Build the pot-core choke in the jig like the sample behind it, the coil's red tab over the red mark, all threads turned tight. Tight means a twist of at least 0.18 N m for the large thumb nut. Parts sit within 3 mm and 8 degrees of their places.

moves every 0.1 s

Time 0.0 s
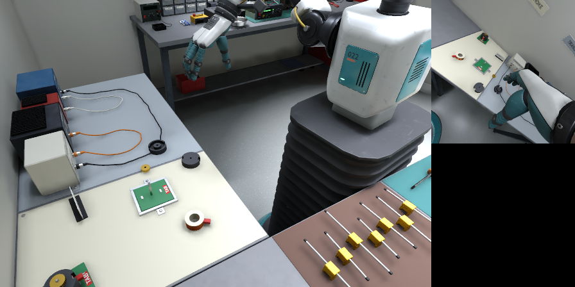C538 R495578432500600500417500444096t515488623i521606624m504606625r487607622l472604602e538512519

R501499498
B500498504
B499493516
B497486531
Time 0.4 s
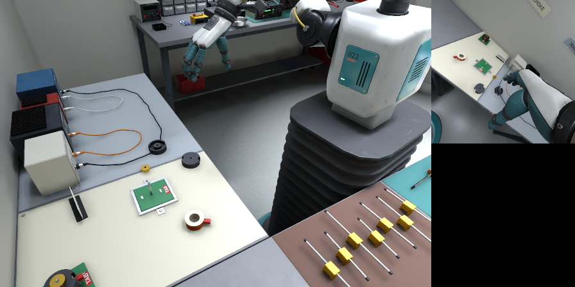C538 R495578430500600500418500442096t515488623i521606624m504606625r487607622l472604602e536512519

B496480546
B495474559
B495470569
B494468573
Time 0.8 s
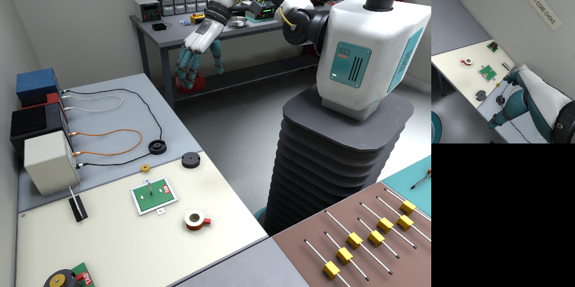C538 R490578421500600500430500428096t515488623i521606624m504606625r487607622l472604602e518513517

B494467574
R502498497 B495468573
B496471567
B496475557
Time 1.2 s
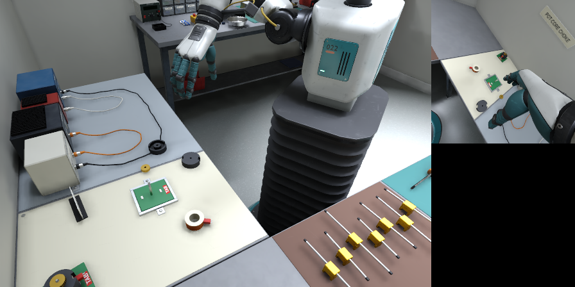C538 R488578410500600500446500416096t515488623i521606624m504606625r487607622l472604602e497511508

B496481544
B497487530
B499494514
hold
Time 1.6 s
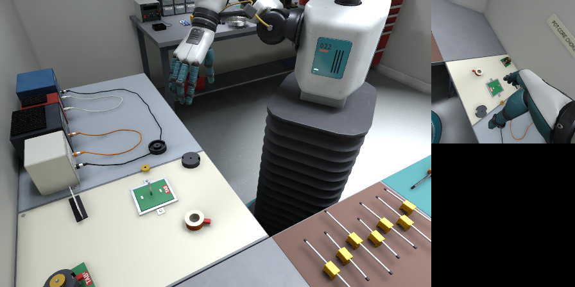C538 R488578406500600500452500412096t515488623i521606624m504606625r487607622l472604602e488510502

hold
hold
hold
hold
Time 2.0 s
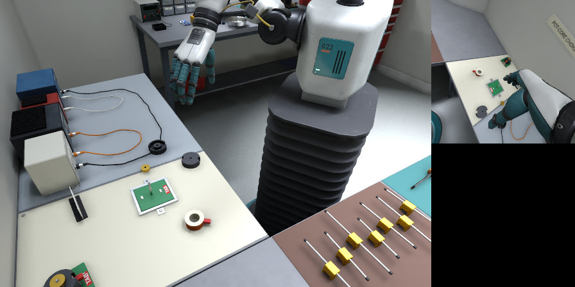C538 R488578405500600500452500412096t515488623i521606624m504606625r487607622l472604602e487512503

R501497500
R502492499e499497502
R503485499e500488502
R502477499e501480502
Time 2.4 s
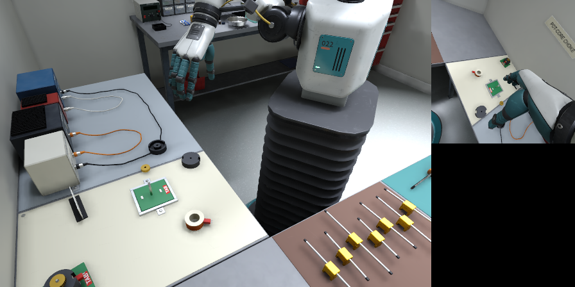C538 R489575405500600500452500412096t515488623i521606624m504606625r487607622l472604602e488509503

R502471499e502476503
R501473499e501477502
R501476499e499478501
R501479499e498479501
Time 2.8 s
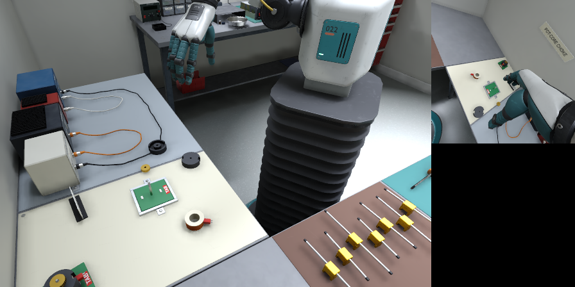C538 R489565406500600500452500412096t515488623i521606624m504606625r487607622l472604602e490498503

R501477498e498478501
R501477498e498478501
R501477498e498478501
R501477499e498479501
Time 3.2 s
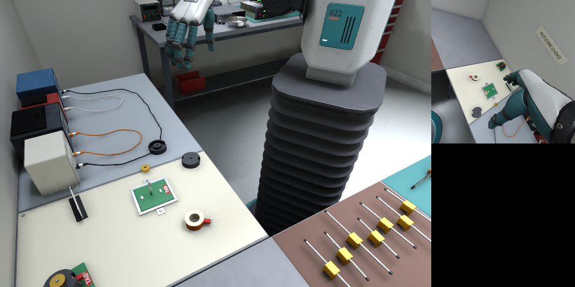C538 R488557405500600500452500412096t515488623i521606624m504606625r487607622l472604602e491488503

R501477499e498479501
R501476498e498479501
R501478498e497480501
R501480498e496481501
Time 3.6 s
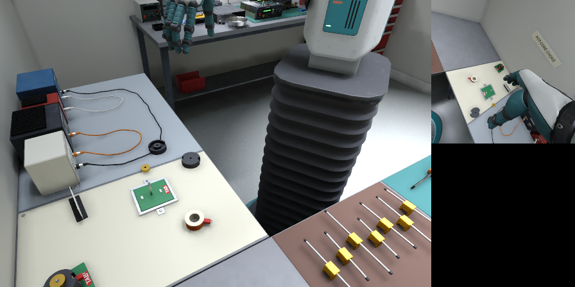C538 R488547405500600500452500412096t515488623i521606624m504606625r487607622l472604602e491478502

R502484498e494484500
Re495492500
hold
R501500499
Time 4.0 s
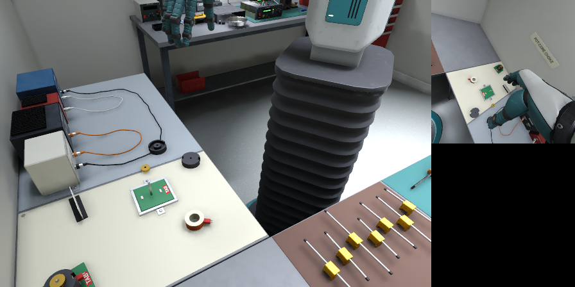C538 R489545405500600500452500412096t515488623i521606624m504606625r487607622l472604602e491472501

hold
hold
hold
hold
Rr500497501
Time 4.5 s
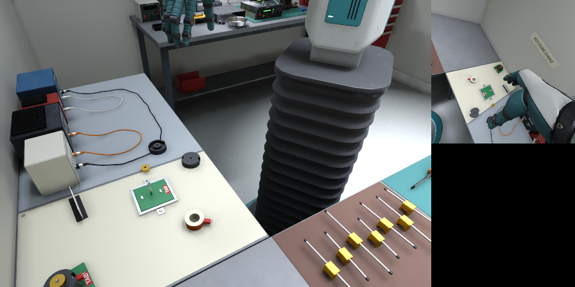C538 R488545405500600500452500412096t515488623i521606624m504606625r487607622l472604602e491472502

Ri501500500m501500500r500476499l501488505
Ri502500500m502500500r501442481l505457504
Ri502500500r502440455l507437480
Rr503463450l505450456
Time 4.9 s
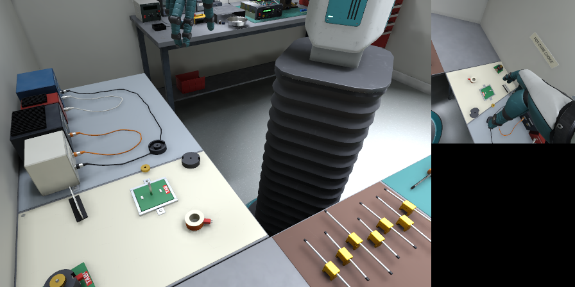C538 R488544405500600500452500412096t515488623i523605624m506606625r489543590l478547596e491472502

Rl503479458
hold
Rl500502493
Rr500500498l500501497
R502498498500500499500r500500498l500501497
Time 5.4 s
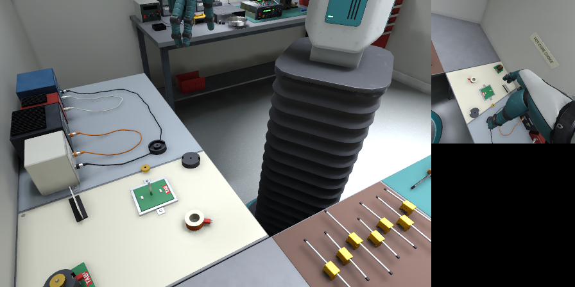C538 R488544405500600500452500412096t515488623i523606624m506606625r490540570l479539562e491472502

R503499496499501498500r500500497l500500498
R505500494497502496500
R507500492495504493500
R509500490494505490500
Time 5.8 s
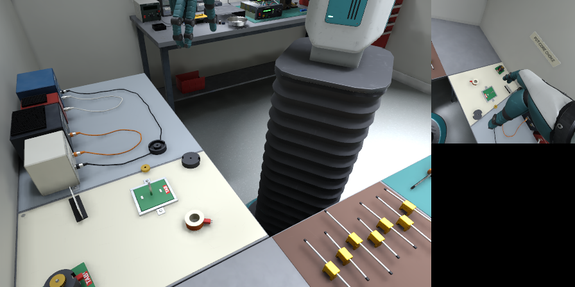C538 R489545404504600498451500413096t515488623i523606624m506606625r490540567l478539560e490473502

R510500488492506488500
R511500486491507486500
R512499484490508483500
R512497483489509480500
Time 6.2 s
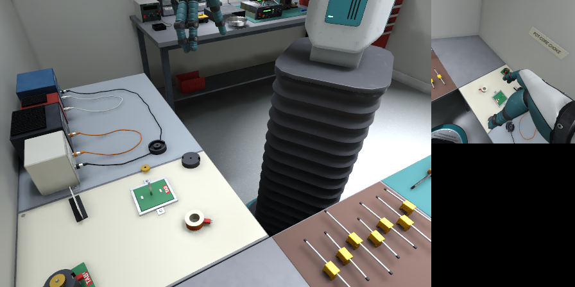C538 R494545399523596484442500418096t515488623i523606624m506606625r490540566l478539560e486478502

R513496481488511477500
R513495480488512474500
R512493479487513472500
R511490479487514469500
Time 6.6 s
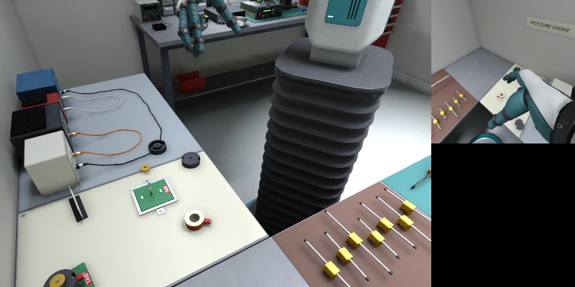C538 R500543391549579464432510427096t515488623i523606624m506606625r490540566l478539560e480487502

R509488479487516466500
R506486480487517463500
R502484481486517461500
R499481482486517459500
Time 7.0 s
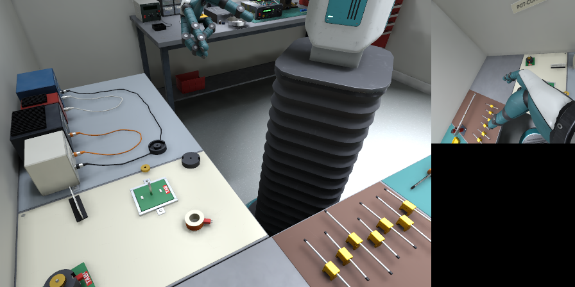C538 R503537383569541440428533440096t515488623i523606624m506606625r490540566l478539560e475500503

R495478484486517457500
R492474486486517454500
R489472489486516452500
R485471492486515451500
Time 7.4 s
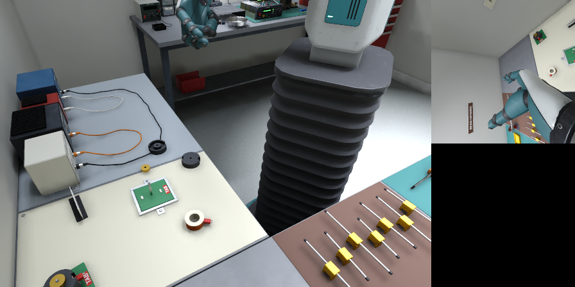C538 R499525377562487422445563446096t515488623i523606624m506606625r490540566l478539560e472514504

R482471495485513450500
R478471499484512449500
R474474502484511447500
R471478505483509446500e503538502
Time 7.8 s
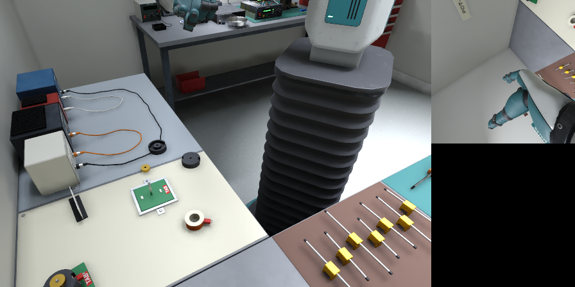C538 R489513377522441422486577438096t515488623i523606624m506606625r490540566l478539560e472527506

R469483508482508445500
R466488510481507445500
R465495512480505444500
R465501514479504444500e508541498
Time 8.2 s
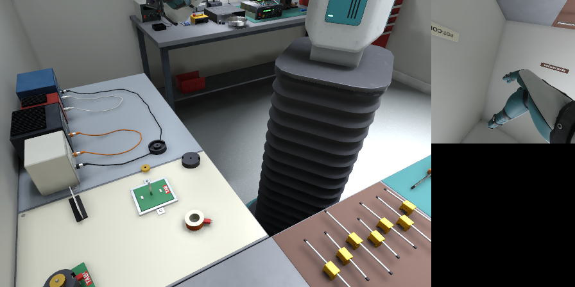C538 R473508382464430439530553421096t515488623i523606624m506606625r490540566l478539560e473540506

R466506515477504445500e510539498
R468512515477503446500e511538496
R470517515475503447500e512537497
R473522515474503448500e513536496
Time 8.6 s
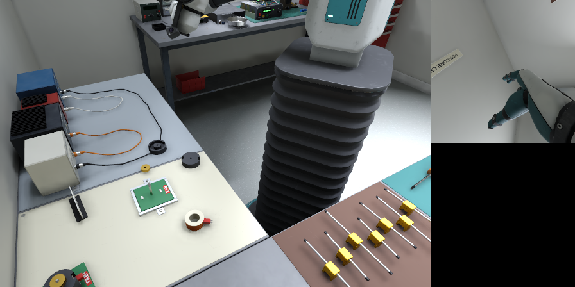C538 R458513389419460458547497412096t515488623i523606624m506606625r490540566l478539560e477554505

R476526515473503449500e514534495
R480529514472503450500e515533494
R483531513472504452500e515530494
R487533512472505454500e516529494
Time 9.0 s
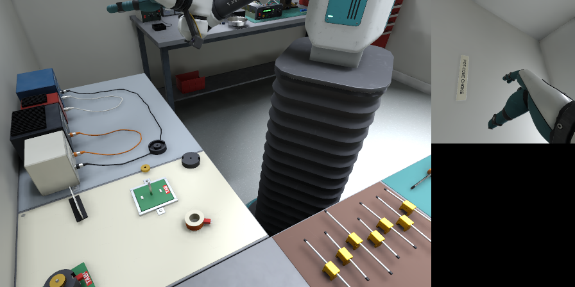C538 R448527396406509468521441422096t515488623i523606624m506606625r490540566l478539560e483566503

R490535511472506456500
R492536511473507458500
R493537510473509460500
R494540511474512461500
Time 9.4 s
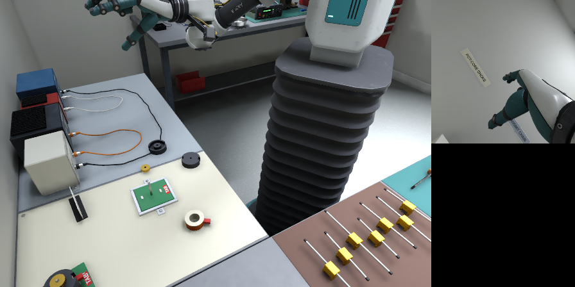C538 R444541400418545465479419445096t515488623i523606624m506606625r490540566l478539560e489576501

R493546511475515461500
R490555514479519461500
R487565517484523463500
R486575521491526465500
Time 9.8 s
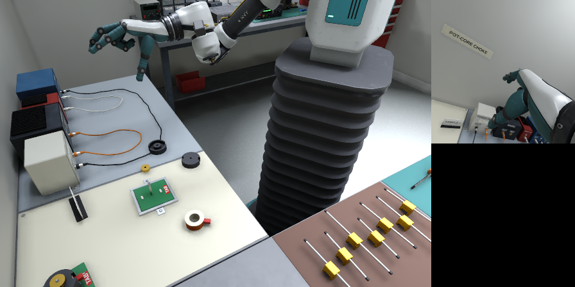C538 R441565407444574463425436485096t515488623i523606624m506606625r490540566l478539560e498587496

R488579523498526469500
R493575524504524473500
R499568522507521477500
R505561520508518480500
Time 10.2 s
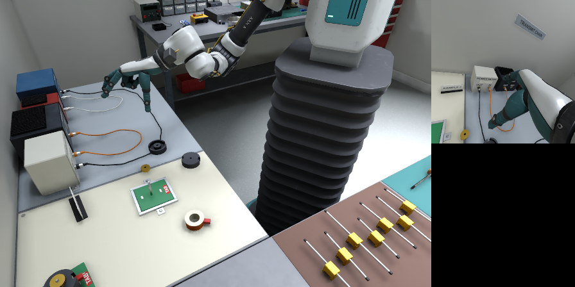C538 R438595416467592479406469513096t515488623i523606624m506606625r490540566l478539560e506595490

R510555518507516482500
R513547516507514484500
R515541514506512485500
R515534511506510487500
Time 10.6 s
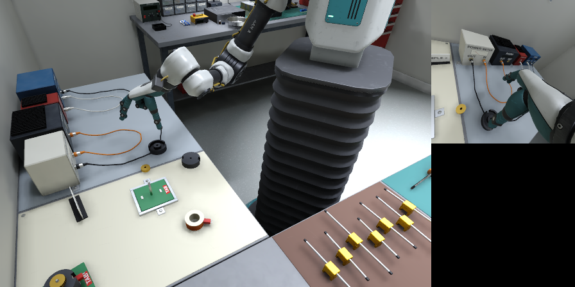C538 R443616424486599492405489530096t515488623i523606624m506606625r490540566l478539560e512599485

R514528509505508489500
R512522507504506491500
R510516505503505493500
R507510503503503496500
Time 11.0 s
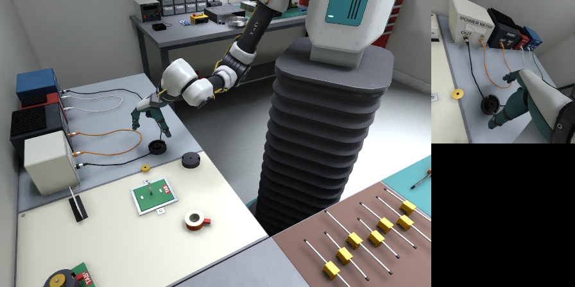C538 R448626427498600498408499538096t515488623i523606624m506606625r490540566l478539560e515600483

R504504501502502498500
hold
hold
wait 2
R502498499
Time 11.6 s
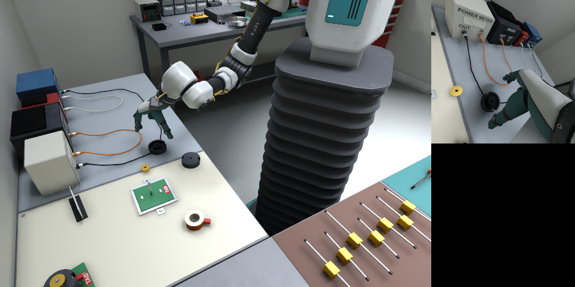C538 R449627428500600500408500540096t515488623i523606624m506606625r490540566l478539560e516601482

R502497499
R502497499
hold
hold
R501499499t500501500i500499500m500499500
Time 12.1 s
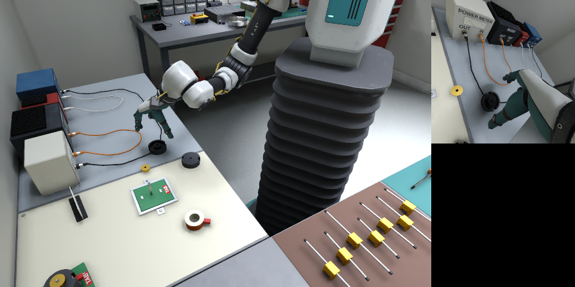C538 R449627428500600500408500540096t515488623i523605624m506606625r490540566l478539560e516601482

R501503500t500512501i500485501m500488500
R501508500
R502513500t500513501i501488500m500488500
R502514500499500500500t500504500m500495500
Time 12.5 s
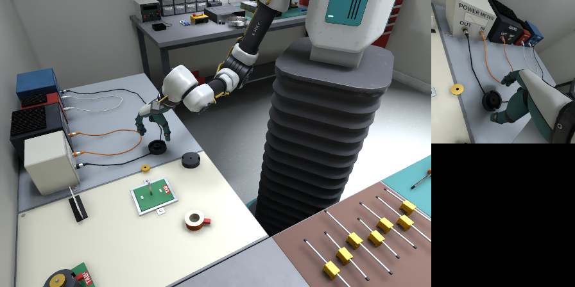C538 R449631428500600500408500540074t515502625i524590625m506593625r490540566l478539560e517601482

R501515500t500504500i500499500m500495500
R501515500t500504500i500498500m500498500r500501499
R501516500t500501500i499500500m501500500
R502516500t500501500i500501500m501499500
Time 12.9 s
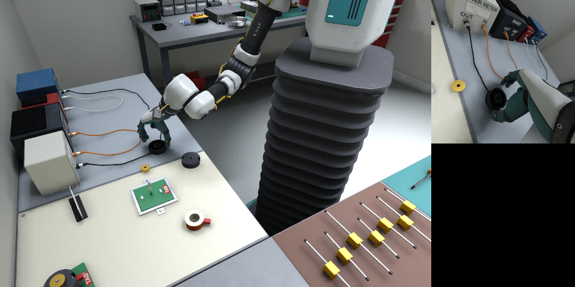C538 R449637428500600499408500540070t515504624i523589625m506591625r490541566l478539560e519602482

R501513500i500501500m500499500
R501511500t500505500i500493500m500494500r500500501
R501506499t500512500i500488500m500488500
R501503499t500501500i500499500m500499500
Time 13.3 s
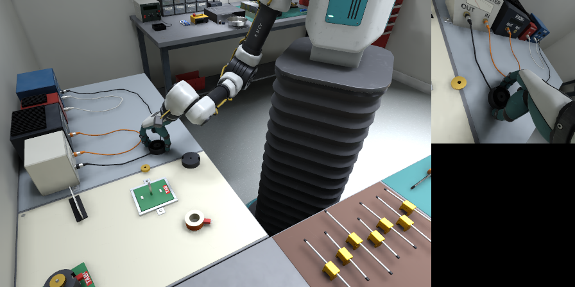C538 R449642428500600500408500540059t515509625i523583625m506584625r490541566l478539560e521603482

Rt500506500i500498500m500497500r500500499l501500499
Rt501512499i500495500m500496499r500500497l501500497
Rt501520497i499490499m500490498
Ri499491499r500500497l501500497
Rt501519497i499488499m500490498r500500497l500500498
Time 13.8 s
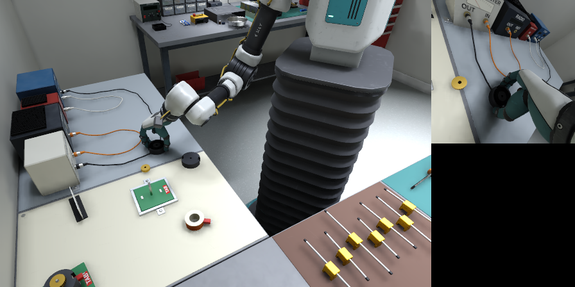C538 R449642428500600499408500540052t515514624i524582625m506582625r490540563l479539557e521603482

R501497500l500500498
R501495500r500500497l500500498
R501488499r500500497l500501498
R500478499
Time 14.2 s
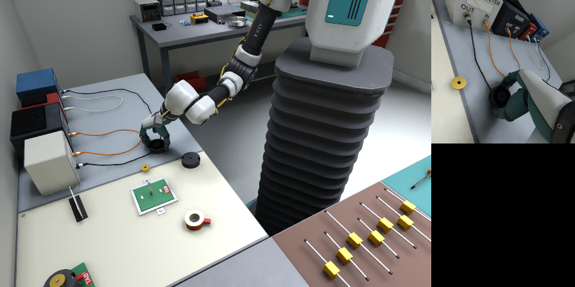C538 R449641428500600500408500540052t515514624i524581625m507581625r491540560l479540554e521603482

R500466495r500501497l500501498
R501458490
R502460478
R503469463501499500500i499491499r499501499l500501499
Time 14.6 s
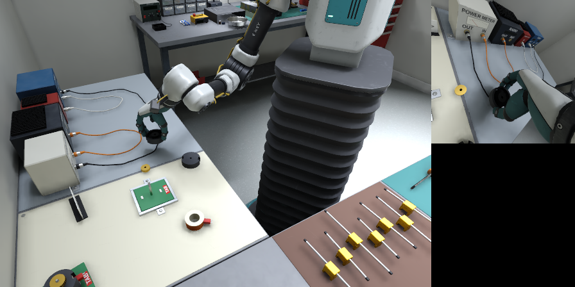C538 R449627424500600499408500540052t515514624i524580625m506582625r491541557l479541552e517602478

R504483450
R505492444500499500500
R505497442500499500500t501518497i499492499r500501499
R505498443
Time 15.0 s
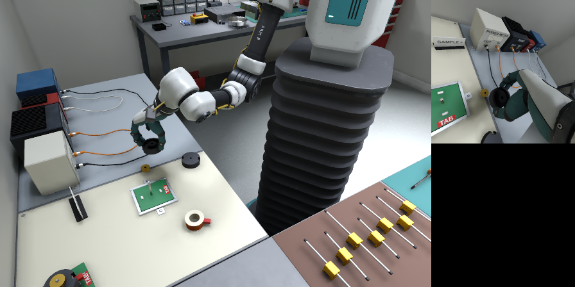C538 R451623404500600500408500539052t515514624i524579625m506582625r490542556l478542551e522601453

R505498444500499500500
R505499445
R505502451499499500500
R504506461499499501500
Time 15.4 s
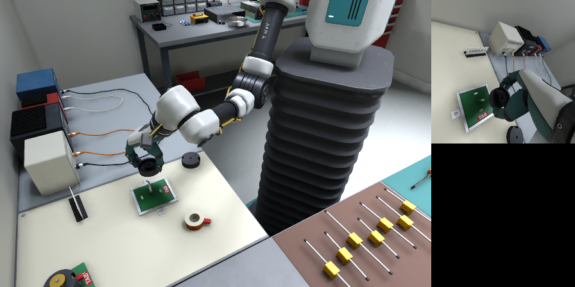C538 R453623385501600501407500538052t515513624i524579625m506582625r490542556l478542551e525595434

R503506477
R502503490
hold
hold
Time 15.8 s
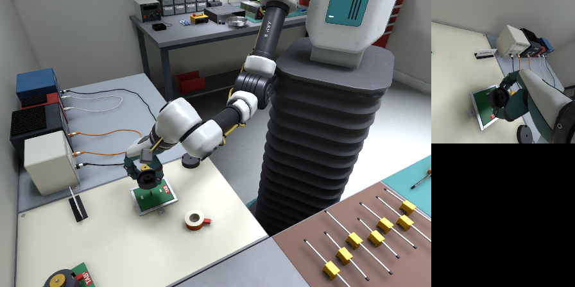C538 R453626376500600500407500537052t515513624i524579625m506582625r490542556l478542551e526592430

hold
hold
hold
R501497502
hold
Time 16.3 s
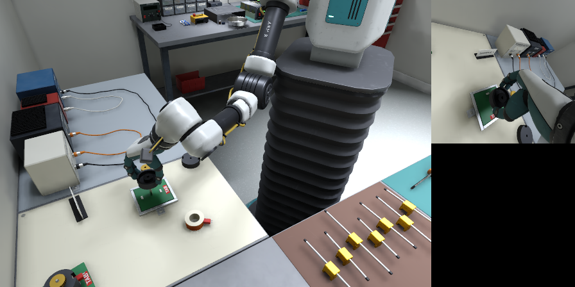C538 R453626376500600500407500537052t515513624i524579625m506582625r490542556l478542551e526593430

hold
hold
R502498500
R503499501500499500500
R503500502
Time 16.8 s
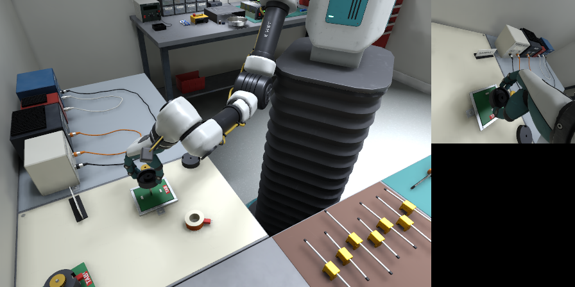C538 R453626377500600500407500537052t515513624i524579625m506582625r490542556l478542551e526593430

R503501502
R502504502
R502506501
R502508501
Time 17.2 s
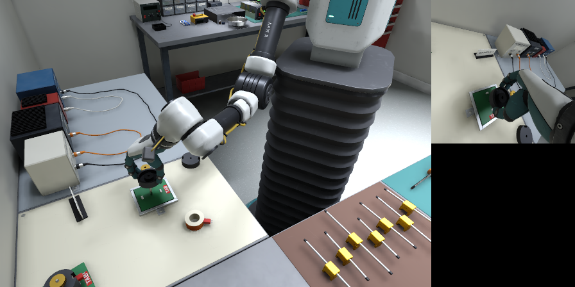C538 R454626377499600499407500536052t515513624i524579625m506581625r490542556l478542551e526593431

R501498500500500500500
hold
hold
hold
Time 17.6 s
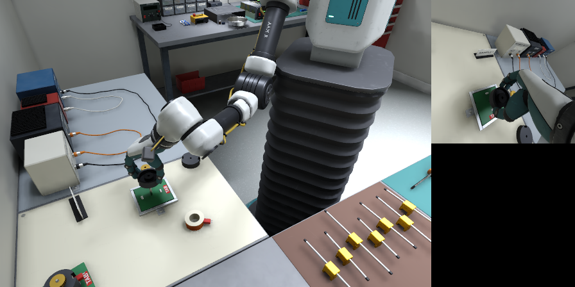C538 R453626377500600499407500536052t515513624i524579625m506581625r490542556l478542551e526593431

hold
hold
hold
R501498501501498499500
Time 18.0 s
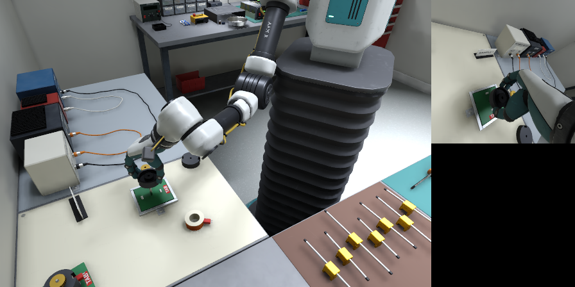C538 R453626377500600499407500536052t515513624i524579625m506581625r490542556l478542551e526593431

R501497501501495499500
R500499501
R501501500
R501503500
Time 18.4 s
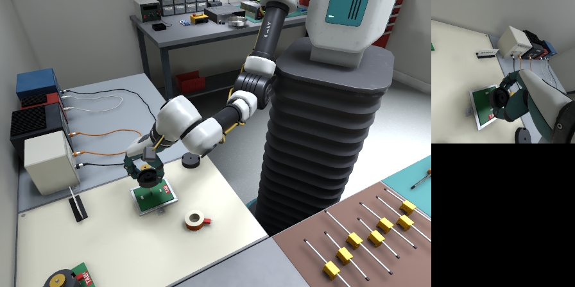C538 R453626377500600500405500532052t515513624i524579625m506581625r490542556l478542551e526594431

R502505500
R502507500
R502509500500500500500
R501498500
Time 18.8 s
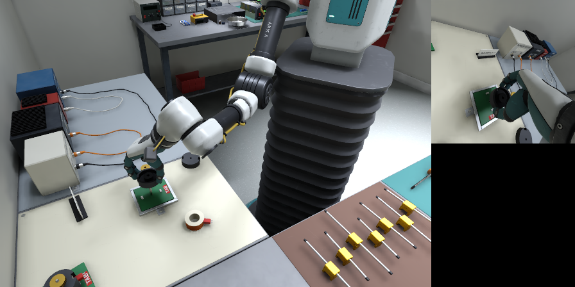C538 R453626377500600500405500532051t515513624i524579625m506581625r490542556l478542551e526594431

hold
hold
hold
hold
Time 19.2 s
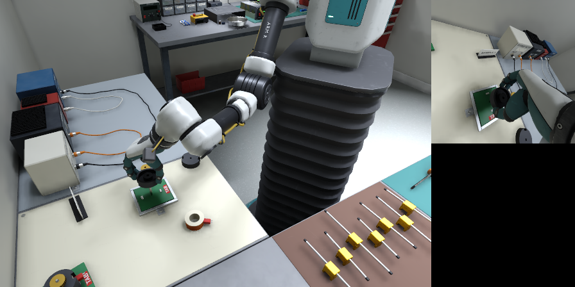C538 R453626377500600500405500532051t515513624i524579625m506582625r490542556l478542551e526594431

hold
R502497501
hold
hold
R501499500
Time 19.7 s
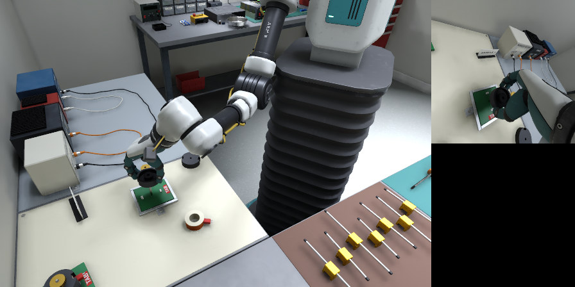C538 R453626377500600500405500532051t515513624i524579625m506582625r490542556l478542551e526594431

R502501500
R502503500
R502505501
R502507501
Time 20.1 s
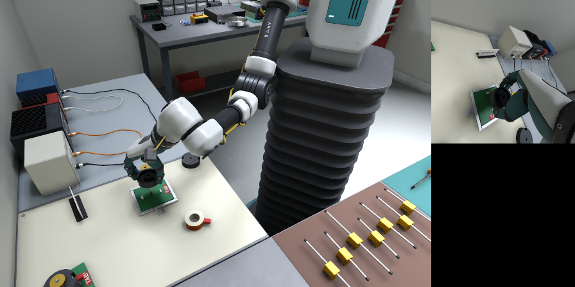C538 R453627377500600500405500532051t515513624i524579625m506581625r490542556l478542551e526594431

R502509501
R501498500
hold
hold
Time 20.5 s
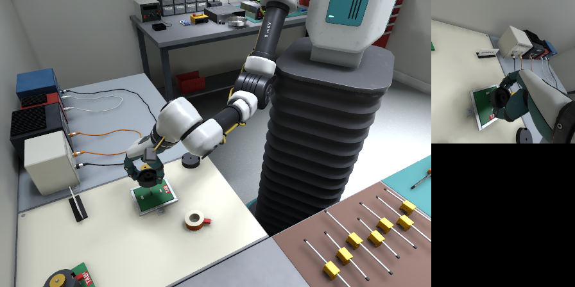C538 R453627377500600500405500532051t515514624i524579625m506582625r490542556l478542551e526594431

hold
hold
hold
R502497501
hold
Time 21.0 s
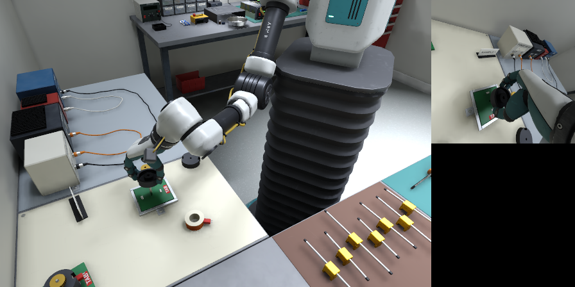C538 R453627377500600500405500532051t515514624i524579625m506582625r490542556l478542551e526594431

hold
R502499501
R502501501
R501503501
R501505500
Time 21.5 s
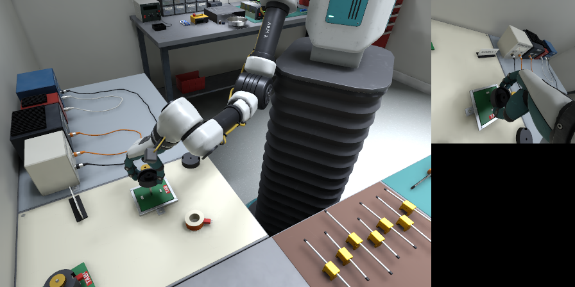C538 R453627377500600500405500532051t515514624i524579625m506582625r490542556l478542551e526594432

R501507500
R501509500
R501498500
hold
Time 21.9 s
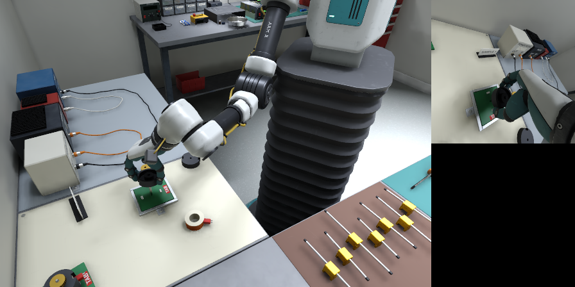C538 R453628377500600500405500532051t515514624i524578625m506582625r490542556l478542551e526594432

hold
hold
hold
hold
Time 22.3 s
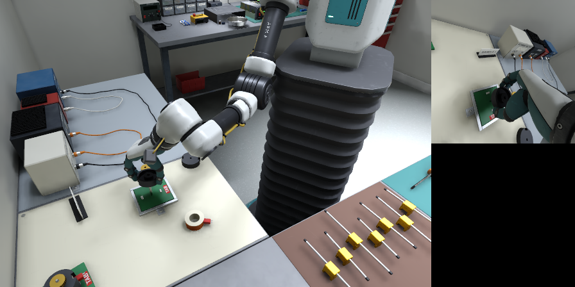C538 R453627377500600500405500532051t515514624i524578625m506582625r490542556l478542551e526594431

R502496501502500500500
R501494500504500499500
R501494498506500499500
R501494496506501499500
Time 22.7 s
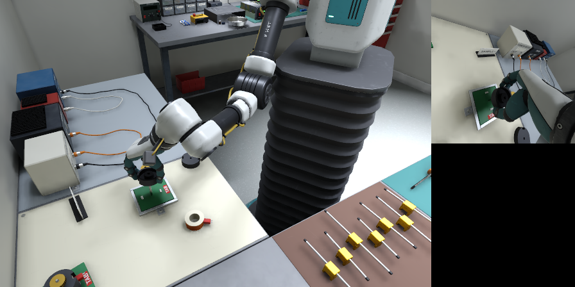C538 R453626377501600504405500532051t515514624i524578625m506582625r490542556l478542551e525592430

R501496495506501499500
R500496496506502499500t501517498i498493499m500491499r500501500
R500497497505501499500
R501497498505501499500
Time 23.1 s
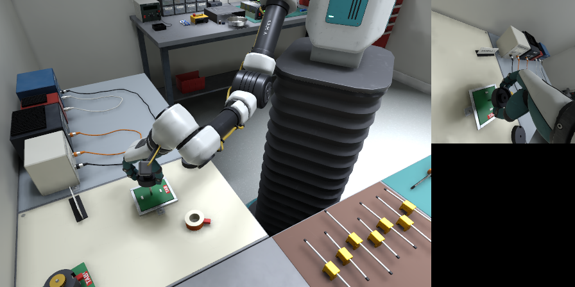C538 R453626376503599512406498534051t515514624i523579625m506582625r490543556l478542551e524589425

hold
hold
R501498500
Rt500516498i499494499
hold
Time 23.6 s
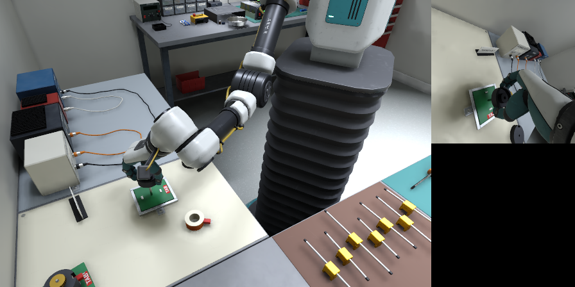C538 R453626375503599515406498534051t515514624i523579625m506582625r490543556l478542551e524587423

R501498500501500500500
R501499499502499499500
R501500499503499499500
R501502499
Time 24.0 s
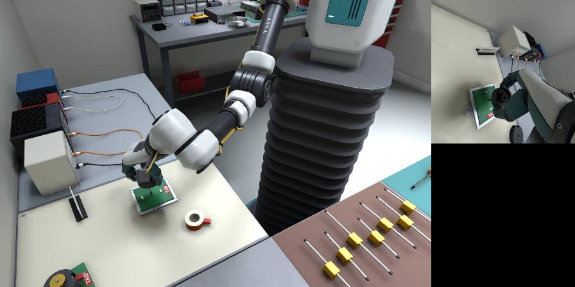C538 R453626375504598518406498534051t515514624i523579625m506582625r490543556l478542551e523586422

R501503500
R501504500
R501504501
R501504501
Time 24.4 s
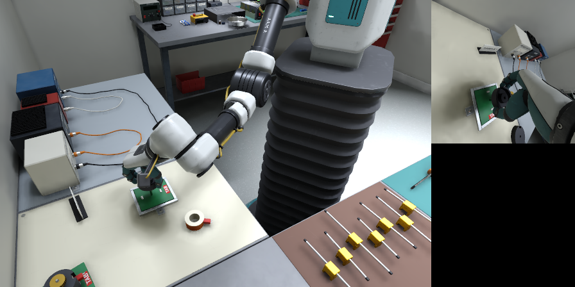C538 R453628375504598518406498533051t515514624i523579625m506582625r490543556l478542551e523586422

R501503500
R502503500
R502503500
R502504501
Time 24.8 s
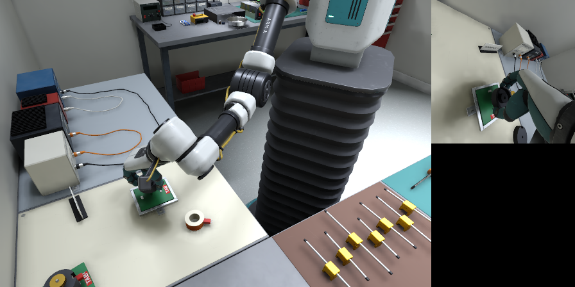C538 R453631375504598518406498534051t515514624i523579625m506582625r490543556l478542551e523586422

R501504501
R501503500
R501503500
R501503500
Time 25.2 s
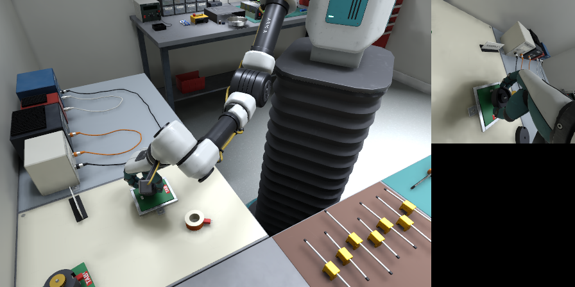C538 R453633375504598518406498533051t515514624i523579625m506582625r490543556l478542551e523586423

R502504501
R502504501
R501504501
R501503500
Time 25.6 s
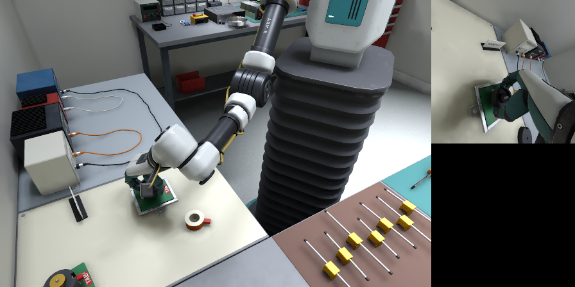C538 R453636375504598518406498533051t515514624i523579625m506582625r490543556l478542551e523587423

R501503500
R501503500
R501504500
R501503500
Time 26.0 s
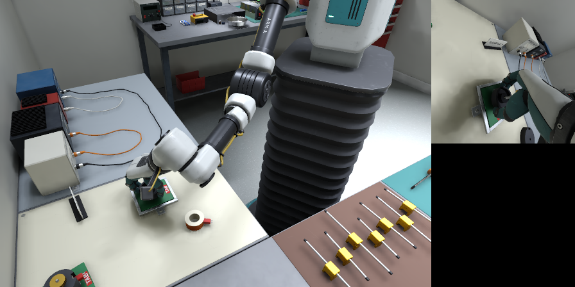C538 R453638375504598518406498534051t515514624i523579625m506582625r490543556l478542551e523586423

R502503501
R502503501
R502504501
R501504500
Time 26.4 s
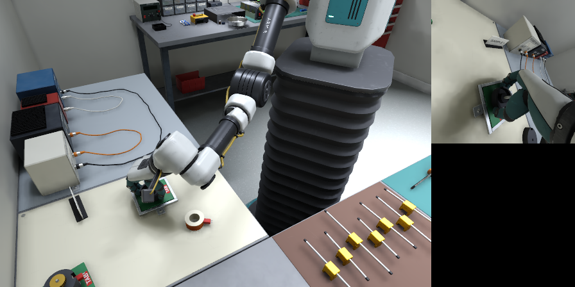C538 R453640375504598518406498533051t515514624i523579625m506582625r490543556l478542551e523587423

R501502500
R501500500
hold
hold
R501499501499500500500t500508500i500497500m500496500
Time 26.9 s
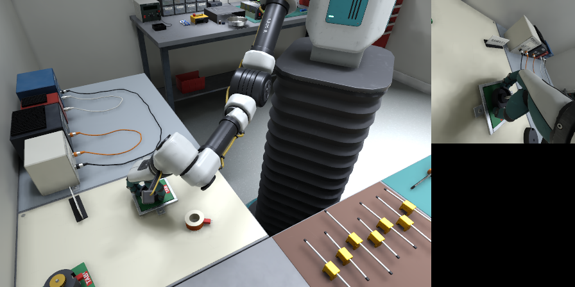C538 R453640375504598518406498534051t515513624i523579625m506582625r490543556l478542551e523586422

R501498501498500500500t501500500i501500500m500499500
R502497501498500500500t500498500i500502500m500502500
R502495501498500501500t500499500m500501500
R502484501498500501500m500501500
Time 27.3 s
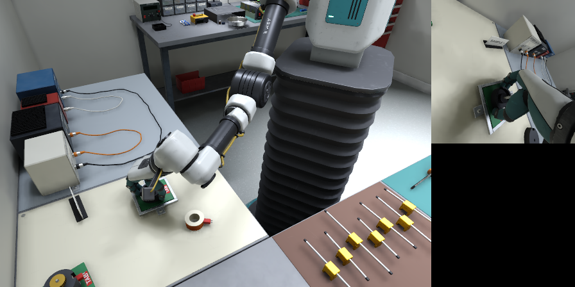C538 R453640375504599516406498534055t515511624i523580625m506583626r490543556l478542551e523588424

R502471500498499501500t500499500i500501500m500501500
R502458499498497500500t500494500i500506500m500506500r500498503l500499501
R505455498498494500500t500495500m500504500r500497504l501498505
R511466495498484500500i500505501r500498507l500499504
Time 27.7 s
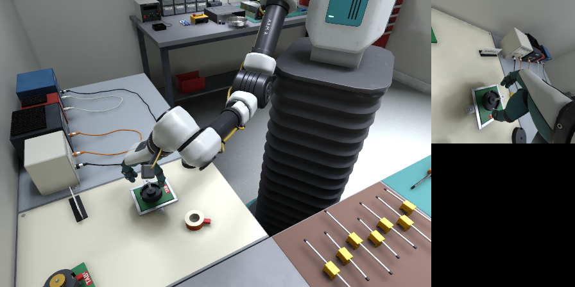C538 R454625374502599512404499528065t515506624i523586625m506588626r490541559l479540554e524589425

R517482491498475500500l500499503
R521495489498469500500m500499500r500500504l500500502
R521497488498467500500t500502500i500501500r500500503l501499504
R521499488498467500500t500506500i500499499m500497499r500500501l501500503
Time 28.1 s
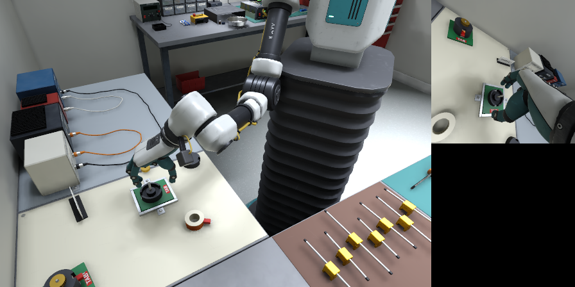C538 R461623370498599510401499487065t515507624i523588626m506587626r490540565l479539558e532594430

R520498488497467500500t500501500m500499500r500500502
R520499489497467499500t500504500i500499500m500498500r500500501
R520498489498468499500t500499500i500499500m500499500l500500501
R521498488498468499500
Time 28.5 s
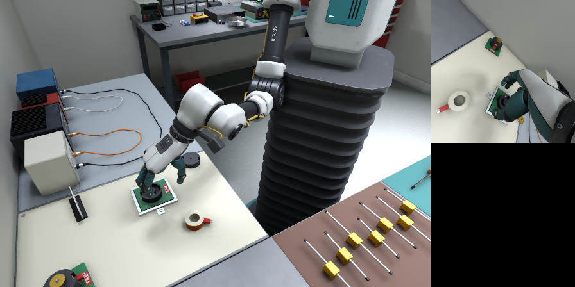C538 R468623365495600506416499446060t515510624i523586625m506585625r490540566l479539559e537598436

R521498488498467498500t500499500i500498500
R520499488499467498500
R519498489499467498500t500501500
R520499489499468498500
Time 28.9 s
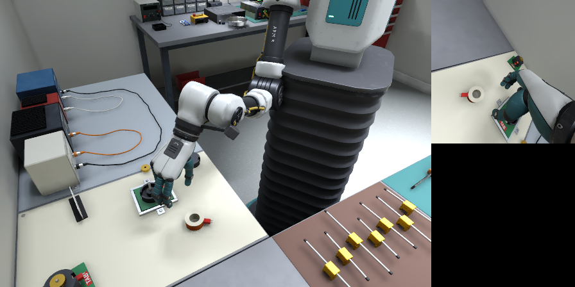C538 R476623360496600502447500415060t515509624i523584625m506585625r490540566l479539560e537600438

R520499489499467498500i500499500
R520503488499467498500m500499500
R518508488499469498500
R514517491499477497500
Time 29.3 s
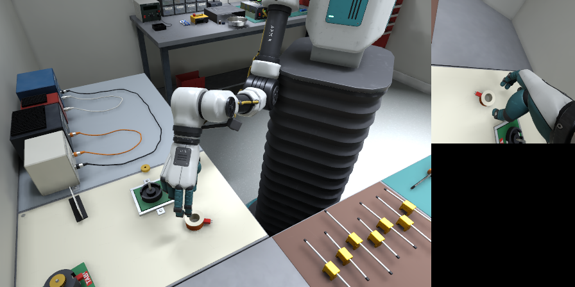C538 R483625356498600500487500401059t515510624i523584625m506584625r490540566l479539560e533599439

R509522495500486497500
R505517499500494498500
hold
hold
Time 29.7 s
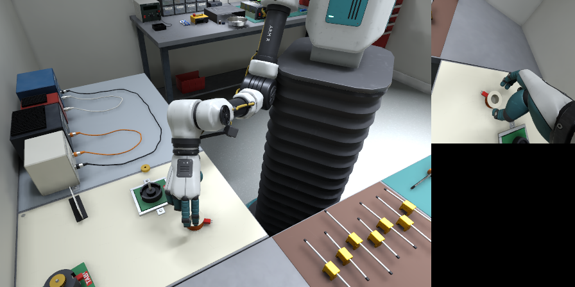C538 R485631355501600500495500400058t515510624i523584625m506584625r490540566l479539560e531599440

hold
R501498500
R501501500
R501505500
R501511500
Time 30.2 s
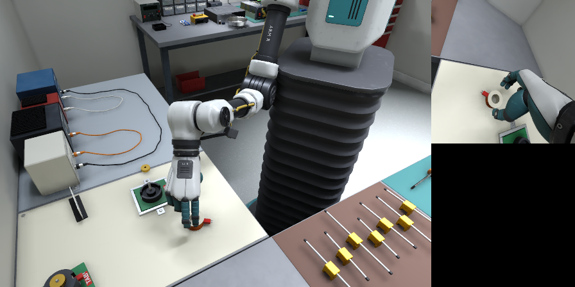C538 R484633355501600500495500400058t515510624i523584625m506584625r490540566l479539560e531599440

R501515500
R501515500
R501513500
R501509500t500512500i501488500m500488500
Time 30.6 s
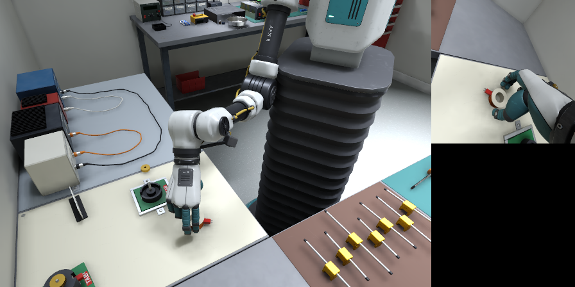C538 R484638355501600500495501400058t515510624i523584625m506584625r490540566l479539560e532600440

R501505501t500504500i500498500m500498500l500500499
R502501501t500503500i500497500m500497500l500499500
Ri500499500m500499500
Rt500507499i500494499m500494499r500500499l500500499
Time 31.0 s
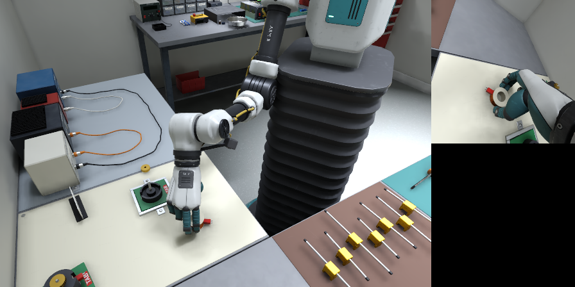C538 R484640355501600500495500400048t515515625i524578625m506578625r490540566l479539560e532600441

Rt500504500i500496500m500496500r499500500l500501500
Rt500501500i500499500m500496500r499500500
R501498500t500506500i500497500m500498500l501500500
R501497500t501513498i499494499m500495498r500500497l501500497
R501493500t501518497i499492499m500493498
R501482500
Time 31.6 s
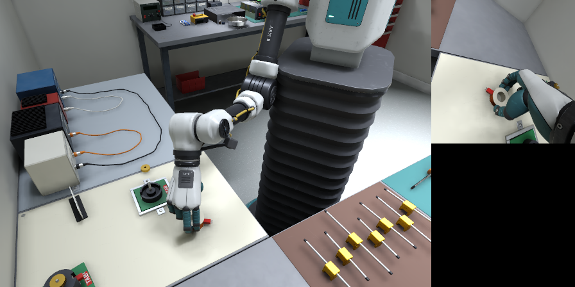C538 R484639355501600500495500400041t515518624i524575625m506575625r490540564l479539557e532600441

R500469501500499501500t501518497i499490499m500491498r500500497l501500498
R497457503500497501500l501500498
R491453508500494500500i499490498r500500497l500500498
R478460517500488500500r500501497l500500498
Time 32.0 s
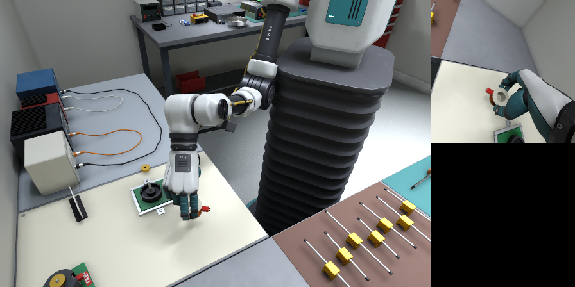C538 R483626356500600500498500400041t515519625i524575626m506574625r490540561l479540555e528599439

R465473526500482500500t501516497i499492498m500492498l500500498
R456486533500477500500m500493498r500501497l500501498
R453494535500475499500t501515497l500501498
R453499535500475499500r500501498
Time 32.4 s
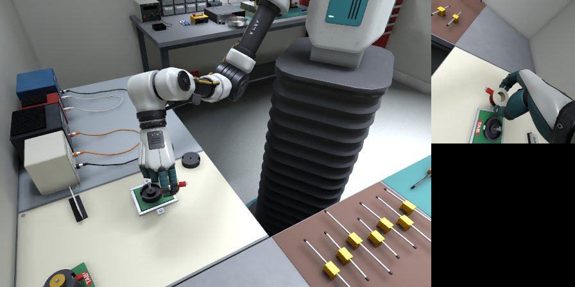C538 R470619365500600501522501402041t515518625i524575625m506574625r490541558l478540553e507593448

R456501533500477500500t501516497l500501499
R470511524499484500500
R485521513499491500500t501517497m500492498r500501499l500501499
R497527505
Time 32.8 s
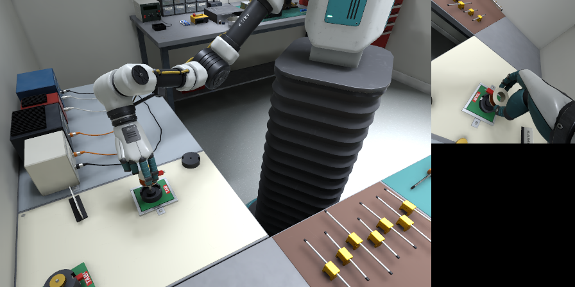C538 R454622376500600500547500412041t515518625i524574625m506574625r490542556l478541551e495586452

R500523501
R501514500
R501505500
hold
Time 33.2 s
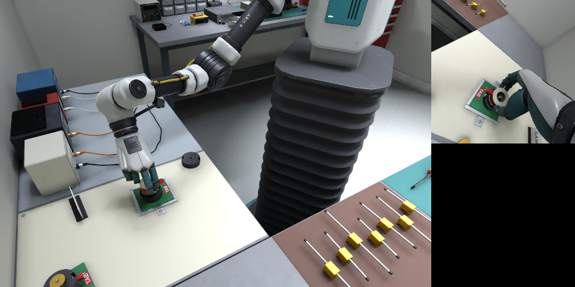C538 R453631377500600500549500413041t515518625i524574625m506574625r490542556l478542551e496586451

hold
hold
R502498501500499500500
R503499501500498500500
R502501500
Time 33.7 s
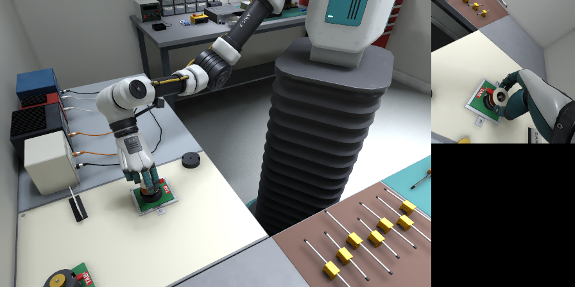C538 R453631377500600500550500413041t515518625i524574625m506574625r490542556l478542551e496586451

R502503500
R501503500
R502503501
R502503500
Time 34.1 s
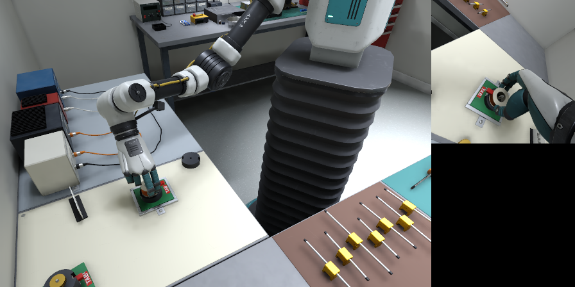C538 R454633377500600500550500413041t515518625i524574625m506574625r490542556l478542551e496586450

R502503501
R501503500
R501503501
R501503500
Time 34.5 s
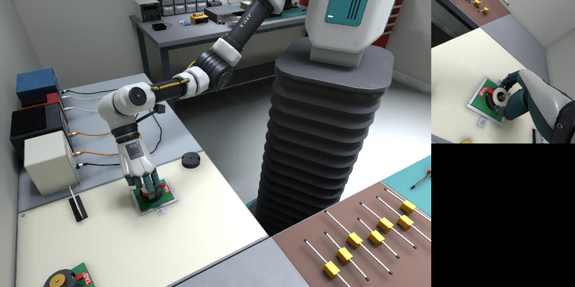C538 R454635377500600500550500413041t515518625i524574625m506574625r490542556l478542551e497586450

R501503501
hold
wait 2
Rt501509499i500496500m500496499
R501498500t500501500i500500501m500499500
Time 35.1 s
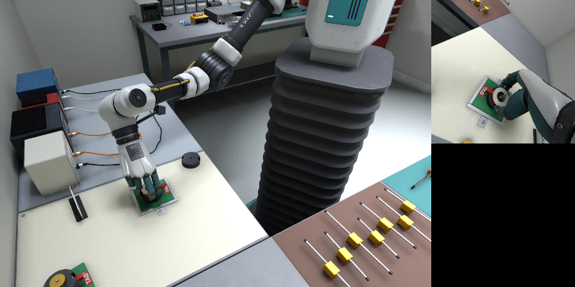C538 R453636377500600500550500413041t515518625i524575625m506575625r490542556l478542551e497586450

R501497500t500498500i500502500m500502500
R502495500t500499500i500500499m500501500
R502484500t500498500i500502499m500502500
R503471502t500499500i500501500m500501500
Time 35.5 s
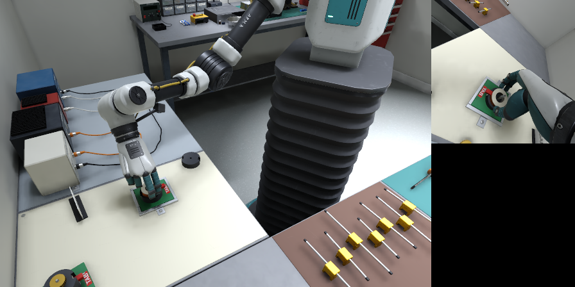C538 R454633377500600500550500413046t515516625i524577625m506577625r490542556l478542551e497586450

R508464512500504500500t500493500i500507501m500507500r500500503l501499503
R517467524500509500500t500495500i500506500m500506500r500499503l500499503
R527479537501514500500t500494500i500506500m500507500r500498507l501498506
R534490544500516500500t500496500i500505500m500505500r500500504l500499504
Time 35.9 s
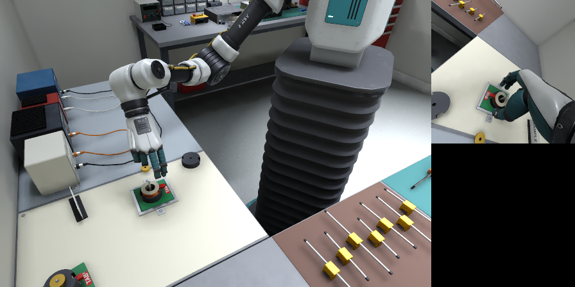C538 R460623387500600501538501408059t515510625i524584625m506584625r490541561l478540555e496589466

R537499549500518499500r500499503l500500503
R538501549500519499500t500497500i500503500m500503500r500500502l500500502
R536508546500518499500i500502500
R534516542500516500500t500498500m500502500r500500502
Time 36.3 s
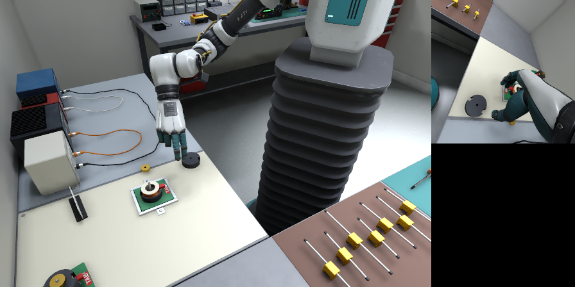C538 R472624404500600500517500402065t515506625i524587626m506587625r490541564l478540558e496584500

R525523529500511500500r500500502l501500501
R515525515500506499500
R505518504
Rl500499501
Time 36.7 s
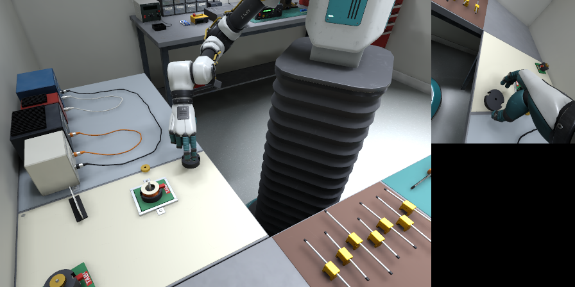C538 R479633412500600500507500400067t515505625i524588626m506588625r490541565l479540559e502583511

hold
hold
hold
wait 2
R501499498
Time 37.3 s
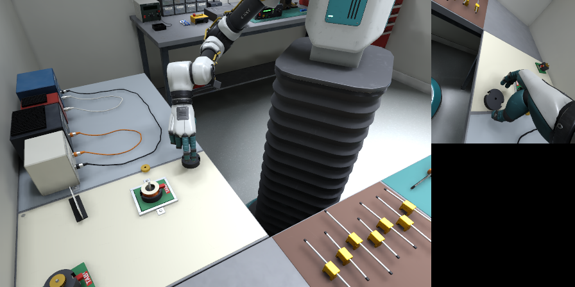C538 R479633412501600500507500400067t515505625i524588626m506588625r490541566l478539560e502583511

R500500498
R500500498
hold
hold
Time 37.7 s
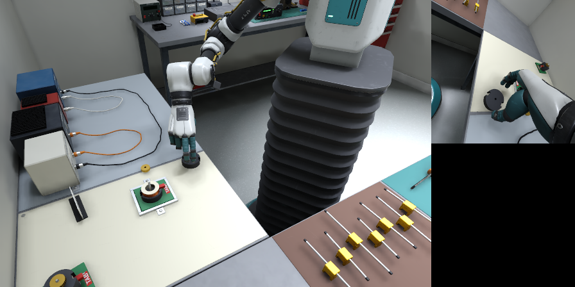C538 R478633412501600500507500400067t515505625i524588626m506588625r490541566l478539560e502583510

hold
R501503499
R501509499
R501514499
R501516498
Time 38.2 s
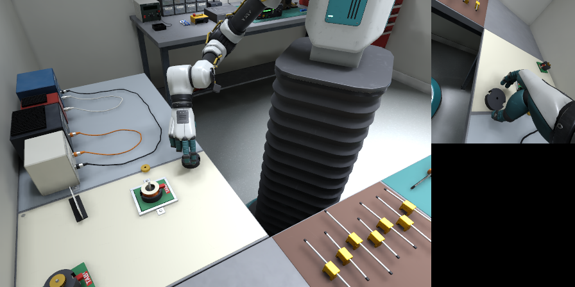C538 R478636412501600500507500400067t515505625i524588626m506588625r490541566l478539560e505586509

R501515499
R501512499t500504500i500495500m500494500
R500507499t500510500i500490500m500489500
Rt500510500m500494500
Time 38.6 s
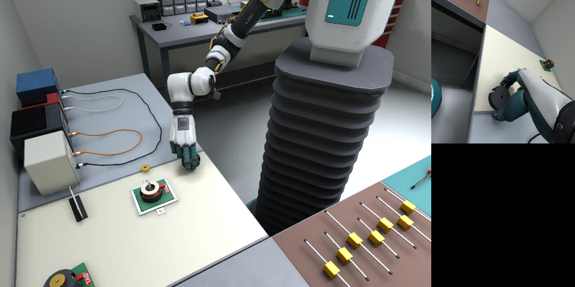C538 R478641412501600500507500400062t515507625i524585626m506585625r490541566l478539560e509589507

R500500499t500502500i500495500m500495500
Rt500502500i499499500m500498500
Rt501509499i499496499m500495499r500500498l500501498
Rt501518498i499492499m500492498r500500497l501500497
Rt501519498l501501497
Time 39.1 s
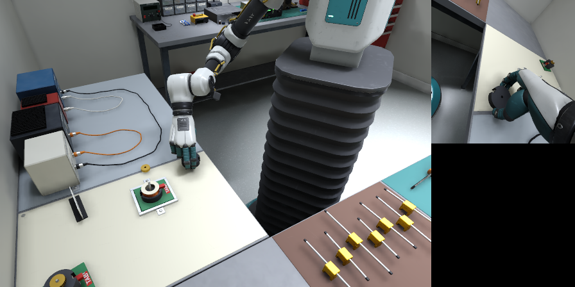C538 R478642412501600500507500400053t515511625i524580625m506580625r490541564l478539559e509590507

Rt501520497i499489499m500489498r500500497l501501497
Rr500500497
R501497499l500500498
R501493499r500500497l500500498
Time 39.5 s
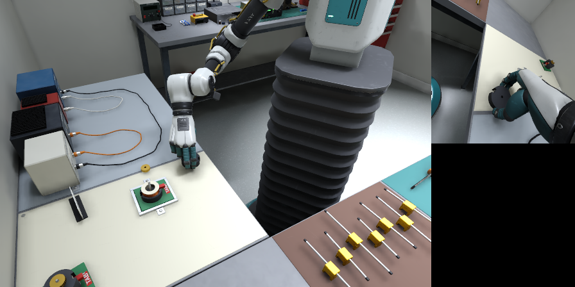C538 R478642412501600500507500400052t515512625i524579625m506579625r490541560l479540555e509589507

R501483499
R500471498r500501497l500501498
R497460493500497500500
R492456486500494500500t500519498i499490499l500501498
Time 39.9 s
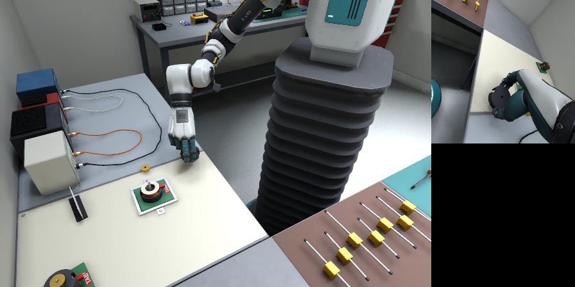C538 R478633411500600500508500400052t515512625i524579625m506579625r490541557l479541552e502584509

R482464473500489500500m500490498r499501499
R472477462501484500500
R467489454500480500500
R466495450500478500500
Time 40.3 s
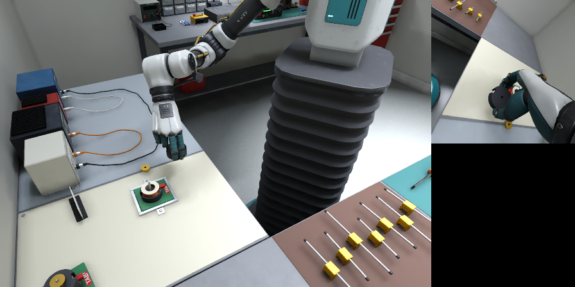C538 R468623399500600500527500404052t515511625i524579626m506579625r490542557l478541551e496587490

R468498451500479500500t501518498i499492499m500491498r500501499
R470499454500480501500
R475501463499483501500
R481505472499487501500t501517498
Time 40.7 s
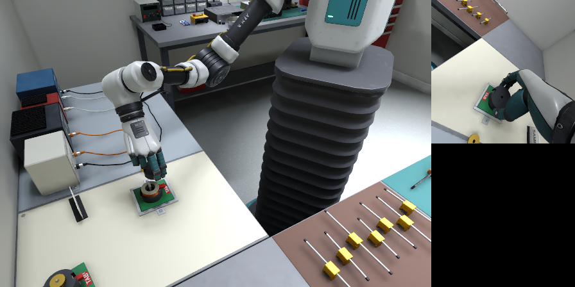C538 R456624381501600500552500414052t515511625i524579626m506579625r490543556l478541551e495587457

R489505485500492501500
R496501494
hold
hold
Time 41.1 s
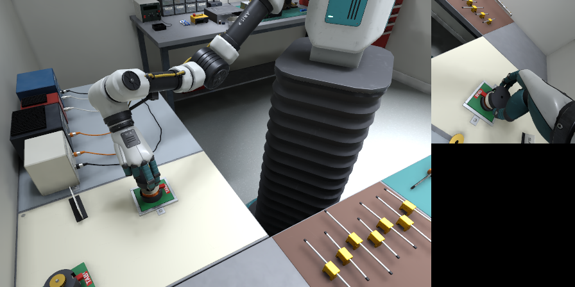C538 R453625376500600501558500418052t515511625i524579626m506579625r490543556l478541551e494583448

hold
hold
hold
R502498501
hold
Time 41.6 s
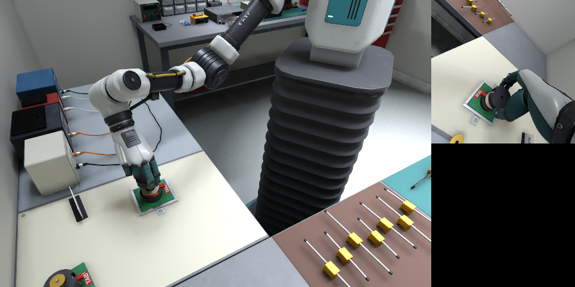C538 R453625376500600501558500418052t515511625i524579626m506579625r490543556l478541551e494584448

hold
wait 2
R502499501500499500500
R503500500
R503501500
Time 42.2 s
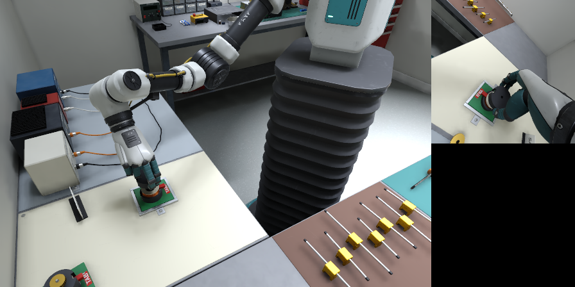C538 R454626377500600501558500419052t515511625i524579626m506579625r490543556l478541551e494584449

R502502500
R502504501
R502504501
R502503500
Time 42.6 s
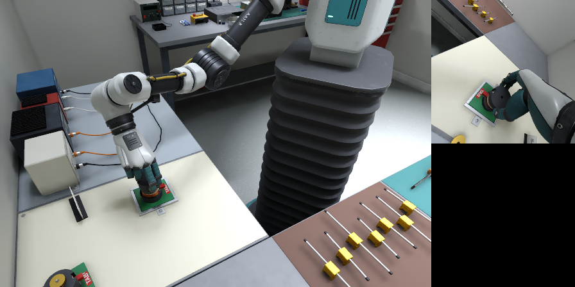C538 R454628377500600501558500419052t515511625i524579626m506579625r490543556l478541551e495584448

R501503500
R501503500
R501504501
R502503501
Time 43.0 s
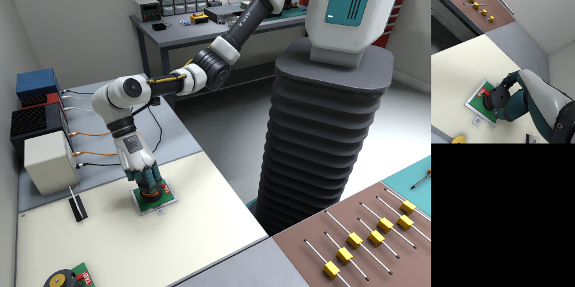C538 R454630377500600501558500419052t515511625i524579626m506579625r490543556l478541551e495584448

R502503501
R502503500
R501504500
R501504500
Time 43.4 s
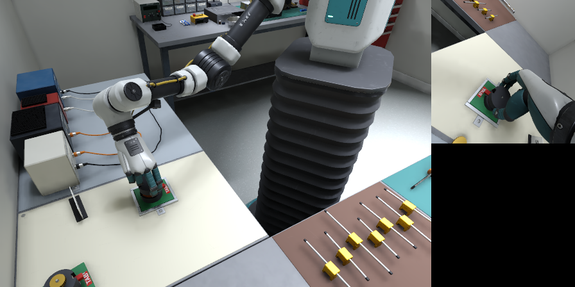C538 R454632377500600501558500419052t515511625i524579626m506579625r490543556l478541551e496584448

R501503501
R502503501
R502503501
R502503500
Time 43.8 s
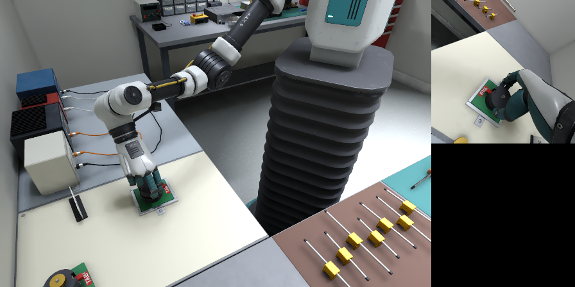C538 R454634377500600501558500419052t514511625i524579626m506579625r490543556l478541551e496585447

R501503500t502518498i500492499m499491498
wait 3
Rt501511499i499495499m500495499
R502498501t500502500i500499500m500499500
R502497501t500498500i500502500m500502500
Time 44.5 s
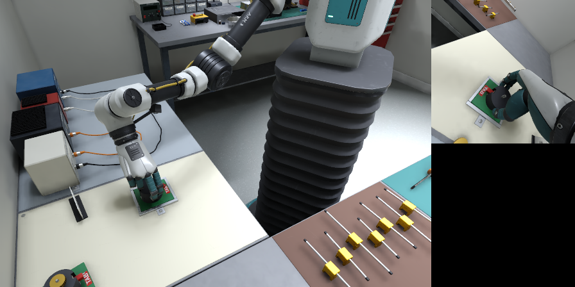C538 R454635377500600500558500419053t515511625i524579625m506579625r490543556l478541551e496585447

R502495501t500499500i500501500m500501500
R501484501t500498500i500502500m500502500
R500473502
R497466513t500498500i500502500m500502500
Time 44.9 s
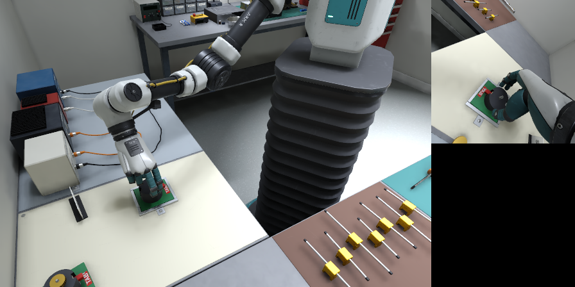C538 R454632377500600501558500419057t515509625i524581625m506581625r490543556l478541551e495584448

R493469526500499500500t500505500i500497500m501497500r500497510l501498509
R487481541500498500500t500505500
R483493549t500510500i500495500m500495500
R483508550500498500500t500504500i500495500m500495500l500500502
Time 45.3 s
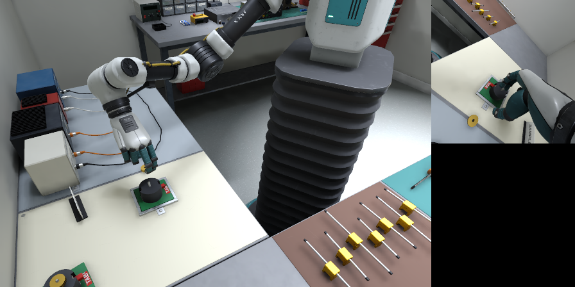C538 R450623388500600501559501420052t515512625i524579625m507579625r490540565l479539559e489582462

R485518544t500504500i500495500m500495500
R492524530t500504500i500496500m500496500
R496524516t500505500
R500516505t500504499i499497499m500498499
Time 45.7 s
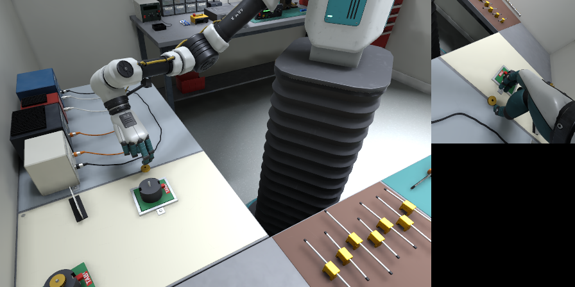C538 R444630403500600500561500420040t515518625i524573625m506574625r490540566l479539560e487581472

Rt500501500i500499500m500499500
Rt500501500
Ri500501500
hold
R501501500
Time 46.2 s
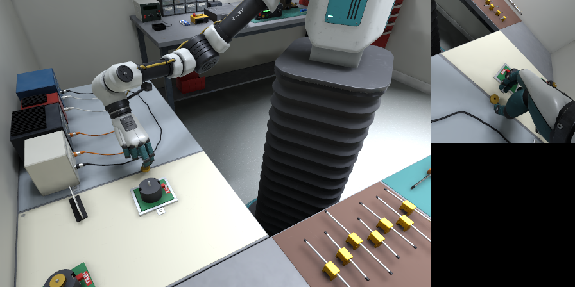C538 R444633403500600500561500420036t515521625i524572625m506572625r490540566l479539560e487582472

R501506500
R502511499
R502514500
R501515500
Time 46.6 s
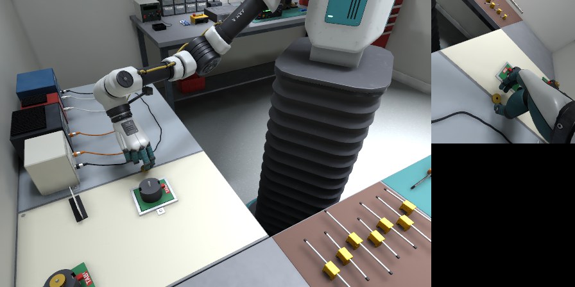C538 R444637403500600500561500420036t515521625i524573625m506572625r490540566l479539560e488583470

R501513501
R501509500t500511500i500489501m500489500
R501504500
R501501500t500502500i500498500m500499500
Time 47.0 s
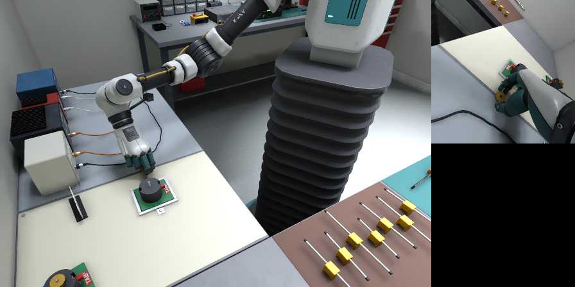C538 R444642403500600500561500420026t515526625i524568626m506567626r490540566l479539560e489584468

Rt500505498i500501498m500499498r500500499l500500499
Rt501510497i499499498m500497498r500500497l500500497
Rt501515496i499494498m500492497l501500497
Rt501512497i499493499r500500497
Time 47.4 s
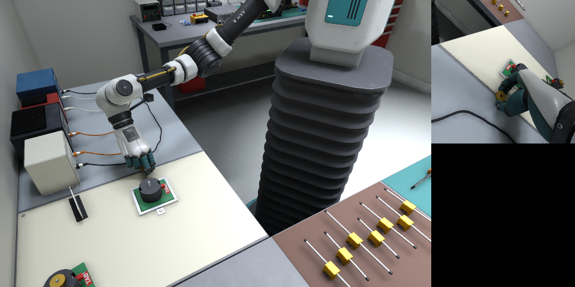C538 R444642403500600501561500420020t515530624i524566625m506566625r490540563l478539557e489584468

Rr500500497l501501497
R502496500
R502493500m499494498r500500497
R501483501r500501497l500500498
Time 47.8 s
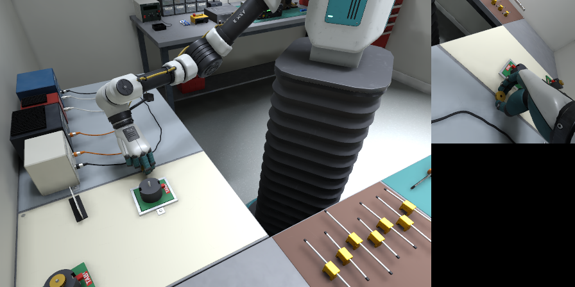C538 R444642403500600500561500420020t515530624i524565625m506565625r490540560l479540555e489584468

R501472500500499500500
R503462496500498500500r500501498l500501498
R506458488500497500500
R510463474500494500500
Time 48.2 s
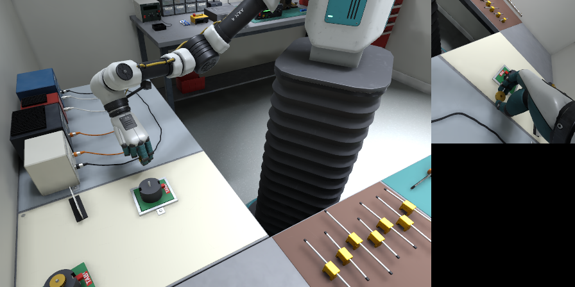C538 R445629402500600500562501422020t515530624i524565625m506565625r490541558l478541552e487581470

R515475461500491499500t500511497r500501499l500501498
R518488451500488499500
R518497450500488500500
R516503458500490500500r499501499
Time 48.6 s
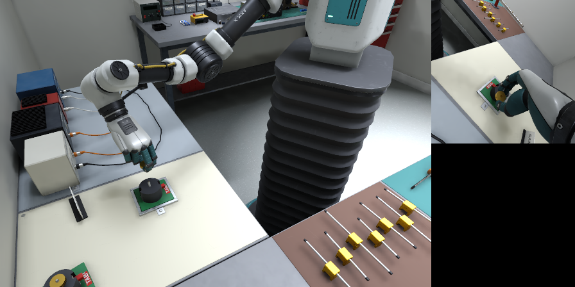C538 R450624385501600500572500431020t515530624i524565625m506565625r490542557l478542551e490580450

R512507471500493501500
R506505487
hold
R501498501
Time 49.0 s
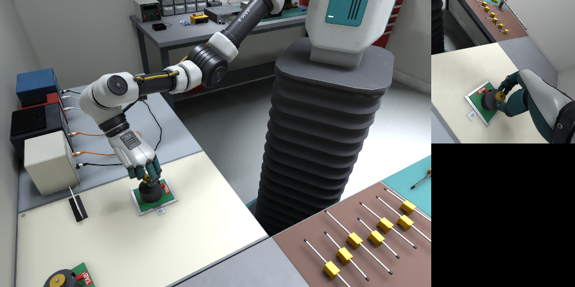C538 R453626377500600501577500436020t515530624i524565625m506565625r490542556l478542550e493578441

hold
hold
hold
hold
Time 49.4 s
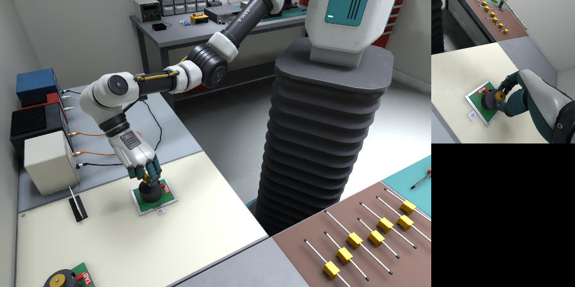C538 R453626377500600500577500436020t515530624i524565625m506565625r490542556l478542550e493578441

R501499501
R501500501
R501501501
R502502500
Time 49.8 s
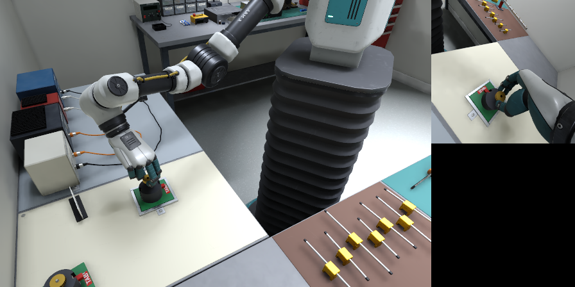C538 R453627377500600500576500436020t515530624i524565625m506565625r490542556l478542550e493578441

R502503500
R502503501
R501503501
R502503501
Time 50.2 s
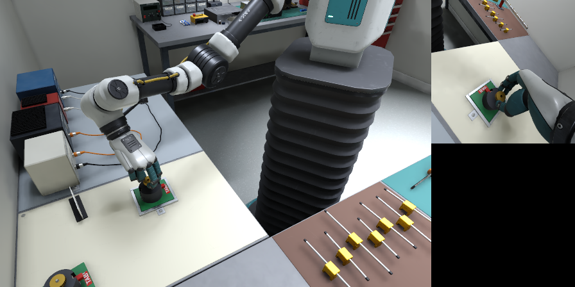C538 R453629377500600500577500436020t515530624i524565625m506565625r490542556l478542550e493579440

R502503500
R502503500
R501503500
R501503501
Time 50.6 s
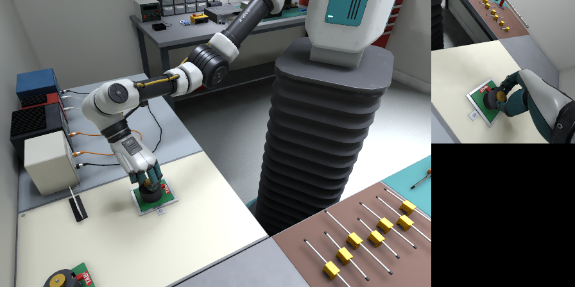C538 R453631377500600500577500436020t515530624i524565625m506565625r490542556l478542550e493578440

hold
R501498500
hold
hold
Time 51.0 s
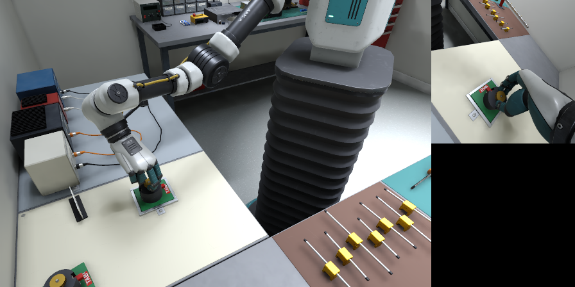C538 R453631377500600500577500436020t515530624i524565625m506564624r490542556l478542550e493578440

hold
R502498501
hold
hold
R502496501
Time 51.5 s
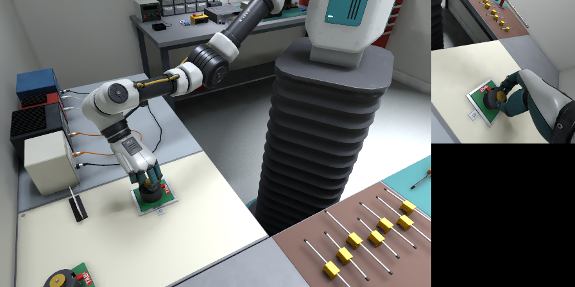C538 R453631377500600500577500436020t515530624i524565625m506565625r490542556l478542550e493578440

R502493501
R502485500
R501479500
R501484500
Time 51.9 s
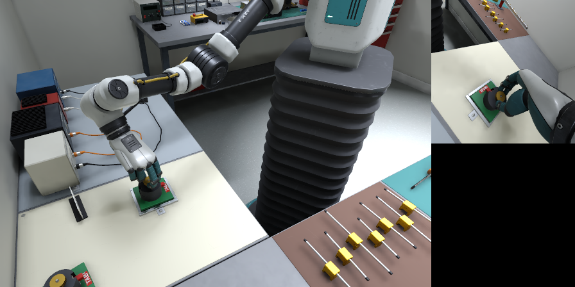C538 R453628377500600501577500436020t515530624i524565625m505565625r490542556l478542550e493579441

R502496501
hold
hold
hold
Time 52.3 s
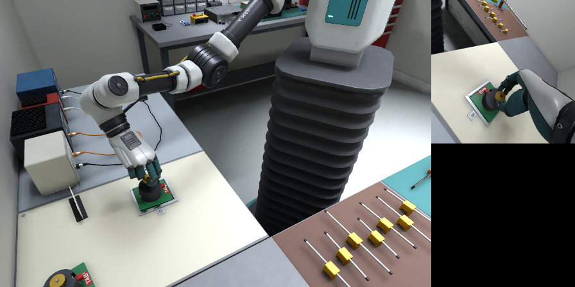C538 R453627377500600500577500436020t515530624i524565625m505565625r490542556l478542550e493578441

hold
Ri499493498m501495499r500501500
hold
hold
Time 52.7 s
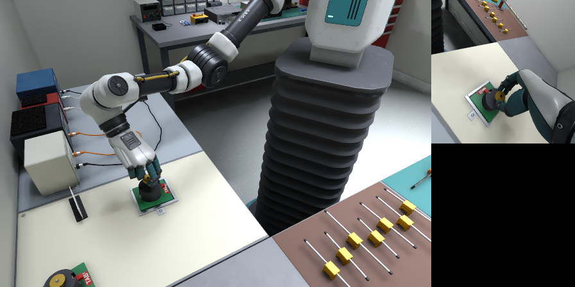C538 R453627377500600500577500436020t515530624i524565625m506565625r490543556l478542550e493578441

R501499500
R501500499
R501502499
R501503500
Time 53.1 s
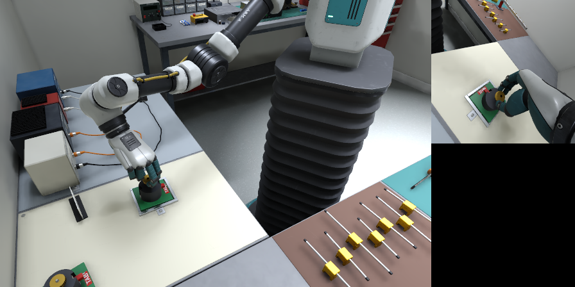C538 R453627377500600500577500436020t515530624i524565625m507565625r490543556l478542550e493578440

R501505500
R501505500
R501505500
R501498500
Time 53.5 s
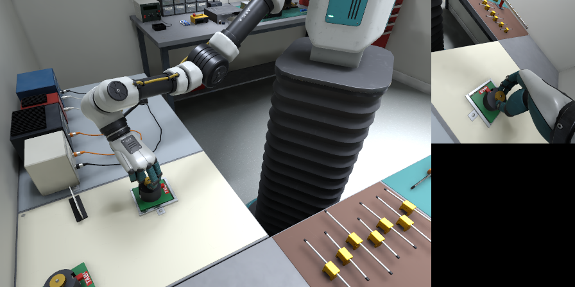C538 R453629377500600500577500436020t515530624i524565625m507564625r490543556l478542550e493578440

hold
hold
hold
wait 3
R501497499
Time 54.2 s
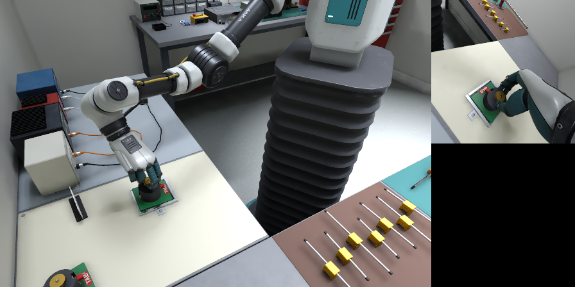C538 R453629377500600500577500436020t515530624i524565625m507564625r490543556l478542550e493578440

hold
R500499498
R501501499
R501502499
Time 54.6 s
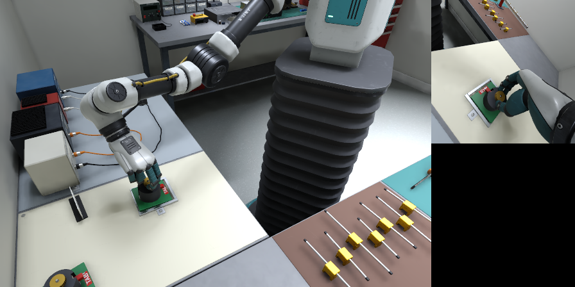C538 R453629376500600501577500436020t515530624i524565625m507564625r490543556l478542550e493578439

R502502500
R501503500
R501498500
hold
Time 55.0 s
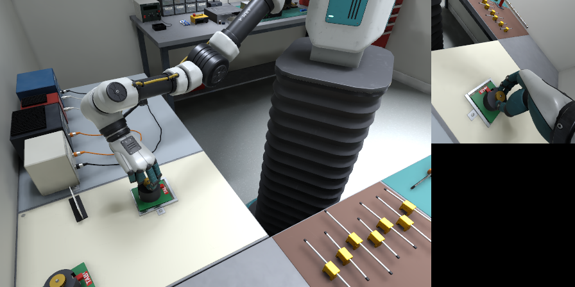C538 R453629376500600500577500436020t515530624i524565625m507564625r490543556l478542550e493577439

hold
hold
hold
hold
R501499500500511500500
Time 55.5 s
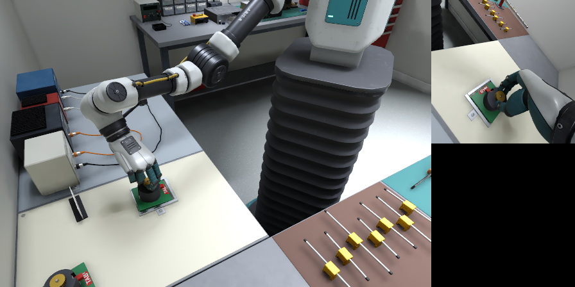C538 R453629376500600500577500436020t515530624i524565625m507564625r490543556l478542550e493578439

R501499500500524500500
R502499501500540500500
R502499501500550500500
R502499501500556500500
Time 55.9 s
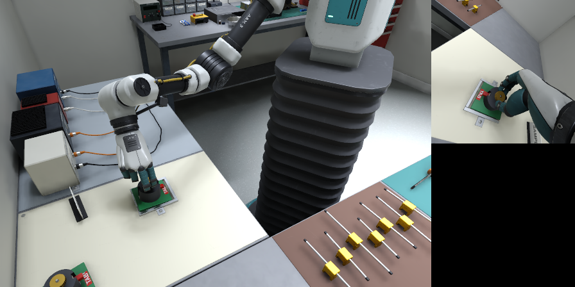C538 R453629377500600501541501409020t515530624i524565625m507564625r490543556l478542550e497587452

R502499501500558500500
R502500500500559500500
R502500500500559500500
R502500501500560501500
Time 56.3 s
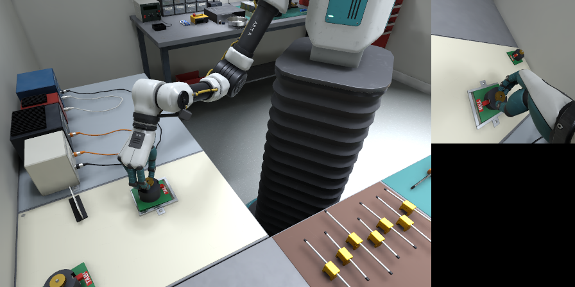C538 R453629377501600500457501410020t515529624i524565625m507564625r490543556l478542550e509597459

R502500501500560501500
R502500500501560501500t502512497i498494498
R502500500501561500500
R503500500501562500500
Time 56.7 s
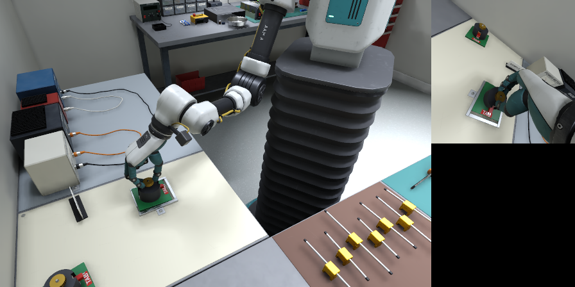C538 R453629377501600499405501468020t515529624i523565625m506564625r490543556l478542550e524600448

R503500500501562501500
R503500500501563501500
R502500500501563500500
R502499500501561500500
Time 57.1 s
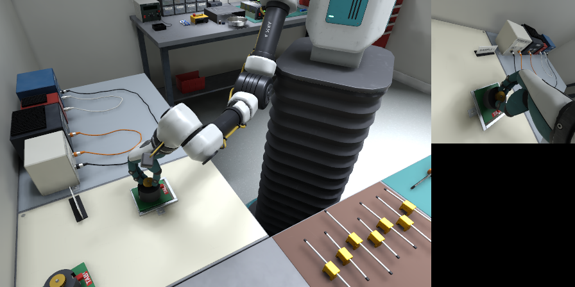C538 R454629377500600499412501548020t515529624i523565624m506564625r490543556l478542550e526593430

R502499499501556500500
R503499500501543500500
R503498501501523500500
hold
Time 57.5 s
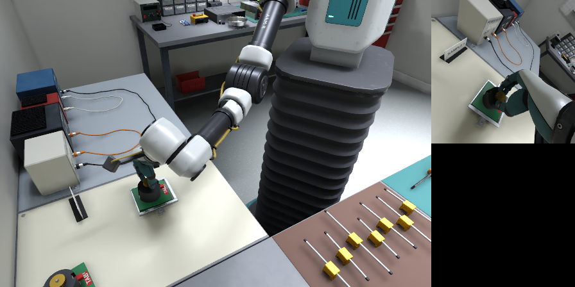C538 R454629376499600500444500583020t514530624i523565625m506565625r490543556l478542550e520581418

R502499501
hold
hold
R501500500500495499500t501509498i499495499m500496498
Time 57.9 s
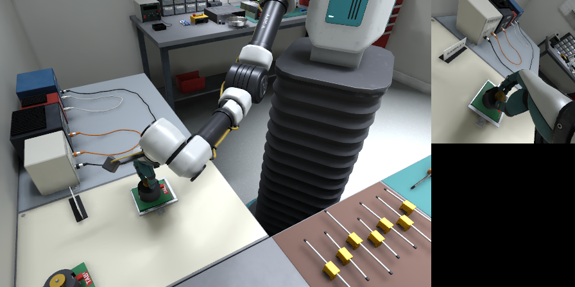C538 R454629376499600500444500583020t515530624i523565625m506564625r490543556l478542550e519581418

R501502500500487499500t500503500i500498500m500499500
R501502500499471500500t500499500i500501500m500501500
R501502500499456500500t500497500i500503500m500503500
R501501500500445500500t500497500i500503500m500503500
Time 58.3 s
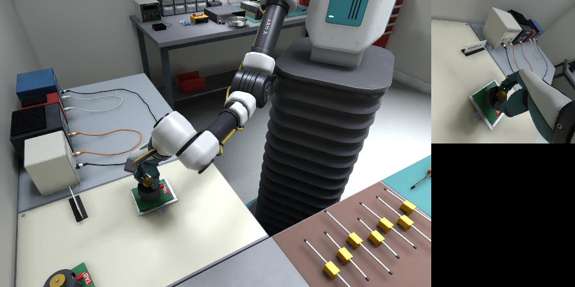C538 R454630376501600499415501552025t515527624i523567625m506567625r490543556l478542550e524588425

R501499501500440501500
R501499501499438501500i500502500
R501499501499437500500
R501499501499438500500
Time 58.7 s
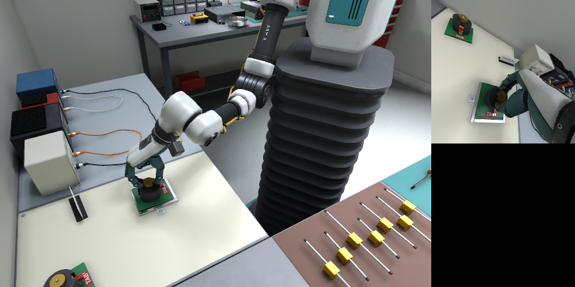C538 R454630377501600500404501473027t515526625i523569625m506568625r490543556l478542550e527599442

R501499501499438501500i500501500
R501499500499439501500
R501499500499440500500
R500499500500441500500i500498500
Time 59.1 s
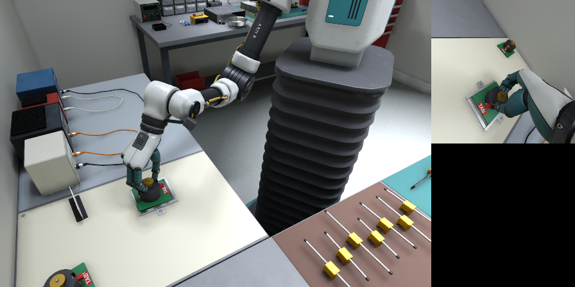C538 R454630377500600501444501417027t515526625i523570625m506567625r490543556l478542550e516600457

R500498500499441499500i500497500m501503501
R501498499499441499500
R501498499499441499500
R501498499500443499500m500503501
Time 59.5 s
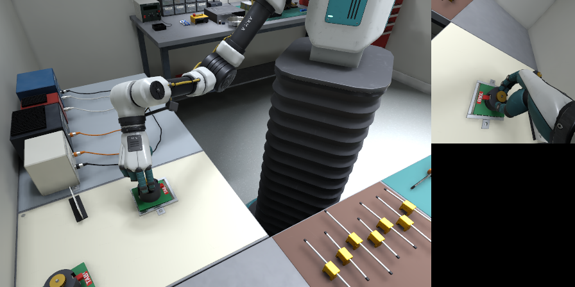C538 R453631377500600501519501402026t515526625i523567625m507568625r490543556l478542550e500591457

R500498500500446499500t500503500i501501501m500500501r500498505l500498504
R501498499499456499500t500505500i501498501m500496501r500497510l501497509
R502498500499470500500i500497501m500495500
R502498501500492500500t500502500i500499500m500499500
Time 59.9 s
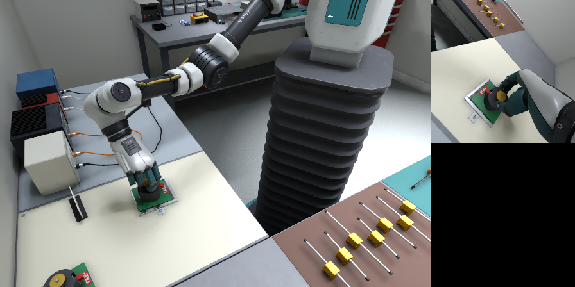C538 R453630376501600500571500429023t516528625i524566626m507565626r490540565l479539558e494580442

R502498501500513501500t500507498i499499499m499499499r500500501l500500501
R501499501500533501500t500510497i499497498m499498498r500500497l501500497
R502499501500548500500t500510497m500497498
R502498501500556500500t502512497i499495499m500496499r500500497
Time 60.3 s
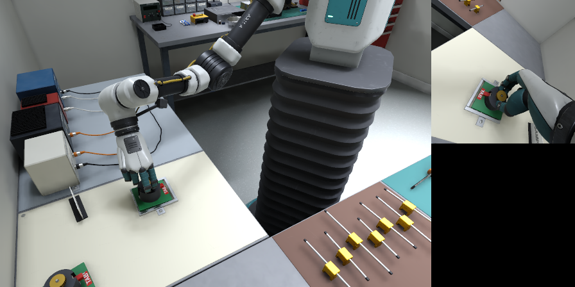C538 R453631377500600501533501406020t514530624i524566625m506565624r490540563l479539557e497587452

R502498500500558500500i499494499m500496499r500500497l501500497
R502498499500558500500t503512497m500495499
R502499499500558500500r500500497
R502499499500559501500r500501497l500500498
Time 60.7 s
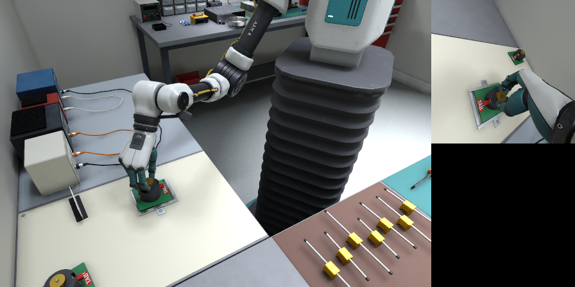C538 R453631377501600500458500409020t514529624i523565625m506564625r490540560l479539554e509597460

R502499500501560501500
R502499499501561500500
R502499499502562500500r500501498l500501499
R502499499502562500500
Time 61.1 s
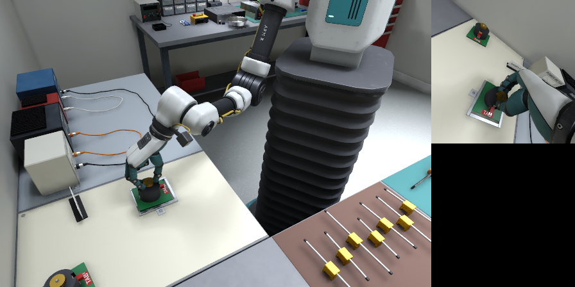C538 R454630377501600499409500458020t514529624i524565625m506565625r490541558l479539552e524601448

R502499499502562500500
R501499499502561500500
R501499499502562500500t504512496r500501499l500501499
R501499499502560500500
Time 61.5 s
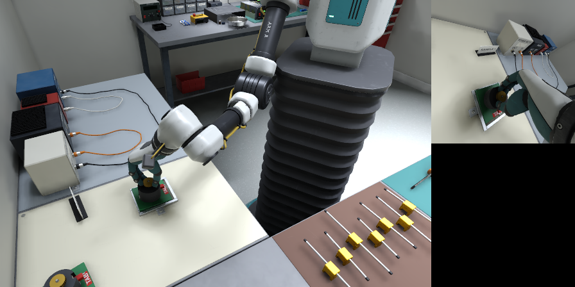C538 R454630376500600498412500547020t514530624i524565625m506565625r490542557l478541551e526593431

R501499499502556499500
R502499500501543499500
R502498500501524499500t505512497r499501499l500501500
R502498501501509499500
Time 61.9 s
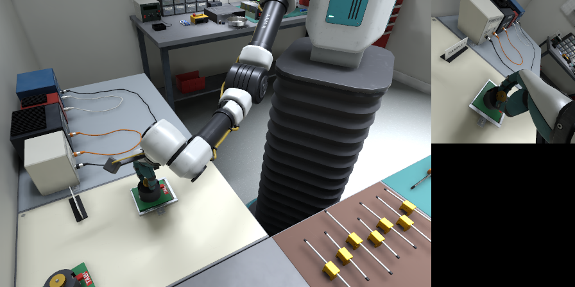C538 R453631376499600499443500582020t514530624i524565625m506565625r490542556l478541551e520581418

hold
hold
R501498500500494499500t503510498
R501499500500487500500t501504499i500498499m500498499
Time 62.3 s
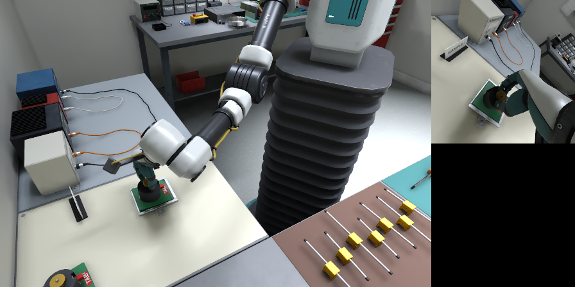C538 R454630376500600500443500582020t516530624i524566625m506565625r489543556l478542551e519581418

R501499500500471500500t499499500i500501500m500501500
R502499500500456500500t499497500i500503500m500504500
R502499501500444500500t499497500i500503500
R502499501500440500500
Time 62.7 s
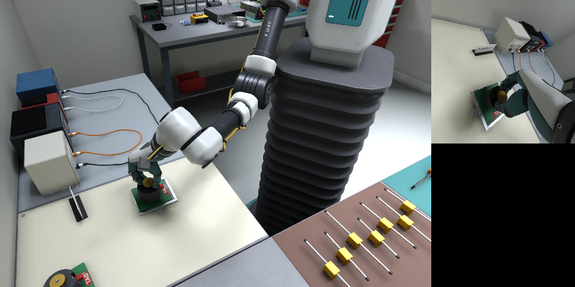C538 R454630376500600500406500534026t515527624i523569625m506568625r489543556l478542551e526592429

R501500501500438500500
R501500501500438500500
R501500501499439500500
R501499501499439500500
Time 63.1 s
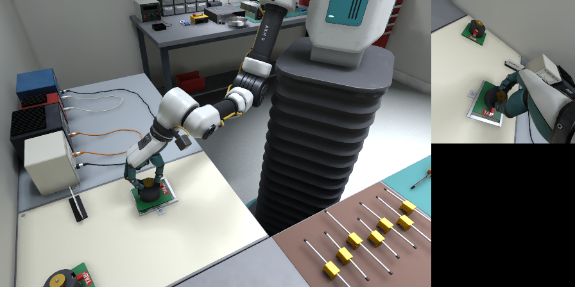C538 R453630377500600500411500455027t515526624i523569625m506568625r489543556l478542551e525600446

R501499500499439500500i501501501
R501499500500440500500
R501499500500441500500m500501501
R501499500500441499500m500502501
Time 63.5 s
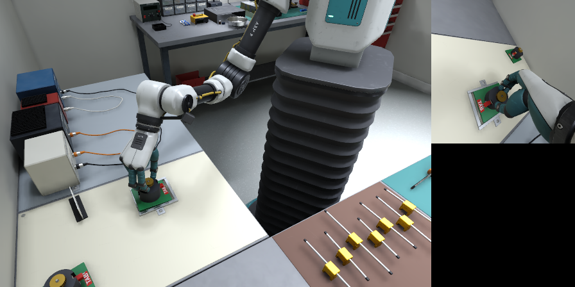C538 R453630377499600501471501404027t515526624i524570626m506568625r489543556l478542551e511598459

R501499500500441499500
R500499499500442499500i499498500
R500499499499443499500
R501499499500445499500t500502500i500497500m500499501r500498505l501498504
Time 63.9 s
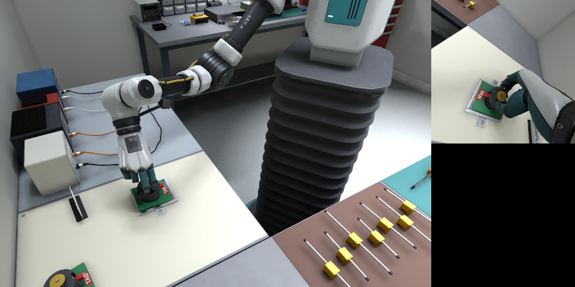C538 R453631377499600500546501411026t515526624i523568626m506568625r489543556l478542551e498588453

R502498500500456499500t500504500i500494500m500496500r501497510l501497509
R503498500500471499500t500504500m500496500
R501498501500492500500t500504499i500498499m500500499l500499504
R501498501500513500500t500508498i499498499m500498499r500501499l500501499
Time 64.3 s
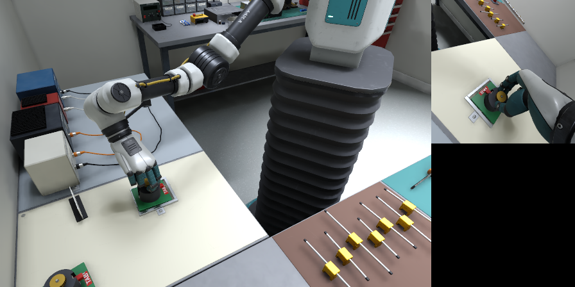C538 R453631376500600501570500429022t516528624i524565625m506565625r490540565l478539559e494580442

R501499501500534500500t500513496i499496498m500496498r500500497l501500497
R502498501500548500500t500511497l501501497
R502498501500555500500t501512497i499494498m500495498r500500497
R502498500500558500500r500500497l501501498
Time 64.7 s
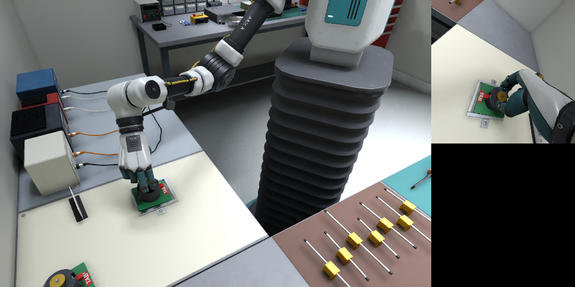C538 R453631377501600501525501403020t514530624i524565625m506565624r491540562l479540556e499590456

R502499499500559501500l500500498
R502499500500558501500t503511497r500500497l500500498
R502498500500559501500
R502499500501560500500t503512497m500495499r499501497l500501498
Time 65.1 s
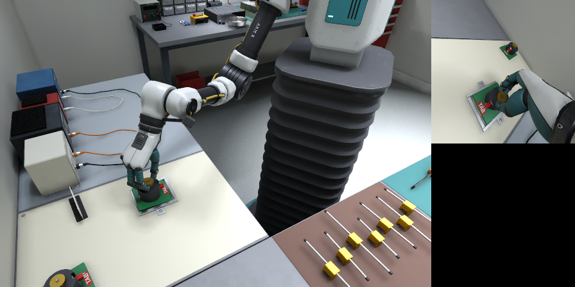C538 R454631377501600499441500419020t514529624i524564625m506565624r491540559l479540553e514599459

R502499500501561500500
R502499500502562500500
R502499500502562500500t503512497i499495499r500501499l500501499
R502499499502562500500
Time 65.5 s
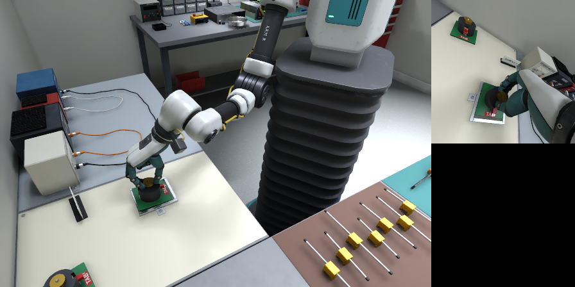C538 R454630377501600499402501478020t514529624i524564625m506565625r490541557l478541552e526600444

R502499499502562500500
R502500499502562500500m500494498r500502499l500500499
R502499500502559500500
R502499500502555499500
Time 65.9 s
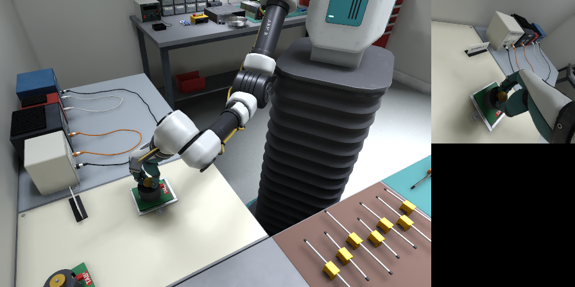C538 R453631376499600498417500556020t514529624i524564625m506565625r490543556l478542551e524590426

R502499500502543499500
R502499501501525499500
Rt505511497
hold
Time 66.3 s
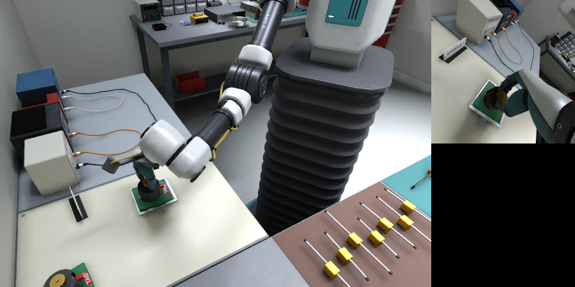C538 R453631376499600499445500583020t515530624i524564625m506565625r490543556l478542551e519581418

hold
R502499500501494499500t502509497i499496499m500495498
R502499500500487499500t500504499i500498499m500498499
R502499500500471499500t499499500i500501500m500501500
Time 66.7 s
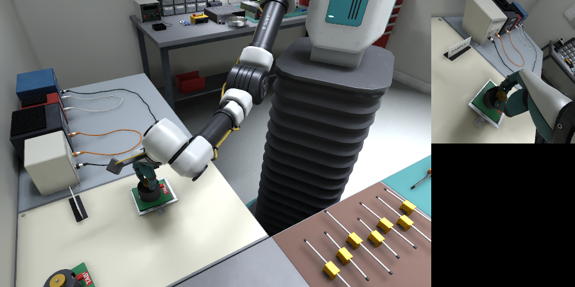C538 R454631376500600500439500579020t517529624i524565625m506565625r490543556l478542551e520582419

R502499500500456500500t499497500i500502500m500503500
R502499500500444500500t499497500i500503500m500504500
R501500501500439500500
R501500501500438500500m500501500
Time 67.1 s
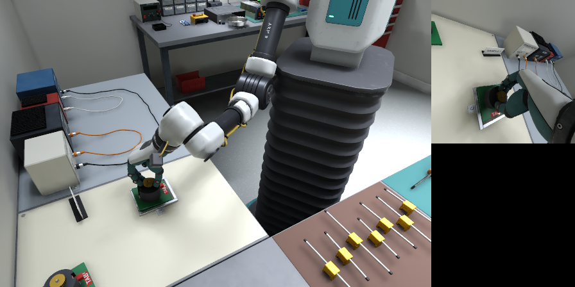C538 R454630377500600500401500515027t516526624i524567624m506569625r490543556l478542551e527595433

R501500501500437500500
R501500500500437500500
R501499501499437500500
R501499500499439500500
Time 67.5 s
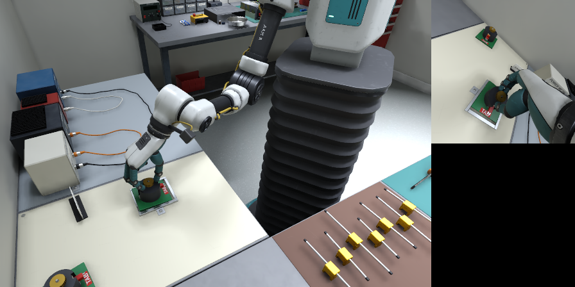C538 R453630377500600500422501438027t516526624i524568625m506568625r490543556l478542551e523601450

R501499500499440500500i501501501
R501499499500440500500
R501499500500440500500m500502501
R501499500499440499500i500501500
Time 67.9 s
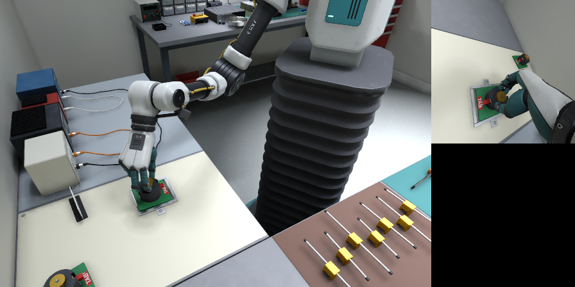C538 R453630377500600501479501402027t516526624i524568625m506568625r490543556l478542551e507596460

R501499500499440499500
R500499499499442499500m500503501
R500498499499445500500t499501500i499498500m501501501r500498505l501498504
R502498499499456499500t499504500i499495500m500497501r500497510l501497509
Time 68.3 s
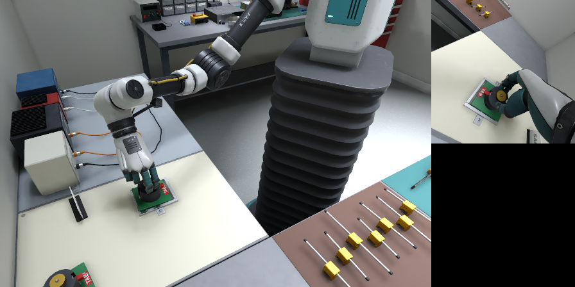C538 R453631377500600500560500420026t515526624i524568625m506568625r490542558l478540553e496585449

R503498499500470500500l501498508
R502498501500492500500t500499500i500498500m500499500
R501499501500513501500t500504499m500500499
R501499502500534500500t500510498i500497499m500498499r500500498l500501498
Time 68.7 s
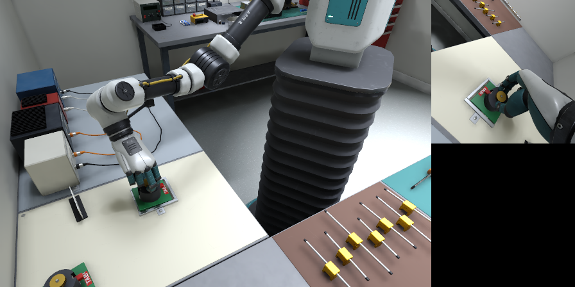C538 R453631376500600500567500426023t515527624i524565625m506565625r490540566l479539559e494582444

R501499501501548500500t501513497i499495498m500496498r500500497l501500497
R502498501500556500500t502511497l501500497
R502499500500558500500t503511497i499493498m500494498r500500497l501501498
R502499500500559501500t504511497r500500497l501500498
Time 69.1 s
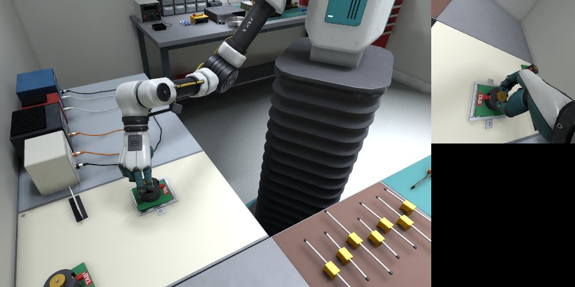C538 R453631377501600501496501400020t513529624i524565625m506564624r490540562l479540556e502593459

R502499500500559501500m500495499l500500498
R502499500500560501500t504512497r500500497l500500498
R502499500500561500500
R502499500501562500500i499495499r500501497l500501498
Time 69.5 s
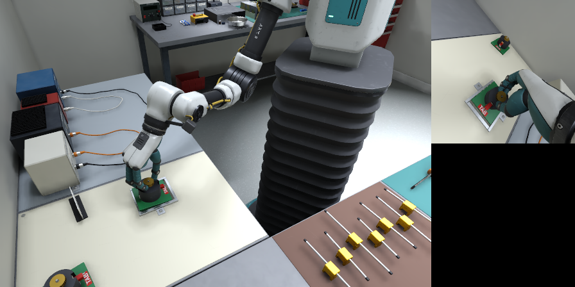C538 R453631377501600499434500425020t514529624i524564625m506564624r490540559l479540554e518600456

R502499499501563501500
R502499499502562501500
R502500499501562500500t505512497r499501499l500501499
R501500499501562500500
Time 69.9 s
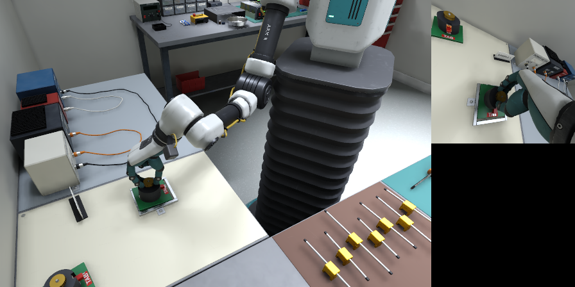C538 R454630377501600499400501497020t514529624i524564625m506565625r490541557l479541552e527598440

R502500499501563500500
R502500499502560500500t505512497i498495499m499494498r500502499
R502499499502555500500
R501499499501543500500
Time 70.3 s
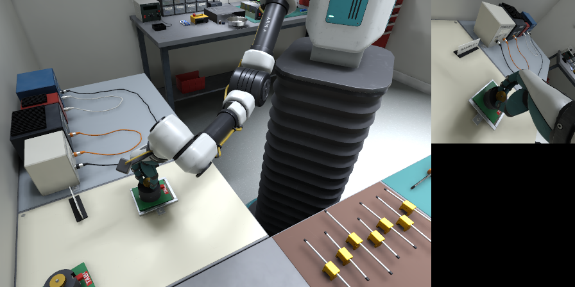C538 R454631376500600499433500575020t515530624i524565625m505565625r490543556l478542551e522586422

R502499500501524500500
hold
R502499500500502500500
hold
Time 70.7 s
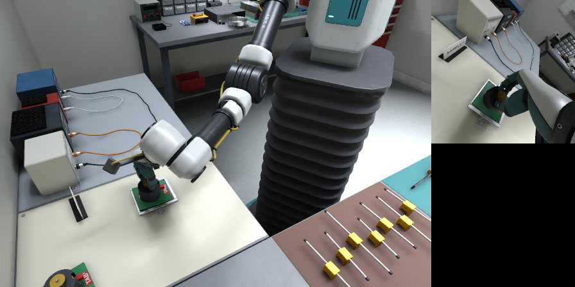C538 R454631377499600500444500583019t516530624i524565625m505564625r490543556l478542551e519580418

hold
R501499500500495499500t502509498i499495499m500496498
R501499500500487499500t501503499i500498499m500498499
R501500500499471500500t500499500i500501500m500501500
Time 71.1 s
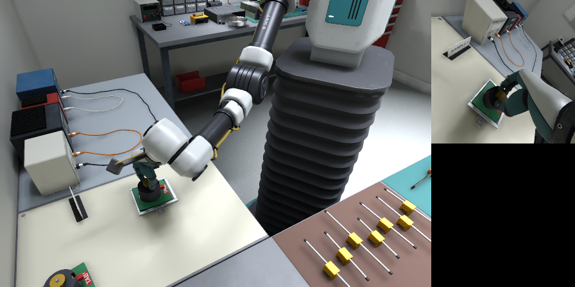C538 R454630377500600500436500577021t517529624i524566625m505564625r490543556l478542551e520582419

R501500500499456500500t499497500i500503500m500503500
R501500500499444500500t499497500i500503500m500504500
R501500500500439500500
R501500501500438500500
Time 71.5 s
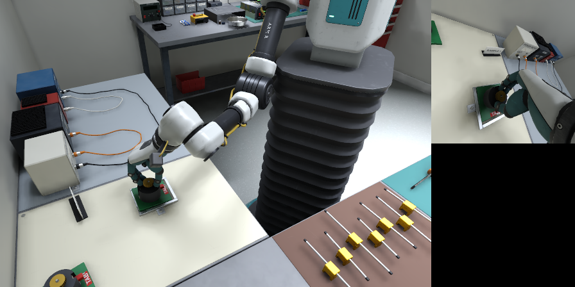C538 R454630377501600500401501515027t516526624i523568624m505568625r490543556l478542551e527595433

R501500500499438500500
R500500500499438500500i501502501
R501500500499437501500
R501500500499438501500
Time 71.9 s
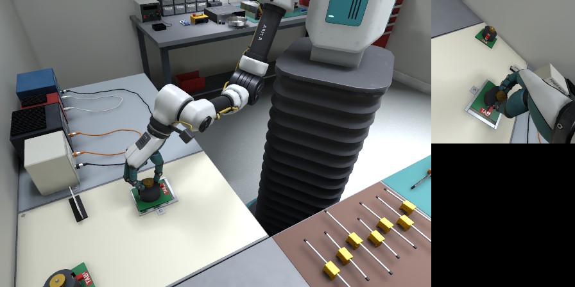C538 R453630377500600501422500438027t516526624i524569625m505568625r490543556l478542551e523601450

R501500500499439500500
R501500500500440499500
R501500499500441499500
R501500499499441500500
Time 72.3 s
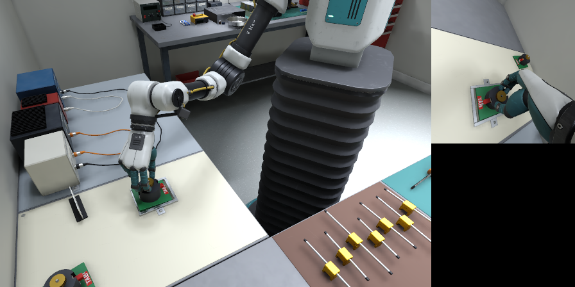C538 R453631377500600501489501401027t516526624i524569625m505567624r490543556l478542551e507596460

R501499499499441499500m500501501
R501499500499442499500
R501499499499445499500t499501500i500499500m501501501r500498505l500498504
R501498499499457500500t499504500i500495500m501502501r500497510l501498508
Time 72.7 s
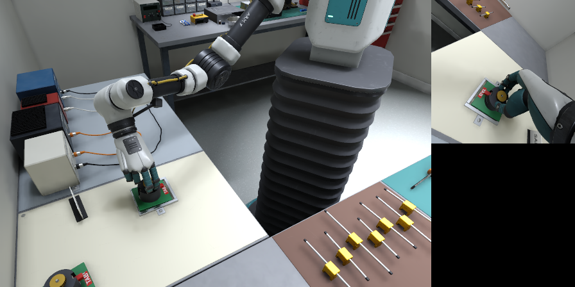C538 R453631377500600501553500415027t516526624i524570625m505566624r490543557l478541552e496585449

R502498499500470500500
R501499501500492500500t499499500i500495500
R501499500500513500500t498503500i499499500m500498500l500500501
R501499501500534501500t499508498i499498499m500495499r500500498l500500499
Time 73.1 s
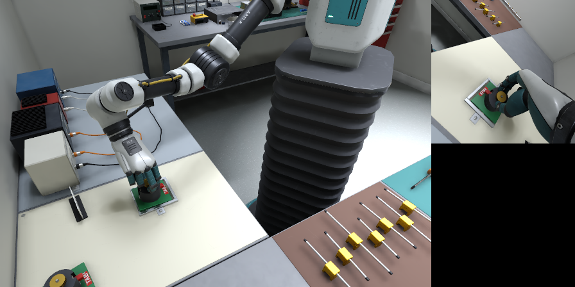C538 R453631377501600500567500426024t516527624i524565625m506568625r490540566l479539559e494581444

R501499501500548501500t501509498i499497499r500500497l500500497
R501499501500556500500t502511497i499495498m500496499
R502499501500559500500t503511497i499493498r500500497l501501497
R502499500500560500500t503512497m500496499r500500497
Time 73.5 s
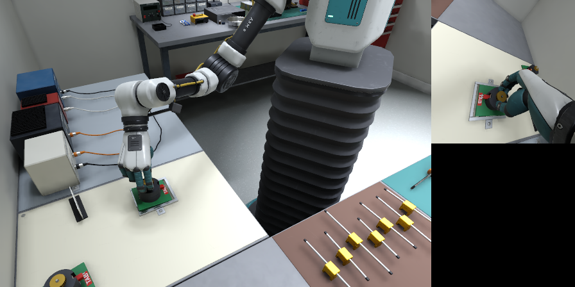C538 R453631377501600501497501400020t514529624i523565625m506565624r490540562l479540556e502593459

R502499500500560501500l501501498
R502499500500560501500t504512497r500500497l500500498
R502500500501561501500
R502500500501562501500i499495499r500501497l500500498
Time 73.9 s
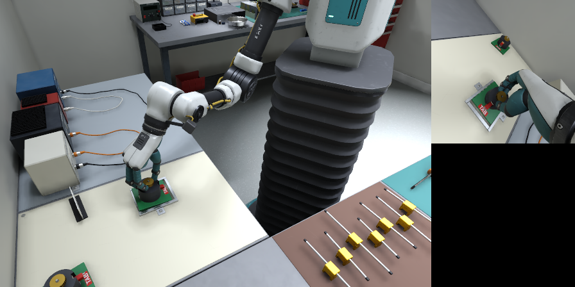C538 R454631377501600500427501432020t514529624i524564625m506565624r490540559l479540553e518600456

R501500500501563501500
R501500500501563501500
R501500500501562500500t505512497r500501499l500501499
R501500500501562500500
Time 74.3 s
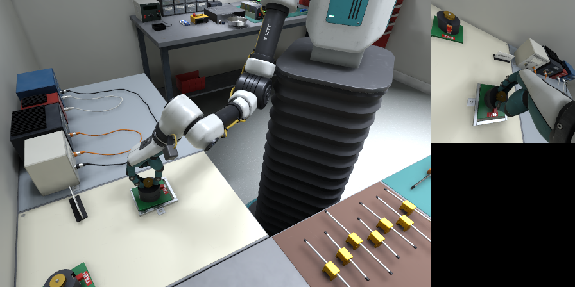C538 R454630377501600499400501507020t515529624i524564625m506565625r490541557l478541552e527598439

R502500500501563500500
R502500500501561501500r499501499l500501499
R502500500501556500500
R502500500501544500500
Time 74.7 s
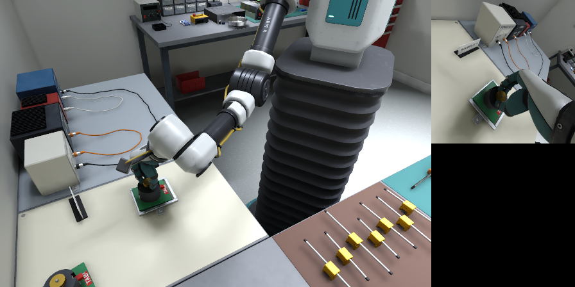C538 R454630376500600499433501575020t516530624i524565625m506566625r490542556l478542551e522586422

R502500501501525500500
hold
hold
hold
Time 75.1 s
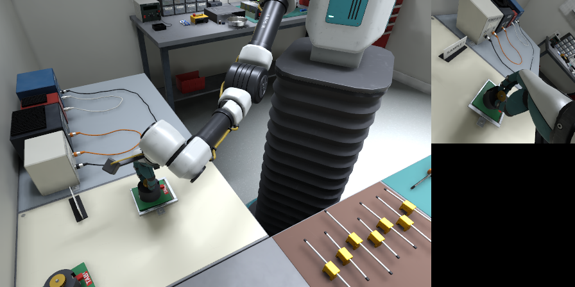C538 R454630376500600500444500583020t517530624i524565625m506565625r490542556l478542551e519580418

R501498500500500500500
hold
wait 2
R501499501499495500500t501507498i499496499m500497499
R501500500499488500500t500502500i500499500m500499500
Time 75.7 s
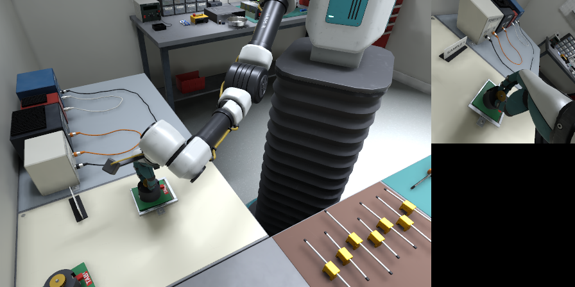C538 R454630376500600500443500582020t517530624i524566625m506565625r490542556l478542551e519581418

R501500500499471500500t500498500i500502500m500502500
R501501500500456500500t500497500i500504500m500504500
R501501501500445500500t500497500
R501501501499440500500
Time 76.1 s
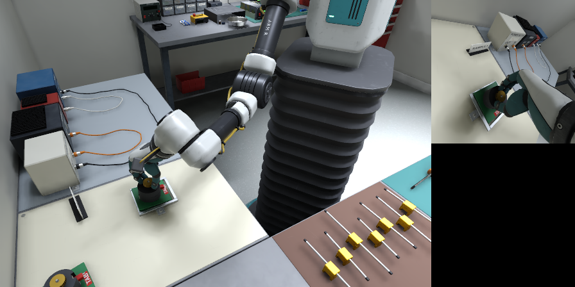C538 R454630377500600500410500544026t517527624i523568625m506569625r490542556l478542551e525592428

R500501501499437500500
R500501500499437500500i501502501
R501501499499438500500i502502501
R501501499500438500500
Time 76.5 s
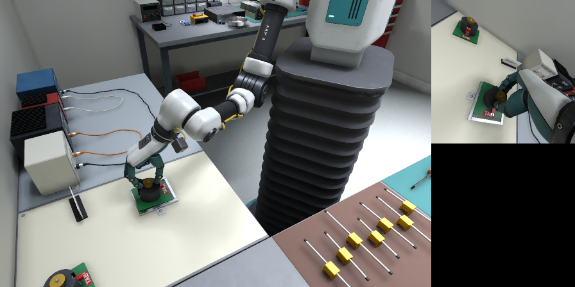C538 R453630377501600500407501464027t517526624i523569625m506569625r490542556l478542551e525600446

R501501500500439500500
R501501500499440500500
R502501500499440499500i501503501
R502501500499440499500
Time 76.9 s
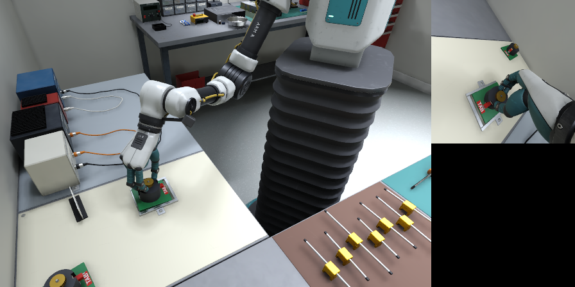C538 R453630377500600500461500408027t517526624i524569625m506568625r490542556l478542551e511598459

R501500500500441499500
R500500499500441499500
R501500499500442499500i500501500
R501500499499445499500t498502500i500497500m500499501r500499505l501498504
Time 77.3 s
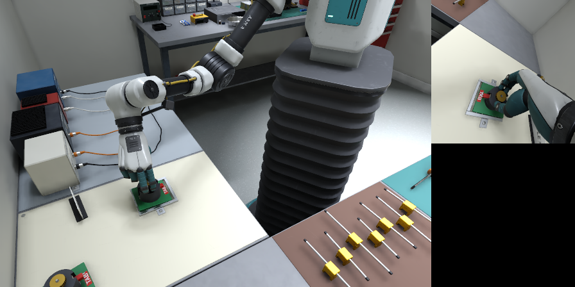C538 R453631377500600501537501407028t517526624i525571626m506568624r490542556l478542551e497588453

R502499500499456499500t498505500i499493500m500497501r501498510l501497509
R502499500499470500500t497500500m500497501
R501499500500492500500t498501499i499498499m501500500
R501500500501513500500t498506498i499498499m500498499r499500500l501500500
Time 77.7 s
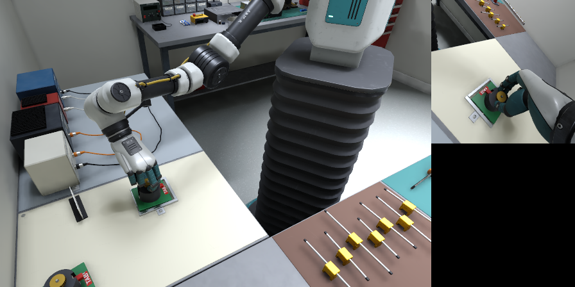C538 R453631377500600500572500431023t518527625i524565626m506566626r490540565l479539559e494580442

R500500501501534500500t498510498i499497499r500500497l500500497
R501500502500548501500t499510498i500496499m499497499r500500497
R501499502500556501500t501511497i500495498m500497499r500500497l500500497
R502500501500559500500t502512497i499493498m500495499r500500497l501501498
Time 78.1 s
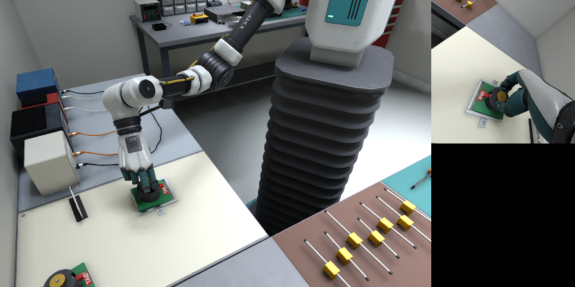C538 R453631377500600501535501406021t515529624i524565625m506565624r490540563l479539557e499590456

R501500500500560500500l501501498
R501500500500560501500t505512497i499495499r500500497l501501498
R501500500501560501500
R502500500501562500500r500501497l500500498
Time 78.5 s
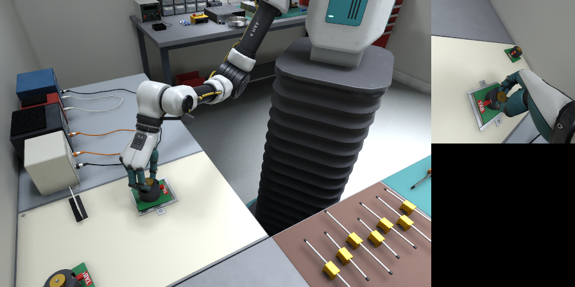C538 R453631377501600500459500409020t515529624i524564625m507565624r490540560l479540554e514599458

R502500500501562500500
R502501500501563501500l500500498
R502501501501562501500
R502501501501563500500t504512497r499501499l500501499
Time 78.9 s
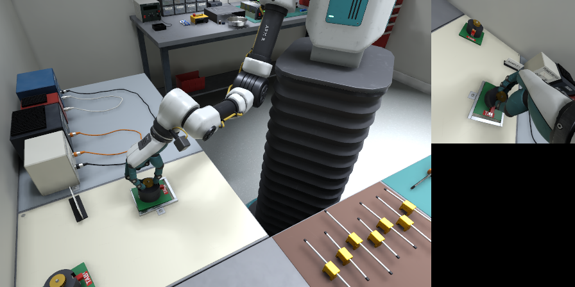C538 R454630377501600499403500477020t515529624i524564625m506565625r490541557l479540552e526600444

R502501500501562500500
R502501500501563500500
R502501500501560500500r500501499
R502501500501557500500
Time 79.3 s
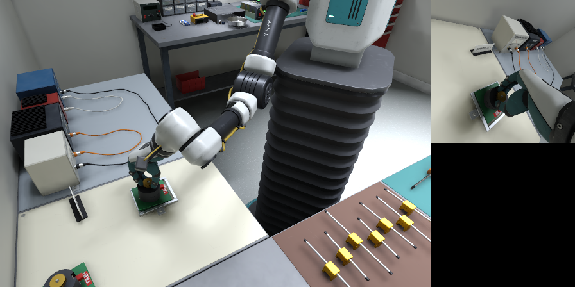C538 R453630376500600499417501555020t516530624i524564625m506566625r490542556l478541551e524590426

R502500501501544500500
R502500501501525500500
hold
hold
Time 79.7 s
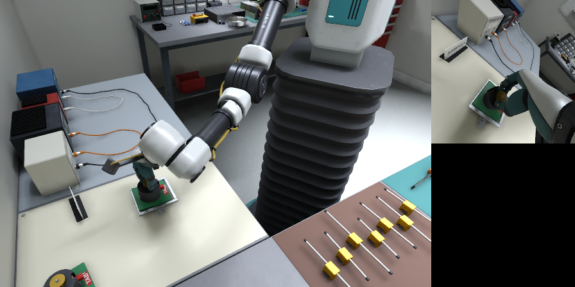C538 R453631376500600500444500583020t517530624i524564625m506566625r490542556l478541551e519580418

hold
R501498500500500500500
R501498500
hold
hold
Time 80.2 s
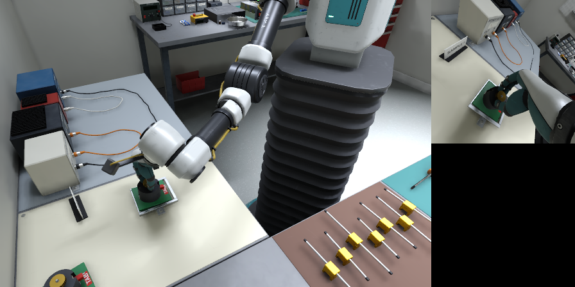C538 R453630376500600501444500583020t518530624i524565625m506565625r490542556l478541551e519580417

R501499501499496500500t502507498i499496499m500496498
R501501501499488500500t500502500i500499500m500499500
R501501501499471500500t500498500i500502500m500502500
R501501500500456500500t499497500i500504500m500504500
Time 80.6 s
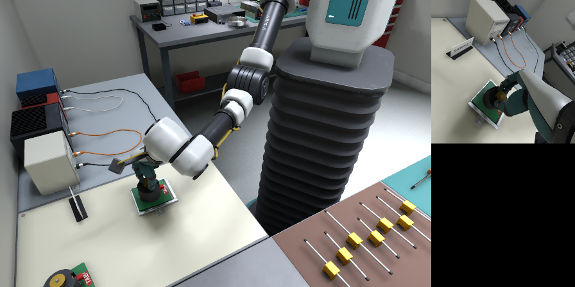C538 R453630377500600500431500572022t518529625i524566625m506566625r490542556l478541551e521585421

R501502500500444500500t499497500m500504500
R501502500500440500500m500502500
R501501501499438500500i501502501
R501501500499438500500
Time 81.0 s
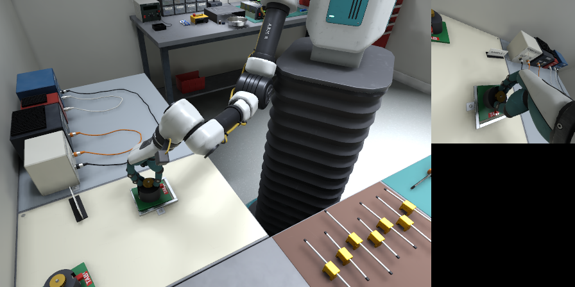C538 R453630377500600500400500504027t517526625i523568625m506569625r490542556l478541551e527597438

R501502499499438500500i502502501
R501502499500438500500i501503501
R502502500500439500500
R502501500500440499500
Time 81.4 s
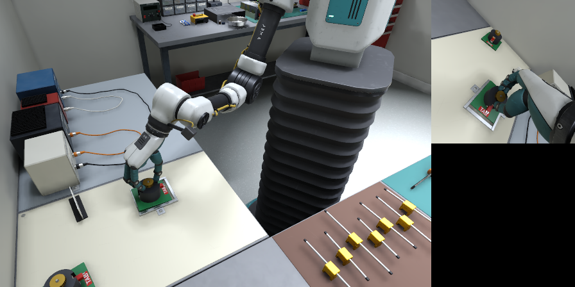C538 R453630377500600500428500430027t517526625i524568625m506569625r490542556l478541551e519601454

R501502500500440499500i501503500
R501501499500440499500
R501501500499440499500i501503500m500502501
R501501500500441499500
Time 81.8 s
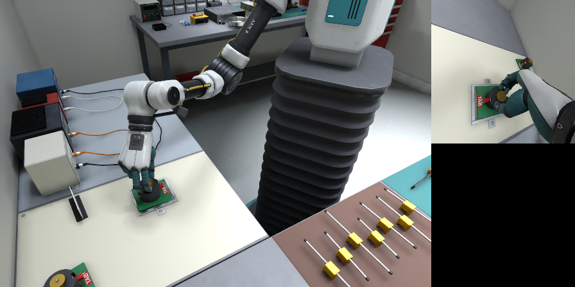C538 R453631377499600501489501401027t517526625i525570625m506567624r490543556l478541551e503594459

R501500500500442499500m500504502
R502500499500445499500t498503500i500500501r500498505l500499504
R502499499499456499500t498505500i499496500m500503501r500498510l501498508
R502499499500470499500i499494500m500502501
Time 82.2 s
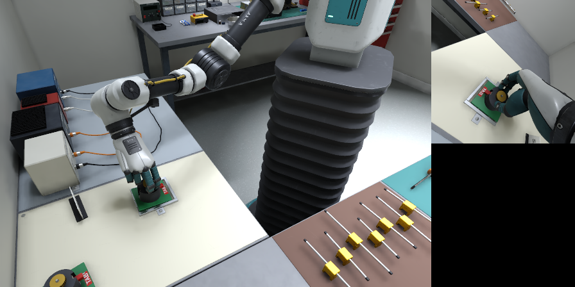C538 R453631377499600500559501420027t517527625i525572626m506568625r490541559l478541553e494582445

R501500500500492499500t498499500i499493500
R501500500500512500500t497501500i499497500
R501501501500533500500t497506498i499499499m500498499
R501501502500548500500t499509498i499498499m500496499r500500497l500500498
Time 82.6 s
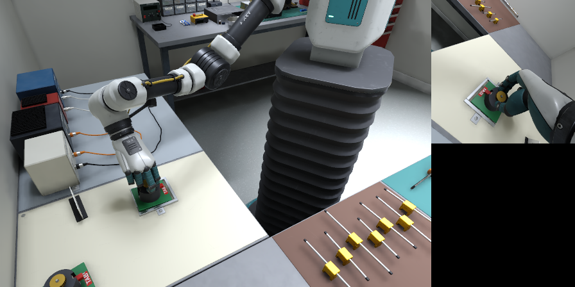C538 R453631377500600500564501423024t516528625i524565626m506569625r490540566l479539559e495584447

R502501502500557499500t502511497i500497499m500496499
R503500501500559500500t504511498i499495499r500500497l500500497
R503500500500559500500t505511497i499494498m500497499r500500497
R502500499500559500500t505512497i499493498m500497500l501501498
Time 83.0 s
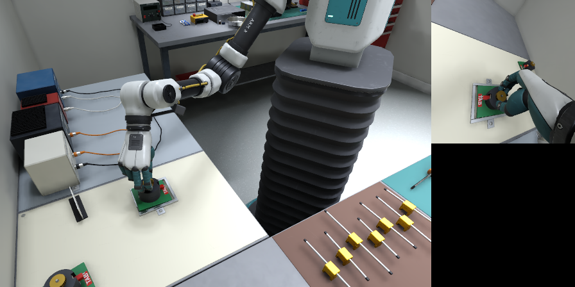C538 R453631377500600500487500401021t514530624i524566625m506566624r490540562l479539556e505595460

R502501499500560500500t505513497i499494499m500496500r500500497l501501498
R502501499501562500500
R502501500501562500500t506514496m500498500r500501497l500500498
R501501500501562500500
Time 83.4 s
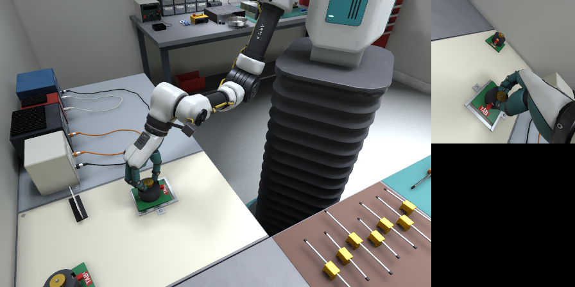C538 R453630377501600499420500440020t514530625i524565625m506566625r490541559l479540554e521601452

R501502499502562500500t507513496r500501497l500500498
R501502499502563500500
R501502499502563500500
R501502500502563500500m499496498r499501499l500501499
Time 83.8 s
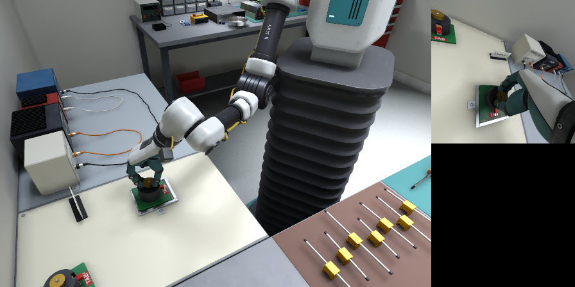C538 R454630376500600498402501518019t519531624i524564625m506567625r490541557l479540552e527596435

R501502501502560499500
R502502501501556499500
R502501502501544500500
R502501502501526500500
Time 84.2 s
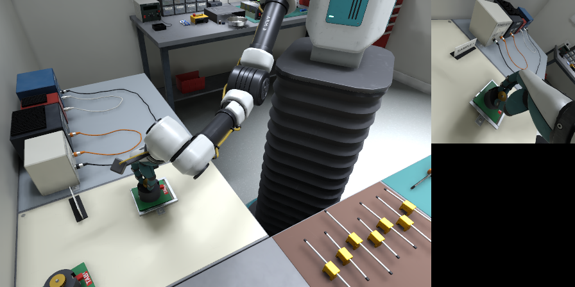C538 R453630376500600499433501574019t519531624i524564625m505567625r490542556l478541551e520582419

Rt501511497r500501499
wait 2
R501498501500500500500
hold
Rt500511497i499494498
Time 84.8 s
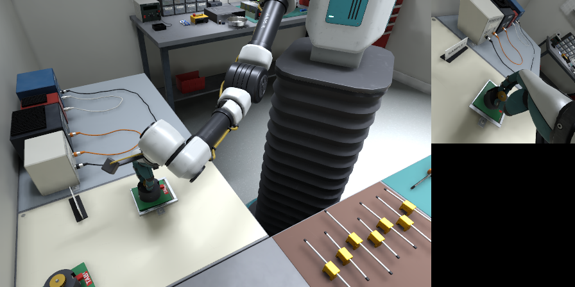C538 R453630376500600499444500583019t519531624i523565625m505567625r490543556l478541551e519580418

hold
R502499501500499500500t500507498i500496499m500497499
R502500501500495500500t500502500i500499500m500499500
R502501501500485500500t500499500i500502500m500502500
R502502501500468499500t500497500i500504500m500504500
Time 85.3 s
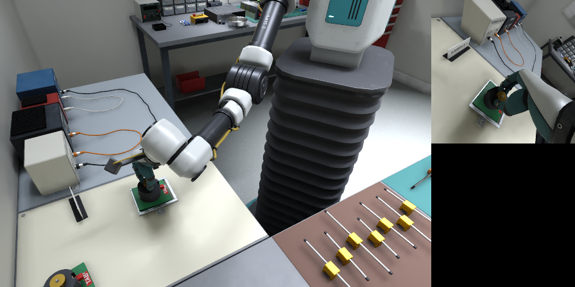C538 R453630376500600499438500578021t519530624i523566625m505567625r490543556l478541551e520582419

R502502502500453499500i500503500
R502502501500443500500m500499500
R501502501500439500500m500498500
R501502500500437500500
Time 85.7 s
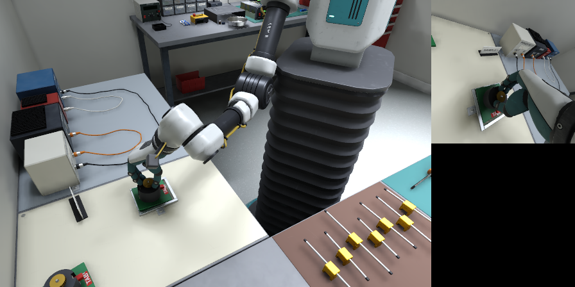C538 R453630377500600500402500521025t519527624i523568625m505568625r490543556l478541551e527595434

R501502500499437500500i501502501
R501502499499437500500
R501502499500438500500
R501502499500439499500
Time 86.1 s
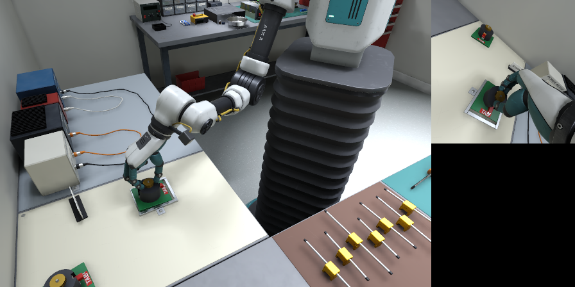C538 R453630377500600500418500442026t519527624i523568625m505568625r490543556l478541551e522601451

R502502499500440499500i501503501
R502502500500441499500
R502502499499440499500
R501502499500440499500i501503501
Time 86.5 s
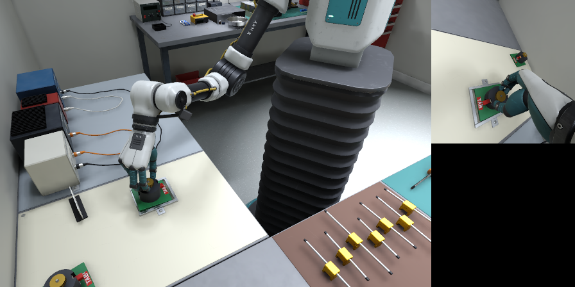C538 R453631377499600501484501401025t519527624i523568625m505567624r490543556l478541551e506596460

R501501500500441499500m500502501
R502501500500443499500i501503501
R502501500500447499500t496503500i501497500m501498501r500497510l501498508
R503500499500458499500i500494500m501497501
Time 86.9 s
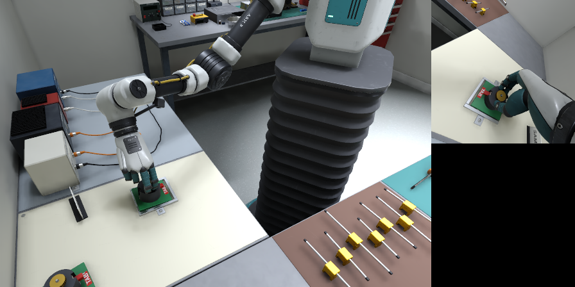C538 R453631377499600500548501412025t519527624i524570626m505567624r490543556l478541551e495584448

R503500500500474499500i500493500m501500501
R502501500500496499500t497504499i499499499m500501500
R501501500500516500500t498509497i499498498m500498498r500501498l500500498
R501501501500535500500t498508498r500500497
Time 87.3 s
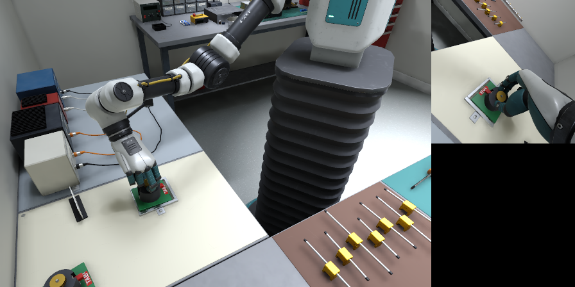C538 R453631377500600501566501424022t517529624i524566625m506566625r490540565l479539559e494582444

R502501501500548500500t499510498i500496499m500496499r500500497
R502501501500556499500t501510497i500496499m500495499r500500497l501501498
R502501500500558499500t503512497i499495499r500500497l501501498
R501501500500559500500l501501498
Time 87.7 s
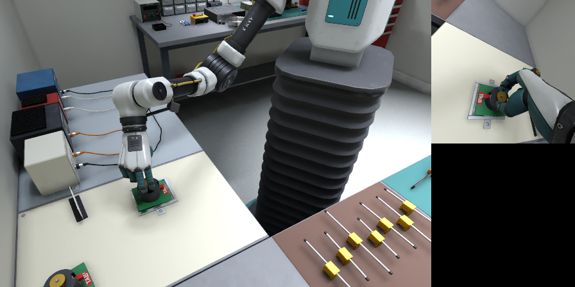C538 R453631377500600500504500400020t515529624i524564624m507566624r490540561l479540556e502593459

R501501500500560500500t505513497m499494499r500501497l500500498
R502501500501559500500
R501501500501559500500r500501497l500500498
R502502500501560500500
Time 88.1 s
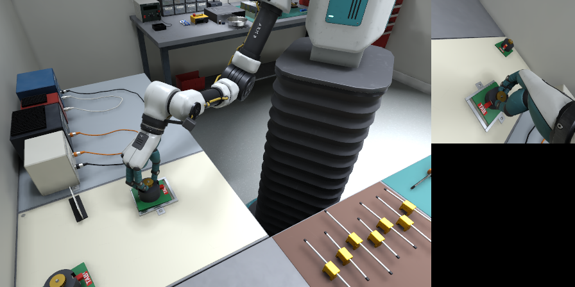C538 R453631377501600500440500420020t517530624i523565625m506565624r490541558l478540554e518600456

R502502500501561500500
R502502500502562500500r500501499l500501499
R502502500502563500500
R501502500502562500500
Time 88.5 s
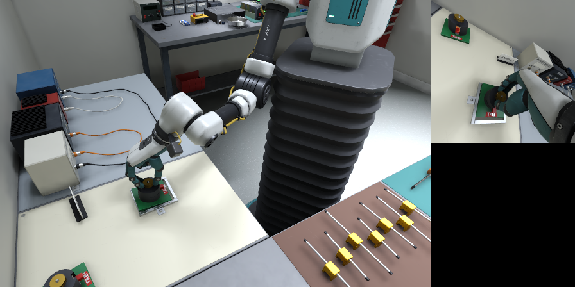C538 R453631377500600499400500498020t517530624i524564624m506565625r490542557l478541552e527598440

R502502500501562499500i499497500m500494498r500501499l500501499
R502502500501560499500
R502502500501557499500
R502502500502544500500
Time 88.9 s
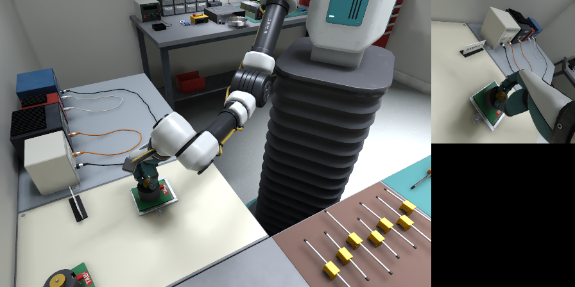C538 R453631376500600498428501569019t517530624i524564624m506566625r490543556l478542551e522586422

R502501501502525499500
hold
R502501501500502499500t504512496m500493497
hold
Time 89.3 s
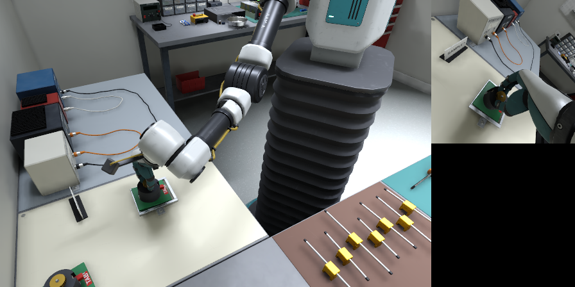C538 R453631376500600500444500583020t517530624i524564625m506566625r490543556l478542551e519580417

hold
R501498500500500500500
hold
hold
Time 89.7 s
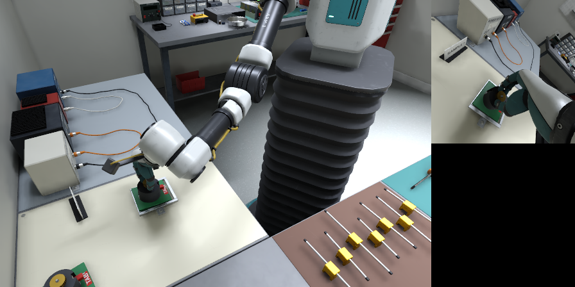C538 R453631376499600500444500583020t518530624i524565625m506565625r490543556l478542551e519580417

hold
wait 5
R501500501500495499500t501506499i500498500m500496499
R502501501500488499500t500499500i500499500m500499500
R502502501500471499500t500498500i500502500m500502500
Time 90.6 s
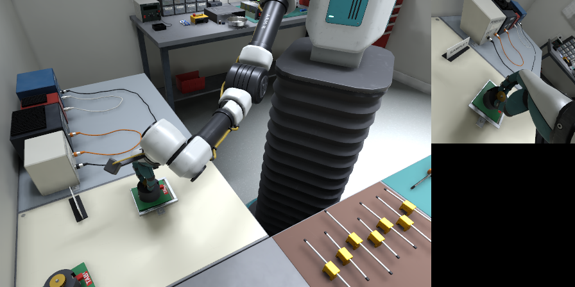C538 R453630376500600500439500579021t519529624i523565625m506565625r490543556l478542551e520582419

R502502500499456500500t500498500i500504500m500504500
R502503501500444500500i500503500
R502503501500440500500m500501500
R502503501500438500500
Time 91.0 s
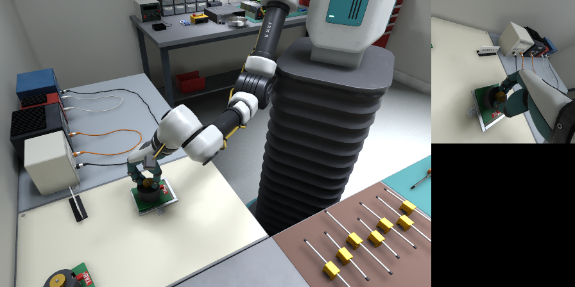C538 R453630377500600500406500535026t519527624i523567625m506569625r490543556l478542551e527595433

R502502500500438499500i501502501
R502503500500437499500t499500499
R502503500500438499500
R502503500500439500500i501502501
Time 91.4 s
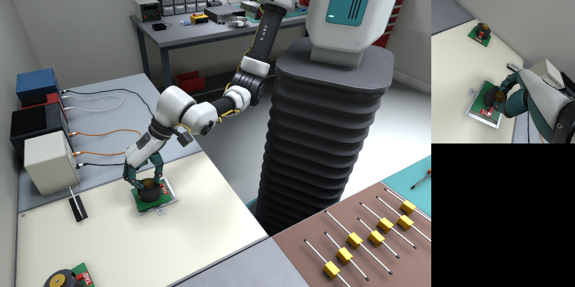C538 R453630377500600500411500455026t519526624i523568625m506568625r490543556l478542551e522601451

R502502499500440499500
R502502500500441499500m500501500
R502502500500441499500
R502502500500444499500i501503500
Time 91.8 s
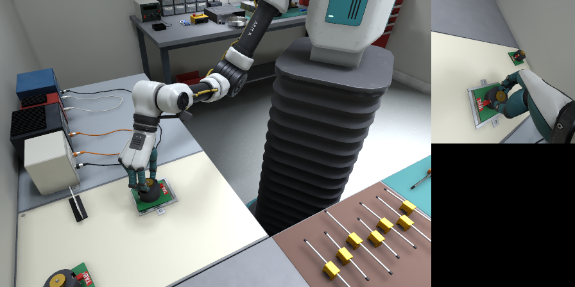C538 R453631377499600501469500405026t518526623i523568625m506567624r490543556l478542551e507596460

R502502500500449499500
R502501500500463499500m500502501
R502501500500476499500
R503501500500488499500m500503502
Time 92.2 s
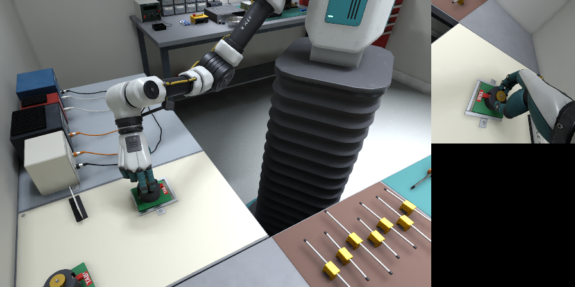C538 R453631377499600500530500405027t518526623i524570625m506567624r490543556l478542551e498589455

Ri500500501
Rm500504502
R502500501i500499500m500505502
hold
R501501500
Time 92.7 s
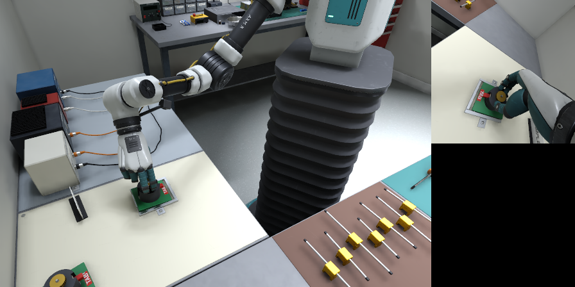C538 R453631377500600500534500406027t518526623i524569625m505567625r490543556l478542551e498589455

R501502499i499499500m501504502
R501502498t497506501i500490500m501493501r500498510l501497509
R501502499501501500500t497509501i500488500m501490501
R501503500501502500500t498500500i500496500m500498501
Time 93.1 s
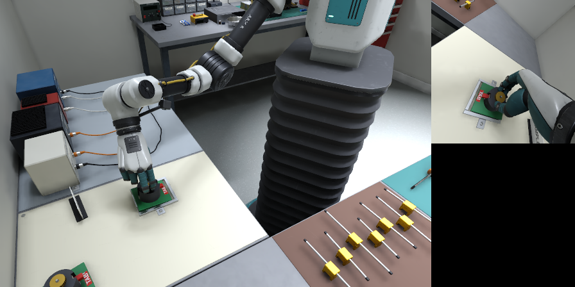C538 R453631376500600500534500406021t516527625i525564626m507562625r490541563l479539558e498588454

R501503501t500511496i498498498m499501498r500500501l500500501
Rt501523491i498493496m499496496r500500497l501500497
Rt503530488i498489495m499492496
Rt503527489i498487495m500491496r500500497
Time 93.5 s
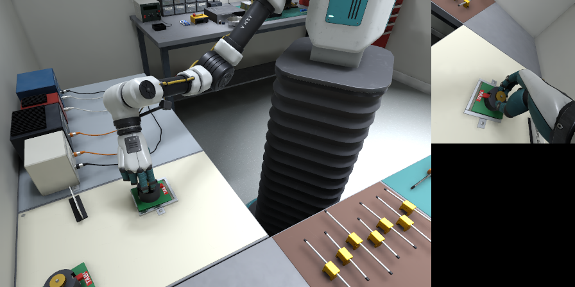C538 R453631376500600500533500405019t516529623i524565625m506563623r490541563l479539557e498589454

Rt503528489i498484495m500489496r500500497l501500498
R501501499501509500500t503527490l500500498
R502501500501521500500r500500497l500500498
R502502500501536500500t503528489l500500498
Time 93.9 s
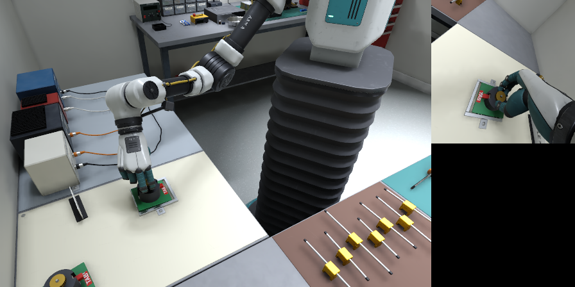C538 R453631376500600500522500402018t516529624i525563625m506562623r491540560l479539555e499590456

R502502500501548500500i496486496r500501497l500501498
R502502500500555500500
R502502500500556500500
R501503500501549500500t506529489r499501499l500501499
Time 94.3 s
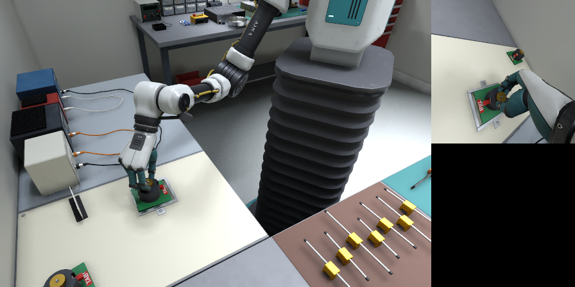C538 R453631376500600499457499410018t514529624i524562625m506562624r491541557l479540553e512598459

R501503500502538500500
R501503500502531500500
R501503500502528500500t508530488i498488496r500501499l500501499
R502503500502528500500
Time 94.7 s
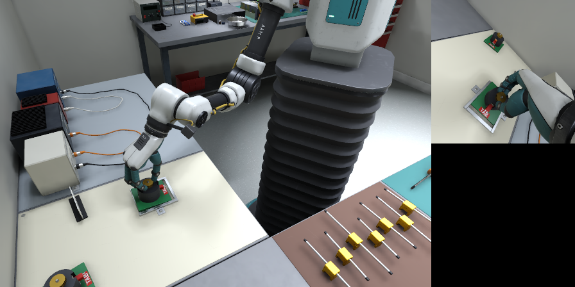C538 R453631376500600499425499434018t514528624i524562625m506562624r490542557l478541552e521601453

R502503500502528499500
R502503500501528499500
R502503499501528499500
R502503499502528499500
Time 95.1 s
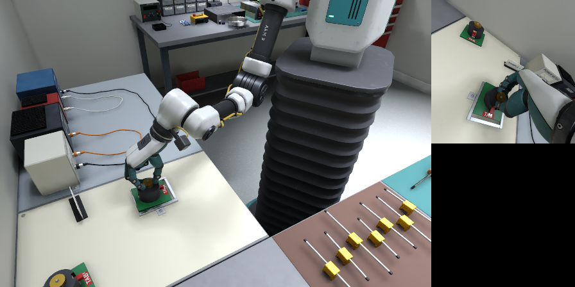C538 R453631376499600498405499470018t515528624i525561624m506562624r490543556l478542551e526600446

R502503499502527499500
R502503499501522499500
R502503500501516499500t509531487
R502503500501511499500
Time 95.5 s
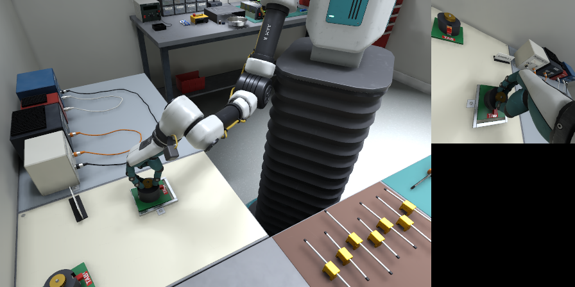C538 R453631376499600499400499498018t515528624i525561624m506562624r490543556l478542551e527598439

R502503499501510499500
R502503499501509499500
R502503499501510498500
R502503499501515498500
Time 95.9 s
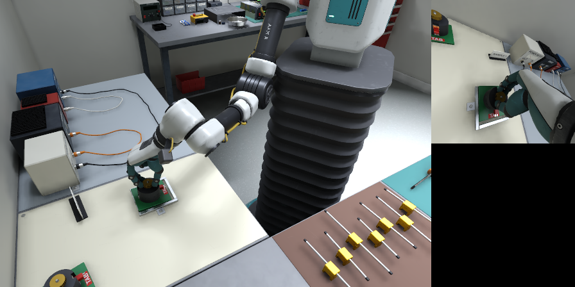C538 R453631376499600499400499509018t517529624i525562624m506562624r490543556l478542551e527597436

R502503498501521498500
R502503498501526499500
R502503498501527499500
R502503499501528499500
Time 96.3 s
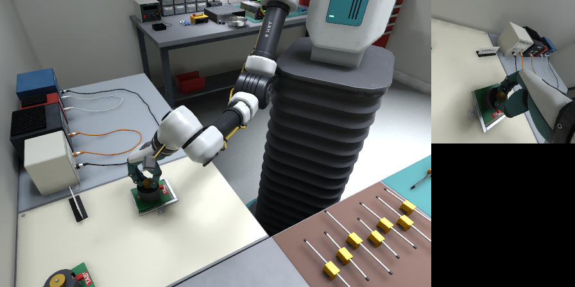C538 R453631376499600499408499540018t517529624i525562624m506562624r490543556l478542551e526592430

R502503499500527498500
R502503499500527498500
R501503499500528498500
R501503498501528499500
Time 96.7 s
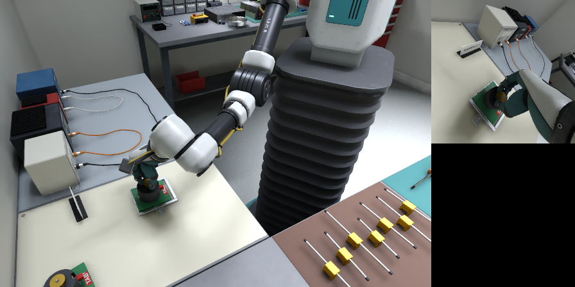C538 R453631376499600499428500570017t517529624i525562624m506563625r490543556l478542551e522585422

R502503499501527499500
R502502499501521499500t507529488i496487496m500487494
R501502499500514498500
hold
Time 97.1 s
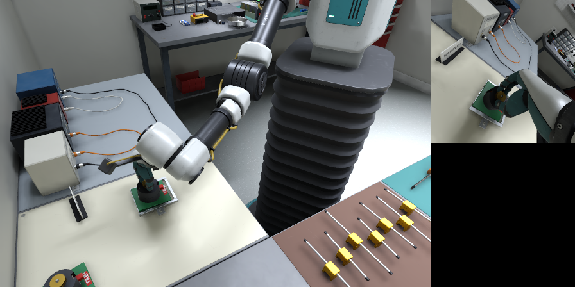C538 R453631376498600500449499586018t517530623i525563625m506563625r490543556l478542551e517577416

hold
hold
R501499500500500500500
hold
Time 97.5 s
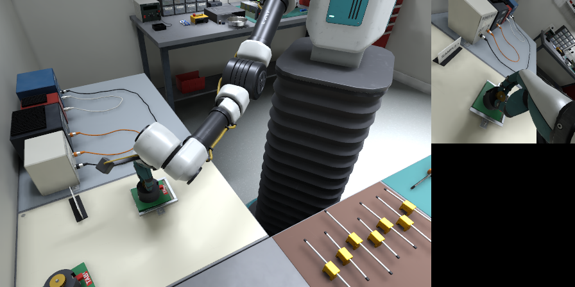C538 R453631376499600500452500588018t518530624i524563625m506563625r490543556l478542551e517577415

hold
hold
R501498500500500500500
hold
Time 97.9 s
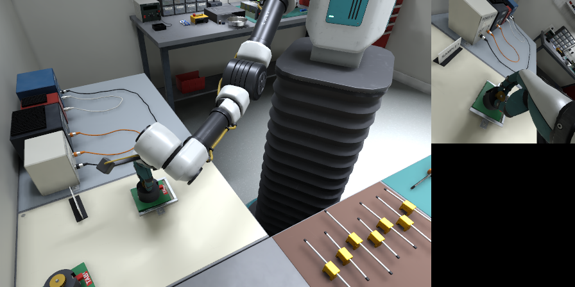C538 R453631376498600500452499588018t519530624i524563625m506563625r490543556l478542551e517577415

hold
hold
R501498500500500500500
Rt504528489
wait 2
R501501500500498499500t503525492i498487496m500489495
R502503499499495498500t501512497i499494499m500495498
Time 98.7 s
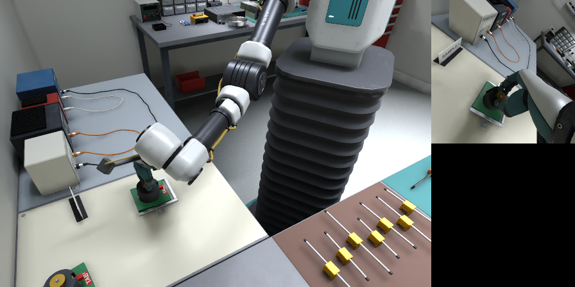C538 R453631376498600500451499587018t519530624i524564625m506563625r490543556l478542551e518577416

R502504499499494498500t500499500i500501500m500501500
R502504499499491499500t500497499i500503500m500503500
R501504499500478499500t500496499i500504500m500504500
R502504499500461499500t500497500i500504501m500504500
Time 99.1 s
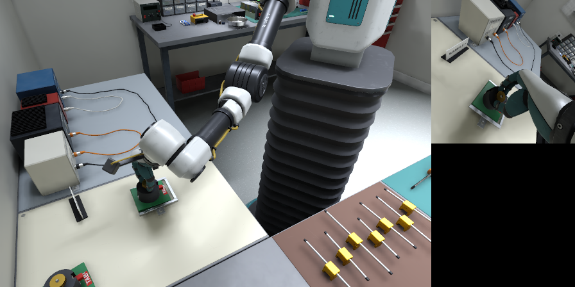C538 R453631376499600500439500579024t519527623i523566625m506566625r490543556l478542551e520581419

R502504500500448499500i500504501
R503504501500442499500m500501500
R502505501500441499500i501503501
R502505500500440499500
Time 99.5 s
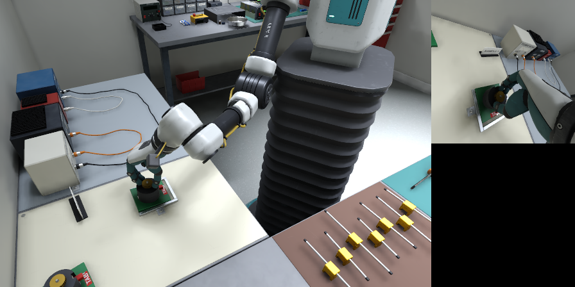C538 R453630377500600500402500520028t519525624i522568625m506568625r490543556l478542551e526595434

R502505497500444499500i502503501
R502505498500451499500i502503501
R503505498500465499500
R504505497500477499500i503503501
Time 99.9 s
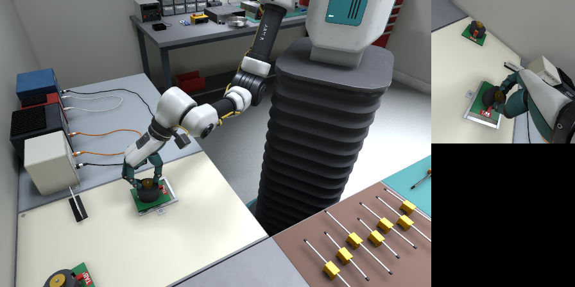C538 R452630377499600500410499457028t519525624i523568625m506568625r490543556l478542551e524601448

hold
Ri502504501
R503505499500499498500
hold
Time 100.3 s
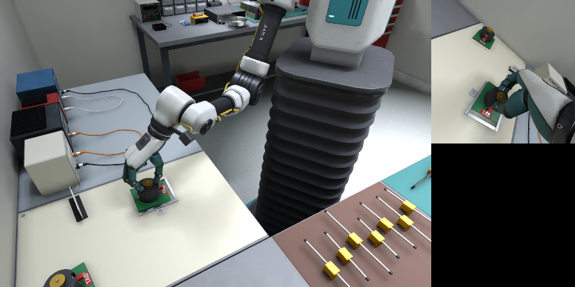C538 R453630376499600499414499449028t519525624i524568625m506568625r490543556l478542551e523601449

hold
hold
R501506502
R501508503t496505500i500497500m500495500r500498510l501497509
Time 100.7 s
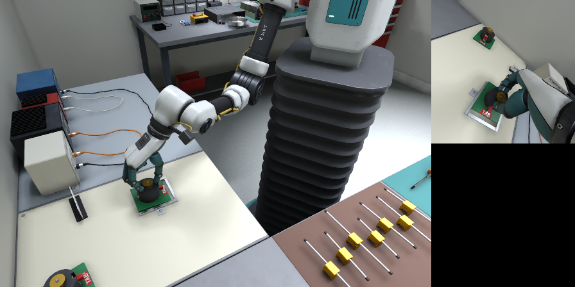C538 R453630376499600498414499449028t519525624i525568625m506568625r490542556l478542551e523601450

R501508503502501499500t496511500i499489500m500489500
R501508503502502499500
Rt499506498i498498499m500500499r500500502l500500501
Rt500519493i498494497m500496496r500500498l500501498
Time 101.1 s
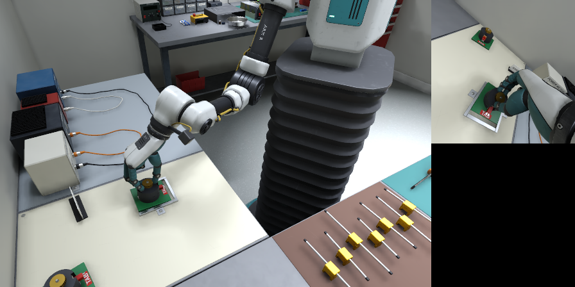C538 R452630376499600498414498450022t517526625i525565626m506562626r490541566l479539560e523601450

Rt502530488i497489495m500491494r500500497l501500497
Ri497487496m500489495r500500497l501501497
Rt501530489i497483495m499487495r500500497
R501507502502504498500i498487496m499486494r500500497l501500498
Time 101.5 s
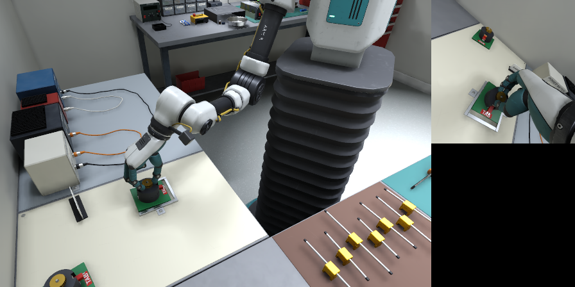C538 R453631376499600498413498450019t518529624i524563624m506563624r490541562l479540556e523601450

R501507502502512498500r500500497l500500498
R502507503502518499500i498488497m500487495r500500497l500500498
R502507503502521499500
R502507503502522499500t502530488i498490497r500501497l500501498
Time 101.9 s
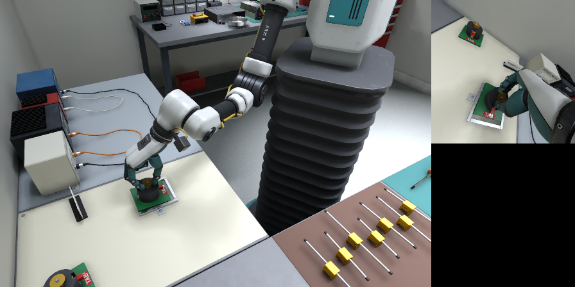C538 R453631376499600498404498470018t515529624i524561624m507563624r490541559l479540554e525600446

R502507503502522498500
R502507503502522498500
R502507504502522498500t505530488i498492497m499486494r499501499l500501499
R501499500500499500500
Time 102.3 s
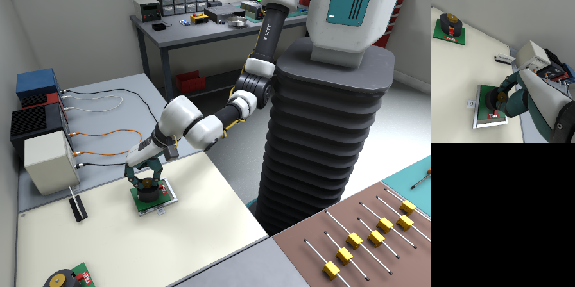C538 R452631376499600499400499497018t513529624i524561624m507564624r490542556l478541552e527598440

hold
hold
hold
hold
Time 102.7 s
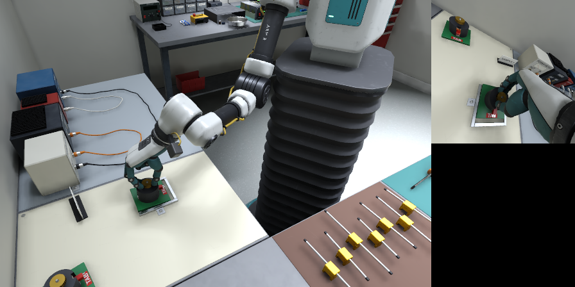C538 R452631376499600498401499486018t515529624i523562624m507564624r490542556l478542552e527599442

R501500501501503500500
R502501502501506499500
R502501502502508499500t506530488m498485494r500501499l500500499
R502501502502508499500
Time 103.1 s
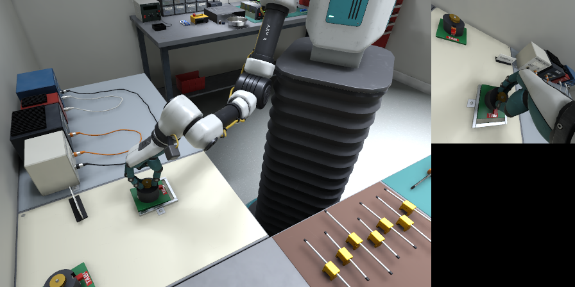C538 R453631376499600499400499493018t515530624i523562624m506564625r490542556l478542551e527598440

hold
hold
hold
R502501503501504499500
R502501502501506499500
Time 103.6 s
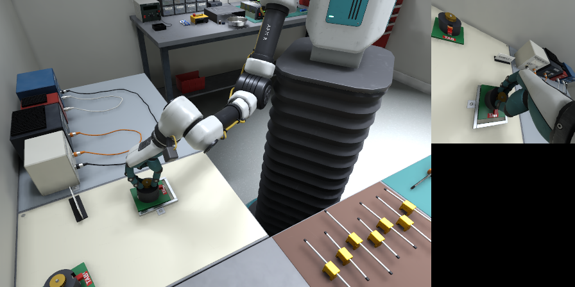C538 R453631376499600500400499496018t516530624i523562624m505564625r490543555l478542551e527598439

R502501502501508499500
R502501502501508500500
hold
hold
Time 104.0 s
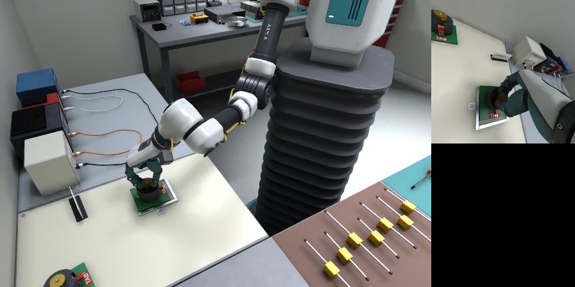C538 R453631376499600500400499505018t516530624i523562624m505565625r490543555l478542551e527597437

R502501503500501499500
hold
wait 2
R501498500500500500500t504529488i499492498
hold
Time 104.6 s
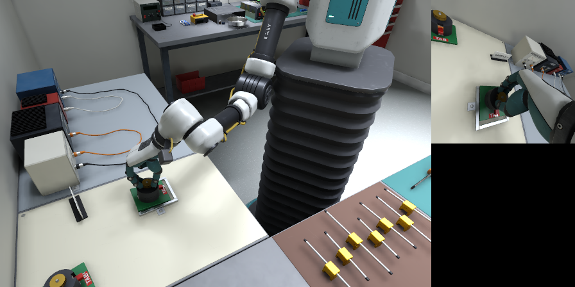C538 R453631376499600500400499506018t516530624i523562624m505565625r490543555l478542551e527597437

hold
hold
R501500502501498500500t503525491m501485494
R502502503501495499500t501512496i499496499m500493497
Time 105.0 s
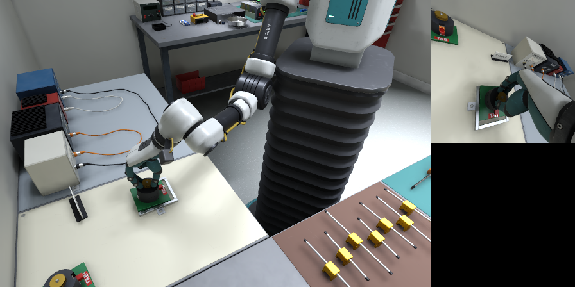C538 R453631376499600500400499504018t516530624i524562624m505565625r490543555l478542551e527597437

Rt500499500i500501500m499500500
R502502503500495499500t500498500i500503500m499503500
R502502502501485499500t500496500i500505500m499505500
R502502502501472500500m500504500
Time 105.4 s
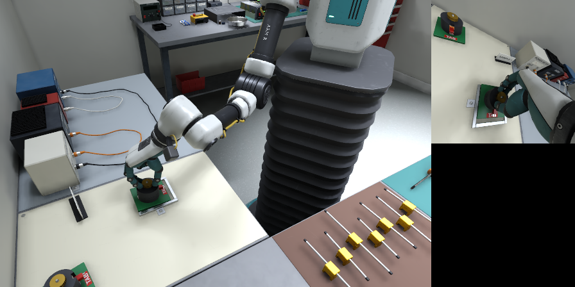C538 R453631376500600500401500489024t517526624i524564624m504567624r490543555l478542551e527598440

R501502502500466500500
R501502501500467500500m500503501
R502502500500475499500i501502501
R503502499500484499500i501502501
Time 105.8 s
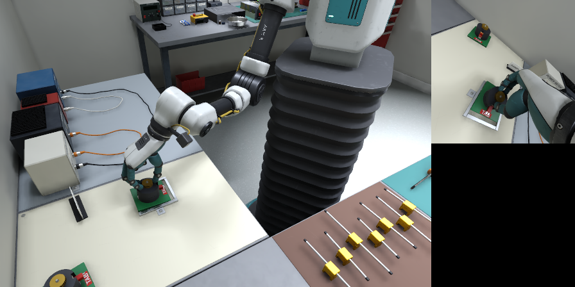C538 R452631377499600500412499453027t517525624i524566624m504568624r490543555l478542551e524601448

Ri501502501m500503501
R503502499500497499500
hold
Rm500503502
Ri500502501
R501503499
R500505500
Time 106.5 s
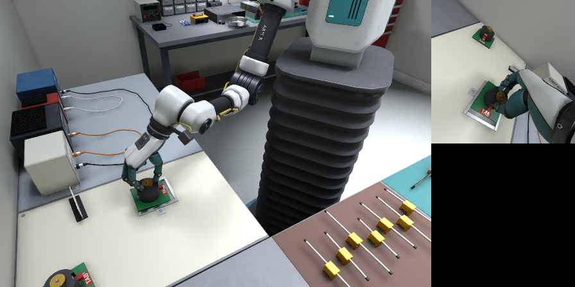C538 R452630377499600500414499449028t516525624i524567625m504569625r490543555l478542551e523601450

R500506500t499511501i500491501m502490501r500497511l501497509
R500506500501501499500i500491501m502490501
R501506500501502499500t499504500i500498500m502495500
Rt500512496i499498498m500500498r500501501l500501501
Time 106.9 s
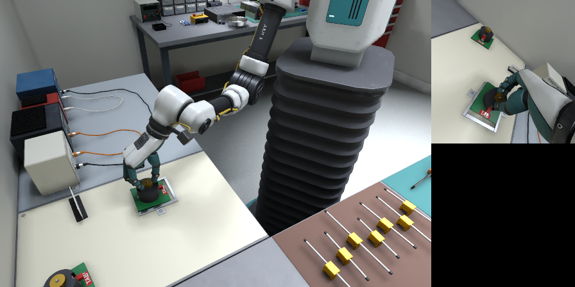C538 R452630376499600499413499450021t516526626i524562626m506561626r490540566l478538559e523600449

Rt501524491i498493496m500496496r500500497l501501498
Rt503530488i498489496m499492495
Rt503530488i498488496r500500497l501501497
R501505501501501499500r500500497
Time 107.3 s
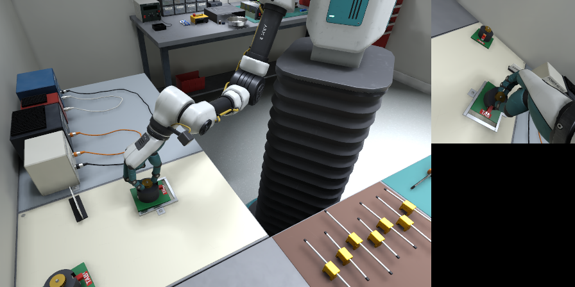C538 R452631376499600499413499450019t516528624i524563625m506562624r490540563l479539557e523601450

R501505500501508499500l500500498
R501505500501515499500r500500497l500500498
R501505500502520499500
R500505501502520499500r500501497l500501498
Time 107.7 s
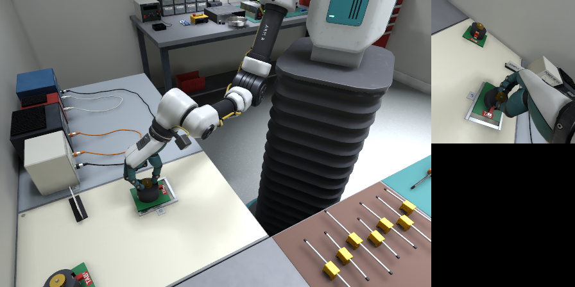C538 R452631376499600499406499465018t513529624i524562624m506562624r490540560l479540554e525600446

R500505501502516499500
R500505501501512499500t509528489m500490496r500501498l500501498
R500505502501509499500
R500505502501508499500t512529489r500501499l500501498
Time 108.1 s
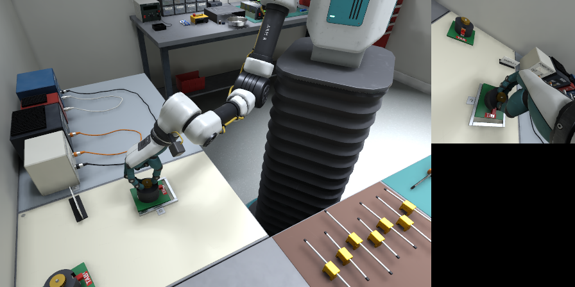C538 R452631376499600499402499481018t510529624i524561624m506563624r490541557l478541552e526599443

R500499500500500500500
hold
Rt513529489r500501499
hold
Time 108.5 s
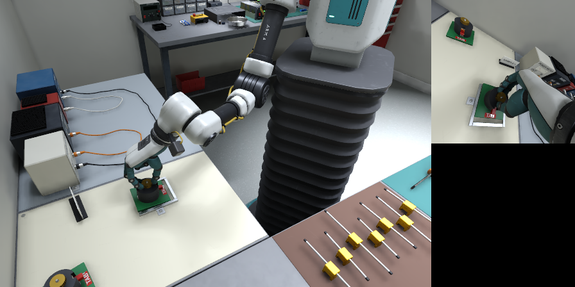C538 R452631376499600498402499481018t511529624i524561624m506563624r490542557l478542551e526599443

hold
R501501501501497500500t511526491i497490497m500492497
R501502502501494500500t505513497i499496499m500496499
R501503502t499500500i500501500m500501500
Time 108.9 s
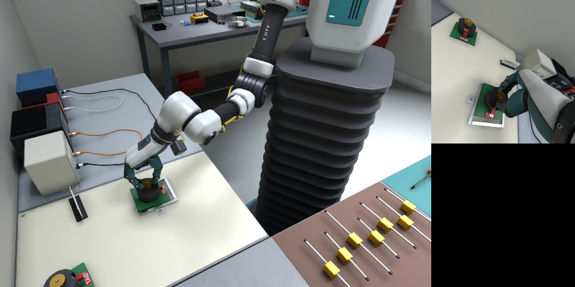C538 R452631376499600499403498477019t513528624i524562624m506563624r490542556l478542551e526600444

R501503502501497499500t499498500i500502500m500502500
R501503502501489498500t499496500i500505500m500505500
R501503502502478499500
R501502502501472499500
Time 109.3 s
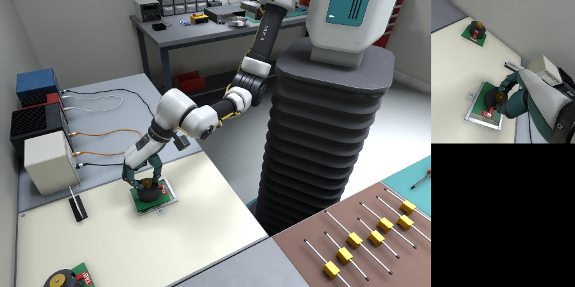C538 R452631376499600500407499462025t512524624i524563623m506566624r490542556l478542551e524600447

R502502501501472499500i501504501
R502502501500480499500i501504502m500503501
R502502500500487500500
hold
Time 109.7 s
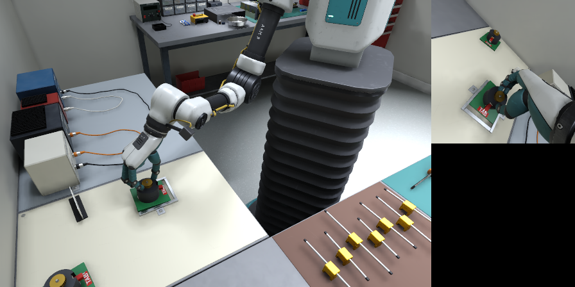C538 R452631377499600500421499438028t512523624i524565624m506568624r490542556l478542551e520601452

Ri501504501
R503503499501499499500
hold
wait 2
R502505499
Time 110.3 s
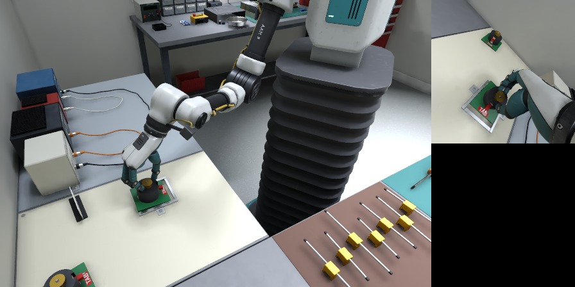C538 R452631377499600500423499436029t512523624i524566624m506568624r490542556l478542551e520601453

R501507499500500499500t503507500i500499501m500497501r500498510l501497509
R501507499500501499500t503513500i499492501m500490501
R502507500501502499500t503512500i500492501m500490501
Rt503507498i499501500m500501500
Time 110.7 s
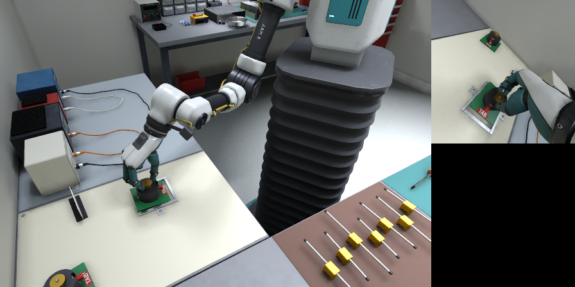C538 R452630376498600499422498438020t513526626i524562626m506561626r490540566l479539559e520601452

Rt504519493i498496497m500499497r500500498l500501498
Rt505529488i498491495m500494494r500500497l501500497
Rt505530488i498488496m500491495l501500497
Rt506530488i498486496m500490496r500500497l501500498
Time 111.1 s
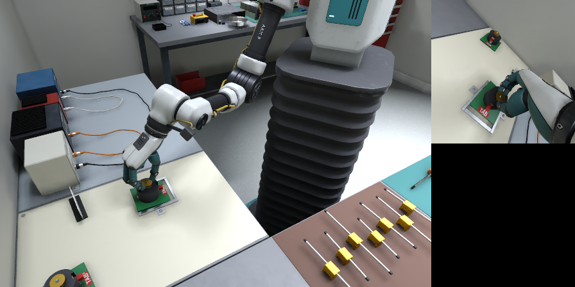C538 R452631377499600499422498438018t512529624i524563624m506561623r490540563l479539557e521601452

R502506499501504498500t506530489i498487497r500500497l500500498
R502506499501512498500l500500498
R502506499502518499500r500500497l500500498
R502507499502521499500
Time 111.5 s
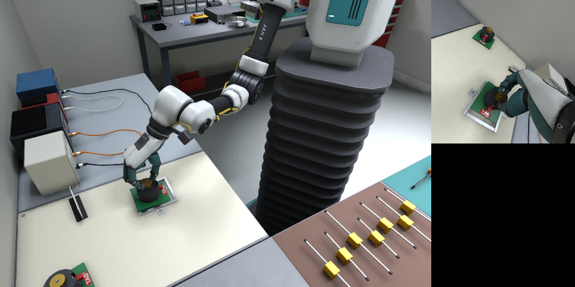C538 R452631376499600499415498448017t510529624i524562624m506561623r490540560l479539554e522601450

R502506499502521499500t510530488r500501497l500501498
R501506500501521498500
R501506500501519498500
R501506500502514499500t516530489m499490496r499501499l500501499
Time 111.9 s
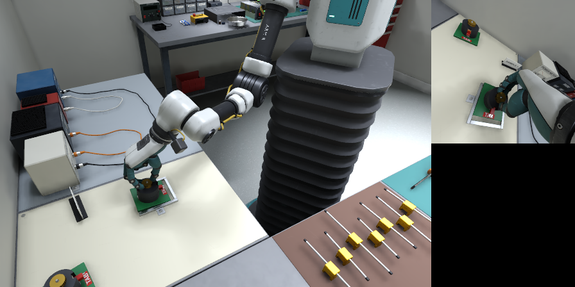C538 R452631376499600499403499475015t505530623i525560624m506562624r490541557l479540552e525600445

R500499499500497500500
Rt519530489r499501499l500501499
hold
R501500499i497488496r500501499
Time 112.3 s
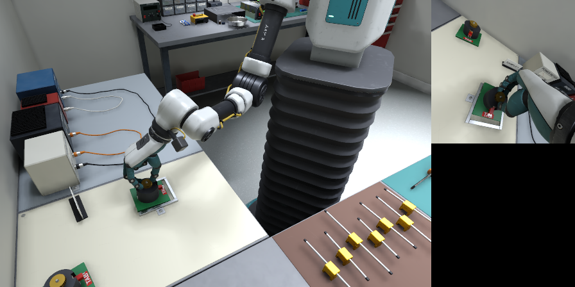C538 R452631376499600498405498469016t509530624i525562624m506561623r490542556l478542551e525600446

hold
R501501498501500500500t511522493i497491497m500494497
R502502499501497500500t503507499i499497499m500498499
R503504500501494499500t500499500i500501500m500501500r500499500
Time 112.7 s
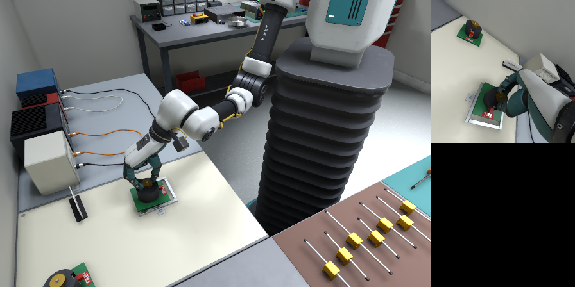C538 R452631376498600499406498467018t508528624i524562624m506561624r490543556l478542551e525600446

Rt500497500i501504500m500503500
R502504500501496499500t501494499i501506500m500505500r500500501l500500501
R502504500502487499500t504495500i500508501m500508501r500499504
R502503500502477499500t505497500i500510502l501498505
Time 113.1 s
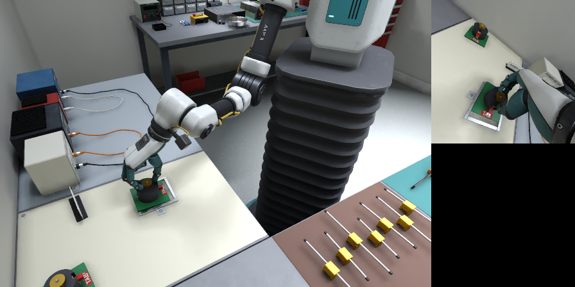C538 R452631376499600500409499459026t509523624i524564623m506566623r490542558l478542552e524600448

R502503500501472499500t505500501i499511503m501505502r500499507l500499503
R502504500500473499500t503501501i500511503m501504502l501497504
R502504500500480499500i500511502m501504502r500500504l501498503
R502504499501488499500t501501500i501510502r500500502l501499503
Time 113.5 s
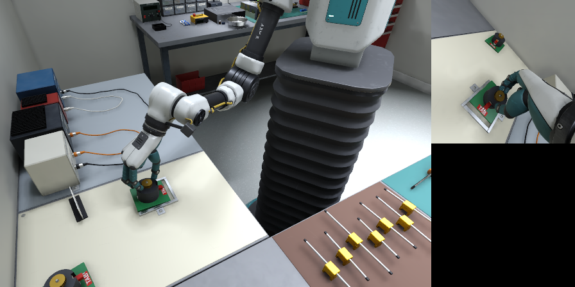C538 R452630377499600500429499430030t514523625i522569625m506569625r490541565l479538557e519600454

R502505498501494499500i502510502r500500502
hold
Rm500503502l500500501
hold
Ri503510501
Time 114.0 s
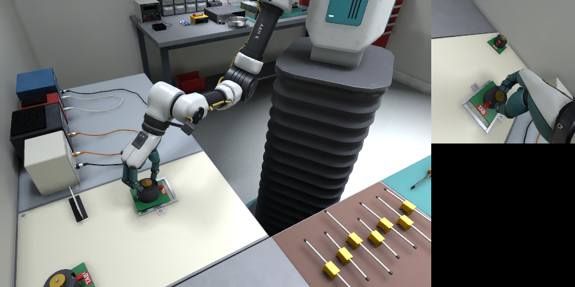C538 R452630377498600500431499428031t515524624i523571626m506570626r490541566l479538559e518600455

R502507497i503509501m500503501l500501501
R502510496t500501500i503506501m500501501
R502511497501501498500t500512500i501489500m500488500
R502511498501502498500i500488500m500488500
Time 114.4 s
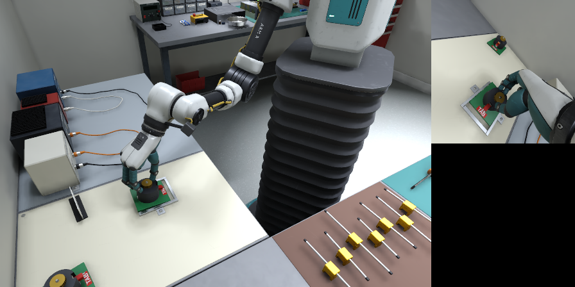C538 R452630376498600499431498428025t514525625i525568626m506564626r490541566l479539560e518600454

Rt501500500i499487500m500494500
Rt501503498i499497499m500498499
Rt503519495i498492497m500494497r500500498l500500499
Rt502516497i499495498m500496498r500500497l500500498
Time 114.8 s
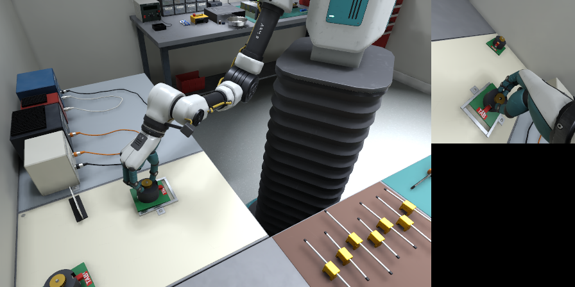C538 R451630375498600498430497429023t513524625i524565626m507559625r490541565l478539559e518600454

R503511502503500498500l500500497
R503511501503502498500t503516497r500500498
R503511501503509498500t503517496i499493498m499496498r500500498
R503511501503516498500
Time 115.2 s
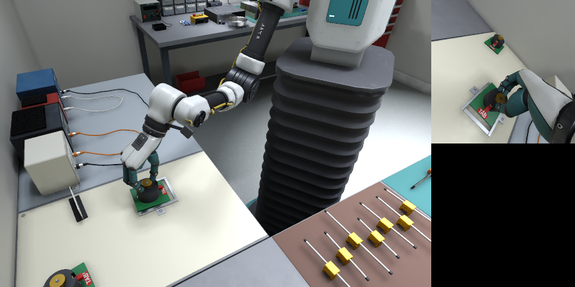C538 R452630375498600498425497434022t512525625i525566626m506560625r490540562l478539557e519600453

R503511501502520498500t503519496i498492498m500494498l501501499
R502510501502520498500t505520495i498491498r500501499l501501498
R502510501502516498500
R502509501502511498500t507521495m499491497r500501498
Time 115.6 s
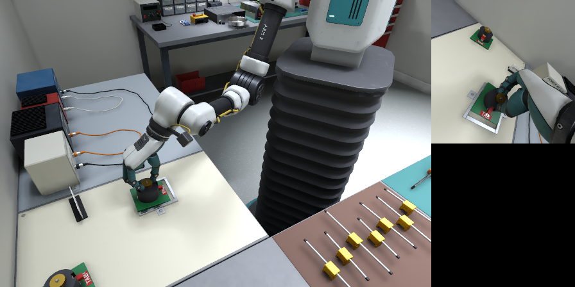C538 R452631376498600499412498452019t509526624i524560624m507561625r490541561l479540555e523600449

R503509501502508498500t508523494l500500499
R503509501502508498500
R503509501502508498500t510525493i499496499m499489496
R502509501501508498500
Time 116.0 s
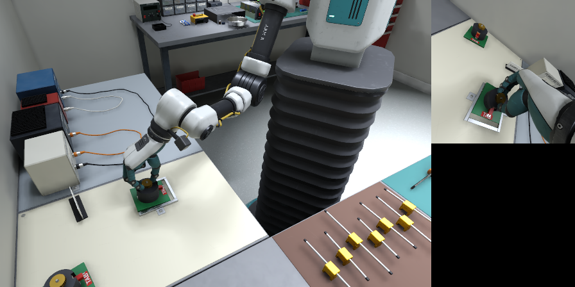C538 R452631376498600499409498460018t507527624i524560624m507561625r490542560l479540554e524600447

R500499499500497500500t511526492i499495498m499488495r500500499l500500499
Rt512528491m498487495
Rt512528491i498494498r500501498
Rt511529491i498492498m499486495l500501499
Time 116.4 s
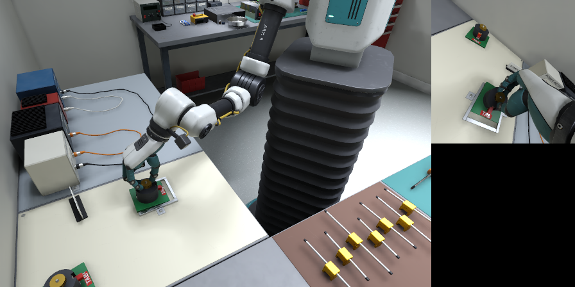C538 R451631376498600500410498457017t510528624i524561624m505560625r490542558l478540553e524600447

Rt510529490i498490497
R502501499500499500500t505515496i499495498m500494497
R504504500500496499500t500499500i500500499m499500500r500499501l500499501
R504505500500495499500t500497500i500502500m499502500
Rt500496500i500504500m500504500
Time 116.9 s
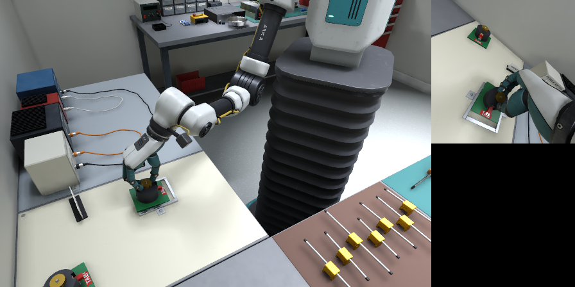C538 R451631376498600499412498453020t510526624i524562624m505561625r490542559l478540553e523600448

R504504500501493498500t502495500i500507501m500508500r500500502l500500501
R503504500501482498500t504497500i500509501m501510501r500500503l500500502
R502504500501473498500t504500500i500509502m502509501r500500504l500500503
R501504501500471499500i500509502m502508501
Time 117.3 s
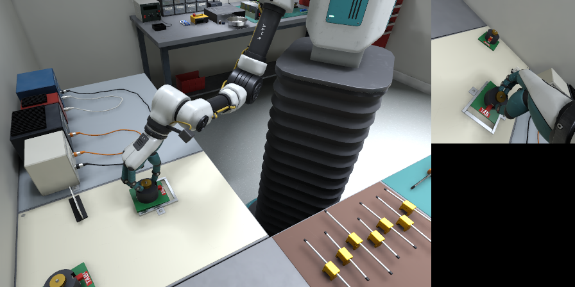C538 R452631376499600500419499441029t512522624i523566624m505567624r490541561l478540555e520600452

R502504500500476499500t502502500i500509502
R502504499501484499500i501509502m501505502r500500502l501500502
R502505498501491499500
Ri502508502
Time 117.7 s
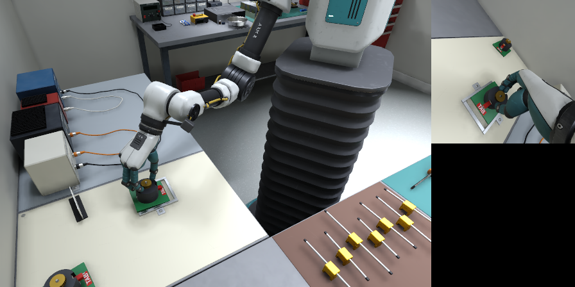C538 R452630376499600499439499421031t515524624i523569625m507572625r490541564l478540558e516600456

Ri502508501m500502501r500499501l500499501
R503505499501499498500m500501501
Rm499501501r500499501
Rm499500501l500500501
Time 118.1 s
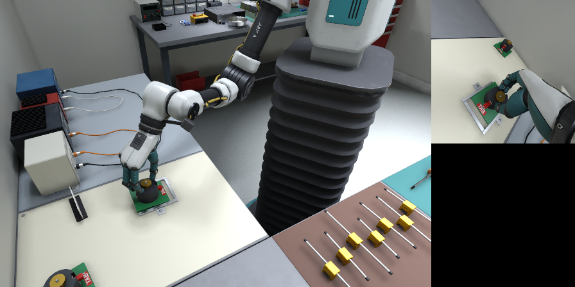C538 R452630376499600499441499419032t515524624i524572625m507572625r490540566l478539559e515599456

R502506499
R501509499i501505501m500500501
R500511499t500506500i501497501m500501501
R501511500501501499500t500512500i500489500m500501500
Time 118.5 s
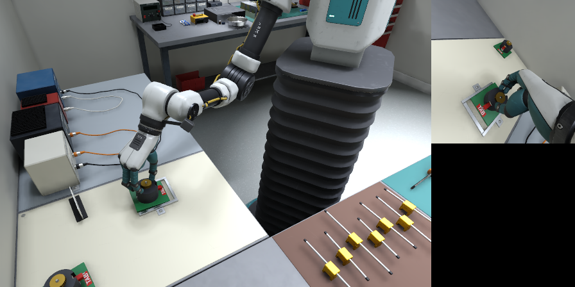C538 R452630376499600498441498419030t515525625i524571625m506569625r490540566l478539560e515599456

R501511500502502499500t500504500i500488500
R502512501i500494500m500499500
R502512501503501498500t501511497i499497498m500494499r500500499l501500499
Rt502523493i498493497m500490497r500500497l501500497
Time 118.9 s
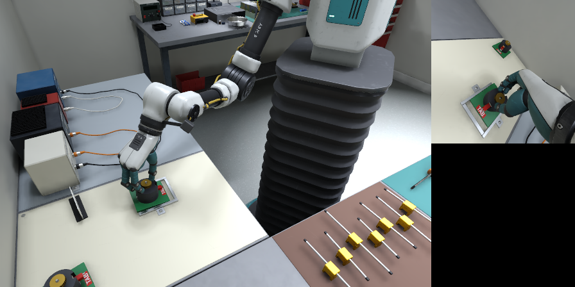C538 R451630375498600498439497420028t515524625i524566626m506569625r490540566l479539560e515599456

Rt504533488i498487495m500486495
Rt504534487r500500497l501500497
Rt504533487i498483495m499492497r500500497l500500498
R501511500503504498500l500500498
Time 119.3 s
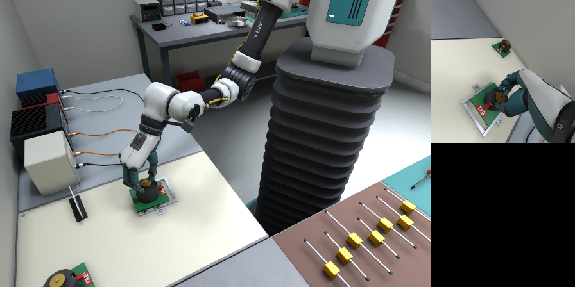C538 R451630376498600497439497421022t515528625i525568625m506561623r491540561l479539556e516600456

R502511500503512498500r500500497l500500498
R502511500503518498500l500501498
R502511500503521498500r499500497l500501498
R501509499502521498500
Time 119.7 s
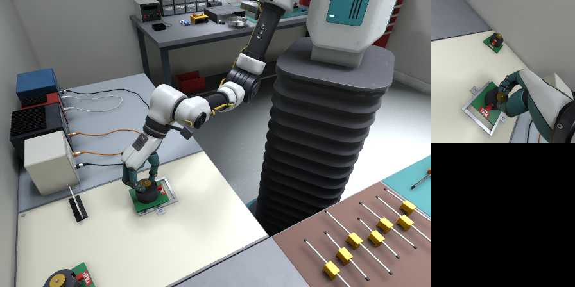C538 R452631376499600498425498434017t511529624i525562624m505562623r490540559l479540553e519600453

R501509500502521498500i497490497r500501498l500501498
R500509500502522498500
R500509501502522499500
R501509501502519499500r499501499l500501499
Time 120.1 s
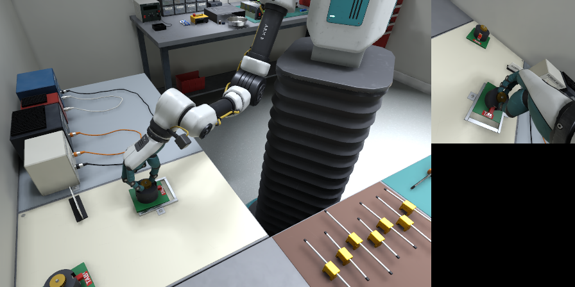C538 R452631375499600498408498460016t506530623i524561623m505563623r491541557l478541552e523600448

R500500499500497500500
hold
Rt514529489m500490496r500502500
hold
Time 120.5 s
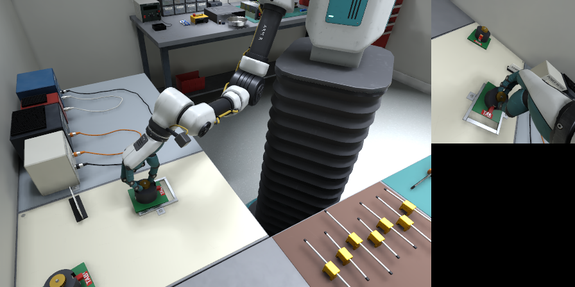C538 R451631375499600497411498454017t508530623i524562624m505563623r490542556l478542551e523600448

hold
R502500498501499499500
R502500499501496499500
R503499499501492499500
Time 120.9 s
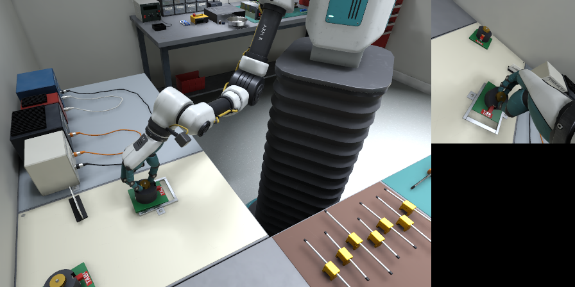C538 R451631375499600498413499451017t509530623i524563624m505563623r490543556l478542551e523600449

R505499500
R507500501502497499500i498488497r500500499
R509500501
R510500502502500499500
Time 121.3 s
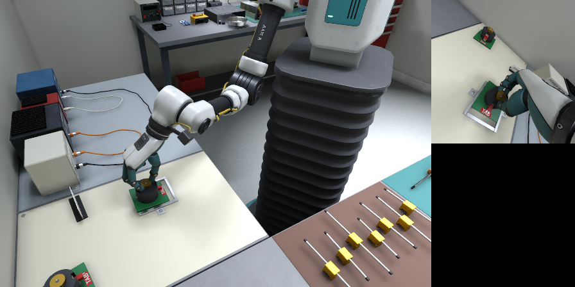C538 R452630376499600500415499448017t510532623i524564625m505564624r490543556l478542551e523601450

R510500502t509527489i497487496m501488495
R509500501
R508500501i497485495
R507500501
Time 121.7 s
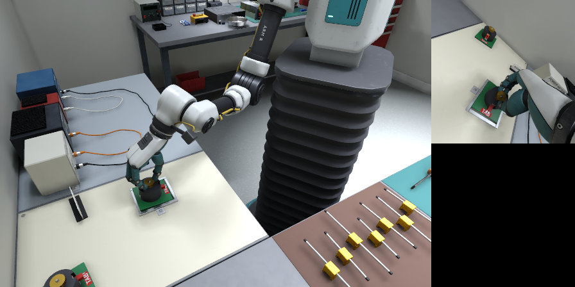C538 R454630377499600500415500448018t510532623i524564625m506565624r490543556l478542551e524601450

hold
hold
hold
R504500499501499499500
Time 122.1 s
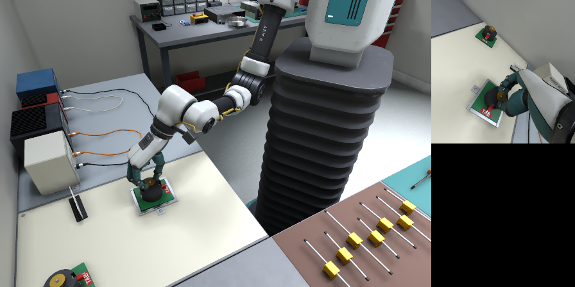C538 R455631377500600500415500448018t510532623i524565625m506565624r490543556l478542551e525602451

R504499500500497499500
R505498501500495499500
hold
R506499501t508526490m499486494
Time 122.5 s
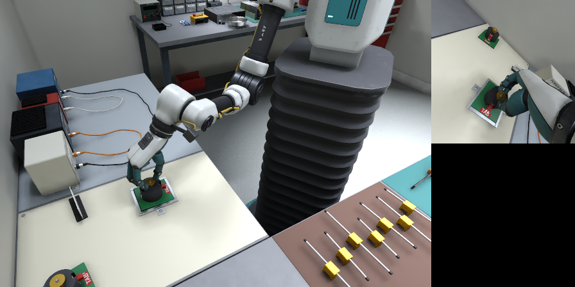C538 R455631377500600500417500444018t511532623i524565625m506565624r490543556l478542551e524602452

R505500501
R505501500
R504501500
R504501500
R503501499
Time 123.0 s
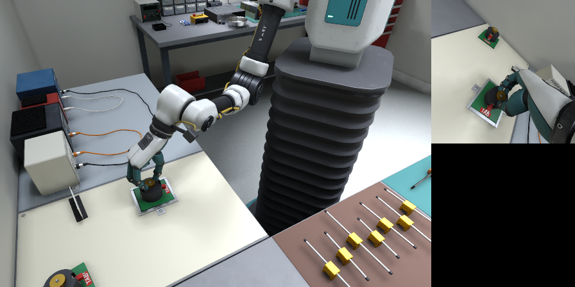C538 R455631377500600500417500444017t511532623i524566625m505565624r490543556l478542551e524602452

R503501499t507524491
hold
R504500500
R504500500
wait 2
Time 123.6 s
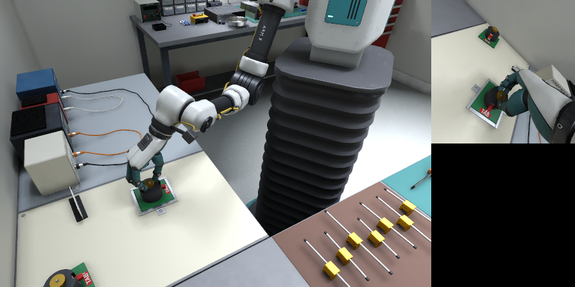C538 R454631377500600501417500444017t511532623i524565625m505565624r490543556l478542551e524601452

R503500500t503513496i499492497m500493497
R503500499t501500500i500499500m500499500
R502498499t500498500i500502500m500502500
R502497499t500496500i500504500m500504500
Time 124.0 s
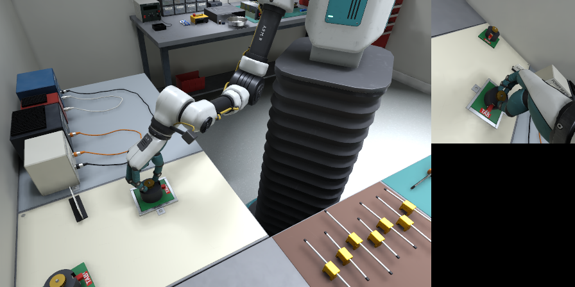C538 R454632377500600501417501444021t510531623i525567625m505567625r490543556l478542551e523601451

hold
hold
Rt502496500i499499500m500499500r500499502l500499501
Rt503497500r500497503l501497503
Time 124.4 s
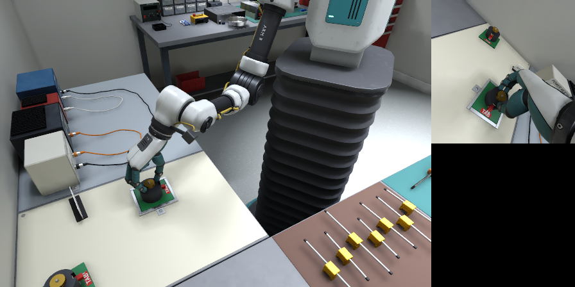C538 R455631377501600501417501444027t510528623i525570625m505570625r490543556l478542551e523601451

Rt504497501m501499501r500498506l500499504
R500498500r500499504l500499503
R498497500i500501500l500500502
R498497500500499501500t501511500i500490500m500489500r500500505l501499505
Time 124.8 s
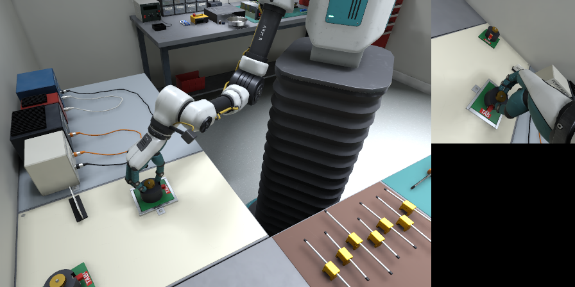C538 R454631377501600501417501444029t514524624i524569625m506569625r490540561l478540555e523601451

R499497501500498501500t501512500m500488500
R501498501500498500500t501506500i500490500m500494499
Rt501507498i499499499
Rt502519493i498493497m499492495r500500498l500500498
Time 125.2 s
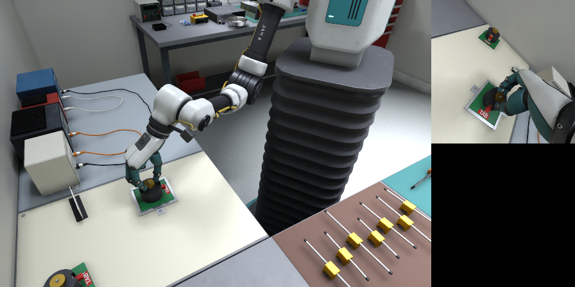C538 R453631377500600501419501442021t515527626i525563626m507563627r490540566l479539559e522601451

Rt503530488i497488495m499487493r500500497l501500497
Rt503531488i498485495m499485493
R501498500500498500500t504531487i498484494m499484493r500500497l501501497
R501498500500492500500r500500497
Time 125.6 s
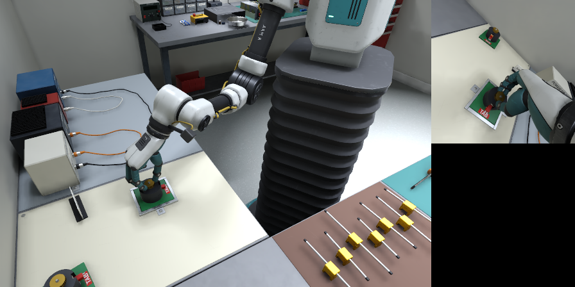C538 R453631377501600501419501441018t514530624i525564625m506562625r490540563l479539556e522601452

R501498500500486500500i497484494l500500498
R501498500500479500500m500486494r500500497l500500498
R501498499500475500500
R501498499499471500500i496483494r500501497l500501498
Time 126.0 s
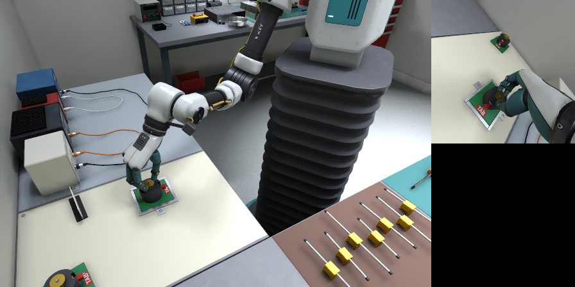C538 R453631377500600501433501426017t515530624i525564625m505560625r490540559l479540554e517600456

R502498499499468500500
R502498499499465500500
R502498499500461500500t503530488r499501499l500501499
R502498499500458500500
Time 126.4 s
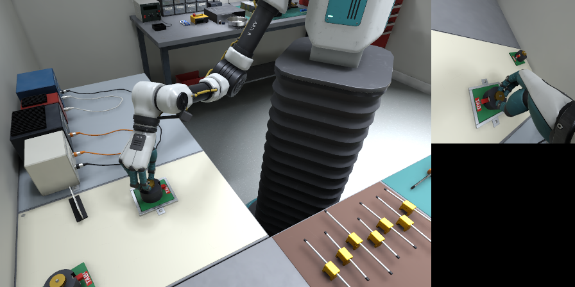C538 R453631377499600501477501403017t515530624i524565625m505560625r490541557l478541552e508597460

R502498500500456500500
R502498500500457500500i497482494r500501499
R502498500500458499500
R502498500500465499500
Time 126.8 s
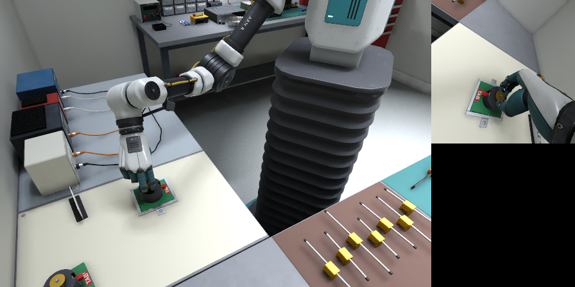C538 R453631377499600501534501406017t514531624i524565626m505560625r490542556l478542551e498589454

R502498500499472500500
R502497501499484500500
hold
R502498501500499500500
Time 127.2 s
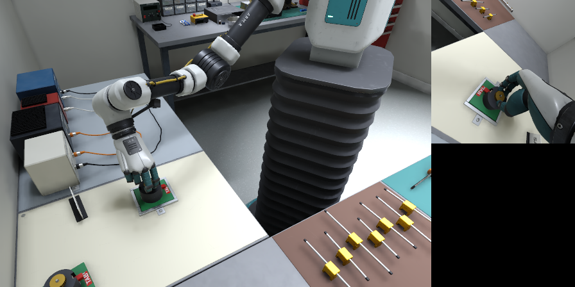C538 R453631377500600500557500418017t514531624i524565626m505561625r490542556l478542551e495584448

hold
hold
Rt502515495i498490497m501494497
Rt501500500i500500501m500499500
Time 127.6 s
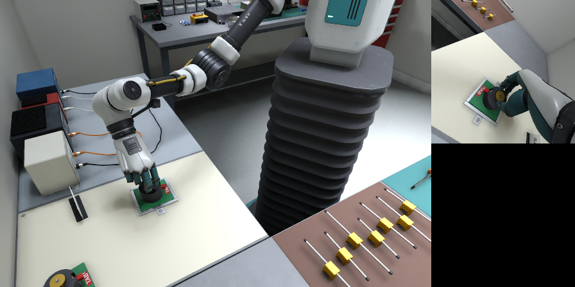C538 R453631377500600500557500418018t513530624i524565626m505561625r490542556l478542551e495584448

Rt500498500i500502500m500502500
Rt500496500i500504500m499504500
Rt500491500i500510499m500511500r500499502l500499501
R501498501t501478499i500521499m501523499r500499504l500498504
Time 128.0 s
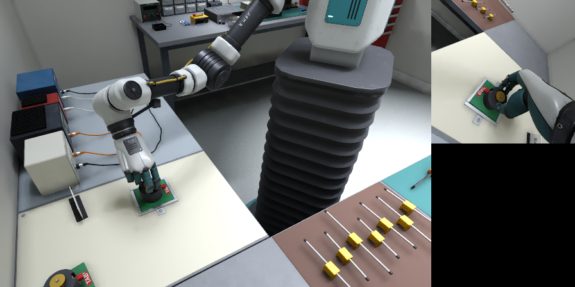C538 R453631377500600500557500418028t513525624i524570626m504566625r490542557l478541551e495585448

Rt501478500i500520499m502525499l500499503
Rt501485500m502516500r500499506l501499506
hold
Rr500499505l501499504
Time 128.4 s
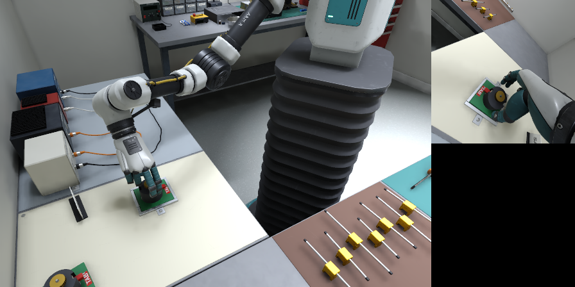C538 R453631377500600500557500418070t515504624i524589625m506590625r490540564l479539558e495584448

Rr500500502
Rr500500502
hold
R502500500500502500500
R502502500
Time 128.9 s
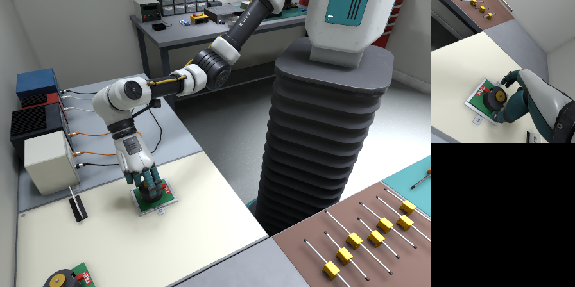C538 R453631377500600500556500417071t515504624i524589625m506590625r490540566l479539559e495585449

R502505500
R502506501
R502507501
R501505501
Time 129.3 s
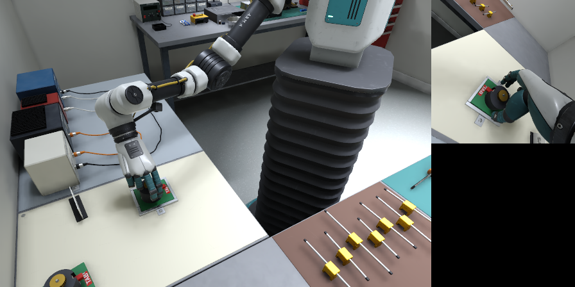C538 R453635377500600500555500417071t515504624i524589625m506590625r490540566l479539559e496585448

R501503500
hold
hold
hold
Rt500513500i500488501m500488500
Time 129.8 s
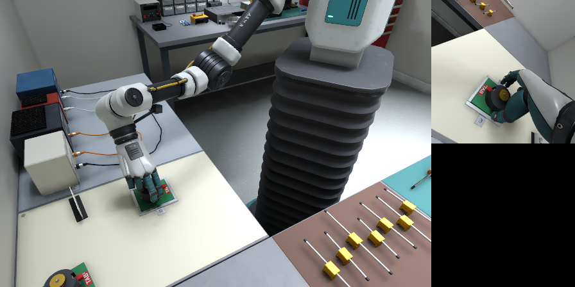C538 R453635377500600500555500417071t515504624i524589625m506590625r490540566l479539559e496585448

hold
Ri500494500m500494500
Rt500499500
Rt501506500i499496500m500497499r500500499l500500499
Rt501514498i499492499m500492498r500500497l500500498
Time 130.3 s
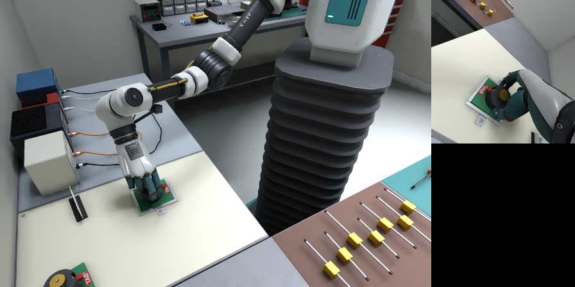C538 R453635377500600500555500417055t515511625i524582625m506582626r490540566l479539559e496585448

Rt502519498i499490499m500490498l501500497
Rr500500497
Rt501519497i499489499m500490498r500500497l501501497
Rr500500497
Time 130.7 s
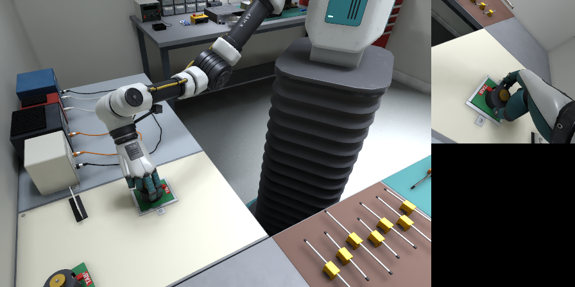C538 R453635377500600500555500417052t515513624i524581625m506580625r490540562l479540555e496585448

Rr500500497l500500498
Rr500500497l500500498
hold
hold
R502498500500497501500r500501498l500501498
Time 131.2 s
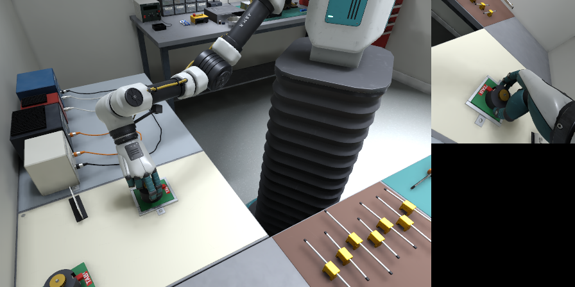C538 R453635377500600500555500417052t515513624i524581625m506580625r490540559l479540553e496585448

R502498500500494501500
R502498500500491500500
R501498501500491500500t501518497r499501499l500501499
R501498501500492500500
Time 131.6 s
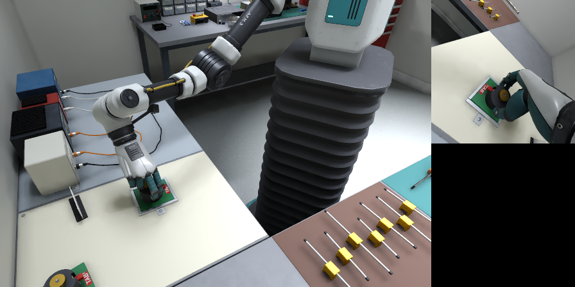C538 R453636377499600500563500423052t515513624i524581625m506580625r490541557l478541551e495583445

R501498501500494500500
Rr500502499
hold
hold
hold
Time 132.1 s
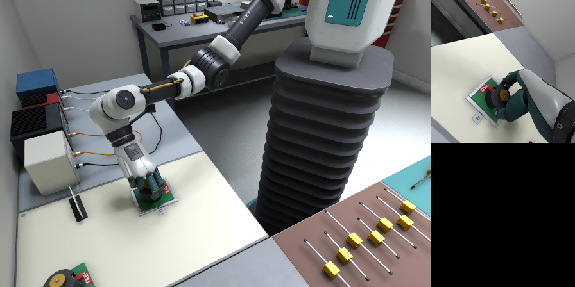C538 R453635377500600500567500426053t514512624i524581626m506581625r490543556l478542551e495582443

Rt501513499i499492500m500493499
Rt500504500i500497500m500498500
Rt500499500i500501500m500501500
Rt500497500i500503500m500503500
Rt500495500i500505500m500505500
Rt500495500i500505500m500505500r500498504l500499504
R502498500t500497500i499503500r500499504l500499503
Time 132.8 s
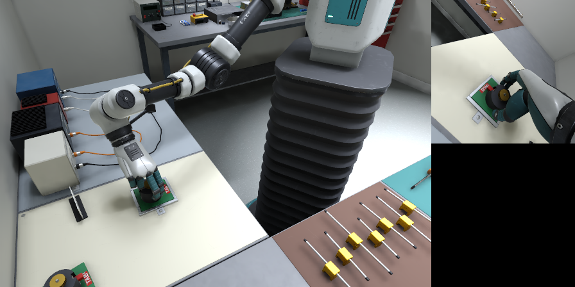C538 R453635377500600500567500426062t514508624i524586626m506585625r490543557l478541551e495582444

Rm500501500r500498507l501498506
Rt501500500i500499500r500499504l500500503
R502495500i500499500r500500503l500500503
R501492501r500500502l500500502
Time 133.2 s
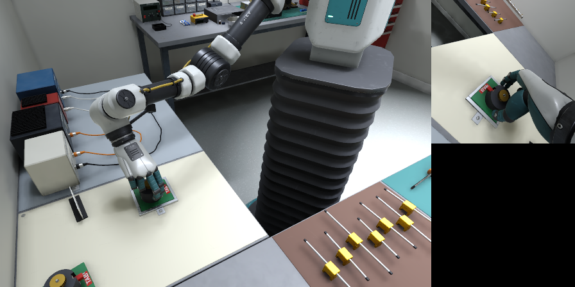C538 R453635377500600500567500426064t515507624i524586626m506586625r490541563l478540557e495582443

R501489501r500500502
R501488502r500500502
R501490501r500500502l501500501
R501493501r500499501
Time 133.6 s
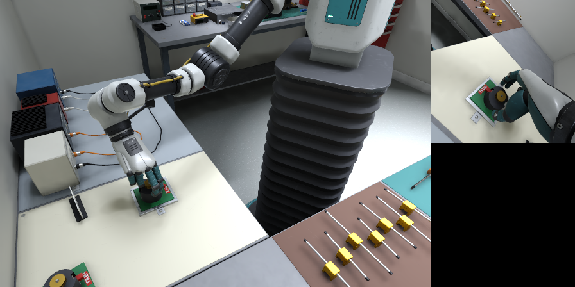C538 R453632377499600500567500426064t515507624i524586626m506586625r490541565l478540558e494582444

R501496500r500499501
Rl500499501
hold
Rt500506500i500495500m500494500
Rt500512500i500489500m500488500
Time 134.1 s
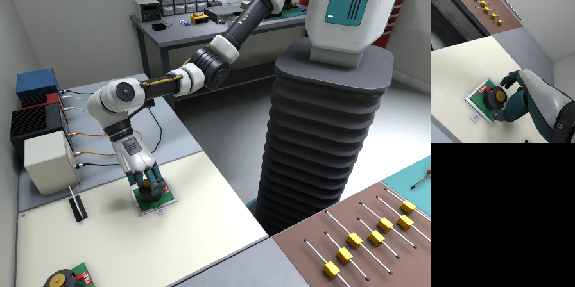C538 R453631377500600500567500426058t515510624i524583626m506583625r490540566l478539560e494582444

Rt500512500i500489500m500488500
Rt500511500i500488500m500489500
Rt500508500i500494500m500495500
Rt500502500i500495500m500496500
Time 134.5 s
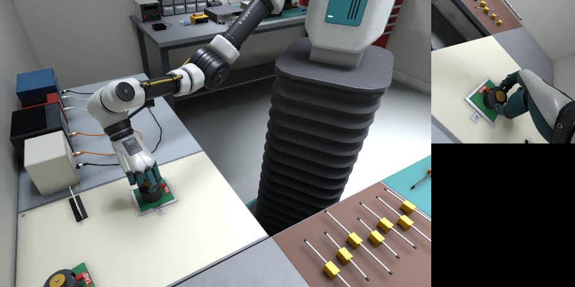C538 R453631377500600500567500426033t515523624i524571626m506571625r490540566l478539560e494582444

Rt500503500
Rt500502499i500497499m500497499r500500499
Rt500502500i500500499m500499500r500501500
Ri500501500
Rm500501500
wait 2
R502497501r500499500
Rt500506500i500494500m500495500
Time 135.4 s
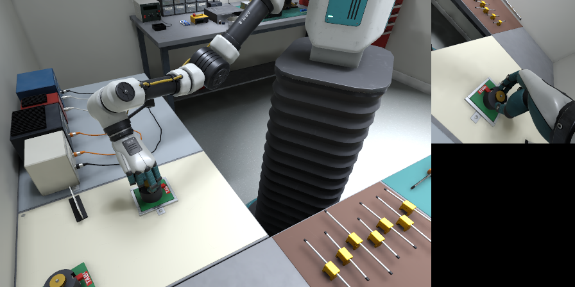C538 R453631377500600500567500426030t515525624i524570625m506569625r490541566l478539560e494582444

R502498501500501500500t500512500i500488500m500489500
R502498500500502500500i500488500m500489500
Rt500506498i499497499m500499499r500500499l500501499
Rt502519493i498494496m500496496r500500497l501501498
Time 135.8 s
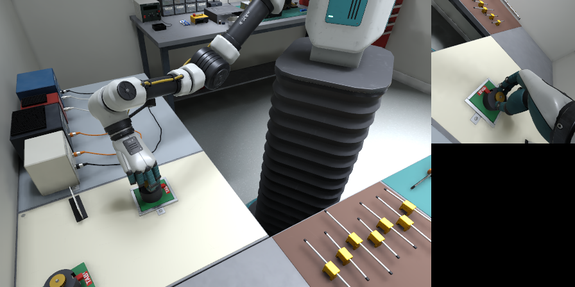C538 R453631377500600500566500425021t515528626i525564627m506564626r490540566l478539560e494582445

Rt504528488i497490495m499492494l501500497
Rt504527489i498487495m499489495r500500497l501500497
Rt504526489i498485495m499488495r500500497
R502497500500506501500r500500497l501500498
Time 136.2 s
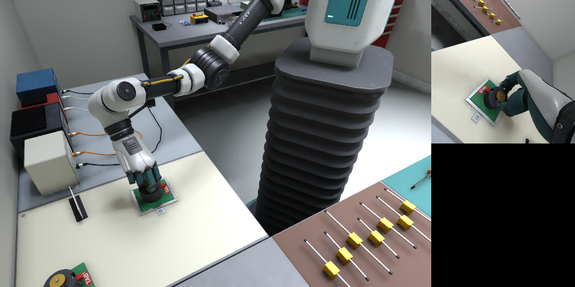C538 R453631377500600500566500425018t515531624i524565625m505565624r490540562l479539556e494582445

R502497500500517501500r500500497l500500498
R502498501500531500500r500500497l500500498
R502498501500544500500
R502497500500547500500r500501498l500501498
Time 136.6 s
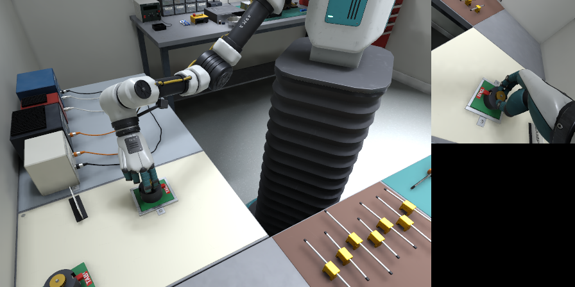C538 R453631377500600501535501406018t516532624i525565625m505564624r490540559l479539554e498589455

R502497500500540500500
R502497500500531500500
R501498500500527500500r499501499l500501499
R501498500500527500500
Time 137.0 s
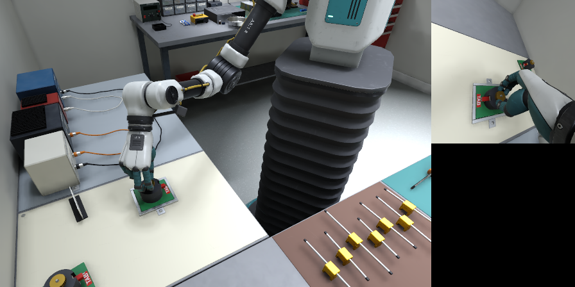C538 R453631377500600501489501401018t516531624i525565625m505564624r490541558l479541552e505595461

R501498500500527500500
R502497500501527501500i497485495r500501499l500501499
R502497500501527501500
R502498500501527500500
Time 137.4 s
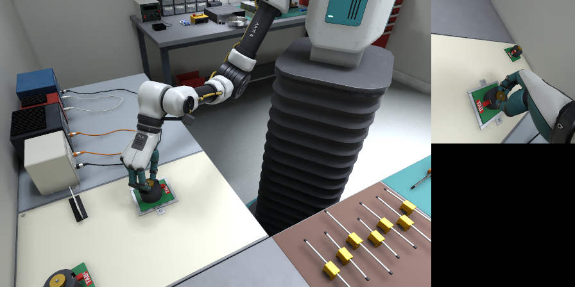C538 R454631377500600501454501411018t516531624i525565625m505564624r490542556l478542551e513599459

R501498500500527500500t502525490r500502499
R501498500500526500500
R501498500500527501500
R501497500501527500500
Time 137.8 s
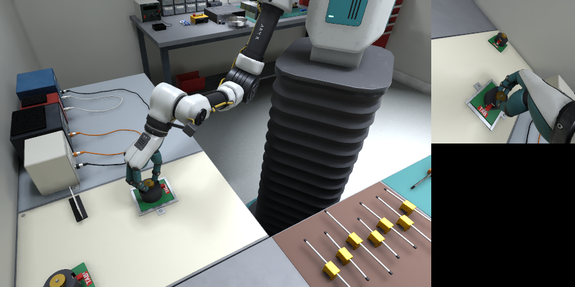C538 R454631377501600500429501430018t515531624i525565625m505564624r490543556l478542551e520601454

R501497500501527500500
R501498500501527500500
R501498500500527501500
R501498501500527501500
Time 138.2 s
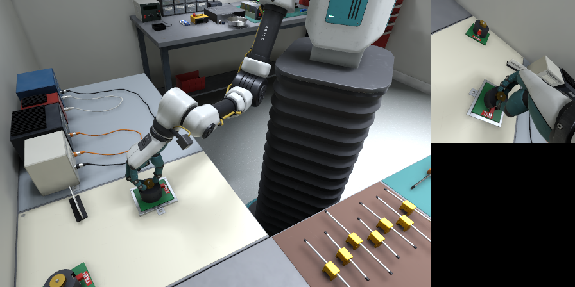C538 R454631377501600500407501464018t513531623i525564625m505565624r490543556l478542551e526601447

R501498501500526500500t506526490
R501498501501526500500
R501498501501527500500
R501497501501527500500
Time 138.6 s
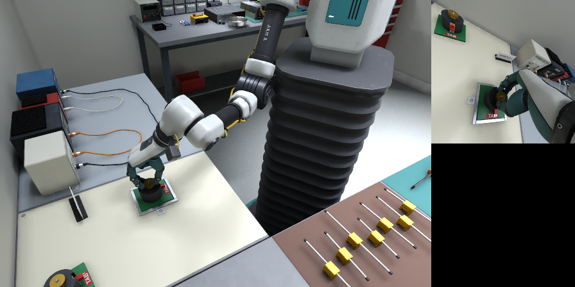C538 R454631377501600500400501498018t513531624i525565625m505565624r490543556l478542551e528598439

R501497501500527500500
R501498501500522500500
R501498500500513500500t509526489
R501498500500506500500
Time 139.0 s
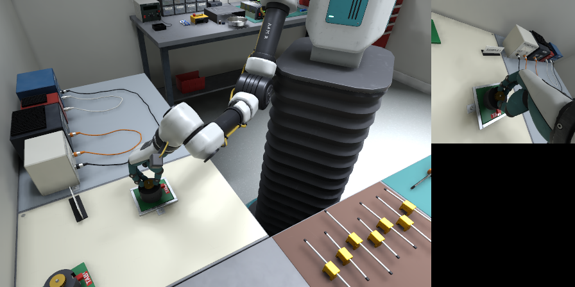C538 R454631377501600500403501526017t511531623i525564625m505563624r490543556l478542551e527595433

R501498500500503500500
R501498500500502500500t511526490i496485495
R501498500500502500500
Rt512526489i496484494
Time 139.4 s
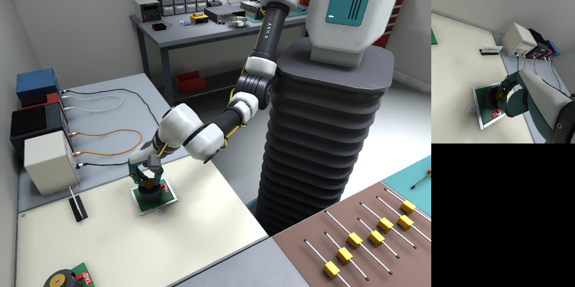C538 R454631377501600500404501530017t511532623i524565625m505563624r490543556l478542551e527595433

hold
hold
R501498500500497500500t506514496i498492498m500495498
R501498500500495500500t499500500i500499500m500500501
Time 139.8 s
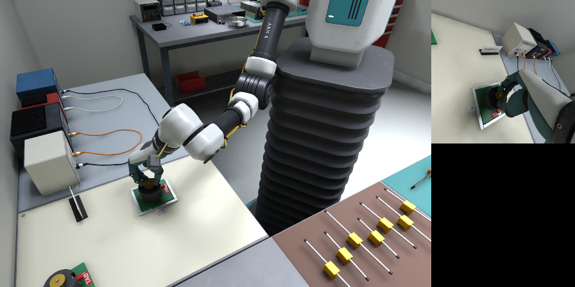C538 R454631377501600500405501530017t512531623i524565625m505563624r490543556l478542551e527595433

R501499500500495500500t499498500i500502500m500502500
R501499500500496500500t500497500i500504500m500504500
R502499500500486500500t500497500i500504500
R502498500500475500500i500502500m500503500
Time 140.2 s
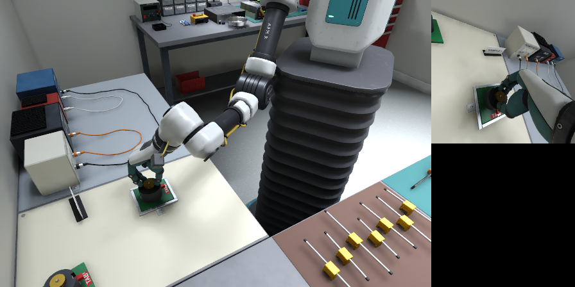C538 R454631377501600500403501523024t511528623i524568625m505566624r490543556l478542551e527596435

R502498501500468500500t500499500i500499500
R501498502500470500500i500499500
R501498501499478500500t502498500m501500500r500498504l500498503
R501498500499487500500t503498501r500499504l500499503
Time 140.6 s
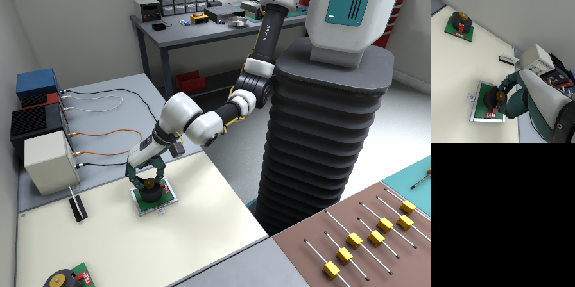C538 R454631377501600501402501481027t511526623i524569625m505568624r490543556l478542551e527600443

hold
R501499500500498501500m500501501r500500503l500500503
Rt501500500i500501500r500500503l500500503
R502499501500500500500t501500500l501498503
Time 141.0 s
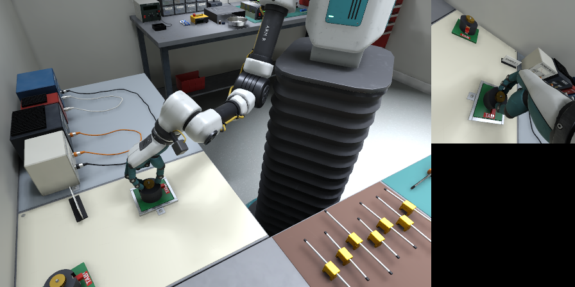C538 R454631377500600501403500475029t513525624i524569625m506569625r490542561l478541556e527600444

Rt501500500r500500502l501499503
Rr500500502l501499503
hold
R500498500t501500500r500499501
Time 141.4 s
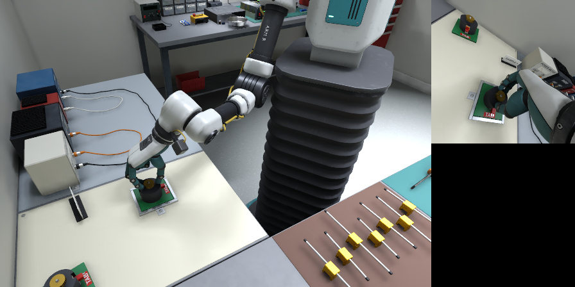C538 R454631377501600501403501476029t514525624i524570625m506569625r490542564l479539559e527600444

R500499500500501500500t501512500i500488500m501488500r500498502
R500499500500502500500
Rt500504500i500496500m500498500
Rt501512496i498497498m499497497r500500499l500500499
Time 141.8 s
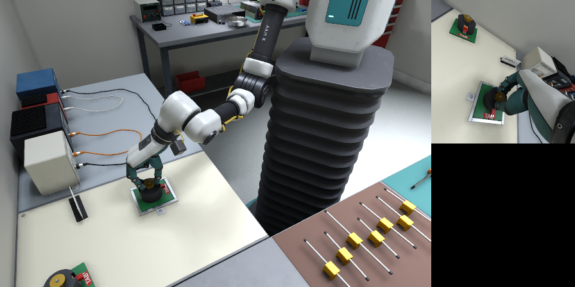C538 R453631377501600500403501478020t515528626i525564627m507563627r490540566l479539559e526600444

Rt502523491i497492496m499492495r500500497l500500497
Rt503529488i497487495m499488494l501500497
Ri498486495m500487494r500500497
R501498501500502501500t504530488i498483495m500485494r500500497l501501498
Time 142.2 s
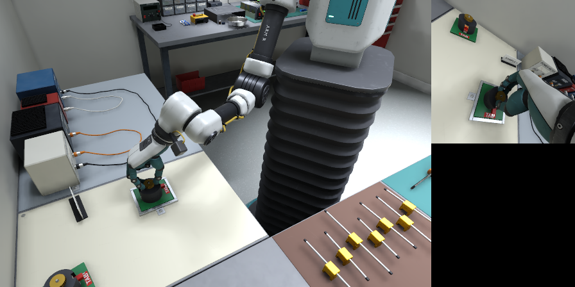C538 R454631377501600501403501477018t515531624i524565625m506564625r490540563l479539557e527600444

R501497500500508501500i498483494l501500498
R501498500500515500500r500500497l500500498
R501498500500520500500l500500498
R501498500500521500500m499485493r500501497l500500498
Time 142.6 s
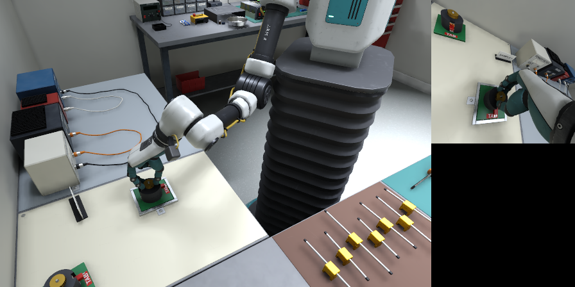C538 R454631377501600500400501497018t512531624i525563625m507564625r490540559l479540554e527599440

R501498501501521500500
R501498501500520500500t509530488i496485495l500501498
R501498502500516500500
R502498501500511500500t512530488m498484493r499501499
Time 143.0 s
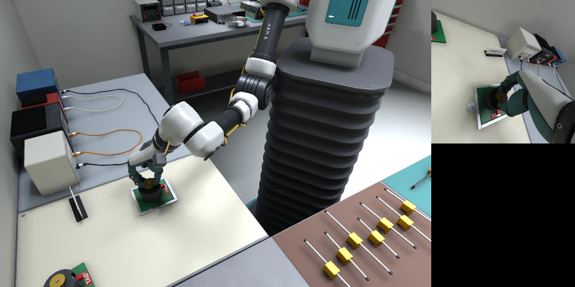C538 R453631377501600500402501521017t509531624i524563625m507564625r490541557l479541552e527596435

R502498500500508500500
R502497499500507500500t513530487r500501499l500501499
R501497499500507500500i497484494m500489495r500502499
R501498499500508500500
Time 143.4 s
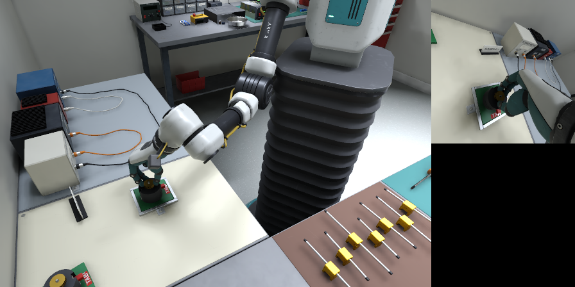C538 R454631377501600500404501529015t510532624i525564625m506561624r490542556l478541551e527595433

R501498499500512500500
R500497499500516500500
R500497499500515500500t514530488i496482494
R500497498500512500500
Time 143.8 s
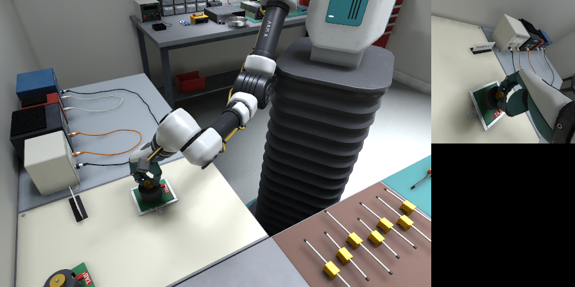C538 R454631377501600500411501545015t510532624i525564625m506561624r490543556l478542551e525592429

R500498499500509500500
R501498500500497500500t515530487i496482493
hold
Rt516530487
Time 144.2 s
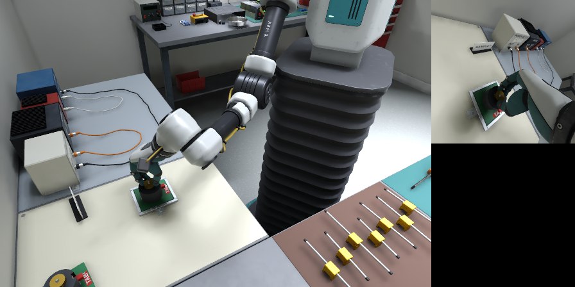C538 R454631378501600501411500546016t511531624i525564626m506561624r490543556l478542551e526592429

hold
hold
R500498499500498500500t509518495i498489497m500494498
R500498499500496500500t501502500i500499500m500499500
R500498500499494500500t500498500i500502500m500502500
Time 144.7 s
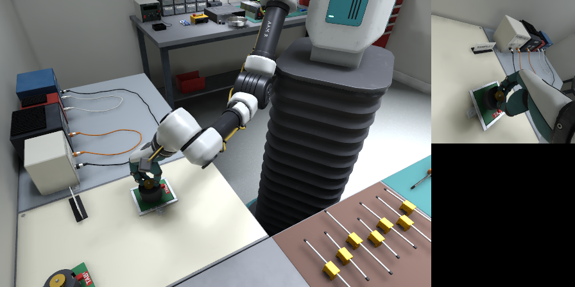C538 R454631378501600501410500543017t511530624i525565626m506561625r490543556l478542551e526592429

R501496500499494501500t500500499i500501500m500500499
R501487500499498501500t501499500i500502500m500502500
R501476499500501500500t501500500m500501500
R499467500500498500500t502489500i499510499m500512500r500499502l500499501
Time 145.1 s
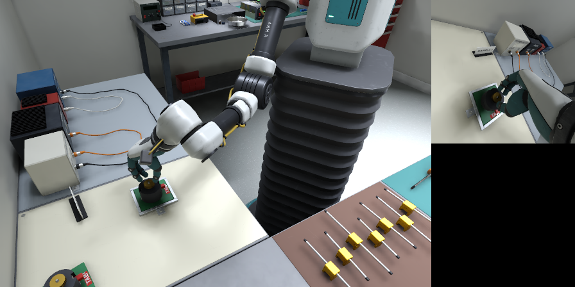C538 R454626377501600500408501540022t512528624i525568626m506563625r490543556l478542551e526593430

R497463503500491500500t502494500i499504499m500507500r500498506l501498505
R492459507500484501500t502488500i499509500m500513501r500499504l500499504
R487459509500479500500t502495500i500503500m500506500r500497504l500500504
R486465509500479500500t501494500i500506500m500507500r500498504l500499504
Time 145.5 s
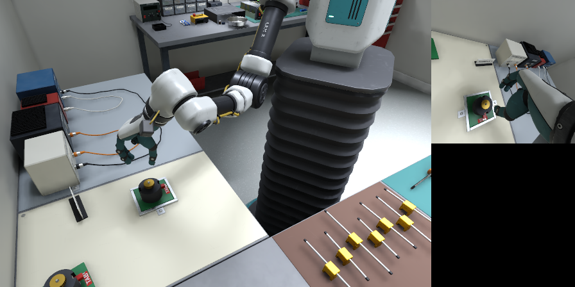C538 R450611380500600500402500519044t514517624i524576625m506576625r490540562l478540556e523593432

R489474507500483500500t501497500l501499504
R495485504500491500500
Rr500500502
Rl500500501
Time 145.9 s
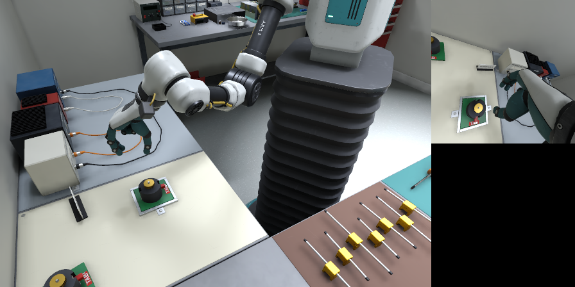C538 R447606381501600500400501508049t515515624i524579625m506579625r490539565l479539559e518593435

R502498500500500501500r500501501
hold
hold
hold
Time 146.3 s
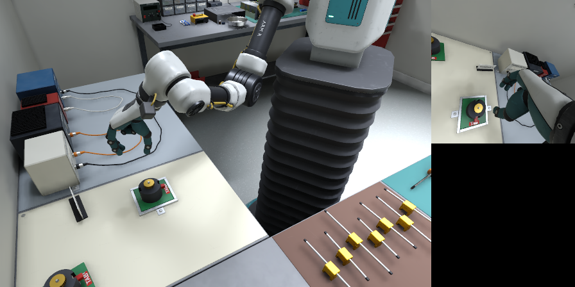C538 R447606381500600500400500508049t515515624i524579625m506579625r490540566l478539560e519593435

hold
hold
hold
hold
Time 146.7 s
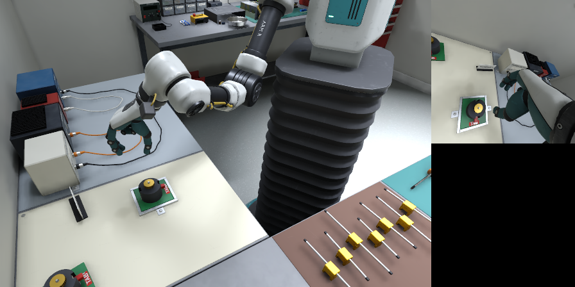C538 R447606381500600500400500508049t515515624i524579625m506579625r490540566l478539560e519593435

hold
hold
hold
hold
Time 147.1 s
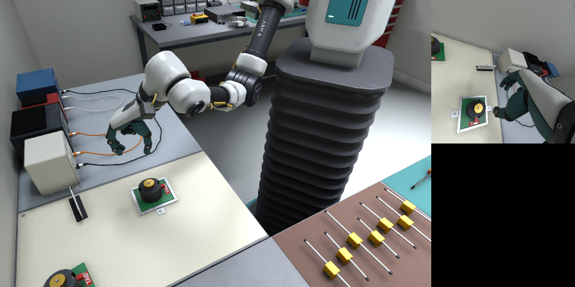C538 R447606381500600500400500508049t515515624i524579625m506579625r490540566l478539560e519593435

done
